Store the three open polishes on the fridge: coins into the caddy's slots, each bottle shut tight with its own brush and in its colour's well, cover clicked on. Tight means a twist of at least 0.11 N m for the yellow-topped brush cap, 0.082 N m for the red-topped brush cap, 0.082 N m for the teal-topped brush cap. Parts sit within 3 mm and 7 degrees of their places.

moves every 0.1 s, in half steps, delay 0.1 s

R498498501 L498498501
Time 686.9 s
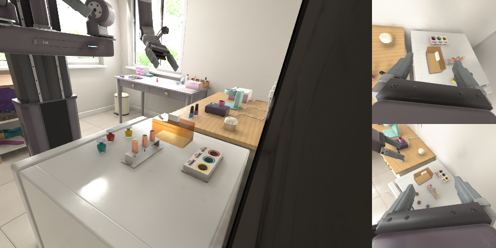C523 R431481383581556518543463418094e349395399 L478521443552555435427489432094e433422481

R498504501 L498504501
R498516501e502518499 L498516501e500518500
R500532500e500534500 L500532500e500534500
R499544498e503542497 L500544500e502544499
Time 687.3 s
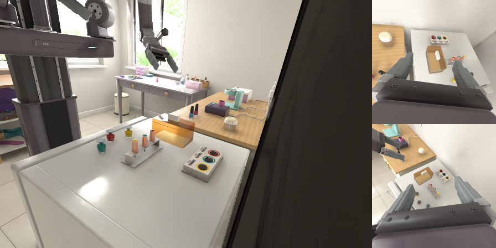C523 R431485383581556518543463418094e349399398 L478525443552555435427489432094e433426481

R499548498e507544494 L499548498e506548498
R500546500e503544497 L499546498e502546499
R498544501e500544500 L500542500e500544500
R498542501e498544501 L498540501e500542500
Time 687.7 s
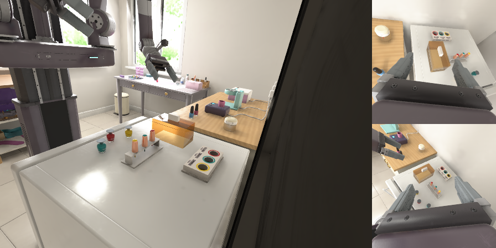C523 R431496383581556518543463418094e350409398 L479536443552555435427489432094e434437481

R498540501e498544501 L498540501e498542501
R498534501e493542504 L498536501e494538500
R498522501e489532507 L498522501e492524500
Re493514504
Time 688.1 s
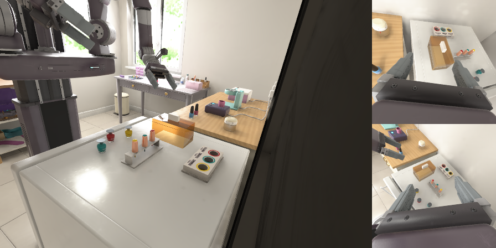C523 R431503383581556518543463418094e349417399 L478544443552555435427489432094e433445481

hold
hold
hold
hold
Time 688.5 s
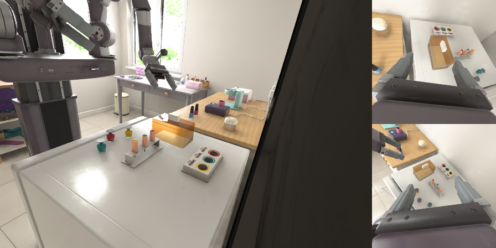C523 R431503383581556518543463418094e349417399 L478544443552555435427489432094e433445481

L489508489502508499460
L477518477504518499460
L466526468506528500460
L458532460508534500485
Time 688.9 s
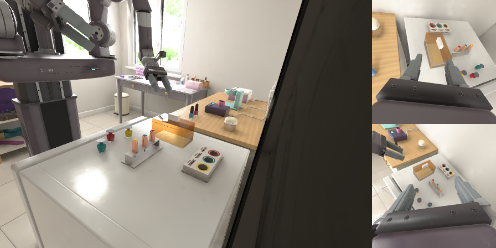C523 R431503383581556518543463418094e349417399 L475546440546556431421490439045e434446481

L454536455508536498500e511528480
Re502498499 L452538453505536496500e499534480
Re505494496 L450538454503536497500e492536479
Re505494496 L448538454504536499500e496538476
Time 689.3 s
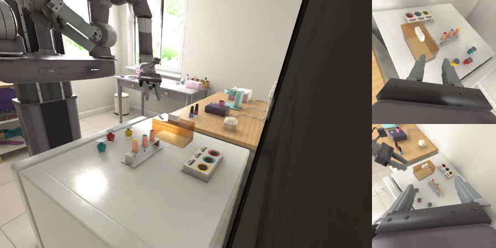C523 R431503383581556517543463418094e349417399 L464556428525559423406495466040e436454475

Re502498499 L450538454501536498500e499538475
Re502498499 L452538455499536496500e501540475
L457536458499536496500e512540474
Re498500501 L462534461499534496500e517538472
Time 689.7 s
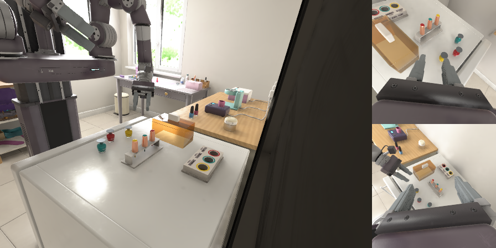C523 R431503383581556518543463418094e349417398 L453565418504560420400497493040e437463470

Re500498500 L470532465497536497500e522538473
L475530470495534497500
L483528476498524499500
L491524482498514499500
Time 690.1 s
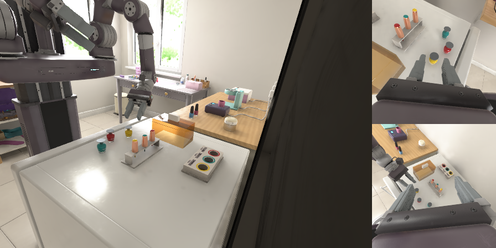C523 R431504383581556518543463418094e349417398 L448572411486558420401499516040e441471464

L495514489
R498498501
hold
hold
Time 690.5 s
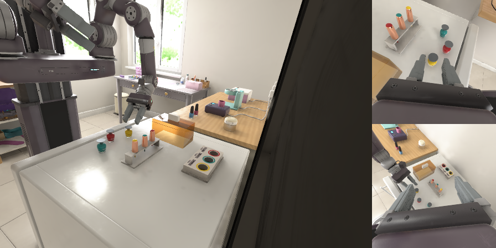C523 R431503383581556518543463418094e349417398 L448574410484557419402500519040e442474463

hold
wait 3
L498496501
hold
hold
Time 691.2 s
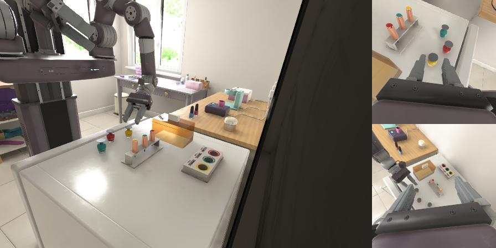C523 R431503383581556518543463418094e349417398 L447573410484557419402500519040e442473463

L500500500
L501504498
L500514494
L499522490502500499500
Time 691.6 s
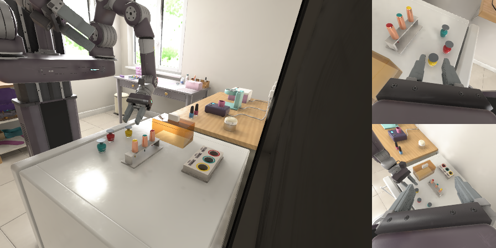C523 R431503383581556518543463418094e349417398 L448575409484557419402500519040e442475462

L498522484
L496520485
L495514491
L499506496
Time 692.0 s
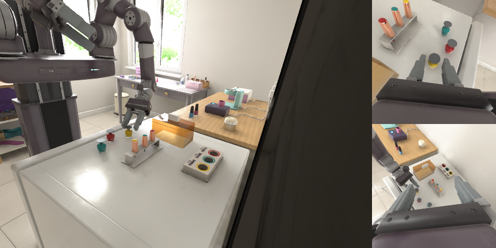C523 R431503383581556518543463418094e349417398 L447580406484558420402500519040e443479460

L498502499
hold
hold
L500498500500500500483
hold
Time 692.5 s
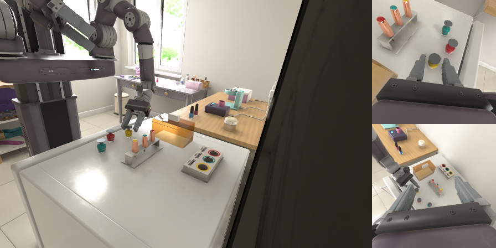C523 R431503383581556518543463418094e349417398 L447580406485558420402500519038e442479459

hold
hold
L498496501
L498484501
L498470501501498502500
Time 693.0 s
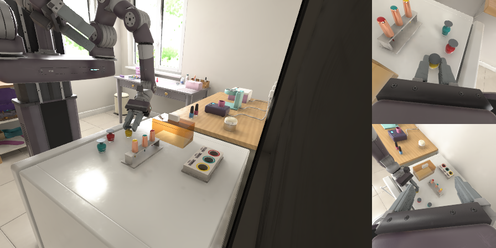C523 R431503383581556518543463418094e349417398 L447579406484558420402500519026e442478459

L502464499504486513500
L505466496509472525500
L510468491514456536500
L519468486517442545500
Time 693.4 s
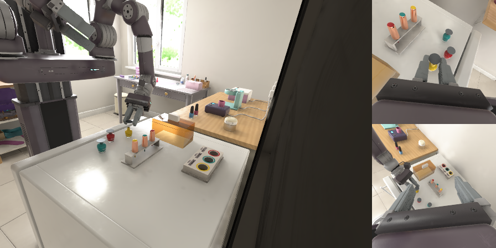C523 R431503383581556518543463418094e349417398 L448572405489560421401486503026e439469459

L526470480515436548500
L531472477512434544500
L536474473509432541500
L542476472505432540500
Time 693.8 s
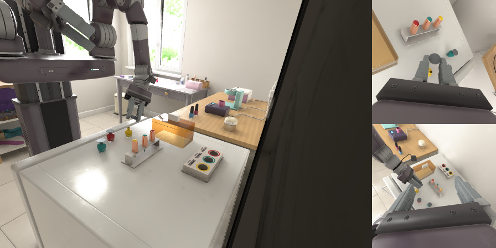C523 R431503383581556518543463418094e349417398 L455566401505568427422456454026e435460454

L545480469502430539500
L549482466502430539500
L553484465497430536500
L554486462495426535500
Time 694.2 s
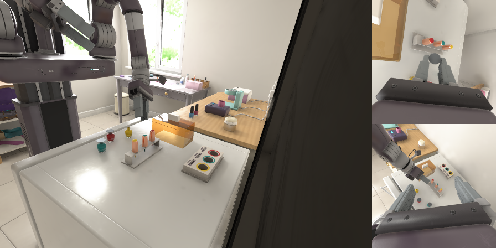C523 R431503383581556518543463418094e349417398 L466562393521573436472441424026e433456448

L556488462493426533500
L559492459490426530500
L563494458486426531500
L563496458482426534500
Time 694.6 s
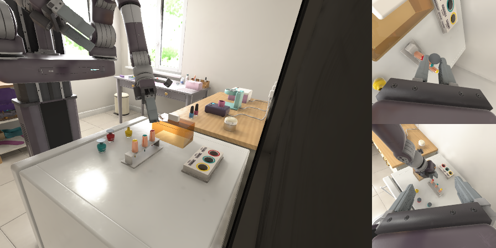C523 R431503383581556517543463418094e349417398 L478561384536577447531437429026e433458441

L566500455477426537500
L567502457471426539500
Re500498500 L565506459469426540500e527546478
L564510460467426540500e531550477
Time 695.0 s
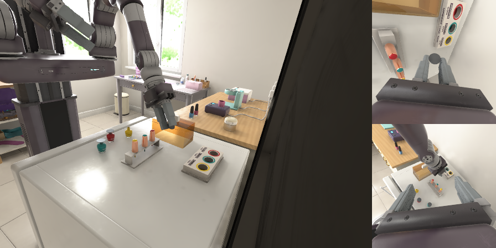C523 R431503382581556517543463418094e349417398 L493561374541580455579445473026e438465434

Re499502502 L557512466468430536500
L550516472472432533500
L545520475473428528500
L541522476474424526500
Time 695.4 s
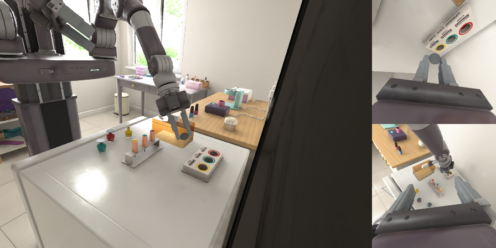C523 R431503382581556517543463418094e349417399 L504565366541582460590470531026e443477429

L534526480473422522500
L525530487474422518500
L515534494478438512500
L510532499485458506500
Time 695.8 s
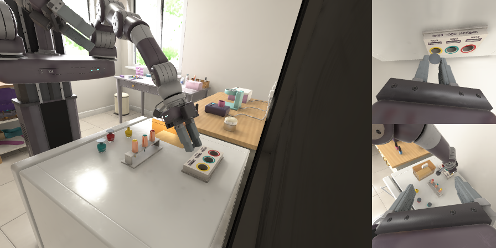C523 R431503382581556518543463418094e349417399 L511571361548583470559494580026e443493425

L505520503492478502500
hold
L499500502
hold
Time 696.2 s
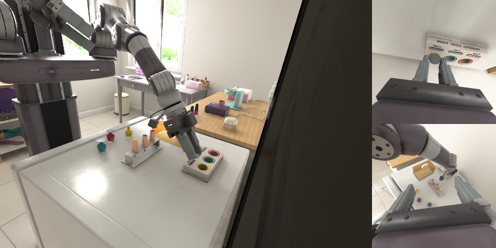C523 R431503382581556518543463418094e349417399 L512575361551582474547499588026e442497424

hold
L501504502
L501512504498502501500
L499514504
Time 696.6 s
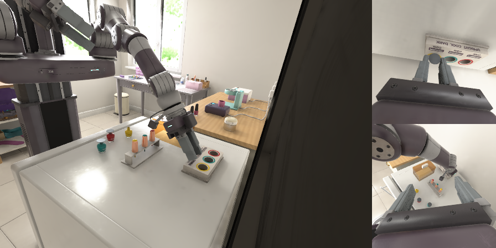C523 R431504382581556518543463418094e349417399 L512577361550582473548500588026e443499424

L499510502
L499508502500500500500
L499506502
L498504501
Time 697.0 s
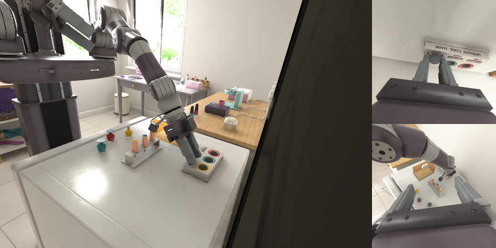C523 R431503382581556518543463418094e349417399 L512579361550582473548500588026e443500424

L498504501
L499502502
hold
hold
hold
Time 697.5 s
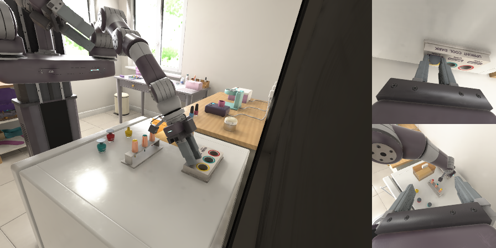C523 R431503382581556518543463418094e349417399 L512580361550582473548500588026e443501424

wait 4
L499498502500500500514
hold
hold
hold
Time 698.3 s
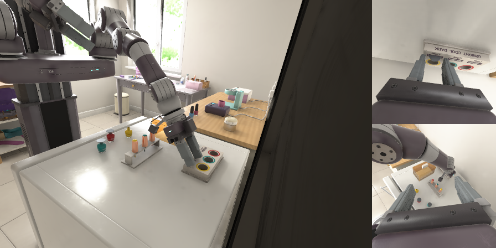C523 R431503382581556518543463418094e349417399 L512580361550582473548500588040e443501424

L497488503498498501500
L493462506495496504500
L484442509486488508500
L466438513467468522500
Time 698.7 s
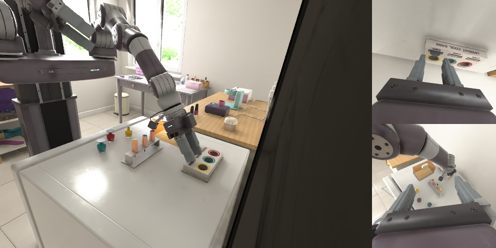C523 R431504382581556518543463418094e349417399 L510574362549582470544506590040e442494426

L449440518451454532500
L430448525446450538500
L415460530447450542500
L403468533452452544500
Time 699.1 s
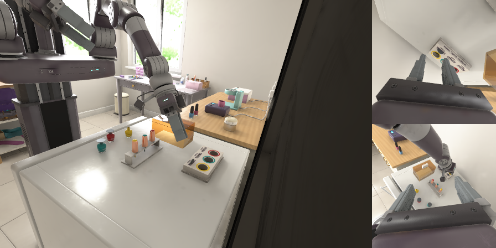C523 R431504383581556518543463418094e349417399 L498563366542580457509543590040e437480432

L409476531461460540500
L429486522473472530500
L448494516481482522500
L454496515483484519500e473500530
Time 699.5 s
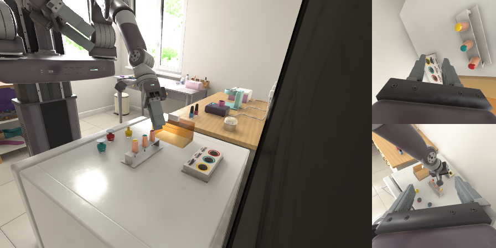C523 R431503383581556518543463418094e349417399 L479559372534577446471563572040e424473446

Re500500500 L456494512483484519500e479486520
L454496513485484521500e483480513
Re499502502 L452500515485484521500e488474510
L452500515485484521500e488476508
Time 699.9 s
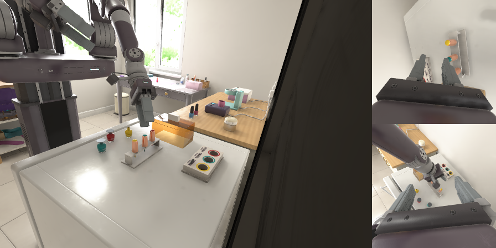C523 R431503383581556518543463418094e349417398 L469559375530575441453566559040e420469450

Re497504503 L453500517485484523500e489476507
L450498516484482525500e488476508
Re502500499 L429504520477474535500e485476506
Re502500499 L406512526468466550500e486474502
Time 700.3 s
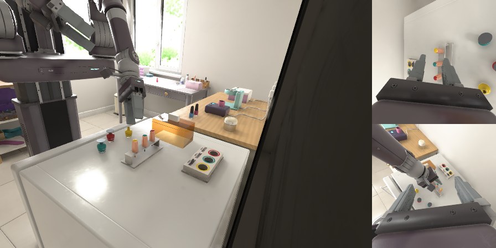C523 R431503383581556518543463418094e349417398 L457559378525572435432561541040e417464452

L404520527466462559500
Re498502501 L410526521466462565500e511494466
Re498504501 L425536512467464567500e531510446
L447544504471466566500e528538457
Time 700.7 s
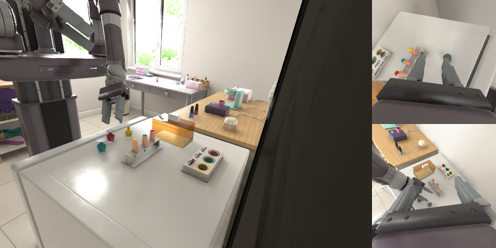C523 R431503383581556518543463418094e349417399 L438565383514563423404527504040e418463446

L469544494481476551500e523550469
L485538490488488530500
L494522493494496514500
L498508499
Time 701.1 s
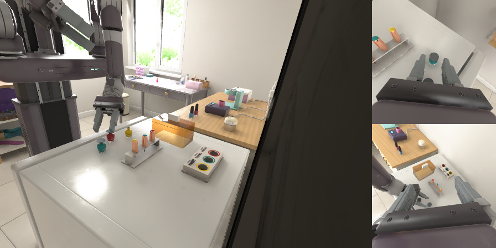C523 R431503382581556518543463418094e348418399 L434573381508557418400500491040e421472441

L498500501
hold
L498500501
L500510494
L500520485
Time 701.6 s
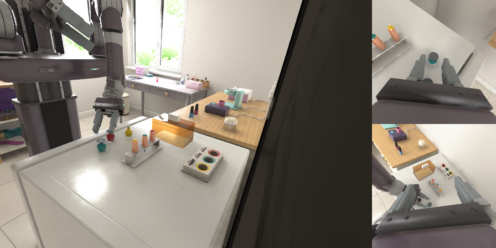C523 R431503383581556518543463418094e348418399 L434573381508557418400500491040e422473440

L501524481
L502524483
L501516487
L500508492
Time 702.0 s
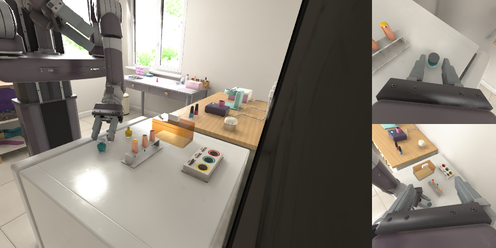C523 R431504382581556518543463418094e348418399 L434579377507557418400500491040e422478437

L499504498
hold
hold
L500498500
L500498500501500502484
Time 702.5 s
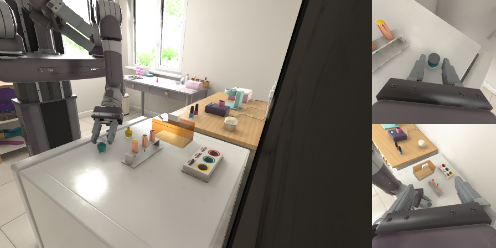C523 R431503383581556518543463418094e348418399 L434580376508557418400500491040e422479437

hold
hold
hold
L499496502
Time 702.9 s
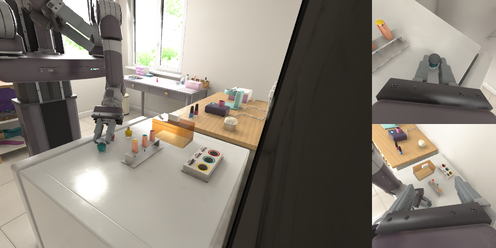C523 R431503383581556518543463418094e348418399 L434580376507558419400499491026e422479437

L499484502500500500497
L501470502501500496500
L506462500506506484500
L515458500512516468500
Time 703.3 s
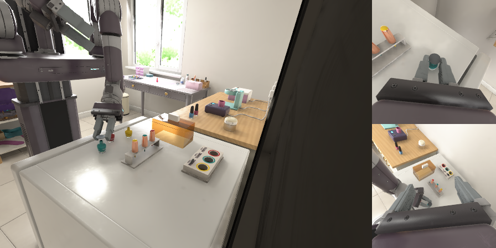C523 R431504383581556518543463418094e349418399 L435574376509559420400505493026e421474438

L535454499520524451500
L555454497525532441500
L574458498529536438500
L593464497531536440500
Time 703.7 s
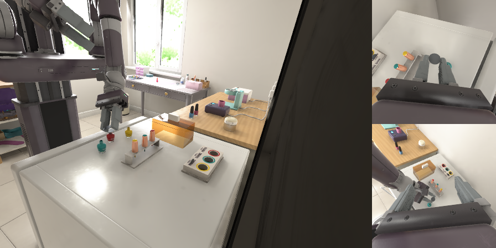C523 R431503383581556518543463418094e348418399 L446565376518567428413544520026e420464442

L600472495532534443500
L603478497531534448500
L603484497530534452500
L607490497533534456500
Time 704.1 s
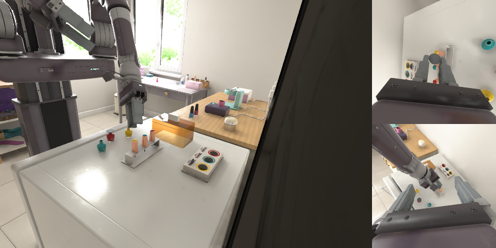C523 R431503383581556518543463418094e348418399 L468560374527574438445565553026e426462443

L607496497534534457500
L607500496534534457500
L605506496536536459500
L601510497539538460500
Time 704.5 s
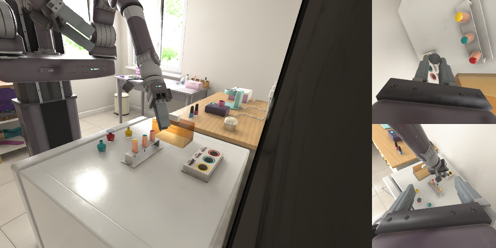C523 R431503383581556517543463418094e348418399 L492561373536579450484558580026e438464436

L574510498531530471500
L548510499521520480500
L535508499518516483500
L532508497517516485500
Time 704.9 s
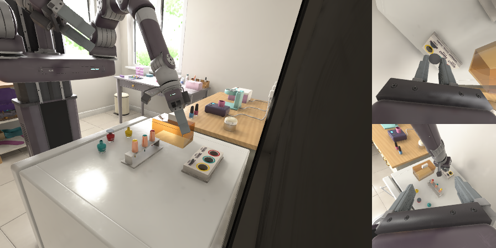C523 R431504383581556518543463418094e348418399 L505563373542581458510542590026e446466431

L533510499517516485500
L531514500519518485500
L529516500523522485500
Re503498497 L527520499527524484500
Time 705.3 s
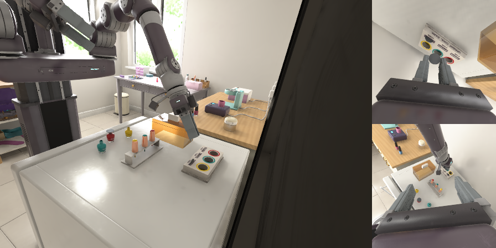C523 R431503382581556518543463418094e349417398 L511567373546581464528526592026e450469428

L528520496527524484500
L520526499527524486500
L516528500523522485500
L509530502518516489500
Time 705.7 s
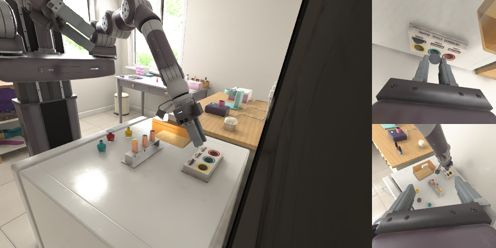C523 R431503383581556518543463418094e348418399 L517573373549582471546504589026e451479425

L504514499
hold
hold
hold
L498504499
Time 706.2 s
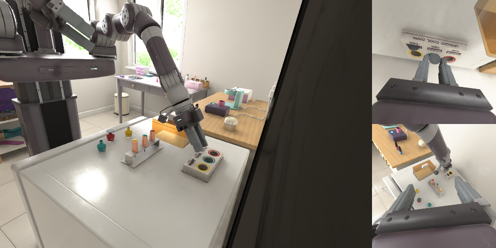C523 R431504382581556518543463418094e349418399 L517575372550582473548500588026e451481425

L499512496499500502500
L499512498
L498510501500500500500
L499508502
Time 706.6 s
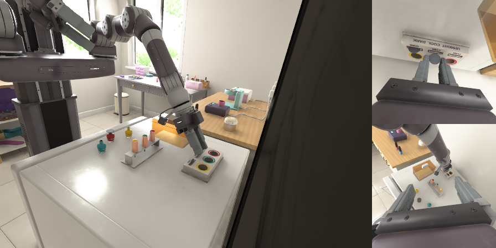C523 R431504382581556518543463418094e349418399 L517578371549583473548500588026e452484424

L499506502
L499506502
L498504501
hold
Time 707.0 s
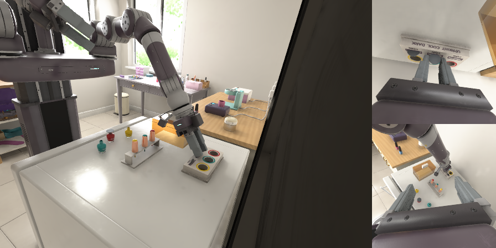C523 R431504383581556518543463418094e349418399 L517580372549583473548500588026e452486424

L499498502
hold
hold
L498498501500500500514
hold
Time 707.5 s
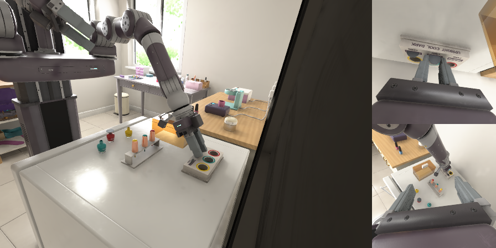C523 R431504383581556518543463418094e349418399 L517580372549583473548500588026e452486424

hold
hold
L497492503
L493470506
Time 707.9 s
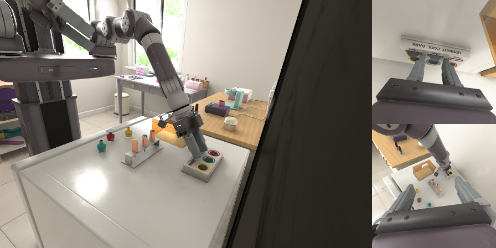C523 R431504382581556518543463418094e349418399 L517580371549583473548500588040e452486424

L484448509
L460446519
L434452531498500501500
L426464531494496502500
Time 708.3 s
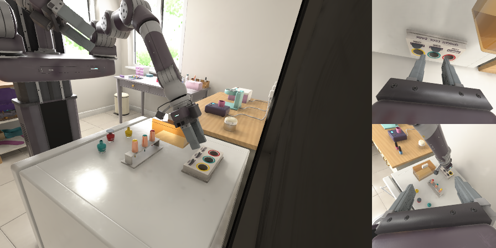C523 R431504382581556518543463418094e349418399 L512570374549583472548500587040e448470425

L426478531491488505500
L429486530487484506500
L424488531479470506500
L411490537465448510500
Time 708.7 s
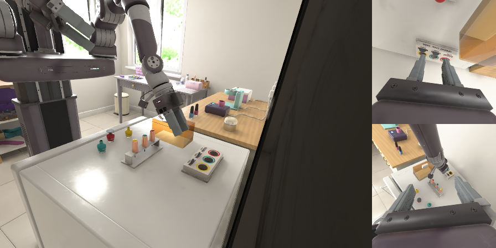C523 R431504382581556518543463418094e349418399 L496565380550581470539509591040e439460428

L401490540454438513500
L397492541447436517500
L397496541442438522500
L400498538438442525500e441490527
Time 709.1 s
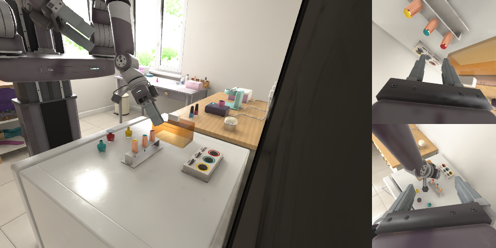C523 R431504383581556518543463418094e349418399 L475563388556576466493545589040e424456434

L404502537438448532500e449494526
L410504533437454536500
L417506529439460542500
L424508525440466548500
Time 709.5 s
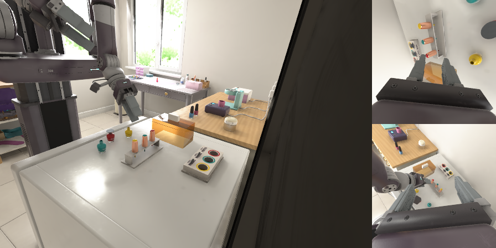C523 R431503382581556518543463418094e348418399 L456563395555571456455570556040e416455438

L432510523445472550500
L441512518448476554500
L450514514452480559500e520520513
L457516510457482562500e539524498
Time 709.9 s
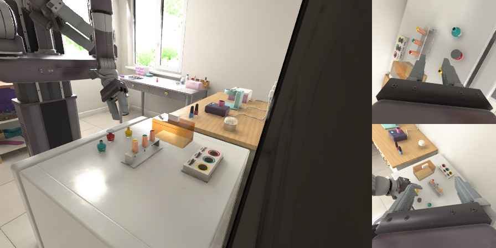C523 R431503383581556518543463418094e348418399 L440565400539566436418557509040e414459446

L465518508461484563500e552530494
L474518503466486565500
L482522497474490555500
L492524492483494536500e544542486
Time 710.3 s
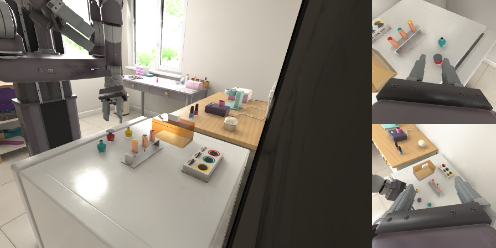C523 R431503383581556518543463418094e348418399 L433569401518560422402513487040e425467445

L498520492491496519500e535530476
Le517514485
hold
L498498501
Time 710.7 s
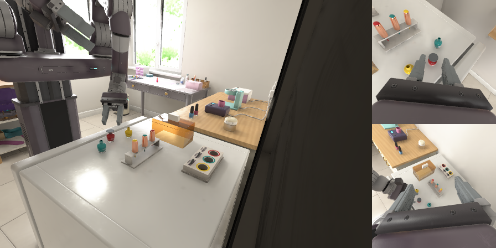C523 R431504382581556518543463418094e349418399 L433573399513557419401500484040e430471442

hold
L501508498
L504520491
L503526487e505526482
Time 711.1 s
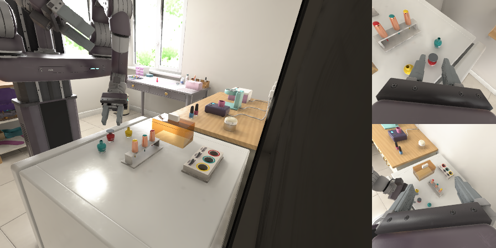C523 R431503383581556518543463418094e349418399 L433574399513557419401500484040e430473441

L502526483e508526475
L500520485e506522478
L499512490e505514486
L501506496500500500500
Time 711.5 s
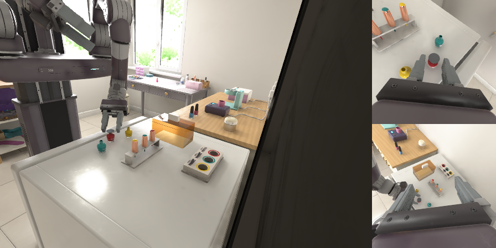C523 R431503382581556518543463418094e348418399 L434579395513557419401500484040e431478436

L500502500
hold
hold
L498498501500500500484
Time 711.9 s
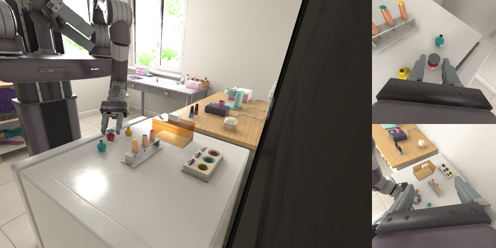C523 R431503383581556518543463418094e348418399 L434580395513557419401500484040e431478436

hold
hold
hold
L501496502500500500497
L501480502
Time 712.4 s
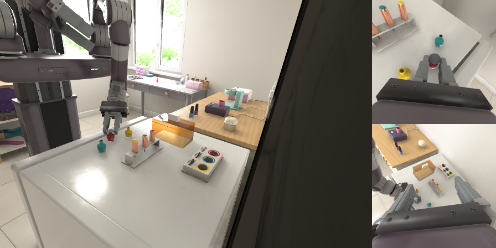C523 R431503383581556518543463418094e348418399 L434580395513558419401500484026e431478436

L502466501501502496500
L508460500507510481500
L518458497515518465500
L542454495525528447500
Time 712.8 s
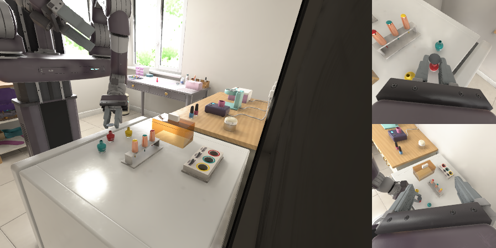C523 R431503383581556518543463418094e348418399 L436572394515560422401515492026e429468438

L566454492531534438500
L586460489533536439500
L600466487534536443500
L606474487533536447500
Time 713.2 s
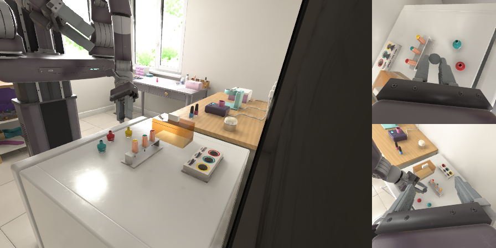C523 R431503383581556518543463418094e348418399 L454563392525569432421555527026e430456443

L606480487532534452500
L606486487533534454500
L608492485532534458500
L608496487533534460500
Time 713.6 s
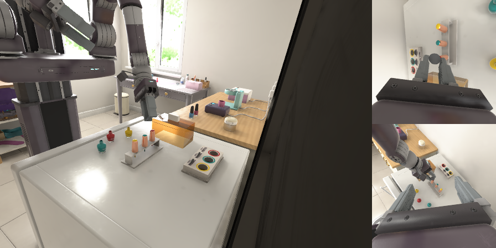C523 R431503383581556518543463418094e348418399 L475560389531574440450566556026e434454444

L606500487534534459500
L608506487537536461500
L608512487539538462500
L606518487545544461500
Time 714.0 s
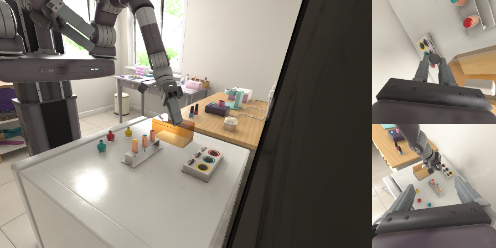C523 R431503383581556517543463418094e348418399 L499561386538578451489556582026e443460442

L596524488546544463500
L568524492536534471500
L542518493527526478500
L530516496524522481500
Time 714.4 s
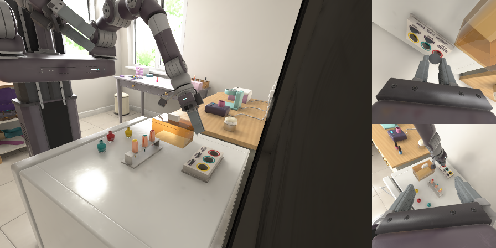C523 R432504382581556518543463418094e348418399 L518567384545581464528525593026e454468434

L526518497522522483500
L522526496523522487500
Re505498496 L517536495524520489500
L511534495518516491500
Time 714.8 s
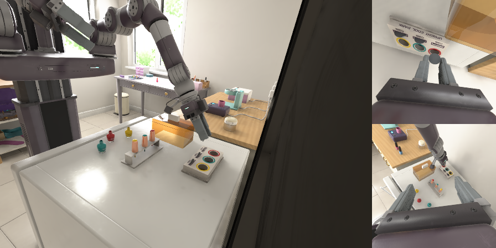C523 R431503383581556518543463418094e350417398 L523572383549582471545505589026e456476431

L502520499
L500498500501502498500
hold
hold
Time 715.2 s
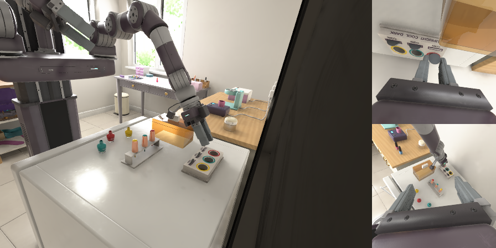C523 R431503383581556518543463418094e348418399 L523575383550582472549500587026e456479430

hold
hold
L498500501
hold
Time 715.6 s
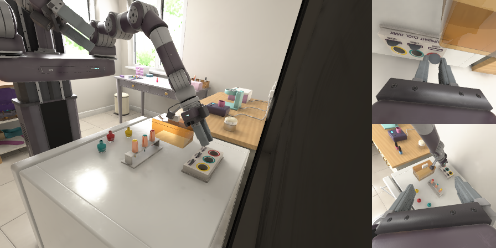C523 R431504383581556518543463418094e349418399 L523575383550582472548500587026e456479430

hold
hold
L498506501
L500512500501500502500
L500512500
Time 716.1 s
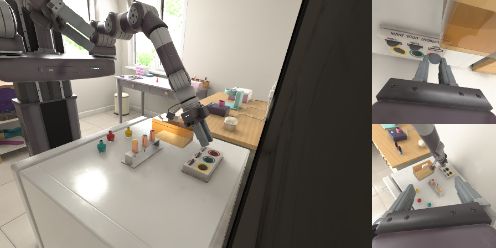C523 R431504383581556518543463418094e349418399 L523577382549582472548500587026e456481430

L498508501
L496508501
L498506501
L499506502
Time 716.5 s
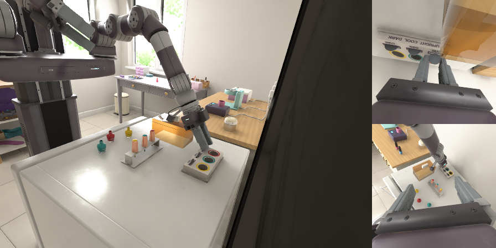C523 R431504383581556518543463418094e349418399 L523579382549583473549500587026e456483430

L499504502
hold
hold
hold
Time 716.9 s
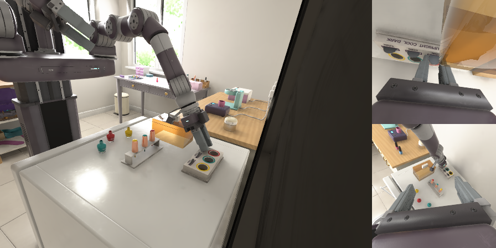C523 R431504383581556518543463418094e349418399 L523580382549583473548500587026e456484430

hold
hold
hold
L497496503
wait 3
R497510503496498507460 L498498501500500500504
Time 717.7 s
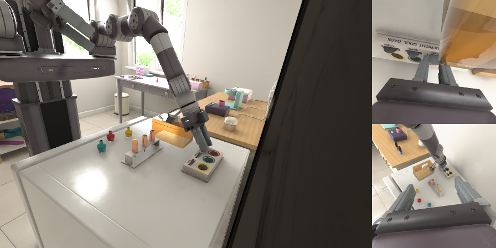C523 R431504383581556518543463418094e349418399 L523580382549583473549500587026e456483430

R497522503492494517460 L498494501
R497530503488490524461 L495474504499496502500
R495536504481490528500 L489452505494486508500
R492538502476490527500 L479444506485462521500
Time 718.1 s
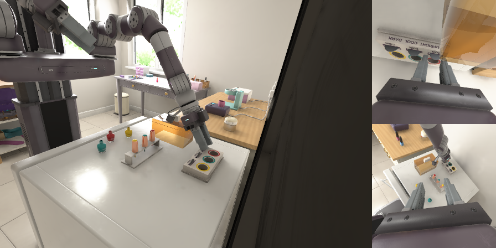C523 R431509383571568517553464423047e352417397 L523576382548583473546502589030e456478430

R490538503476490525500 L465448508478440533500
R490540503473490524500 L450456507475430538500
R492544502471488523500 L438460507475424538500
R492546502470488519500 L429462507479422537500
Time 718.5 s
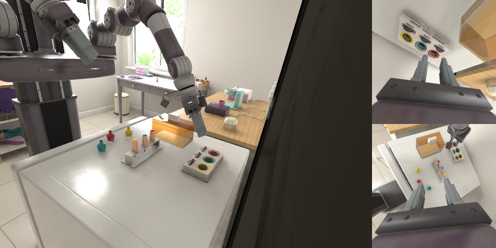C523 R430519383555583507566462435047e358416395 L515565384539590479500523597030e452467431

R491548505469488515500 L421466507481420536500
R489552505468486511500 L415472509484420533500
R488556503467486509500 L417476508488422530500
R488546501476490504500 L438486507492442523500
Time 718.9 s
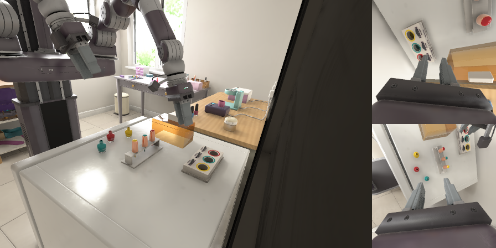C523 R428531384546589492576456452047e362424396 L498559385527595486439528574030e445456430

R494532502485492500500 L460494505496462516500
R499528502489492497500 L470498504497470513500
R497528505491492496500 L472498504499472511500
R495526505491492498500 L470496504498472509500
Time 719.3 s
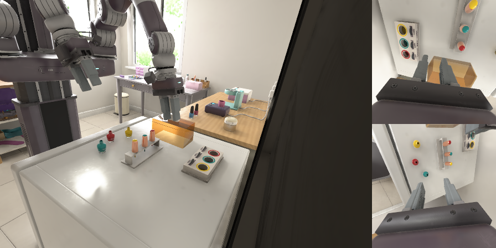C523 R427539384545588484580452463047e366428397 L489558386519598490417522551030e442454430

R493530504491494498500 L468496505497468511500
R493550504496494493500 L462500504498454515500
R493572506503492487500e554552491 L454504505499440519500
R494574508514496484500e559558482 L454512505501432518500e495504497
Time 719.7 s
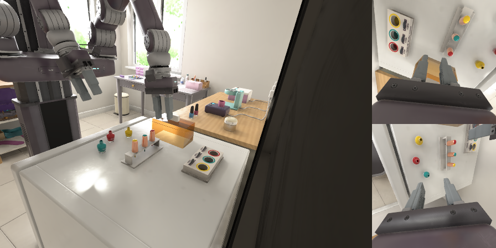C523 R426549384549585482579447470047e374436397 L481557387513599493404514522030e440453429

R494566508526504482500e560558471 L460520505503422520500
R496552507531510483500e562552460 L471528502505432517500
R496542507533512485500e556550454 L484536502503458512500
R497534505534514487500e537548453 L494528502502478506500e507520494
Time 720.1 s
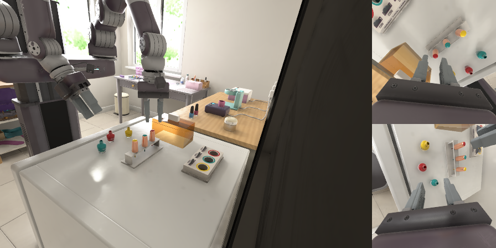C523 R425563386559580495571445456047e387448389 L474563387501600499404501472030e441458426

R497528505534514489500 L499512502
R497522503532514487500
R499520502532516487500
R501518502532516489500
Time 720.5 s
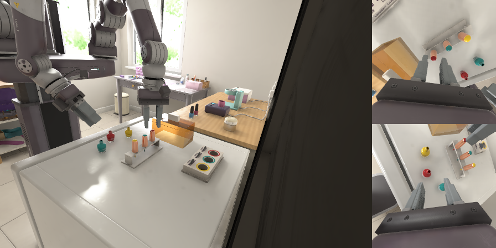C523 R425569387567574508560452436047e391459379 L474566387500600500406500466030e442460425

R501516502532514489500
R501514504532514487500
R501514504532514487500
R501512504532514487500
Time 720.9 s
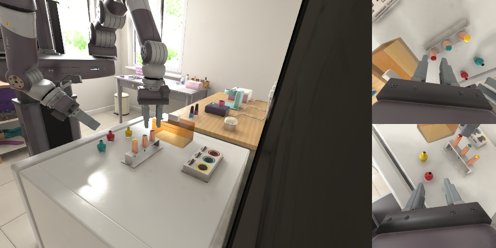C523 R426573387575564517548466419047e392469370 L474566387500600500406500466030e442460425

R501510502532512487500
R502508501533512485500
R503508503533512485500
R503508503531510485500
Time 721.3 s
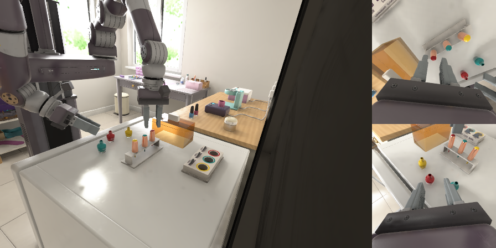C523 R426576387583550524536483408047e390481362 L474566387500600500406500466030e442460425

R505506503531508483500
R512508507525504487500
R519514509514502492500
R519512509505502496500 L499498502
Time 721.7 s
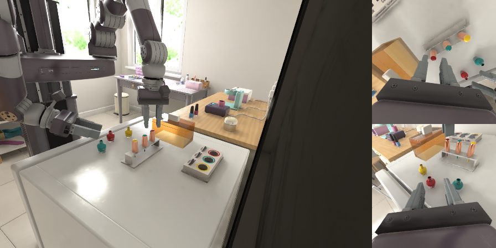C523 R429578388589535529531499405047e391492359 L474566387500600500406500466030e442460425

hold
hold
hold
hold
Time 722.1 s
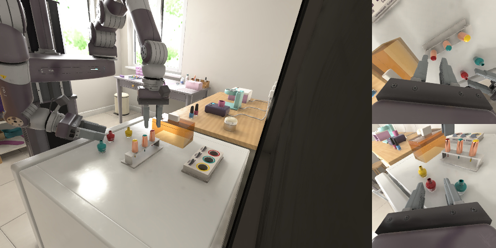C523 R431579389590534529530500405047e392493361 L474566387500600500406500466030e442460425

hold
hold
R499498502 L501498502
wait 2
R499498504 L499502502
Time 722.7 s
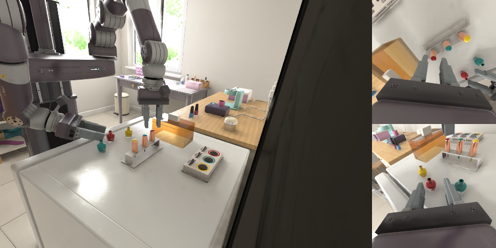C523 R430579389590534528530500405047e392493361 L474566387500600500406500466030e442460425

R499500513 L499514504
R499504519 L500528506
R509510518 L500532506
R521514515 L499528504
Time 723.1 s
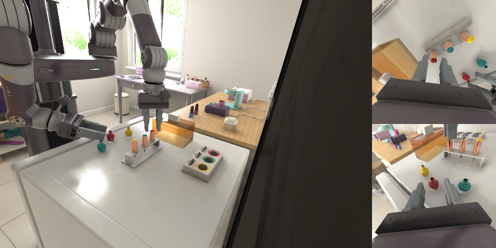C523 R431581392590534528530500405047e394494364 L474571388500600500406500466030e443463424

R524514510 L499520502
R519512509 L498512501
R512508507 L498504501
R507504504 L499500502
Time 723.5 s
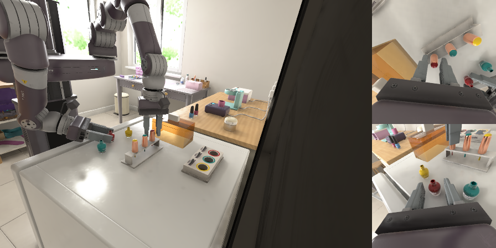C523 R436584394590534529530501405047e398497368 L474575388500600500406500466030e443466424

hold
hold
hold
R499498502500500500460 L498498501500500500470
R499498502500500500460
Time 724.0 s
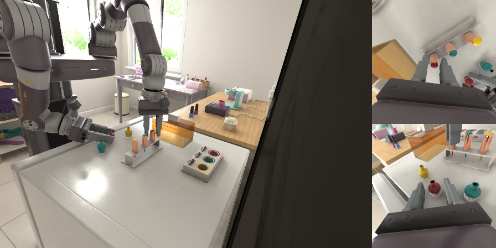C523 R436584394590534528530500405046e399497369 L474575388500600500406500466030e443466424

R500498500499500498468 L499498502
hold
L499492502
L499480502
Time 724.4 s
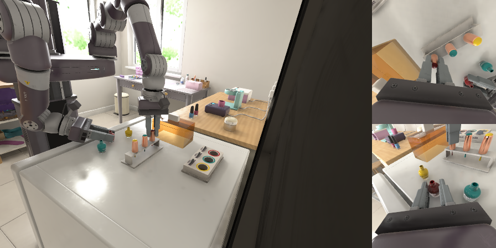C523 R437584393590534528530500405027e399497369 L474575388500600500406500466016e443465424

L499466502
L496458501502502501500
L482456503504510505500
R499500502 L460460505507520511500
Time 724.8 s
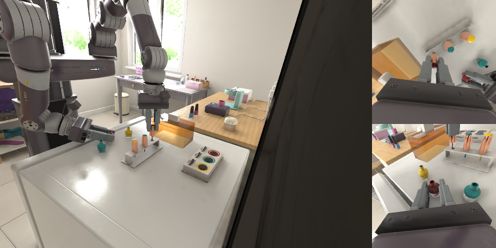C523 R437584394590534528530500405027e399497369 L473567388499600501405499468016e441459425

L436468509510524514500
L418474510511526516500
L406482511511526518500
L402492513509524518500
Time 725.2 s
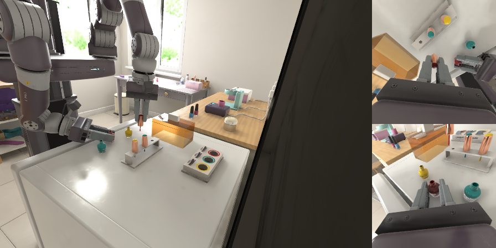C523 R437584394590533528530500405027e399498369 L458561389490599509401491486016e434454424

L406502511507524519500
L416510511507524519500
L440518508507522517500
L467526507504516513500
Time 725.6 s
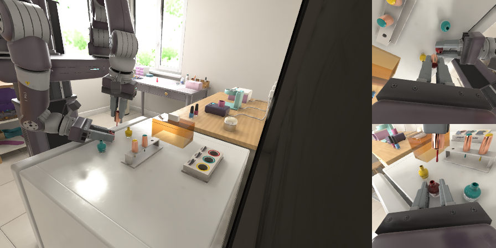C523 R437584394590533528530500405027e399498369 L439562391480596517402479503016e429454420

L487522504500508508500
hold
L499500502
hold
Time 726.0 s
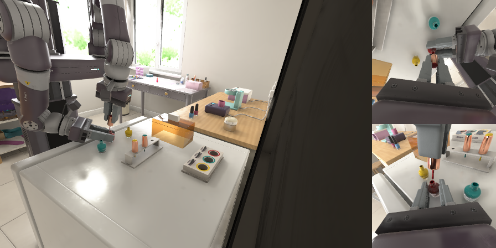C523 R436584394590533529530500405027e399497369 L437565392476595520404474508016e429457419

hold
L501504504
L500510508
L498518509
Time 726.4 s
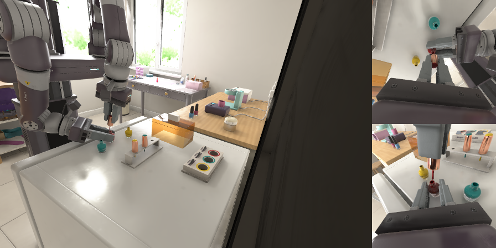C523 R436584394590533528530500405027e399497369 L437566392476595519404474508016e430457419

L496522507
L495522505
L497520503
L495516504
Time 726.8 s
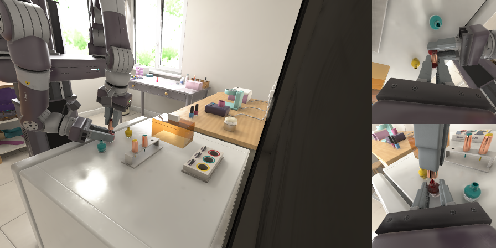C523 R436584394590533529530500405027e399497369 L436571393476595519404474508016e430461417

L495510504
L494504508499502498500
L491500511496502495500
L489502511490500486500
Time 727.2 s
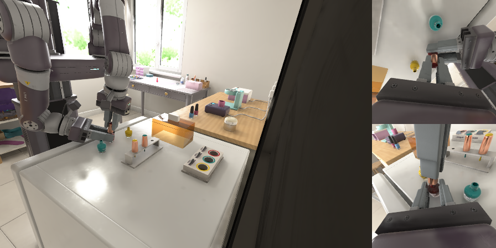C523 R436584394590533529530500405027e399498369 L435573393478596519403476509016e429460417

L491504511483500478500
L494508508478500473500
L499504502478500473500
L498500501488500485500
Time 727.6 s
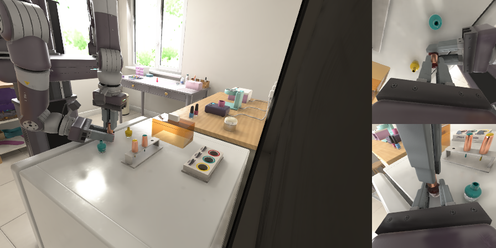C523 R436584394590533529531500405027e399498369 L434574395496600504401496511016e423453419

R499500502501500502500
hold
L501500502498500499500
hold
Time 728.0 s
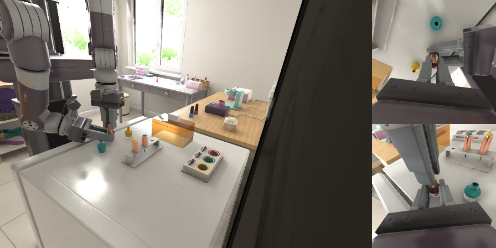C523 R436584394590534529531500405027e399497369 L434575395499600501401499511016e423453419

hold
L501500502499544498500
L501500502499588498500
L501500502499602498500
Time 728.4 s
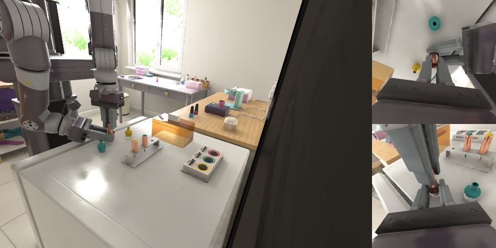C523 R436584394590534529530500405027e399497369 L434575395500600501406500534016e423453419

L499500502500602500500
L499500502500604500500
L499500502500602500500
L499500502500602500500
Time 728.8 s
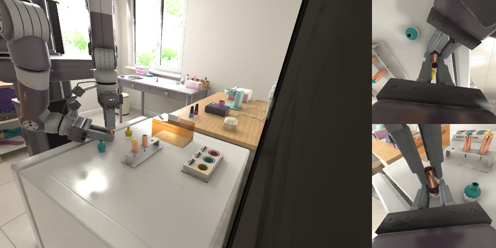C523 R436584394590534529530500405027e399497369 L434575395500600500449500586016e423453419

L499500502500604500500
L499500502502604499500
L499500502502602499500
L499500504500602500500
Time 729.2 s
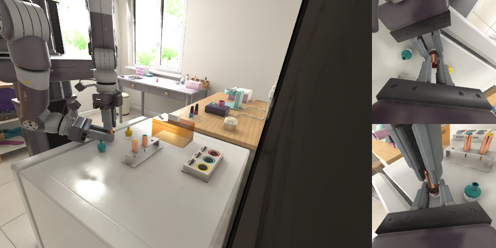C523 R436584394590534529530500405027e399497369 L434575394501600500535500594016e423453419

L499500504502604499500
L499500504502604499500
R500498500 L499500504502604499500
L499500504502602499500
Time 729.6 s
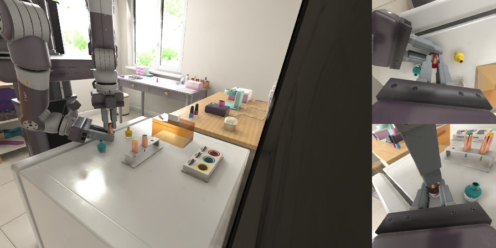C523 R436584394589534529531500405027e399497369 L434575394500600499592500540016e423453420

L499500504502602499500
L499500504503604497500
L499500504503604497500
L499500504502604499500
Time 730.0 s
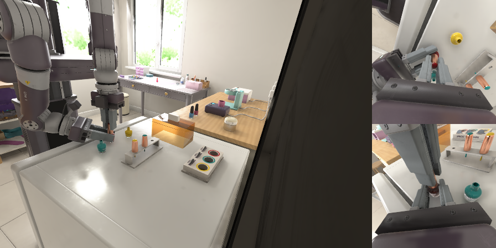C523 R436584394589534529531500405027e399497369 L434575394500600500593500463016e423453419

L499500504502604499500
L501500504501602498500
L501500504501602498500
L501500504502602499500
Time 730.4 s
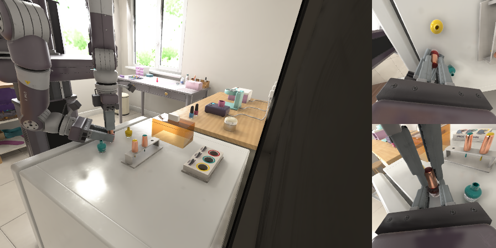C523 R437584394589534529531501405027e399497369 L434575394500600500539500408016e423453420

L501500504502602499500
L501500504501604498500
L499500504501604498500
L499500502501604498500
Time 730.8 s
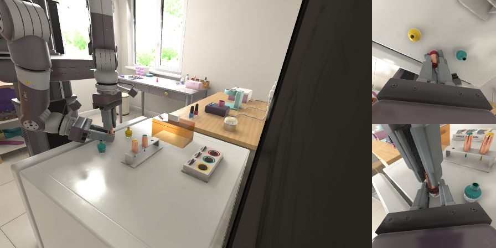C523 R437584394590534529531501405027e399497369 L434575395500600500462500408016e423453420

L501500502501596498500
L501500502502558499500
L501500502502520499500
hold
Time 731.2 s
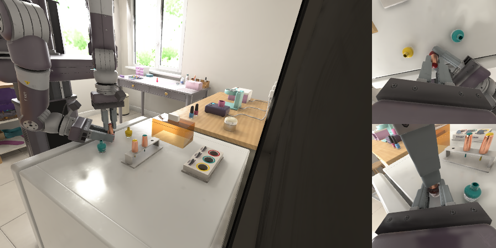C523 R437584394590534529530501405027e399497369 L434575395500600500419500442016e423453420

hold
L501500502500498500511
hold
hold
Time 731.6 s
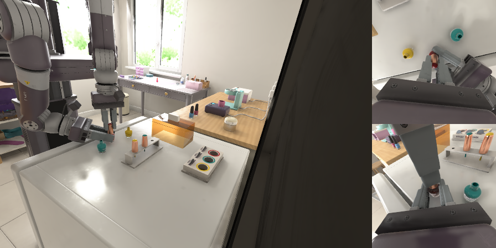C523 R437584394589534529531501405027e399497369 L434575395499600500418500442027e423454420

hold
L499498502499476498500
L499498502500434500500
L499498502500406500500
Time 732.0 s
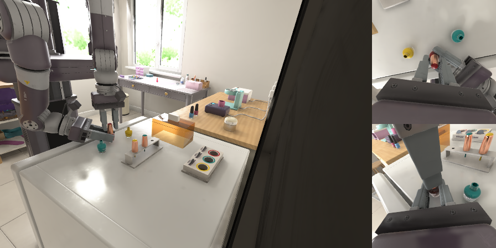C523 R436584394589534529531500405027e399497369 L434575395500600500428500431027e423454420

L499498502500396500500
L499498502500394500500
L499498502500396500500
L499498502500396500500
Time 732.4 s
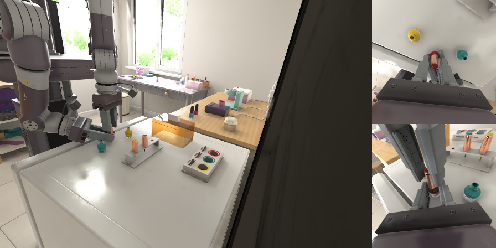C523 R436584394589534529531500405027e399497369 L434575395500600501498501400027e423454420

L499498502498396501500
L499498502498396501500
L499500502500396500500
L501500502500396500500
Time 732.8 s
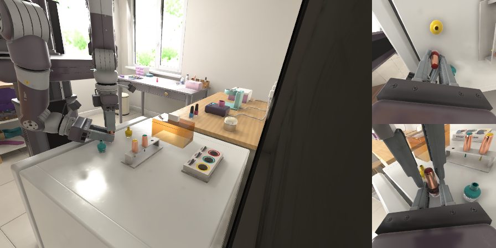C523 R436584394589534529531500405027e399497369 L434575395500600500570500429027e423454420

L499498502500396500500
L499498502500396500500
L499498502498396501500
L498498501498398501500
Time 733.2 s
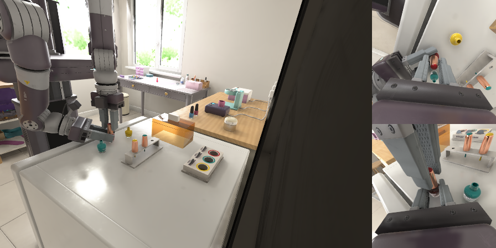C523 R436584394589534529531500405027e399497369 L434575395501600501600499501027e422454420

L500498500498396501500
L501498502498396501500
L499498502501396502500
L499498502501398502500
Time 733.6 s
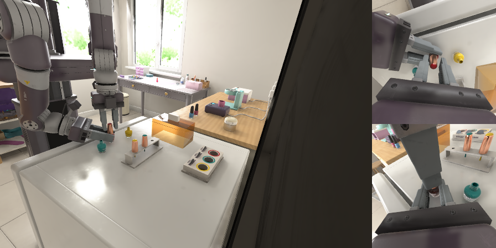C523 R436584394589534529531500405027e399497369 L434575395501600500576499565027e422454420

L499498502498398501500
L499498502498396501500
L499498502500396500500
L499498502500396500500
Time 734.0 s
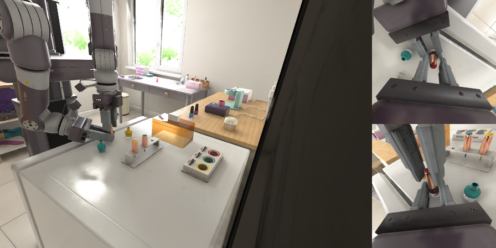C523 R436584394589534529531500405027e399497369 L434575395500600500497500600027e422454420

L499498502500396500500
L499498502498422501500
L498498501498464501500
L501498502500490500500
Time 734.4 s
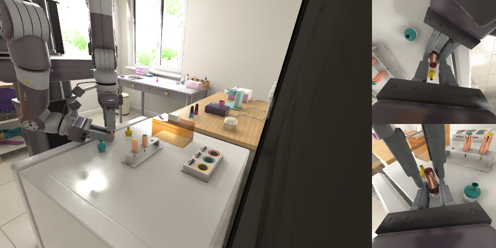C523 R436584394589534529531500405027e399497369 L434575395500600500437500578027e422454420

hold
hold
hold
L498500501500502500473
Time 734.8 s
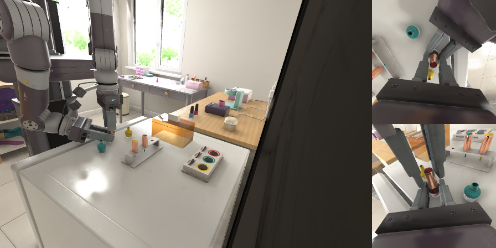C523 R436584394589534529531500405027e399497369 L434575395500600501435499576027e423454420

hold
L499498502
hold
L499498502500524500500
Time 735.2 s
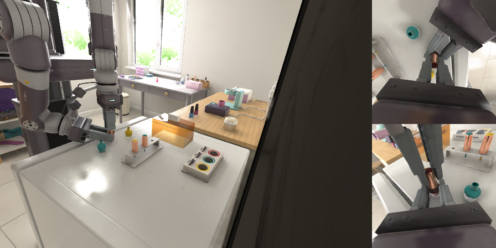C523 R436584394590534529531500405027e399497369 L434575395500600501436499577016e422454420

L499498502499566498500
L499498502499594498500
L497500503500602500500
L499500504500602500500
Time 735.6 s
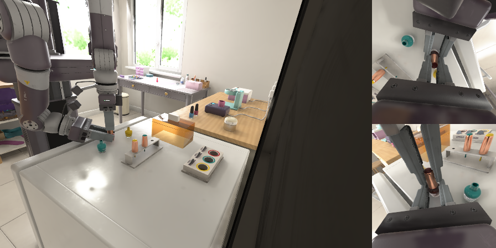C523 R436584394590534529531500405027e399497369 L434575394501600500474500597016e422454420

L499498504500604500500
L499498504502604499500
L497500503502604499500
L497500505500604500500
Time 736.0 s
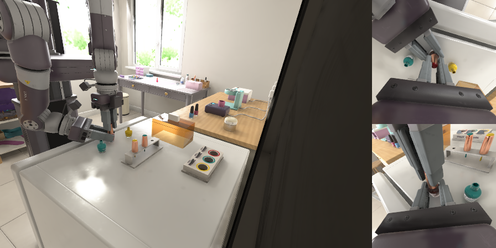C523 R436584394589534529531500405027e399497369 L434575394501600500559499581016e422454420

L497500505500602500500
L499500504502604499500
L499500504502604499500
L497500505502604499500
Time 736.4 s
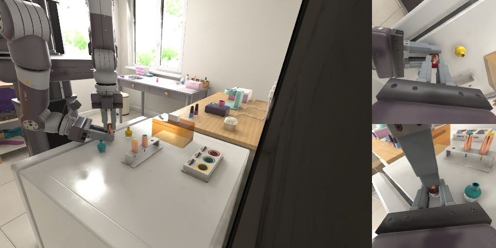C523 R436584394589534529531500405027e399497369 L434575394501600500599499515016e422454420

L497500505502602499500
L499500504502602499500
L500500506502602499500
L500500506502604499500
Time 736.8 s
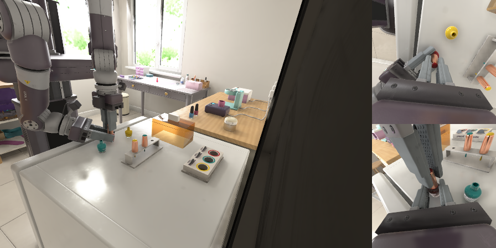C523 R437584394589534529531501405027e399497369 L434575394501600499580499440016e422454421

L500500506502604499500
L499500504504602499500
L499500504504602499500
L499500504502604499500
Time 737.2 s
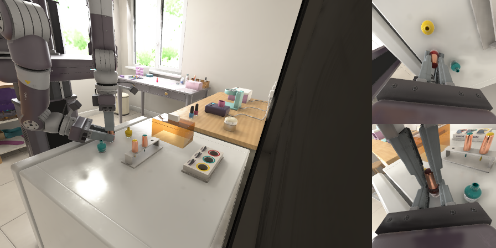C523 R437584394590534529530501405027e399497369 L434576394500600500513500401016e422454421

L499500504502604499500
L497500505502582499500
L497500505500540500500
hold
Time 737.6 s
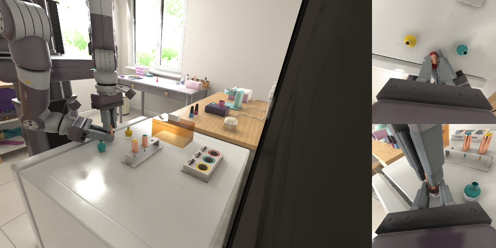C523 R436584394590534528529500404027e399497369 L434576394500600500454500411017e422454421

hold
hold
hold
L499500504502504499512
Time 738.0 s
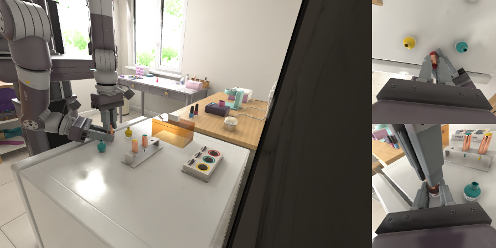C523 R436584394590534527529500404027e399497369 L434576394500600500451500413016e422454421

hold
hold
hold
L499498502499500498500
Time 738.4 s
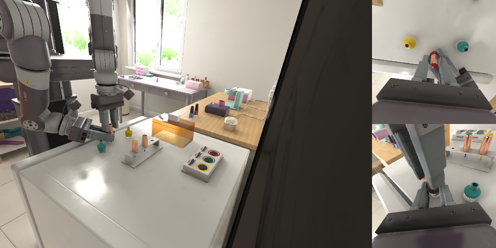C523 R436584393590534529530500405027e399497369 L434576395500600501449501414028e422455421

L501496502493504489500
L502494501488510480500
L498494501485514477500
L496494499481516476500
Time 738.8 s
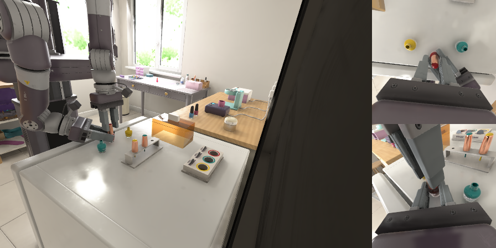C523 R436584394589534529531500405027e399497369 L435575395510599495445501416028e418453423

L498494501480516474500
L499498504480516474500
L500500506481514476500
L500502508481514476500
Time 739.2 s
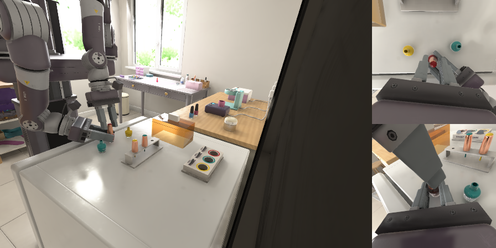C523 R436584394589534529531500405027e399497369 L435574394527594477435500424028e408461441

L502504508482514478500e479526543
L499504504485512481500e491508507
L496502499489508489500
Le502500491
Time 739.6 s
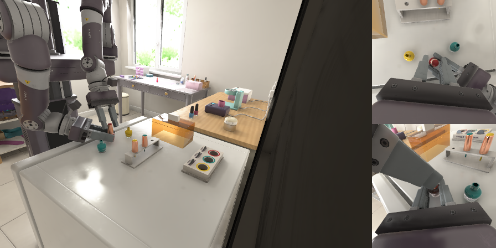C523 R436584394589534529531500405027e399497369 L435575394537586464429501430028e405464446

L499500502
hold
L499500502500500500472
hold
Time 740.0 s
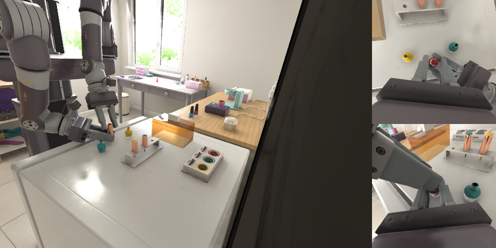C523 R436584394589534529531500405027e399497369 L435575394538584461428501431028e405464445

hold
L499498502
hold
hold
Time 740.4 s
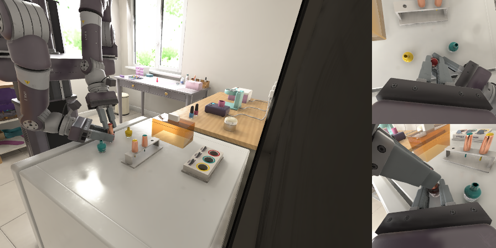C523 R436584394589534529531500405027e399497369 L435575394538584461428501431016e405464445

R499500502500500500519
hold
hold
hold
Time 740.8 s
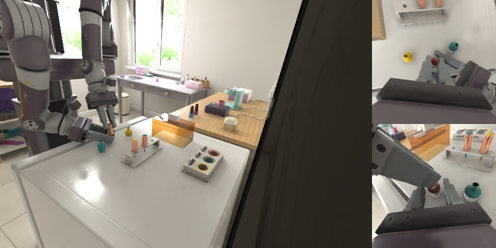C523 R436584394589534529531500405046e399497369 L435575394538584461428501431016e405464445

L498492501
L498476501
R493494498 L501462502
R477480492500504500500 L507456502500496500500
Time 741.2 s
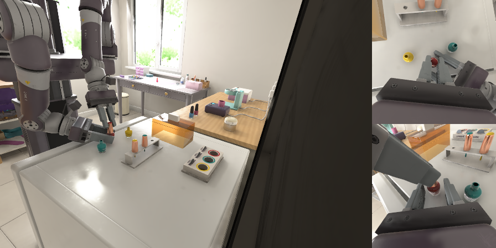C523 R436584394589534529531500405046e398497368 L435572394538584461428501431016e405460447

R463470477500508500500 L522458498501488502500
R454466453500512500500 L558464492501480502500
R454470430500518500500 L588474488502478501500
R469480419499522498500 L602482484502478499500
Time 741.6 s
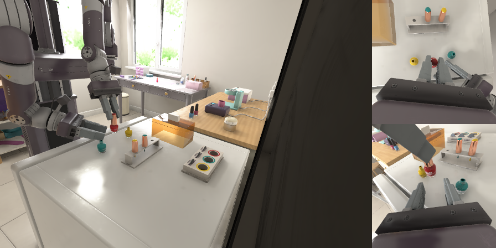C523 R428578386591535522523500403046e388491357 L444563393540585466435500424016e410453443

R488494427499522498500 L606486485500480500500
R514510459500514500500 L606488487500484500500
R529516492500506500500 L606490487499484498500
R520510505 L606492487499484498500
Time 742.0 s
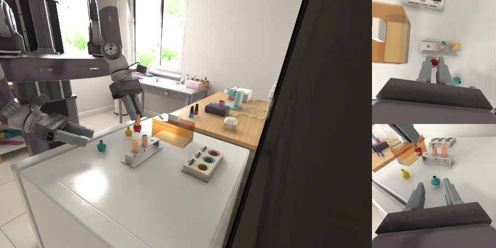C523 R427578374593534511511501401046e386492354 L467561389544586472446500416016e424453436

L605492488499486498500
L602492486499486498500
L603494484499486498500
L606496485499486498500
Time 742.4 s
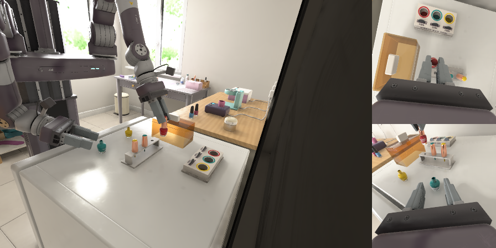C523 R429579374594534510511500401046e386493354 L490560386546586478456500410016e438455430

L608498487499484496500
L608500487499484496500
L606502485499482496500
L603506484499478496500
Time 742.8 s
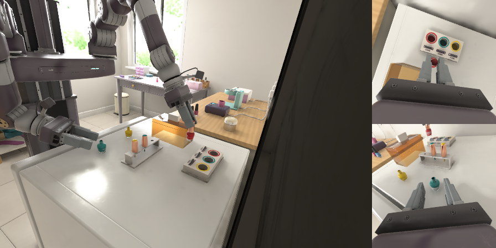C523 R429579374593534510511500401046e386493354 L514561382549585484468501405016e449467428

L591514485499478496500
L559524494499482496500
L527524499499488496500
L506512500
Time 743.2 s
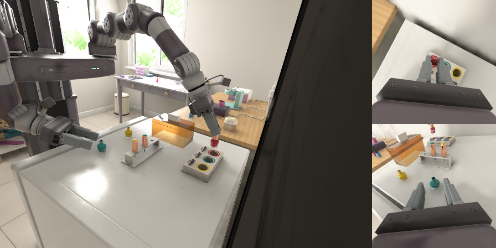C523 R429579374593534510511500401046e386493354 L530565380552585491482501402016e454485427

L498502501
hold
L499500502
L498502501
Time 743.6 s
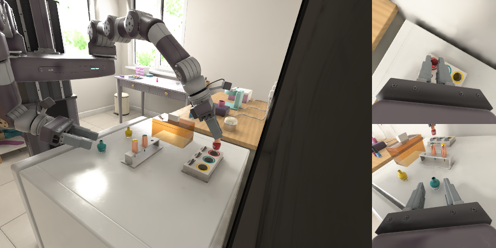C523 R429579374594534510511500401046e386493354 L531566380553584491483501401016e454486427

L493506498504500499500
L491512496506498500500
L494516500
L497516503502500499500
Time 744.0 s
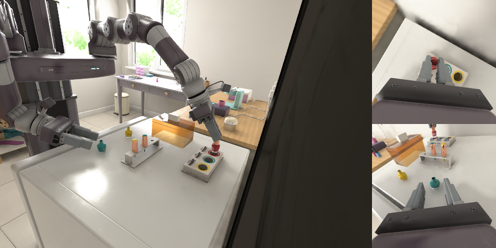C523 R429579374594534510511500401046e386493354 L530568379553585494484504401016e453491425

L497516503
L499516502
L499512502
L499510502
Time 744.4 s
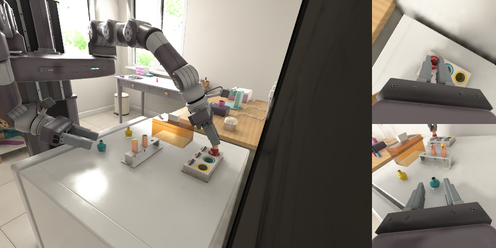C523 R429579374594534510511500401046e386493354 L530573379553585495484504401016e453495425

hold
hold
hold
hold
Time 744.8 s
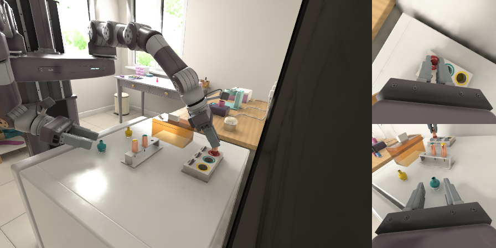C523 R429579374594534510511500401046e386493354 L530573379553584495484504401016e453496425

L497498503
hold
hold
L497498505500500500513
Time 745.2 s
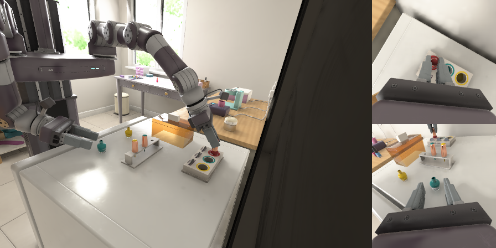C523 R429579374594534510511500401046e386493354 L530573379553584495484504401016e453495425

hold
hold
L499498502
L497492503
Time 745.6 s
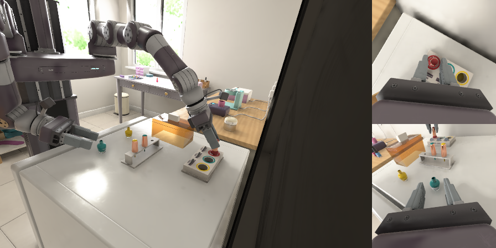C523 R429579374594534510511500401046e386493354 L530574379553584495484504401029e453495425

L490472503498498501500
L484454502492490502500
L482462503477462506500
L481478505461436511500
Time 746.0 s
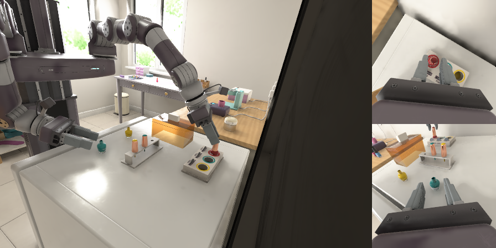C523 R429579374594534510511500401046e386493354 L528567379553585494491499400029e452486425

L480486503456426512500
L478488502456424514500
L473488501458424514500
L469488502461424515500
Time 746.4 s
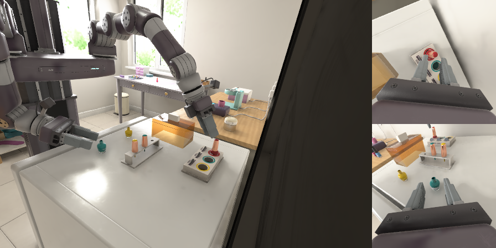C523 R429579374594534510511500401046e386493354 L523565379548588495546470417029e451480425

L463488502462422514500
L461490500464422514500
L459490501465422516500
L459490501467422515500
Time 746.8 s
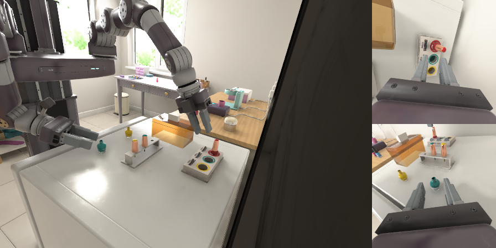C523 R429579374594534510511500401046e386493354 L516563379542591496586459468029e449475425

L455492502469420515500
L452492501469420517500
L452492501471420516500
L451494501473418514500
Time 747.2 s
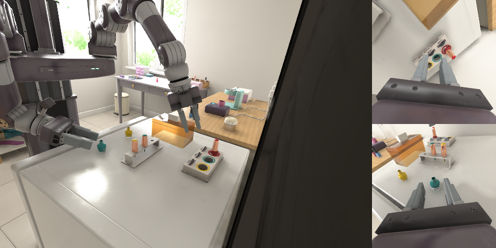C523 R429579374594534510511500401046e386493354 L506561378533594497589470533029e446469424

L451494501475416515500
L450494499477416515500
L450496499479416514500
L451498501481416514500
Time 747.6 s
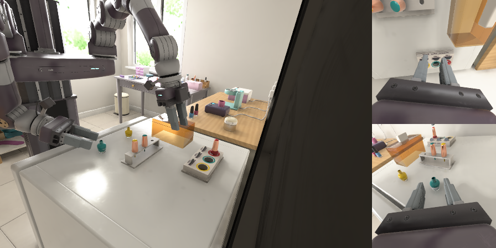C523 R429579374594534510511500401046e386493354 L495560378526597498552488585029e443465423

L452496501483416513500
L452498501483416513500
L454500500485416512500
L457500502487414512500
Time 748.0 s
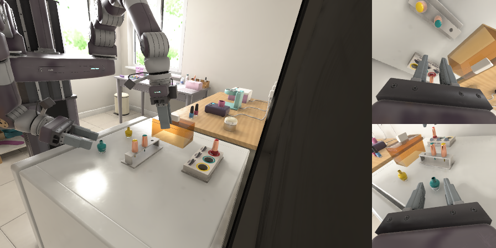C523 R429579374594534510511500401046e386493354 L484560377517598499490503599029e439462423

L461500500488414510500
L463502500490414509500
L465504501491412511500
L471504502492414510500
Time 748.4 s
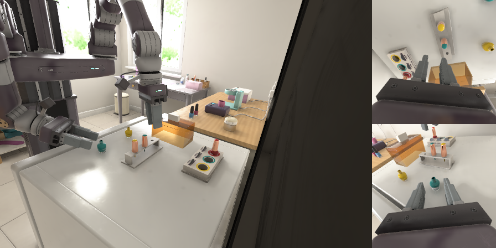C523 R429579374594534510511500401046e386493354 L476561377510599500430507571029e437461422

L475504501494412510500
L478506502494412508500
L482508503494412508500
L488510501496420507500
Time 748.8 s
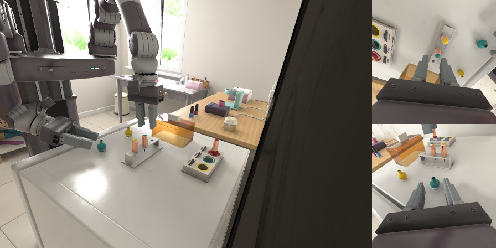C523 R429579374594534510511500401046e386493354 L471562377504600501401504512029e437462421

L492518502497442505500
L497520503499466502500
L499512502501486502500
hold
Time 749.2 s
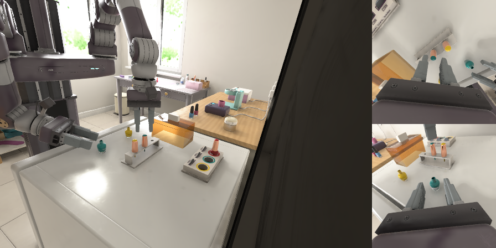C523 R429579374594534510511500401046e386493354 L469566377500600500404500474029e438465421

hold
hold
hold
R513508503498502501500 L502512506
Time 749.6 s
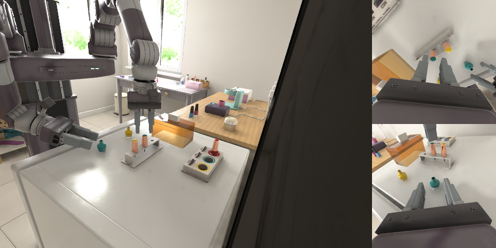C523 R429579374594534510511500401046e386493354 L469566377500600500404500473029e438465421

R528520505 L502526508
R531522508 L502532506
R527516507 L499528504
R518510503 L499520502
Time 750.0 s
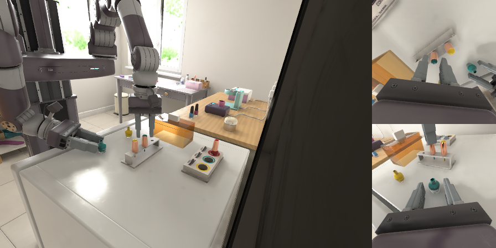C523 R435583375594534509510500400046e392496359 L470572377500600501404500473029e439469420

R511506503 L497512503
R505502503 L497504503
L499500502
hold
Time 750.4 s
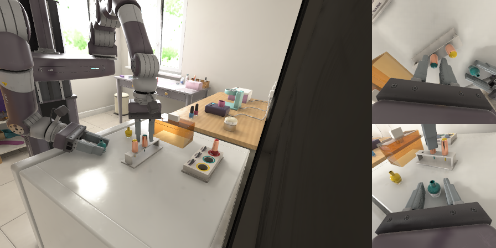C523 R437584375594534509510500400046e394497360 L469575377500600500404500474029e439470419

hold
R499498502500500500460 L499498502498500501470
R499498502500500500460
R499498502500500500466
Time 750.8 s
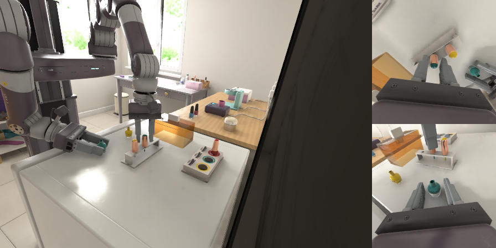C523 R437584375594534509510500400027e394497360 L469575377500600500404500473017e439470419

hold
L501496502
L499486502
L499474502
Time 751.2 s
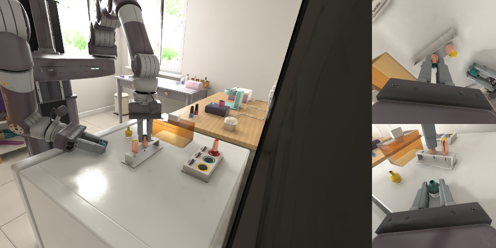C523 R437584375593534509510500400027e394497360 L470575377500600500404500474016e439470420

L497462503
L490452503497502503500
L460452505489506507500
L429458505485508512500
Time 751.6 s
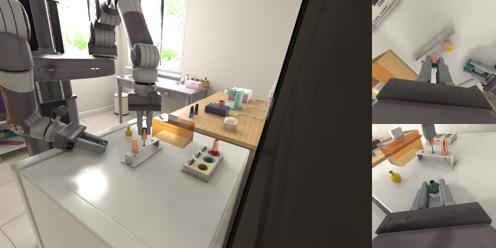C523 R437584375593534509510500400027e394497360 L468566377498600497403498475016e437460422

L410468506483508513500
L404482506483508513500
L402498506483510513500
L408510507483510513500
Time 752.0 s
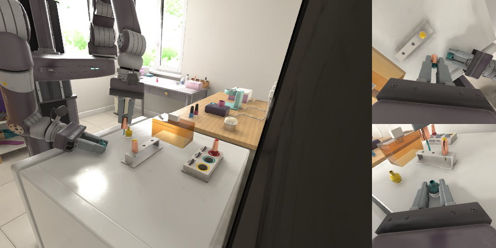C523 R437584375594534509510500400027e394497360 L448560378489598485403487482016e429450426

L439522506484506511500
L468528505490504509500
L488518503493504506500
hold
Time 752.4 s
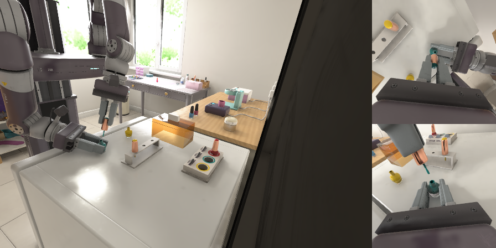C523 R437584375593534509510500400027e394497360 L437565379481595476403478488016e428452426

hold
hold
L496506499
L493512496502498499500
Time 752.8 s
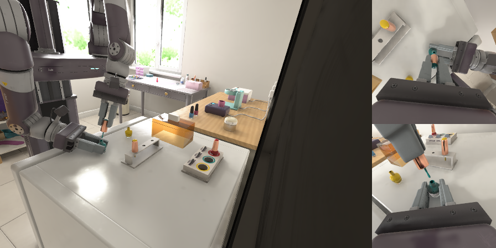C523 R437584375593534509510500400027e394497360 L437566379481595475403478489016e428453425

L493518496
L496522499
L498524499
L498522499
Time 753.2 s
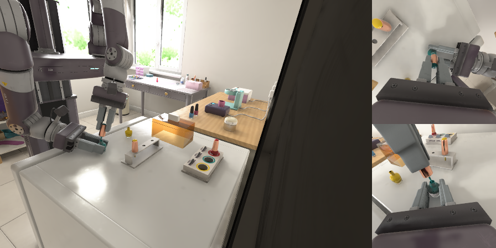C523 R437584375593534509510500400027e394497360 L436570378481595476403478488016e428455423

R501498502 L496514499
L496506499
L493504496
L490502492503500497500
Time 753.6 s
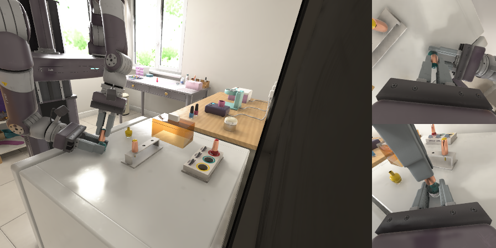C523 R437584375593534509510500400027e394497360 L435573377482595476403478488016e428458422

L489504491514502490500
L490506492523502485500
L493508496528500480500
L495508497528500480500
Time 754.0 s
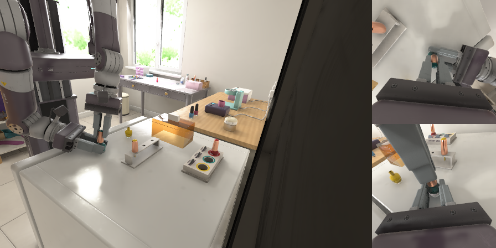C523 R436584375593534509509500400027e394497360 L434574376492599490401490486016e422459416

L498504501517500487500
hold
hold
hold
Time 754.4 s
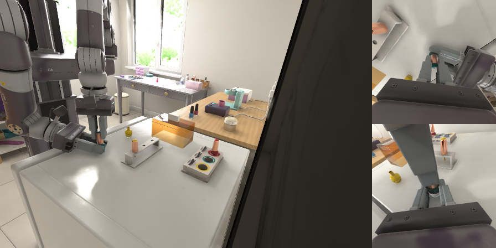C523 R436584374594534509509500400027e394497360 L434575376500600500401500486016e420460414

L499504502500542500500
L498504501500586500500
L498504501500602500500
L498504501500604500500
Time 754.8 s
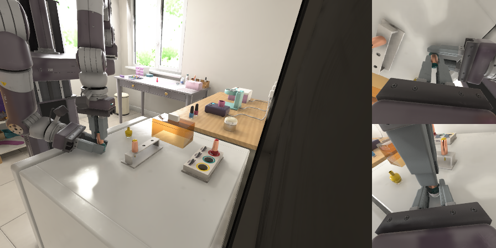C523 R437584374594534509509500400027e394497360 L434575376500600501404500527016e420461414

L498504501499602498500
L498504501498604499500
L498504501498604501500
L498504501498602501500
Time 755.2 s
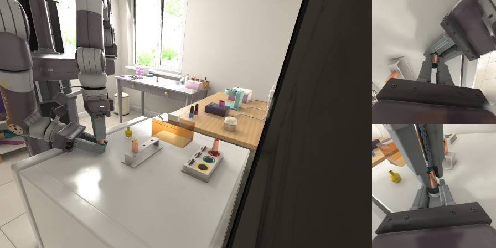C523 R437584374594534509509499400027e394497360 L434575376501600501443499582016e420461414

L498504501498602501500
L498504501498604501500
L498504501496604501500
L496504501496604501500
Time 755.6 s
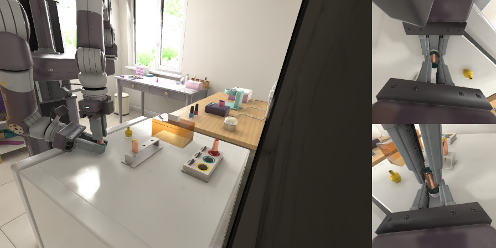C523 R437584375594534509510499400027e394497360 L434575376500600502527498596016e420461414

L496504501498604501500
L496504501498602501500
L496504501499602502500
L497504503499604502500
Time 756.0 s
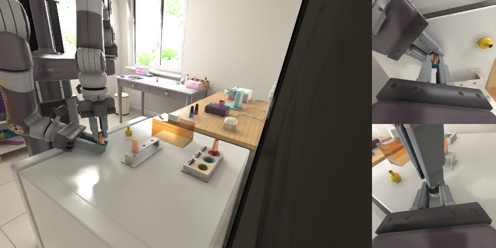C523 R437584375593535509510499400027e394497360 L434575376501600501587498550016e420461414

L497504503499604502500
L497504503498604501500
L497504503500604500500
L497504503500604500500
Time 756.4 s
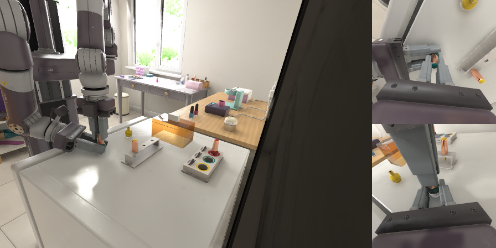C523 R437584375593534509510500400027e394497360 L434575376501600500596499473016e420461414

L497504503501602502500
L497504503501602502500
L497504503500604500500
L497504503500604500500
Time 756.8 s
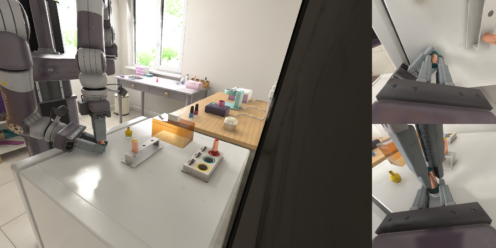C523 R437584375593535509510500400027e394497360 L434575376501600501549500413016e419461414

L497504503500604500500
L499504502500604500500
L499504502500602500500
L498504501500604500500
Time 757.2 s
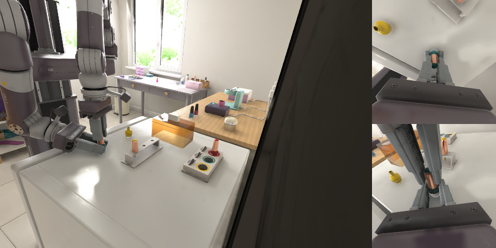C523 R437584375593534509509500400027e394497360 L434575376501600501474501404016e420461414

L498504501500604500500
L498504501500596500500
L498504501498560501500
L498504501498522501500
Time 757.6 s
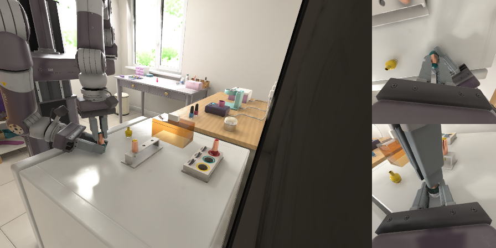C523 R437584375594534509509500400027e394497360 L434575376501600501417501444016e420461414

hold
hold
L498504501498500501510
hold
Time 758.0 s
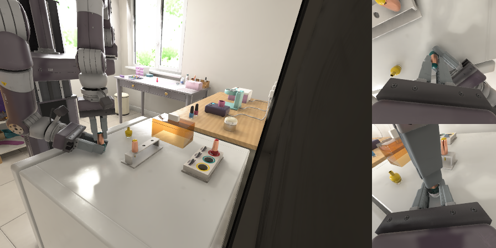C523 R437584375593534509509500400027e394497360 L434575376501600501415501448016e420461414

hold
hold
L499496502500476500500
L499496502500434500500
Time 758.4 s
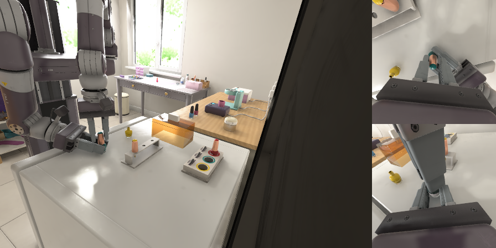C523 R437584375593534509510500400027e394497360 L434576376500600500416500446026e419462414

L499498502500404500500
L499498502498396501500
L499498504498396501500
L499498504501394502500
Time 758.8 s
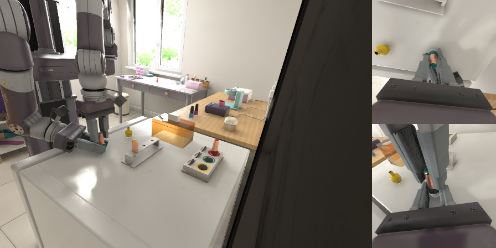C523 R437584375593534509510500400027e394497360 L434576375501600500472500404026e419462414

L499498502501394502500
L501498502500394500500
L499498502500396500500
L499498502500394500500
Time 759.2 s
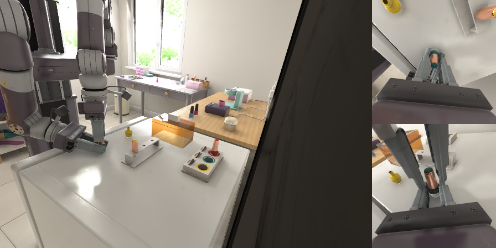C523 R437584375593534509510500400027e394497360 L434576376500600501550500414026e419462414

L499498502498394501500
L499500504498394501500
L499498504500396500500
L501498502500394500500
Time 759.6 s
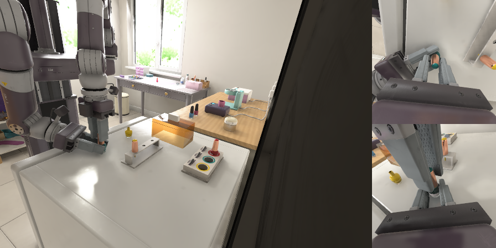C523 R437584375593534509510500400027e394497360 L434576376500600500597500477026e419462414

L501498502500394500500
L499498502498394501500
L499498502498396501500
L499498502499396502500
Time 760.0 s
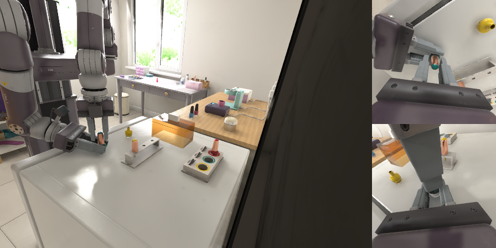C523 R437584375593534509510500400027e394497360 L434576376501600500584499555026e419462414

L499498502499394502500
L501498502500394500500
L501498502500394500500
L499498502498396501500
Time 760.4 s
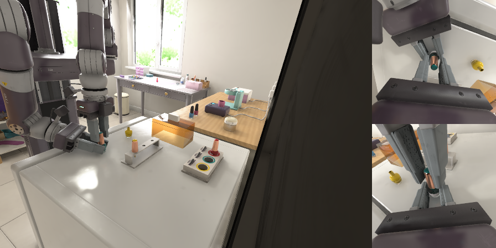C523 R437584375593534509510500400027e394497360 L434576376500600501518499598026e419462414

L499498502498420501500
L499498502500462500500
hold
L499498502500500500500
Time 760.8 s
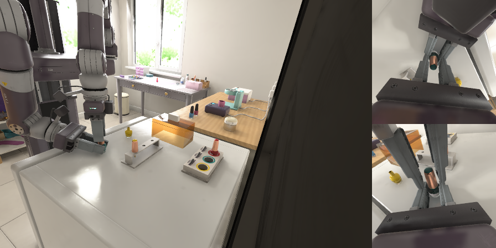C523 R437584375593534509510500400027e394497360 L434576376500600501471500596026e419462414

hold
L501498502500500500474
hold
L499498504
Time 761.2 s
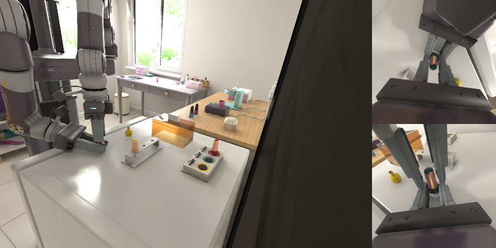C523 R437584375593534509510500400027e394497360 L434576376500600501471499596017e419462414

hold
L499498504500524500500
L499498502500568500500
L499498502499596498500
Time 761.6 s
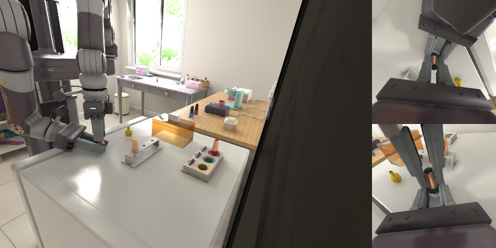C523 R437584375593534509510500400027e394497360 L434576376500600501486499599016e419462414

L499498502499602498500
L501500502500606500500
L501500502500606500500
L500500500498606501500
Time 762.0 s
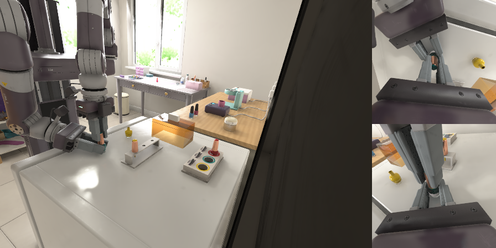C523 R437584374593534509510500400027e394497360 L434576376500600501561499579016e419462414

L498500501498604501500
L498500501498604501500
L498500499498606501500
L496500499498606501500
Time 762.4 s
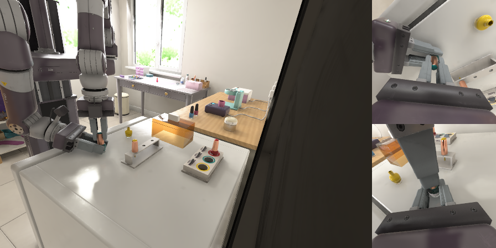C523 R437584374593535509509500400027e394497360 L434576376501600501599499511016e419462414

L496500499498606501500
L496500499498606501500
L496500501499606502500
L496500501501606502500
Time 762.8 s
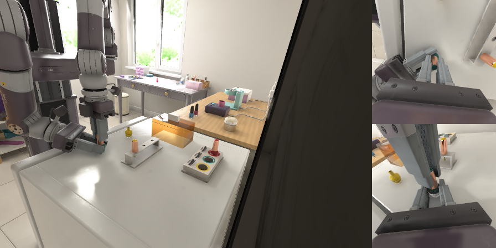C523 R436584374594534509509500400027e394497360 L434576376501600501576500435016e419462415

L494500502500604500500
L494500502499604502500
L494500502501604502500
L495500504501606502500
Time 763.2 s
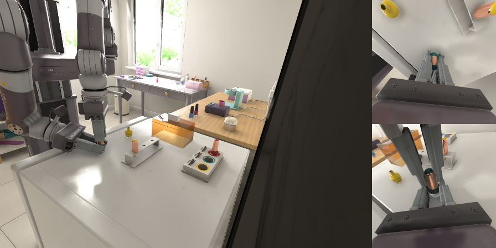C523 R436584375593534509509500400027e394497360 L434576376501600501507500400016e419462414

L495500504501606502500
L497500505501582502500
L499500504500542500500
hold
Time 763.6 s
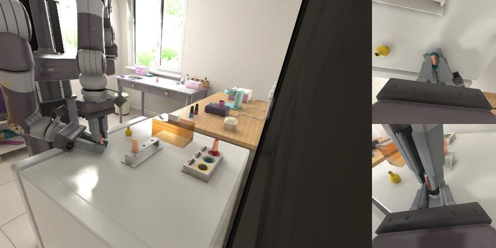C523 R437584375594534508509500400027e394497360 L434576376500600500445500417016e419462415

hold
hold
hold
L499500504500502500511
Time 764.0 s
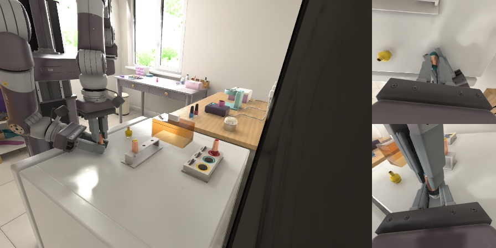C523 R437584375594534509509500400027e394497360 L434576376500600500443500418016e419462415

hold
hold
L501498502496504493500
L501496502489508484500
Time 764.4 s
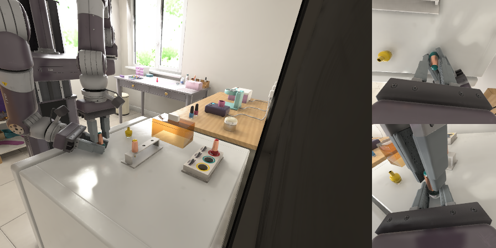C523 R437584375593534509510500400027e394497360 L434576376501600500442500418027e419462415

L501492502483512478500
L502492499480514474500
L500494500479514477500
L498496501479514477500
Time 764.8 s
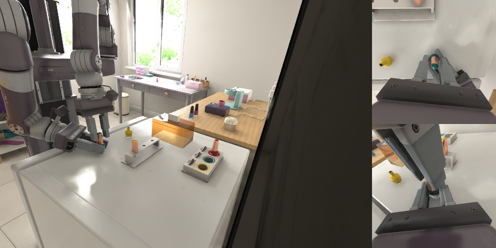C523 R437584375593534509510500400027e394497360 L434576376517598486435501424027e414459418

L498496501479514477500
L499498502477514477500
L499502504478514479500
L500504506480512481500
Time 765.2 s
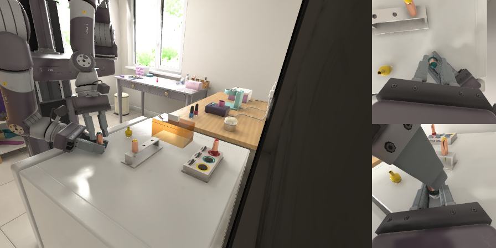C523 R437584375593534509510500400027e394497360 L434575375531589467427500432027e406467434

L500504506486508487500e485532544
hold
hold
hold
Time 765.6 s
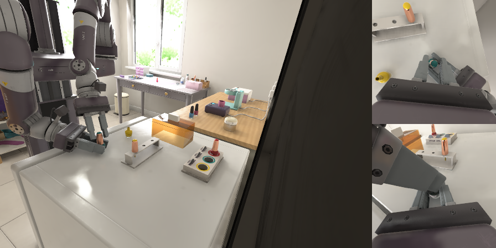C523 R437584375593534509510500400027e394497360 L434575375535584458424500435027e405471439

L499500502500500500472
hold
hold
L499498504
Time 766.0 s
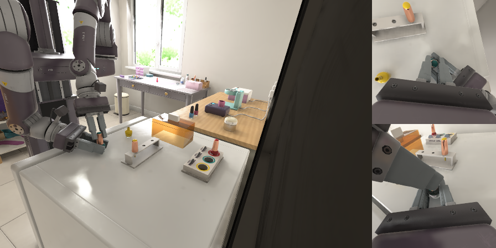C523 R437584375593534509510500400027e394497360 L434576375535584459424500435017e405471439

hold
hold
R499498502500500500519
hold
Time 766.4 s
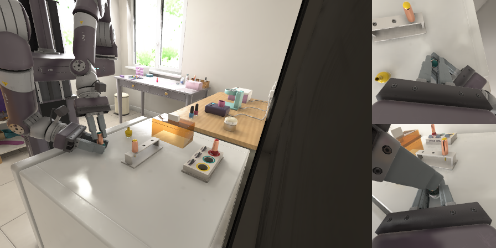C523 R437584375593534509510500400029e394497360 L434576375535584458424500435017e405471439

hold
hold
L499494502
L499478502
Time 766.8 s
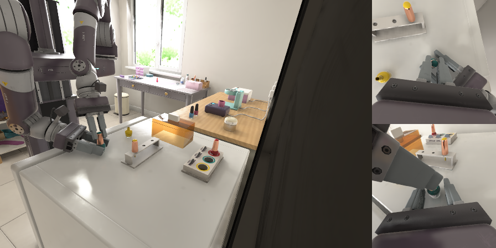C523 R437584375593534509510500400046e394497360 L435576375535584459424500435017e405471439

L499460502
L501450502500498500500
R496496501 L513444501500492500500
R482484503500494500500 L543438498502484501500
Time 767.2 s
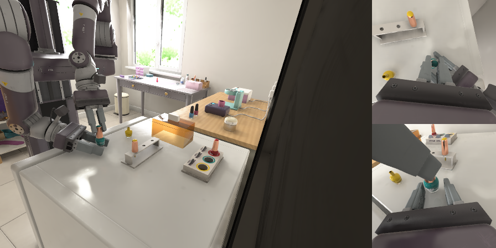C523 R437584375593534509510500400046e394497360 L435567375536584459425500434017e405462440

R472472510500486500500 L572438497502478501500
R479468529501476502500 L588450495502478501500
R492470554501466502500 L598462496502480501500
R508476575500462500500 L603474497500482500500
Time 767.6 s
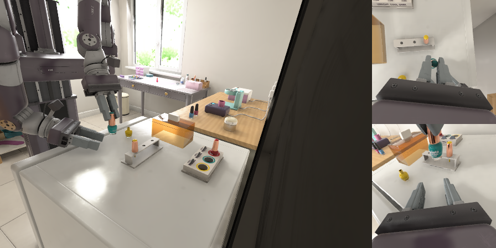C523 R433579379591535522523500403046e391490356 L451555374540585466435500424017e414452434

R519482584500460500500 L605480496499482498500
R529492581499460498500 L607482496499484498500
R532502572501464498500 L607488496499484498500
R533512553501476498500 L606492494499484498500
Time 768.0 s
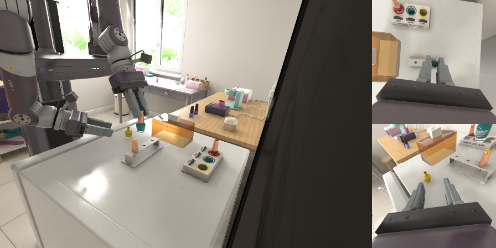C523 R438576395581535546550500413046e400488364 L474552373543586472446500416017e427452429

R528518534500488500500 L604496494499484498500
R515512517500494500500 L605500496499484498500
R504502507 L604504494499484496500
L604512494499484496500
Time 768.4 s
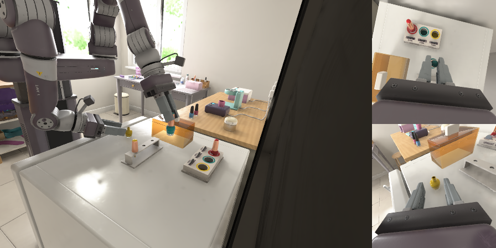C523 R443579401577534554557500418046e403491368 L498552371546586478456500410017e439460426

L602520495499482496500
L598536494497478497500
L584548496496478495500
L551552498498482494500
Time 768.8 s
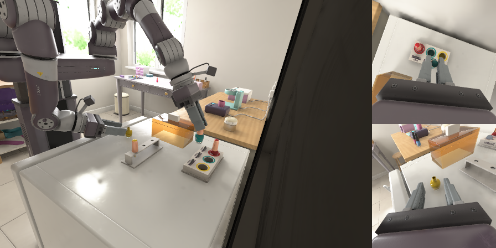C523 R443579401577534554557500418046e403491368 L519559370550585485470500405017e449481424

L521544500499490496500
L502524501499496498500
L497504503499498498500
hold
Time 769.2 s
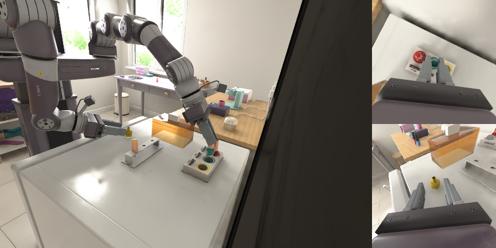C523 R443579401577534554557500418046e403491368 L524567369552584488477501403017e450490423

hold
L501504498501500502500
L501510496503500503500
L499514498
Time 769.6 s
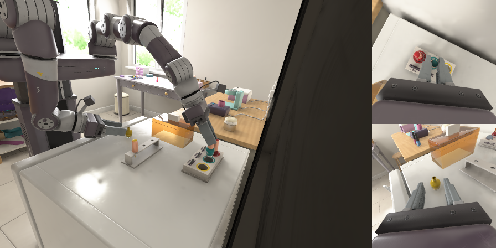C523 R443579401577534554557500418046e403491368 L525567369552585489477501403017e450495422

L498516501500502500500
L499516502
L497514503498500501500
L497512503
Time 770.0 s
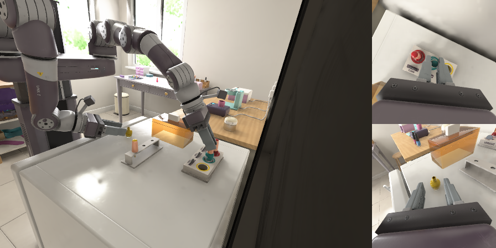C523 R443579401577534554557500418046e403491368 L525571368551585489476501403017e450500423

L499510502
hold
hold
hold
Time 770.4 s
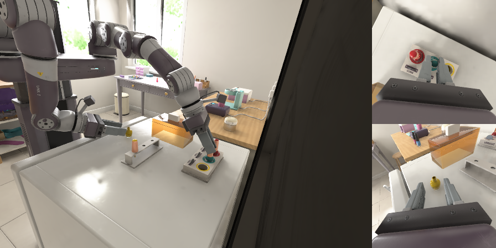C523 R443579401577534554557500418046e403491368 L525573368551585489477501403017e450502423

hold
hold
hold
L497496503
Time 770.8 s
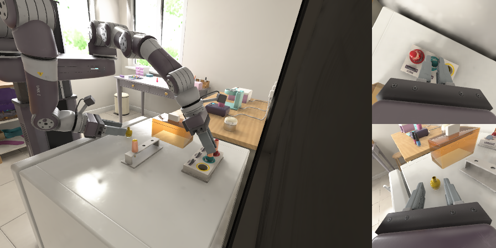C523 R443579401577534554557500418046e403491368 L525573368551585489477501403017e450502423

hold
hold
hold
L497498503500500500513
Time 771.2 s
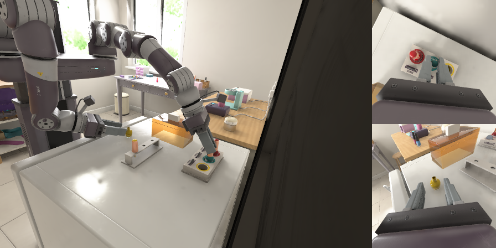C523 R443579401577534554557500418046e403491368 L525573368551585489477501403017e450502423

hold
hold
hold
L493484504500498500500
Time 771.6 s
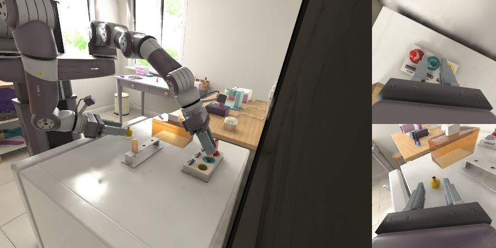C523 R443579401577534554557500418046e403491368 L525573368551585489477501403030e450502423

L487462506
L483456507489480505500
L481468507470450512500
L481480505461430517500
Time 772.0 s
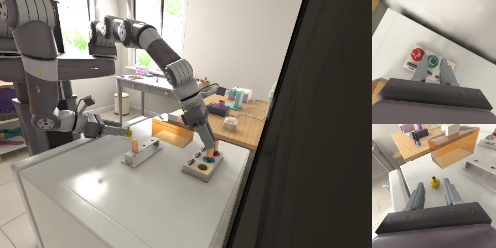C523 R443579401577534554557500418046e403491368 L522567369550586489489494401030e449490422

L480486503459424517500
L475488501461424517500
L469488502462422519500
L468488503464422520500
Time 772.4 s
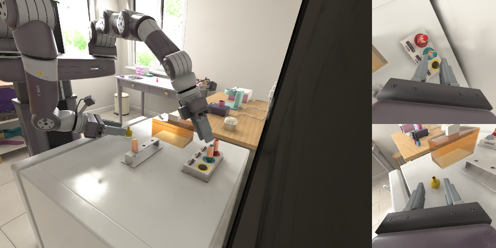C523 R443579401577534554557500418046e403491368 L518564369545589490546467417030e448485422

L463488502466422520500
L461488500468422519500
L457492502470422519500
L455492502472422518500
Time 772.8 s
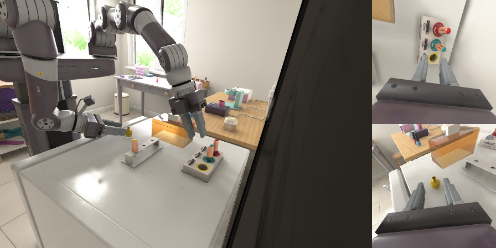C523 R443579401577534554557500418046e403491368 L510562368538592491587461469030e446480422

L453492503472420520500
L452490501474418520500
L451492501476418517500
L449494502478418517500
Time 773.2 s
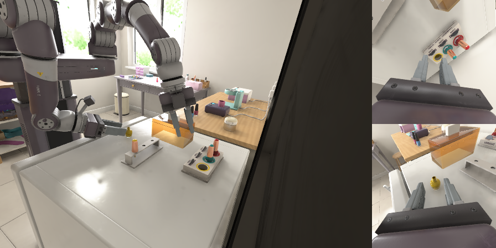C523 R443579401577534554557500418046e403491368 L500560368530595493591474533030e442475421

L449494502480416518500
L449496502482416517500
L450496499481416515500
L450496499483416515500
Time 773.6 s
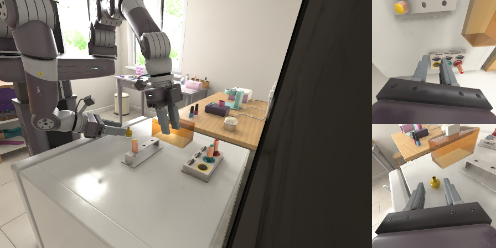C523 R443579401577534554557500418046e403491368 L489560368522597495553492584030e439471420

L451498501487416514500
L453498503487414514500
L455500502489414513500
L459500501489414513500
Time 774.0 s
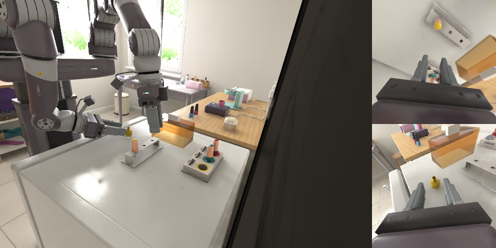C523 R443579401577534554557500418046e403491368 L478560368515599497490504599030e435468420

L461500500491414511500
L463502500492412510500
L467504501494414510500
L471504502494414510500
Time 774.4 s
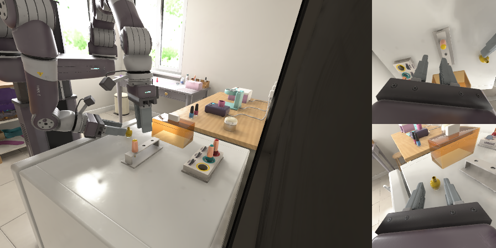C523 R443579401577534554557500418046e403491368 L470560367508600499431506572030e433468419

L476506503496412509500
L480506501496412507500
L484508500498412507500
L488512501500428506500
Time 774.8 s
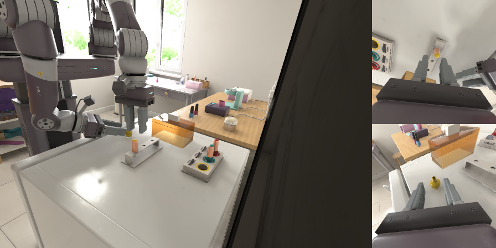C523 R443579401577534554557500418046e403491368 L465562367503600500401503512030e433469418

L494520502499454504500
L497520503499476502500
hold
hold
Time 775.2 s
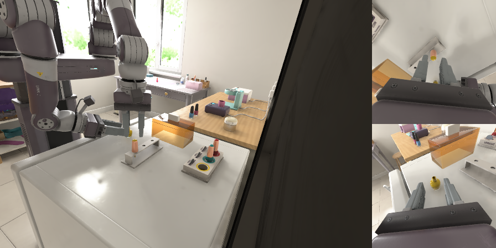C523 R443579401577534554557500418046e403491368 L464566367500600500402500481030e433471418

hold
R508504506 L502514506
R517508510 L502528508
R523512515 L502532506
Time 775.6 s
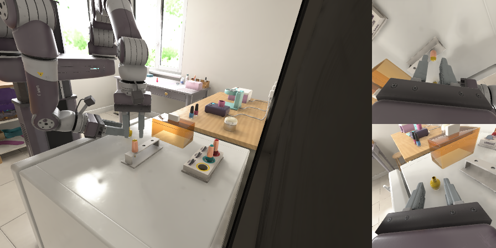C523 R444580402577534554557500418046e405492369 L464568368500600500402500481030e434473417

R521514517 L501528502499500498500
R516512512500500500500 L499520502
R509508510 L497512503
hold
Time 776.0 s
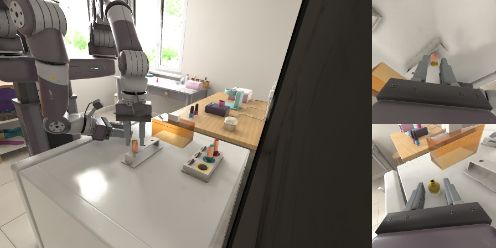C523 R449583404577534554557500418046e407494373 L464574368500600500402500481030e434477417

hold
hold
hold
hold
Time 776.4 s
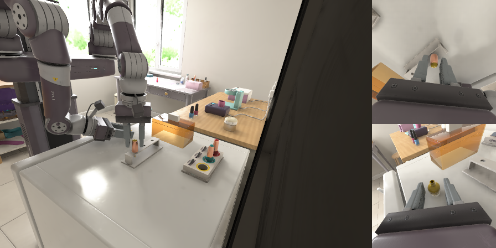C523 R449583405577534554557500418046e407495373 L464575368500600500402500481030e434477417

L501500502
hold
L500498500
hold
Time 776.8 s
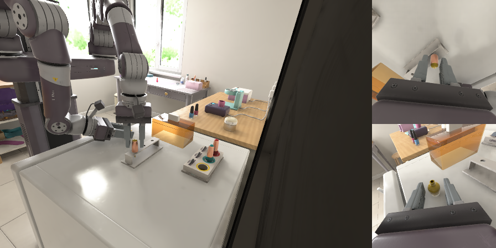C523 R449583405577534554557500418046e407495373 L464575368500600500402500481030e434477416

hold
R499498502500500500460 L499498502500500500470
R499498502500500500460
R501498502500500500472
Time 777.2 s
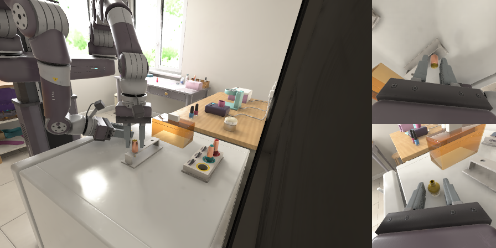C523 R449583405577534554557500418027e407494373 L464575368500600500402500481017e434477416

hold
L499496502
L499484502
L499470502
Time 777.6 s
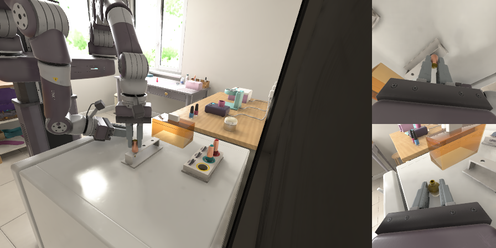C523 R449583405577534554557500418027e407494373 L464574368500600500402500481016e434476417

L496458507501500504500
L492450517504502507500
L482452548506506513500
L470462581509508518500
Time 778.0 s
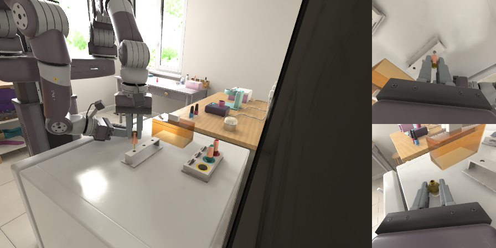C523 R449583405577534554557500418027e407494373 L463565370497600502402497482016e434467420

L463472597510508520500
L460484604509508518500
L460498604509508518500
L463510597510508520500
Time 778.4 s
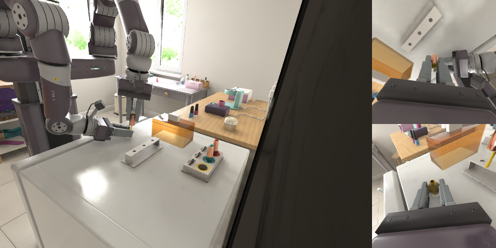C523 R449583405577534554557500418027e407494373 L455560391484598508402485488016e434456429

L474522570507506519500
L484530540506504513500
L491522519504504507500
hold
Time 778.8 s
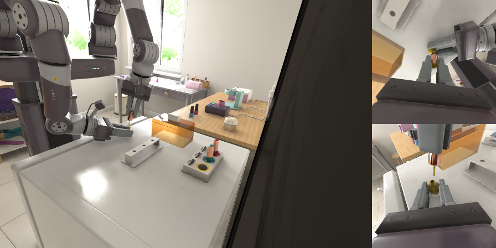C523 R449583405577534554557500418027e407494373 L451565404473596513404474491016e437457431

R496498501
hold
hold
hold
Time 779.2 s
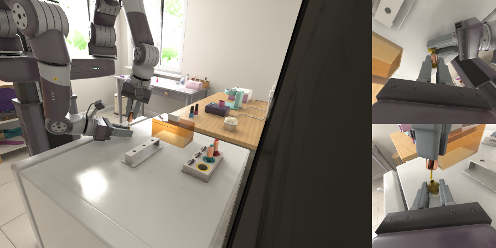C523 R449583405577534554557500418027e407494373 L450565404473595514404474491016e437458431

L500502500
L501508502
L499516502
L497522503
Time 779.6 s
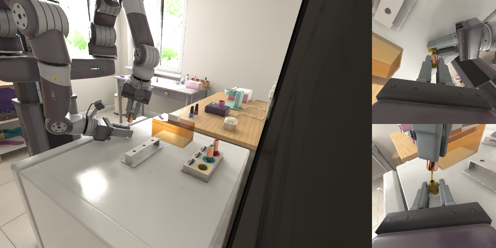C523 R449583405577534554557500418027e407494373 L450567404472595514404473491016e438459430

L495524504
L495522504
L494514502
L494508502
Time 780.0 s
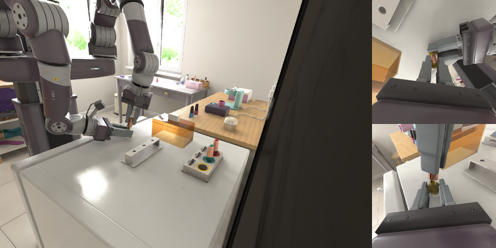C523 R449583405577534554557500418027e407494373 L450572405472595514404473491016e438462429

L491504505498500499500
L488500508497500497500
L488500508494500485500
L489504507489498474500
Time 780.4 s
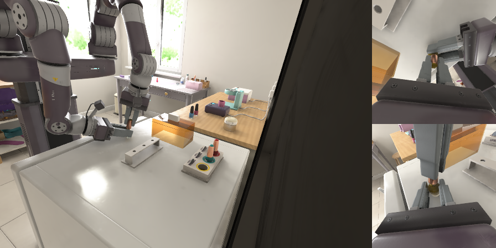C523 R449583405577534554558501418027e407494373 L449573405475596512403475492016e437461430

L493506504485498469500
L497504503485500469500
L499502502490502480500
hold
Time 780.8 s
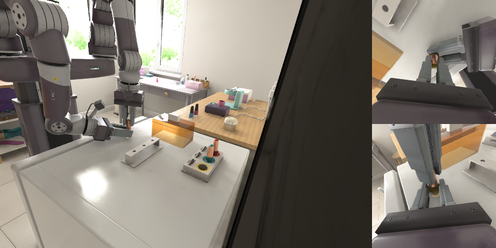C523 R449583405577534554558500418027e407495373 L447575406499600501400499493016e429455432

hold
L500498500498542499500
L498498501498588499500
L498500501499602498500
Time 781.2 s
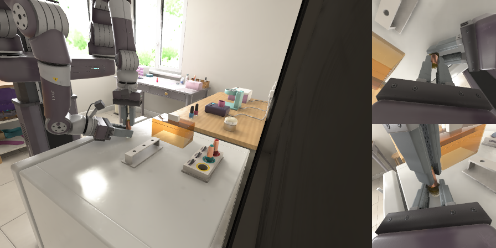C523 R449583405577534554557500418027e407495373 L448575406499600500400499506016e430455432

L498500501499602498500
L498500501499604498500
L499498502499602498500
L499498502499602498500
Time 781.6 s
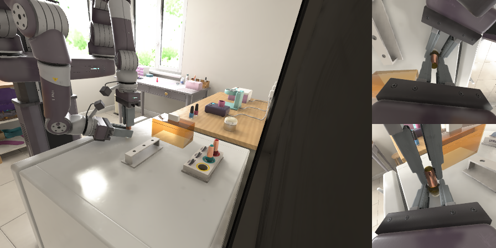C523 R449583405577534554557500418027e407495373 L448575406500600500442500581016e429455432

L499500502500604500500
L499500502502604499500
L498498501501602498500
L498500501501602498500
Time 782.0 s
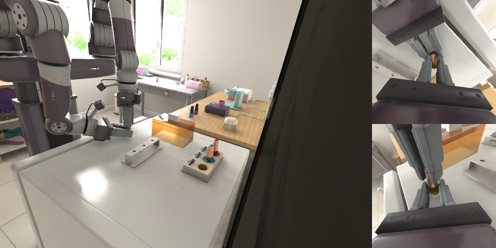C523 R449583405577534554557500418027e407495373 L448575406500600500517500598016e429455432

L499500502502602499500
L499500502502604499500
L499498502502602499500
L499498502501604498500
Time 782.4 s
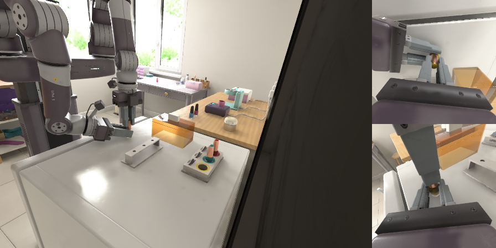C523 R449583405577534554557500418027e407495373 L447575405500600500582500557016e429455431

L499500502501604498500
L499500502502604499500
L499500502502604499500
L501498502499604498500
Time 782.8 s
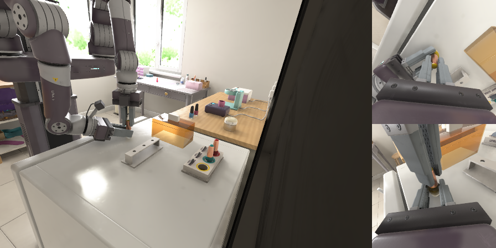C523 R449583405577534554557500418027e407495373 L447575405499600500598501481016e430455431

L501498502499602498500
L499500502501602498500
L499500502499604498500
L501498502499602498500
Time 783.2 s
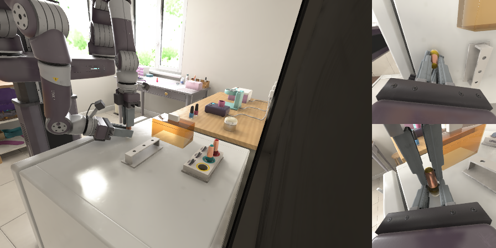C523 R449583405577534554557500418027e407495373 L447575406499600501555501417016e430455431

L501498502499602498500
L501500502499602498500
L499500502499602498500
L498498501498604499500
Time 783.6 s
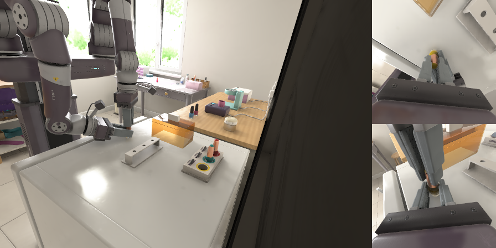C523 R449583405577534554557500418027e407494373 L448575406499600501481501402016e430455431

L498498501498596499500
L501498502499558498500
L501498502498520499500
hold
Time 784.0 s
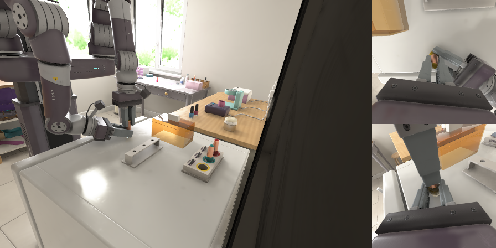C523 R449583405577534554557500418027e407494373 L447575406500600501431500428016e430455431

hold
L498498501500500500510
hold
hold
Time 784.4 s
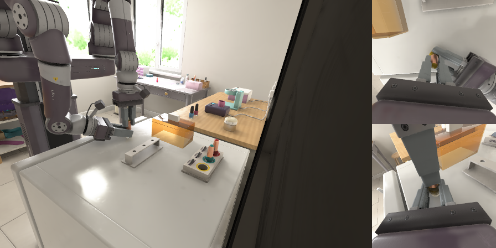C523 R449583405577534554557500418027e407494373 L447575406500600500431500428026e430455431

hold
L499500502500492500500
L499500502500456500500
L498498501500416500500
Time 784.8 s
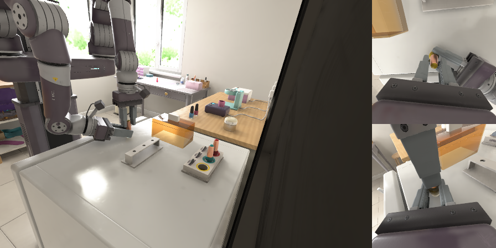C523 R449583405577534554557500418027e407494373 L447575406500600500436500423026e430455431

L498498501500400500500
L499498502500398500500
L499498502500396500500
L500498500498396501500
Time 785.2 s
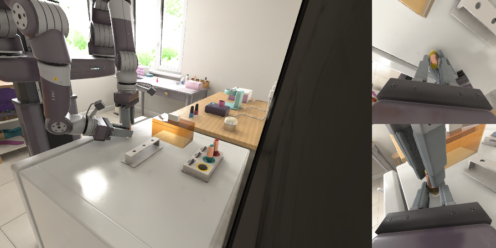C523 R449583405577534554557500418027e407494373 L447575406500600500506500400026e430455431

L500498500498396501500
L499498502500396500500
L499498502500396500500
L498498501501396502500
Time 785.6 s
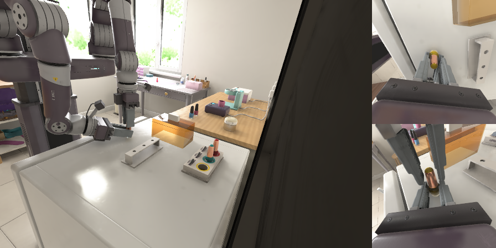C523 R449583405577534554557500418027e407494373 L448575406500600500576500435026e430455431

L498498501501396502500
L499498502500396500500
L499498502500396500500
L498498501498396501500
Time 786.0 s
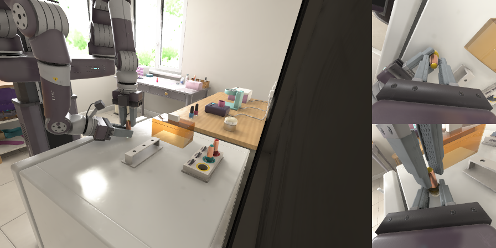C523 R449583405577534554557500418027e407494373 L447575406500600500600500509026e430455431

L498498501498396501500
L499498502500396500500
L499498502500398500500
L498498501498396501500
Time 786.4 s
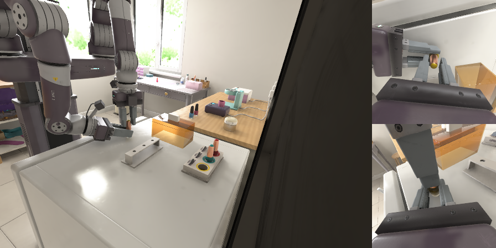C523 R449583405577534554557500418027e407494373 L447575406500600500563500578026e429455431

L498498501498396501500
L499498502501396502500
L499498502501396502500
L499498502498396501500
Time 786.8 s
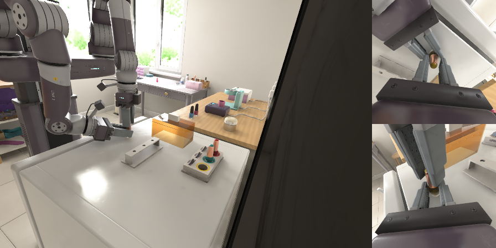C523 R449583405577534554557500418027e407494373 L447575406500600501488499599026e430455431

L498498501498396501500
L498498501500404500500
L499498502500442500500
L499498502500480500500
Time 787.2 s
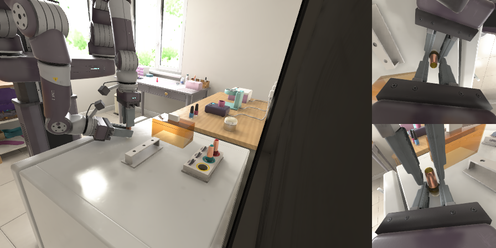C523 R449583405577534554557500418027e407494373 L447575406500600500425500566026e430455431

hold
hold
L498498501500500500473
hold
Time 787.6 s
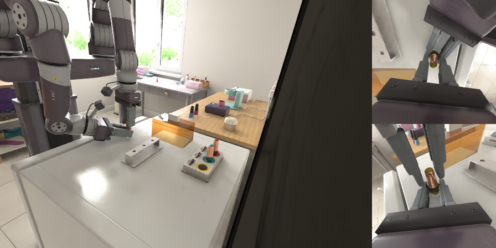C523 R449583405577534554557500418027e407494373 L447575406500600500423500564026e430455431

hold
hold
hold
hold
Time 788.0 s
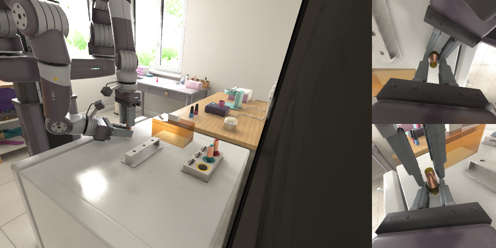C523 R449583405577534554557500418027e407495373 L447575406500600500423500563016e430455431

L499500502
hold
L499498502500508500500
L499500502499544498500
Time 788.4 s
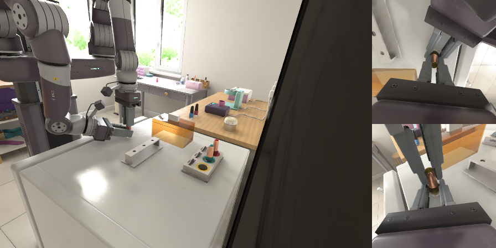C523 R449583405577534554557500418027e407495373 L447575406500600500423499564015e430455431

L499500502499584498500
L499500502500600500500
L499500502500602500500
L499500502499604498500
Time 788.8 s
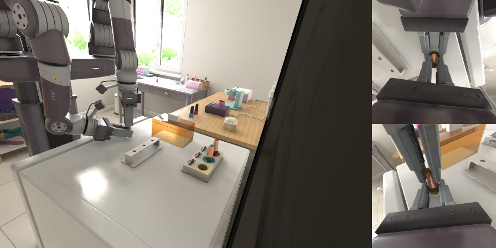C523 R449583405577534554557500418027e407494373 L447575406500600500475500597015e430455431

L499500502499604498500
L499500502501604498500
L499500502502604499500
L499500502500604500500
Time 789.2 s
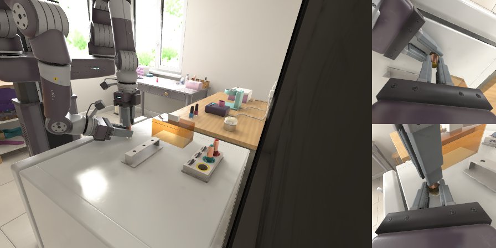C523 R449583405577534554557500418027e407495373 L447575406500600500552500586015e430455431

L499500502499604498500
L499500502499604498500
L499500502502602499500
L499500502502604499500
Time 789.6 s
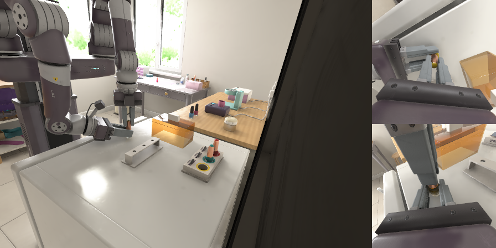C523 R449583405577534554557500418027e407494373 L447575406500600500597500523015e430455431

L499500502499604498500
L499500502499602498500
L499500502499604498500
L499500502499604498500
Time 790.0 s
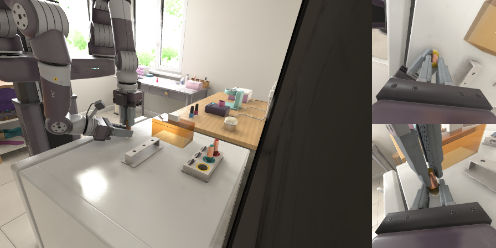C523 R449583405577534554557500418027e407495373 L447575406500600500585500447015e430455431

L499500502501602498500
L499500502501604498500
L499500502500606500500
L499500502500604500500
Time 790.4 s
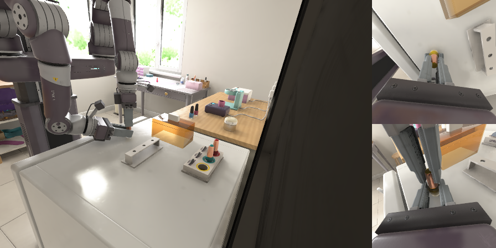C523 R449583405577534554557500418027e407495373 L447575406500600500521500402015e430455431

L499502502499596498500
L497502503499564498500
L497502503502526499500
hold
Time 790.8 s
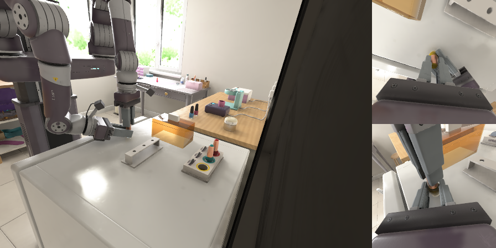C523 R449583405578534553556500417027e407495373 L448575405500600499467500406016e430455431

hold
L497502503500502500512
hold
hold
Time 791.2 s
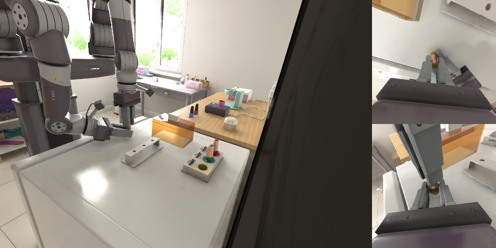C523 R449583405577534553557500418027e407495373 L447575406500600500466500406027e430455431

L500498500
L501496502499500498500
L501496502496500487500
L501496502491500474500
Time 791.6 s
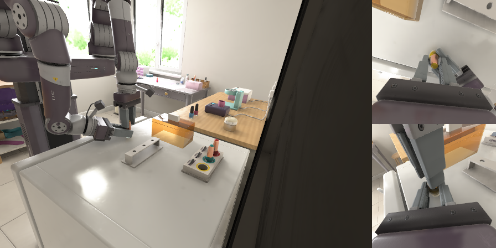C523 R449583405577534554557500418027e407494373 L448575406502600500466500406028e428455431

L498496501487502468500
L498494499485504467500
L498494501487504466500
L499498504489504466500
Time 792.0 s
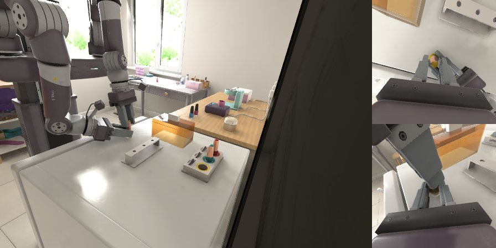C523 R449583405577534554557500418027e407494373 L448575405526596489464500407028e415459442

L502500506489506466500e458532543
L502500506487510468500
L501500502486516471500
L499500498486520473500
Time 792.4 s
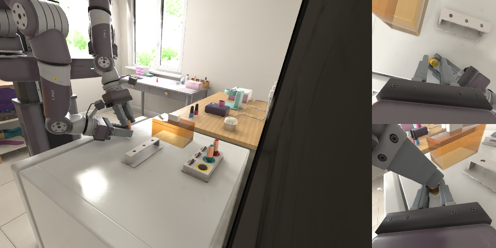C523 R449583405577534554557500418027e407495373 L449574406548585478458501409028e408464447

L498500499489524482500
L498500501493526489500
L498500501496518495500
hold
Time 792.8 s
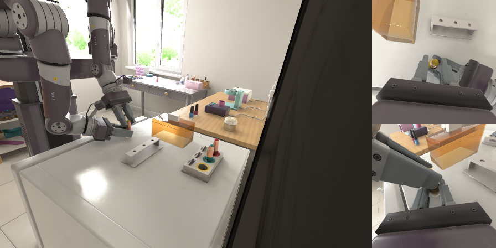C523 R449583405577534554557500418027e407494373 L449575405552577464442500418028e409465447

hold
L498498501500500500472
hold
hold
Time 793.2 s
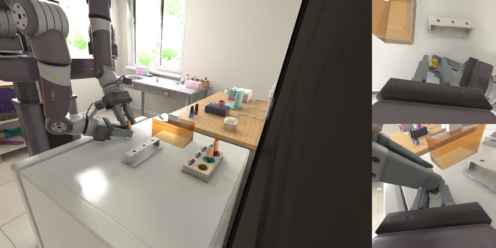C523 R449583405577534554557500418027e407494373 L448575405552577463441500419017e409464447

L499500502
hold
hold
R498498501500500500519
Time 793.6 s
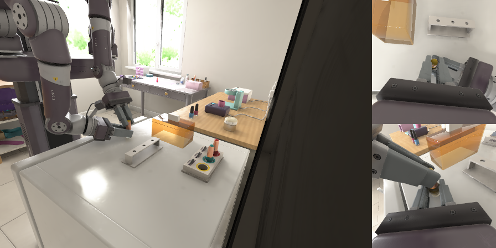C523 R449583405577534554557500418027e407494373 L448575405552577463441500419016e409465447

hold
hold
hold
L499492502
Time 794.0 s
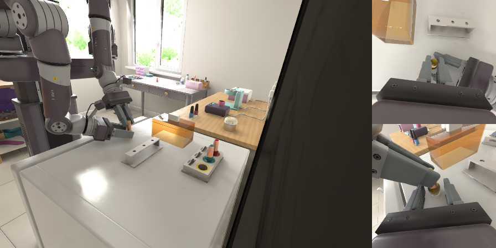C523 R449583405577534554557500418046e407494373 L448575405552577463441500419016e409465447

L499474502
L498456501
R499498502 L498446501
R491490498 L502434499
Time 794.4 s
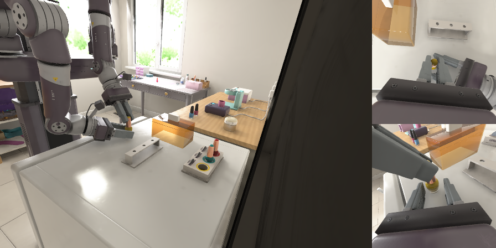C523 R449583405577534554557500418046e407494373 L448568405552577463441500419016e408457450

R475472492 L507416496500498500500
R464458491 L512402490500496500500
R466454503 L519398486500496500500
R475462509 L530400481500496500500
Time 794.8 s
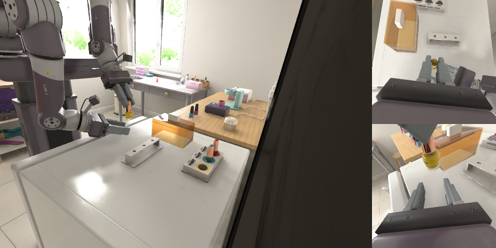C523 R444577403577535554557500418046e404487370 L450549404552577463442500418016e406442456

R489482507 L541408474499494498500
R499494502 L549414468
L556422462500496500500
L564430455500496500500
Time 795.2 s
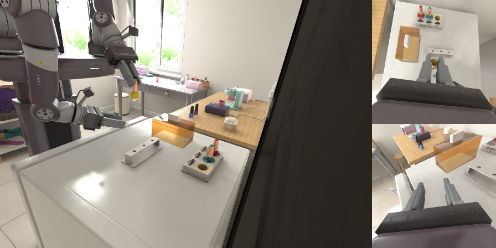C523 R442573405577535554557500418046e403485370 L460530398553577465445500417016e410429455

L572442451499496498500
L577450450498496499500
L581462447498496499500
L582474444499496496500
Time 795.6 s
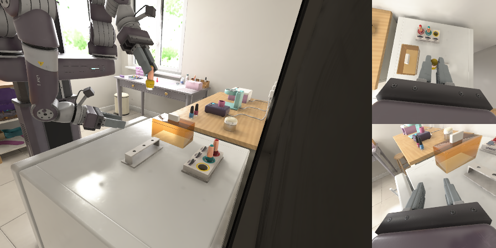C523 R442573404577534554557500418046e403485370 L476519387553578467448500415016e418427447

L586488443499494496500
L584502444
L585518446498496499500
L579532449498496499500
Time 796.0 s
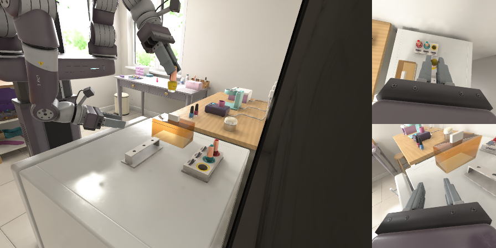C523 R442573404577534554557500418046e403485370 L495519374555578469451500413016e430437436

L574544453499496496500
L567558457499496496500
L558570461497496497500
L547580468497496497500
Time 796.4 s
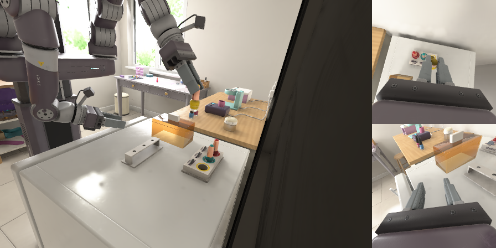C523 R442573404577534554557500418046e403485370 L511532364556578471454500411016e440456427

L537586475499496498500
L526592482499496498500
L518594489
L511586493498498499500
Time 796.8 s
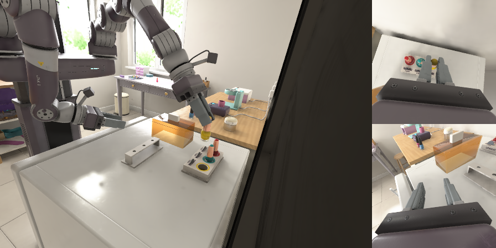C523 R442573404577534554557500418046e403485370 L518552359557578473457500410016e446477421

L503568497
L500542500
L498516501
L497502503499500498500
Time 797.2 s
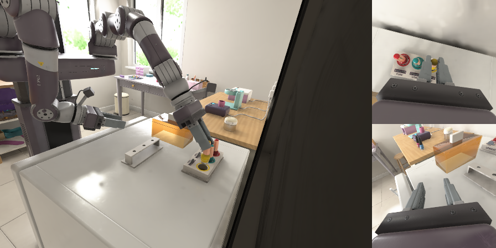C523 R442573404577534554557500418046e403485370 L520565358557578473457500410016e447486420

hold
hold
hold
L496504499503500497500
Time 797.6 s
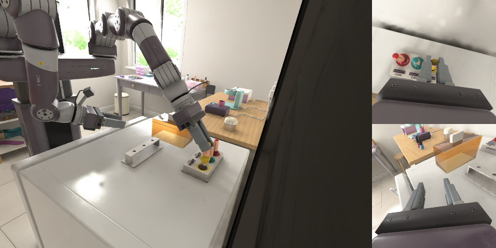C523 R441573404577534554557500418046e403485370 L519566358558577473457500410016e447486420

L493510498505500496500
L494514500503500497500
L497516503
L499516502
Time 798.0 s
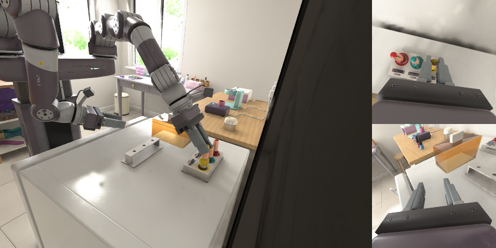C523 R441573404577534554557500418046e403485370 L519568358559577475457503410016e446489419

L499516504
L499514502
L497510503
L497504503
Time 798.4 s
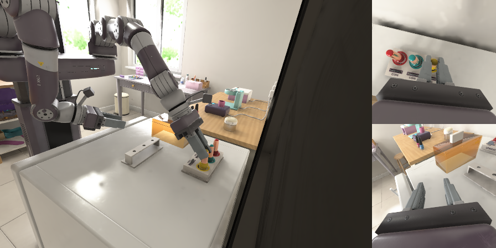C523 R442573404577534554557500418046e403485370 L519572358559577475457503410016e446493419

hold
hold
R505496503492498500526 L499498502500500500514
R509494504482496501500 L497494503
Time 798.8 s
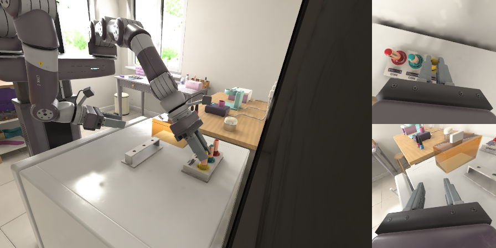C523 R441573404577534554557500418046e403485370 L519573358559577475457503410016e446494419

R513492503471496502500e498460530 L489474507e500500500
R515492502465496501500 L487452512500498500500
R514490505464494504500 L498432530500492500500
R516490504466492503500 L515430546501486502500
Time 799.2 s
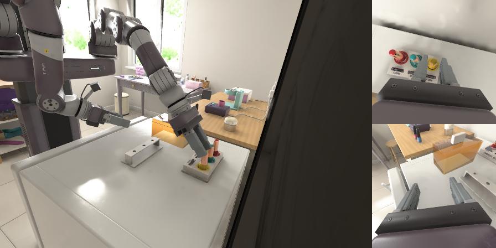C523 R445572405574547547560483422072e403474378 L517566359560577476458503409030e444486421

R519490501465492501500 L529430554501486502500
R519490501464494504500 L538434556501488502500
R519488503464494504500 L543434559500488500500
R520486505466492503500 L543436559502488499500
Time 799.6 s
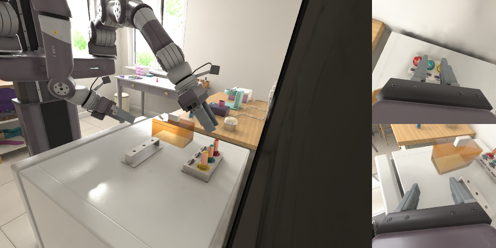C523 R449570405570561537565464433072e403465387 L525551370561577481467503405030e447473427

R523486502466492503500 L545436558502490499500
R525486501464494506500 L545438558500492500500
R532482502464494506500 L545438558500490500500
R535478501465494508500 L545438558500490500500
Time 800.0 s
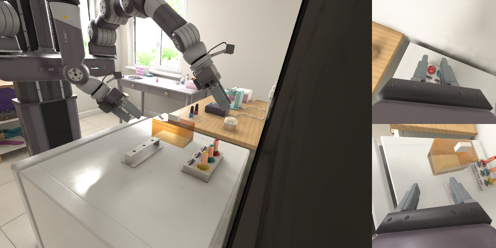C523 R455567405566571523570451449072e401457395 L535537383562577486474503403030e451465434

R542476501466496511500 L546438556502490499500
R544474502469500515500 L543440552502490499500
R542474503480502516500 L529458538499492498500
R538478504492502515500 L514472521499494498500
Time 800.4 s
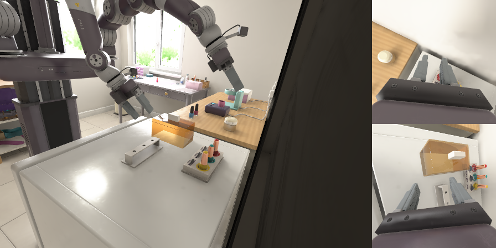C523 R465562405559581506576447463072e400452401 L545524394563577491482503402030e454461439

R535480501495504514500 L508482512
R535478499496504516500 L508484512500498500500
R540480501507504519500e526500495 L505488509
R547478504518504522500
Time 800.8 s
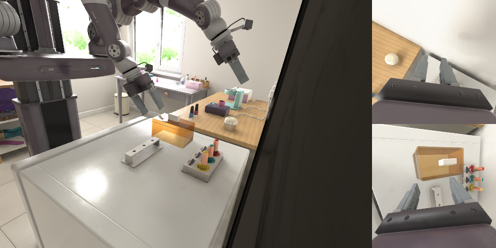C523 R474558405548588503582457462072e405451402 L548521398564577492484503401030e455461440

R543480505528502519500
R534482503533500514500
R526488505536498509500
R522490504535498507500
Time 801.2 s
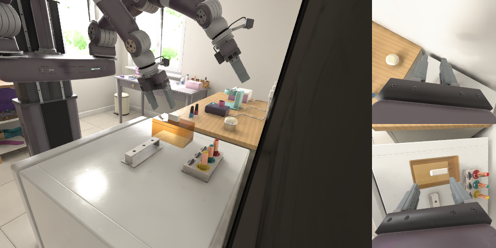C523 R482554406537591519585475455072e408456397 L548521398563577492484503401030e455461440

R518494503536498503500
R516496504537498498500 L496498501
R513498503536498496500
R509500502536498496500
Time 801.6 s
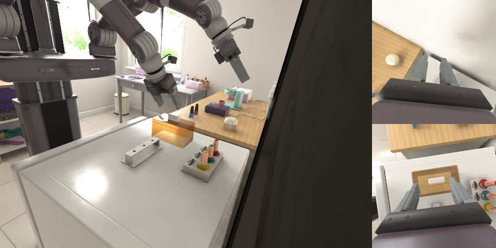C523 R488553407535581547587491451072e413465388 L548521398564577492484503401030e455461440

R507504502536498494500
R505506505533498491500
R504514507525500493500
R502522508515500496500
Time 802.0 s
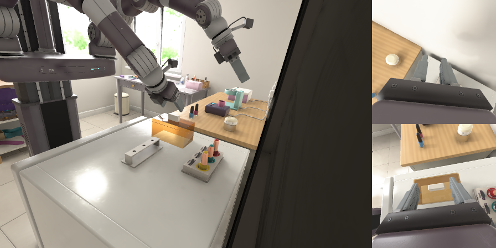C523 R490554408537567565588499452072e414473384 L548521398564577492484503401030e455461440

R500516506
R499506502
hold
hold
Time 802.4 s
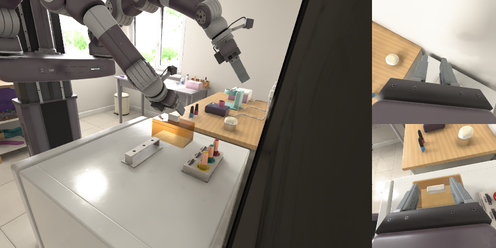C523 R490557409538561569588500452072e416478383 L548521398564577492484503401030e455461440

hold
hold
hold
R496498499 L496498499
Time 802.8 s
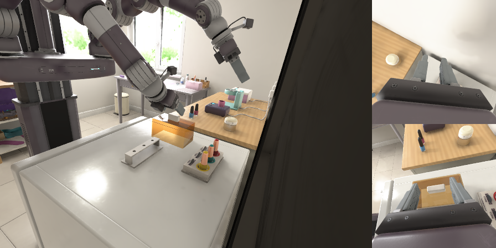C523 R490557409538561569588500452072e416478383 L548521398563577492484503401030e455461440

hold
hold
hold
R504514505
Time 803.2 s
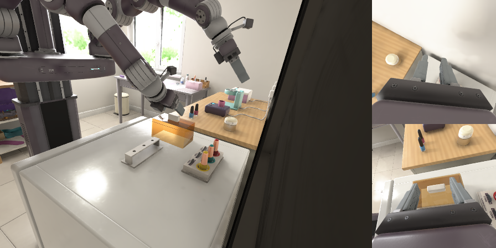C523 R490557409538561569588500452072e416478382 L548521397564577492484503401030e455461440

R507532509500502500500
R507534511
R505524509
R502516506
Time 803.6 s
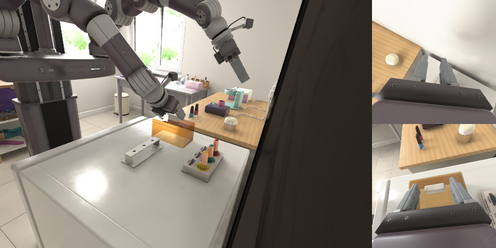C523 R492563411538562569587501451072e418484383 L548521397563577492484503401030e455461440

R499510504
R497506503
hold
R496504499
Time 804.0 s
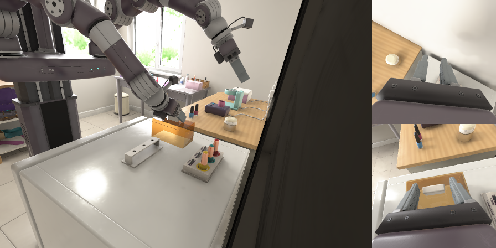C523 R492565411539561569587500451072e418485384 L548520397564577492484503401030e455461440

hold
R496504501501500502460
R496504501501500502460
R496504501501500502460
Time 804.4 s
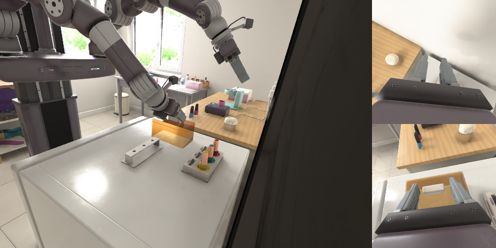C523 R492565411539561569587499451051e418485384 L548521397564577492484503401030e455461440

R496504499499500502490
R496502499499500502490
R496488499499502502490
R496474499497506505500
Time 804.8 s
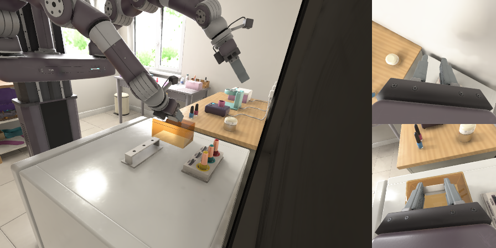C523 R492565411539561569587500451047e418484384 L548521397563577492484503401030e455461440

R499470498495516505500
R502474493494528508500
R508474485492540510500
R513472478489550511500
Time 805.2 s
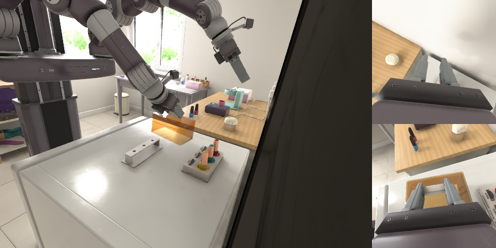C523 R493560410546566559578502437047e414474387 L548520397564577492484503401030e455461440

R519470470491556511500
R525470462492558508500
R530468457493558504500
R532466452494558502500
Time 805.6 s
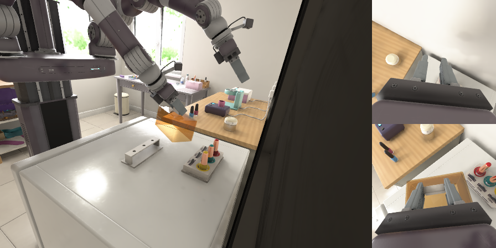C523 R498555404559573535549502413047e412466391 L548521397563577492484503401030e455461440

R536468449496560499500
R537468446495560495500
R537470444496558493500
R538470444497558488500
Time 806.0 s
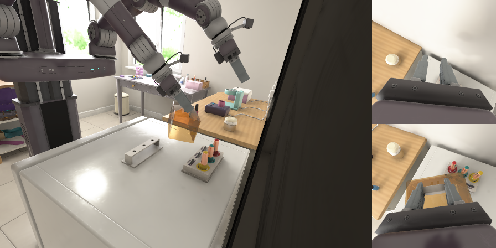C523 R507547391569573499501499400047e414460396 L548521397564577492484503401030e455461440

R538472444498558484500
R540474441497554482500
R547478431498542484500
R555488427497528488500
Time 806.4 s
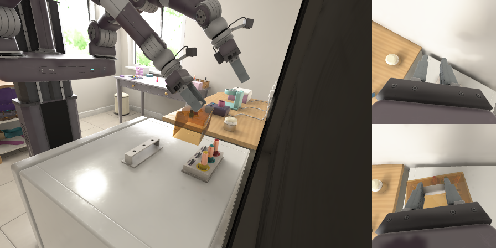C523 R516542377569565469460499408047e419466397 L548520397564577492484503401030e455461440

R541530445498514494500
R519570472
R506572490
R498554499
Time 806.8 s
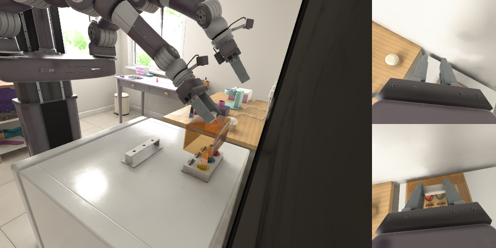C523 R523551367568563462451500413047e424480395 L548521397563577492484503401030e454461440

R496528501
hold
hold
hold
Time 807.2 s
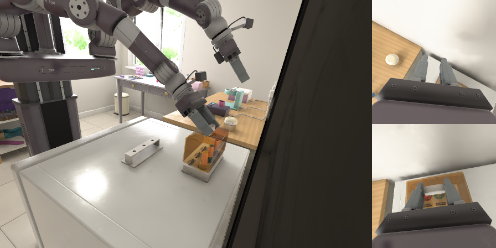C523 R523557367568562462452500413047e425484394 L548521397564577492484503401030e455461440

R496498495
R495496489499498498500
R495498491
R497502497
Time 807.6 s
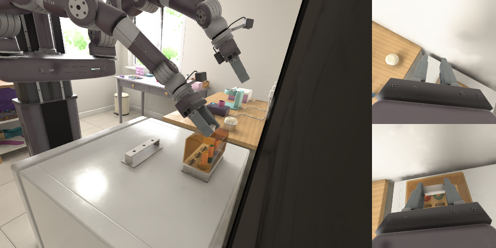C523 R523557366569562463452500412047e424484393 L548521397563577492484503401030e455461440

R496506501
R496508501
R496512501
R496514501
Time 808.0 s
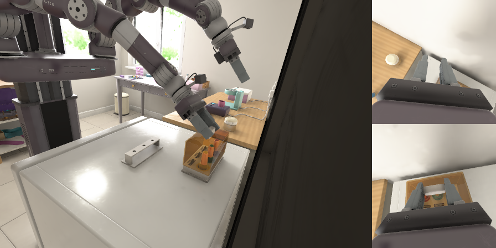C523 R523559366569562463452500412047e425486393 L548521397563577492484503401030e455461440

hold
R496500501
hold
hold
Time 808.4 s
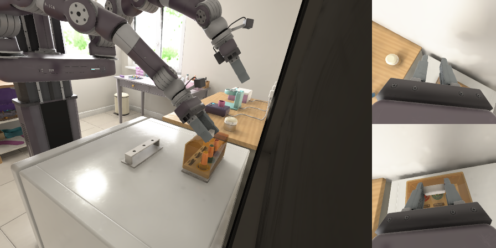C523 R523561366569562463452500412047e425487394 L548521397563577492484503401030e455461440

R498504499
R498512499
R498516499
R499516498
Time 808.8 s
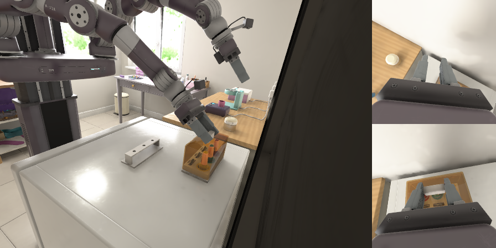C523 R523563366569562462452500412047e425489393 L548520397564577492484503401030e455461440

R501522498
R503526495
R503528495
R503524495
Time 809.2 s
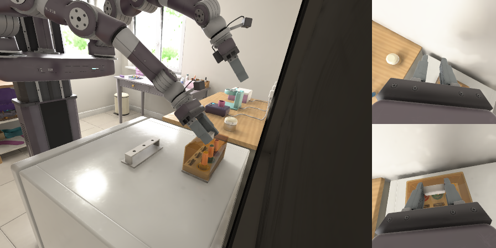C523 R523563366569561462452500412047e425491394 L547520398564577492484503401030e455462440

R501516496
R498506499
R496496499
R496488499502500499500
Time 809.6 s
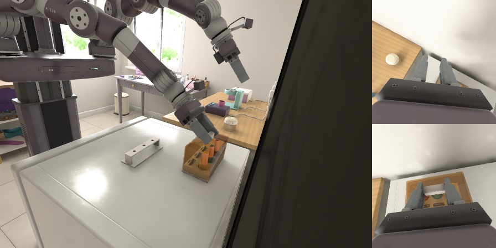C523 R523563366569562462452500412047e425489394 L548521397563577492484503401030e455462440

hold
hold
hold
R496490501
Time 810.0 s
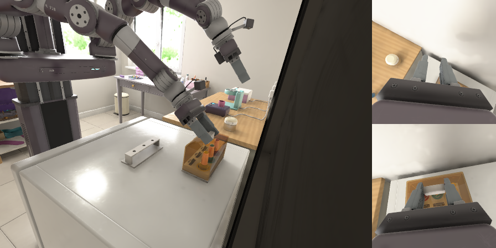C523 R523562366569562463452500412047e425488393 L548521397564577492484503401030e454461440

hold
R496494501
R496502501
R496510501
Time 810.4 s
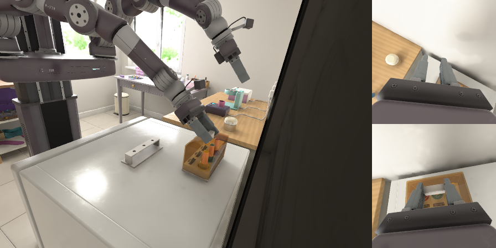C523 R523562366569562463452500412047e425489393 L548521397563577492484503401030e454461440

R496506501
hold
hold
R498506499502500501519
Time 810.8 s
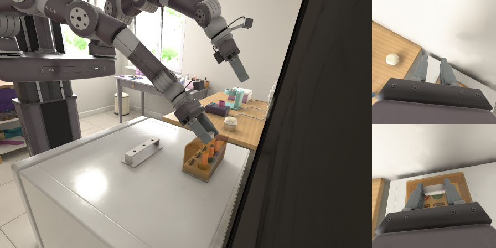C523 R523563366569561462452500412047e425490394 L548520398564577492484503401030e455461440

hold
hold
hold
R494502500
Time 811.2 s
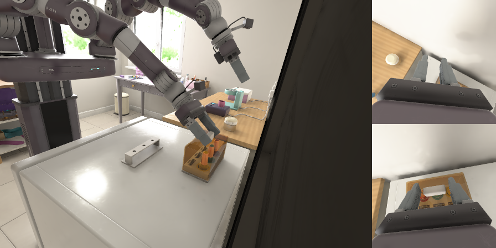C523 R524563366569561462452500412066e425490394 L548521397564577492484503401030e455461440

R487482504
R477456506
R457434510
R436432509
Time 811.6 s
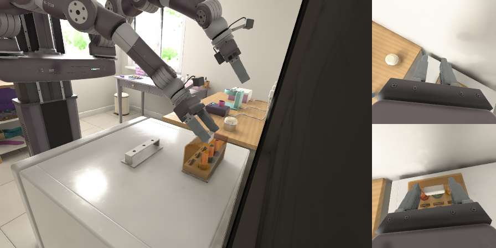C523 R521557367569562462452500412066e421480394 L548521397563577492484503401030e455461440

R433444506
R445462503
R469482500
hold
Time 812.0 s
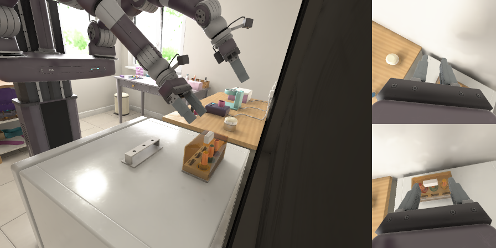C523 R509546368569561462452500412066e413469395 L548520398563577492484503401030e455461440

hold
hold
hold
hold
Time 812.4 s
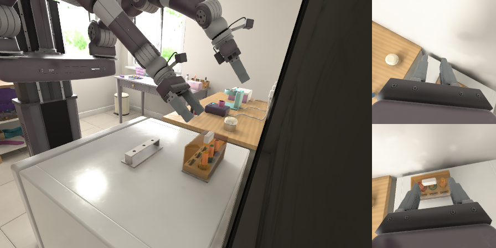C523 R509546368569562462452500412066e413469395 L548521397563577492484503401030e455461440

hold
hold
hold
hold
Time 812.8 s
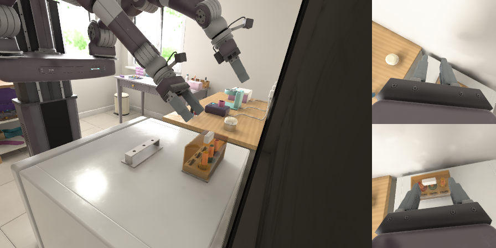C523 R509546368569562462452500412066e413469395 L548521397563577492484503401030e455461440

hold
hold
hold
hold
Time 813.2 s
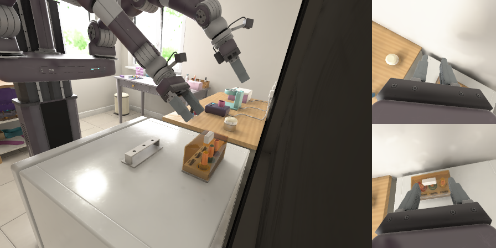C523 R509546368569562462452500412066e413469395 L548521397564577492484503401030e455461440

hold
hold
hold
hold
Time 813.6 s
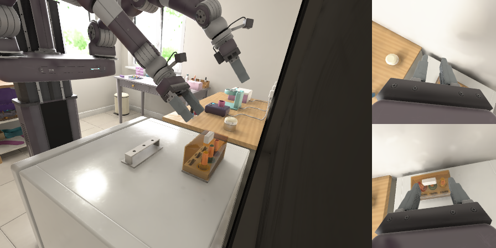C523 R509546368569562462452500412066e413469395 L548521397563577492484503401030e455461440

done
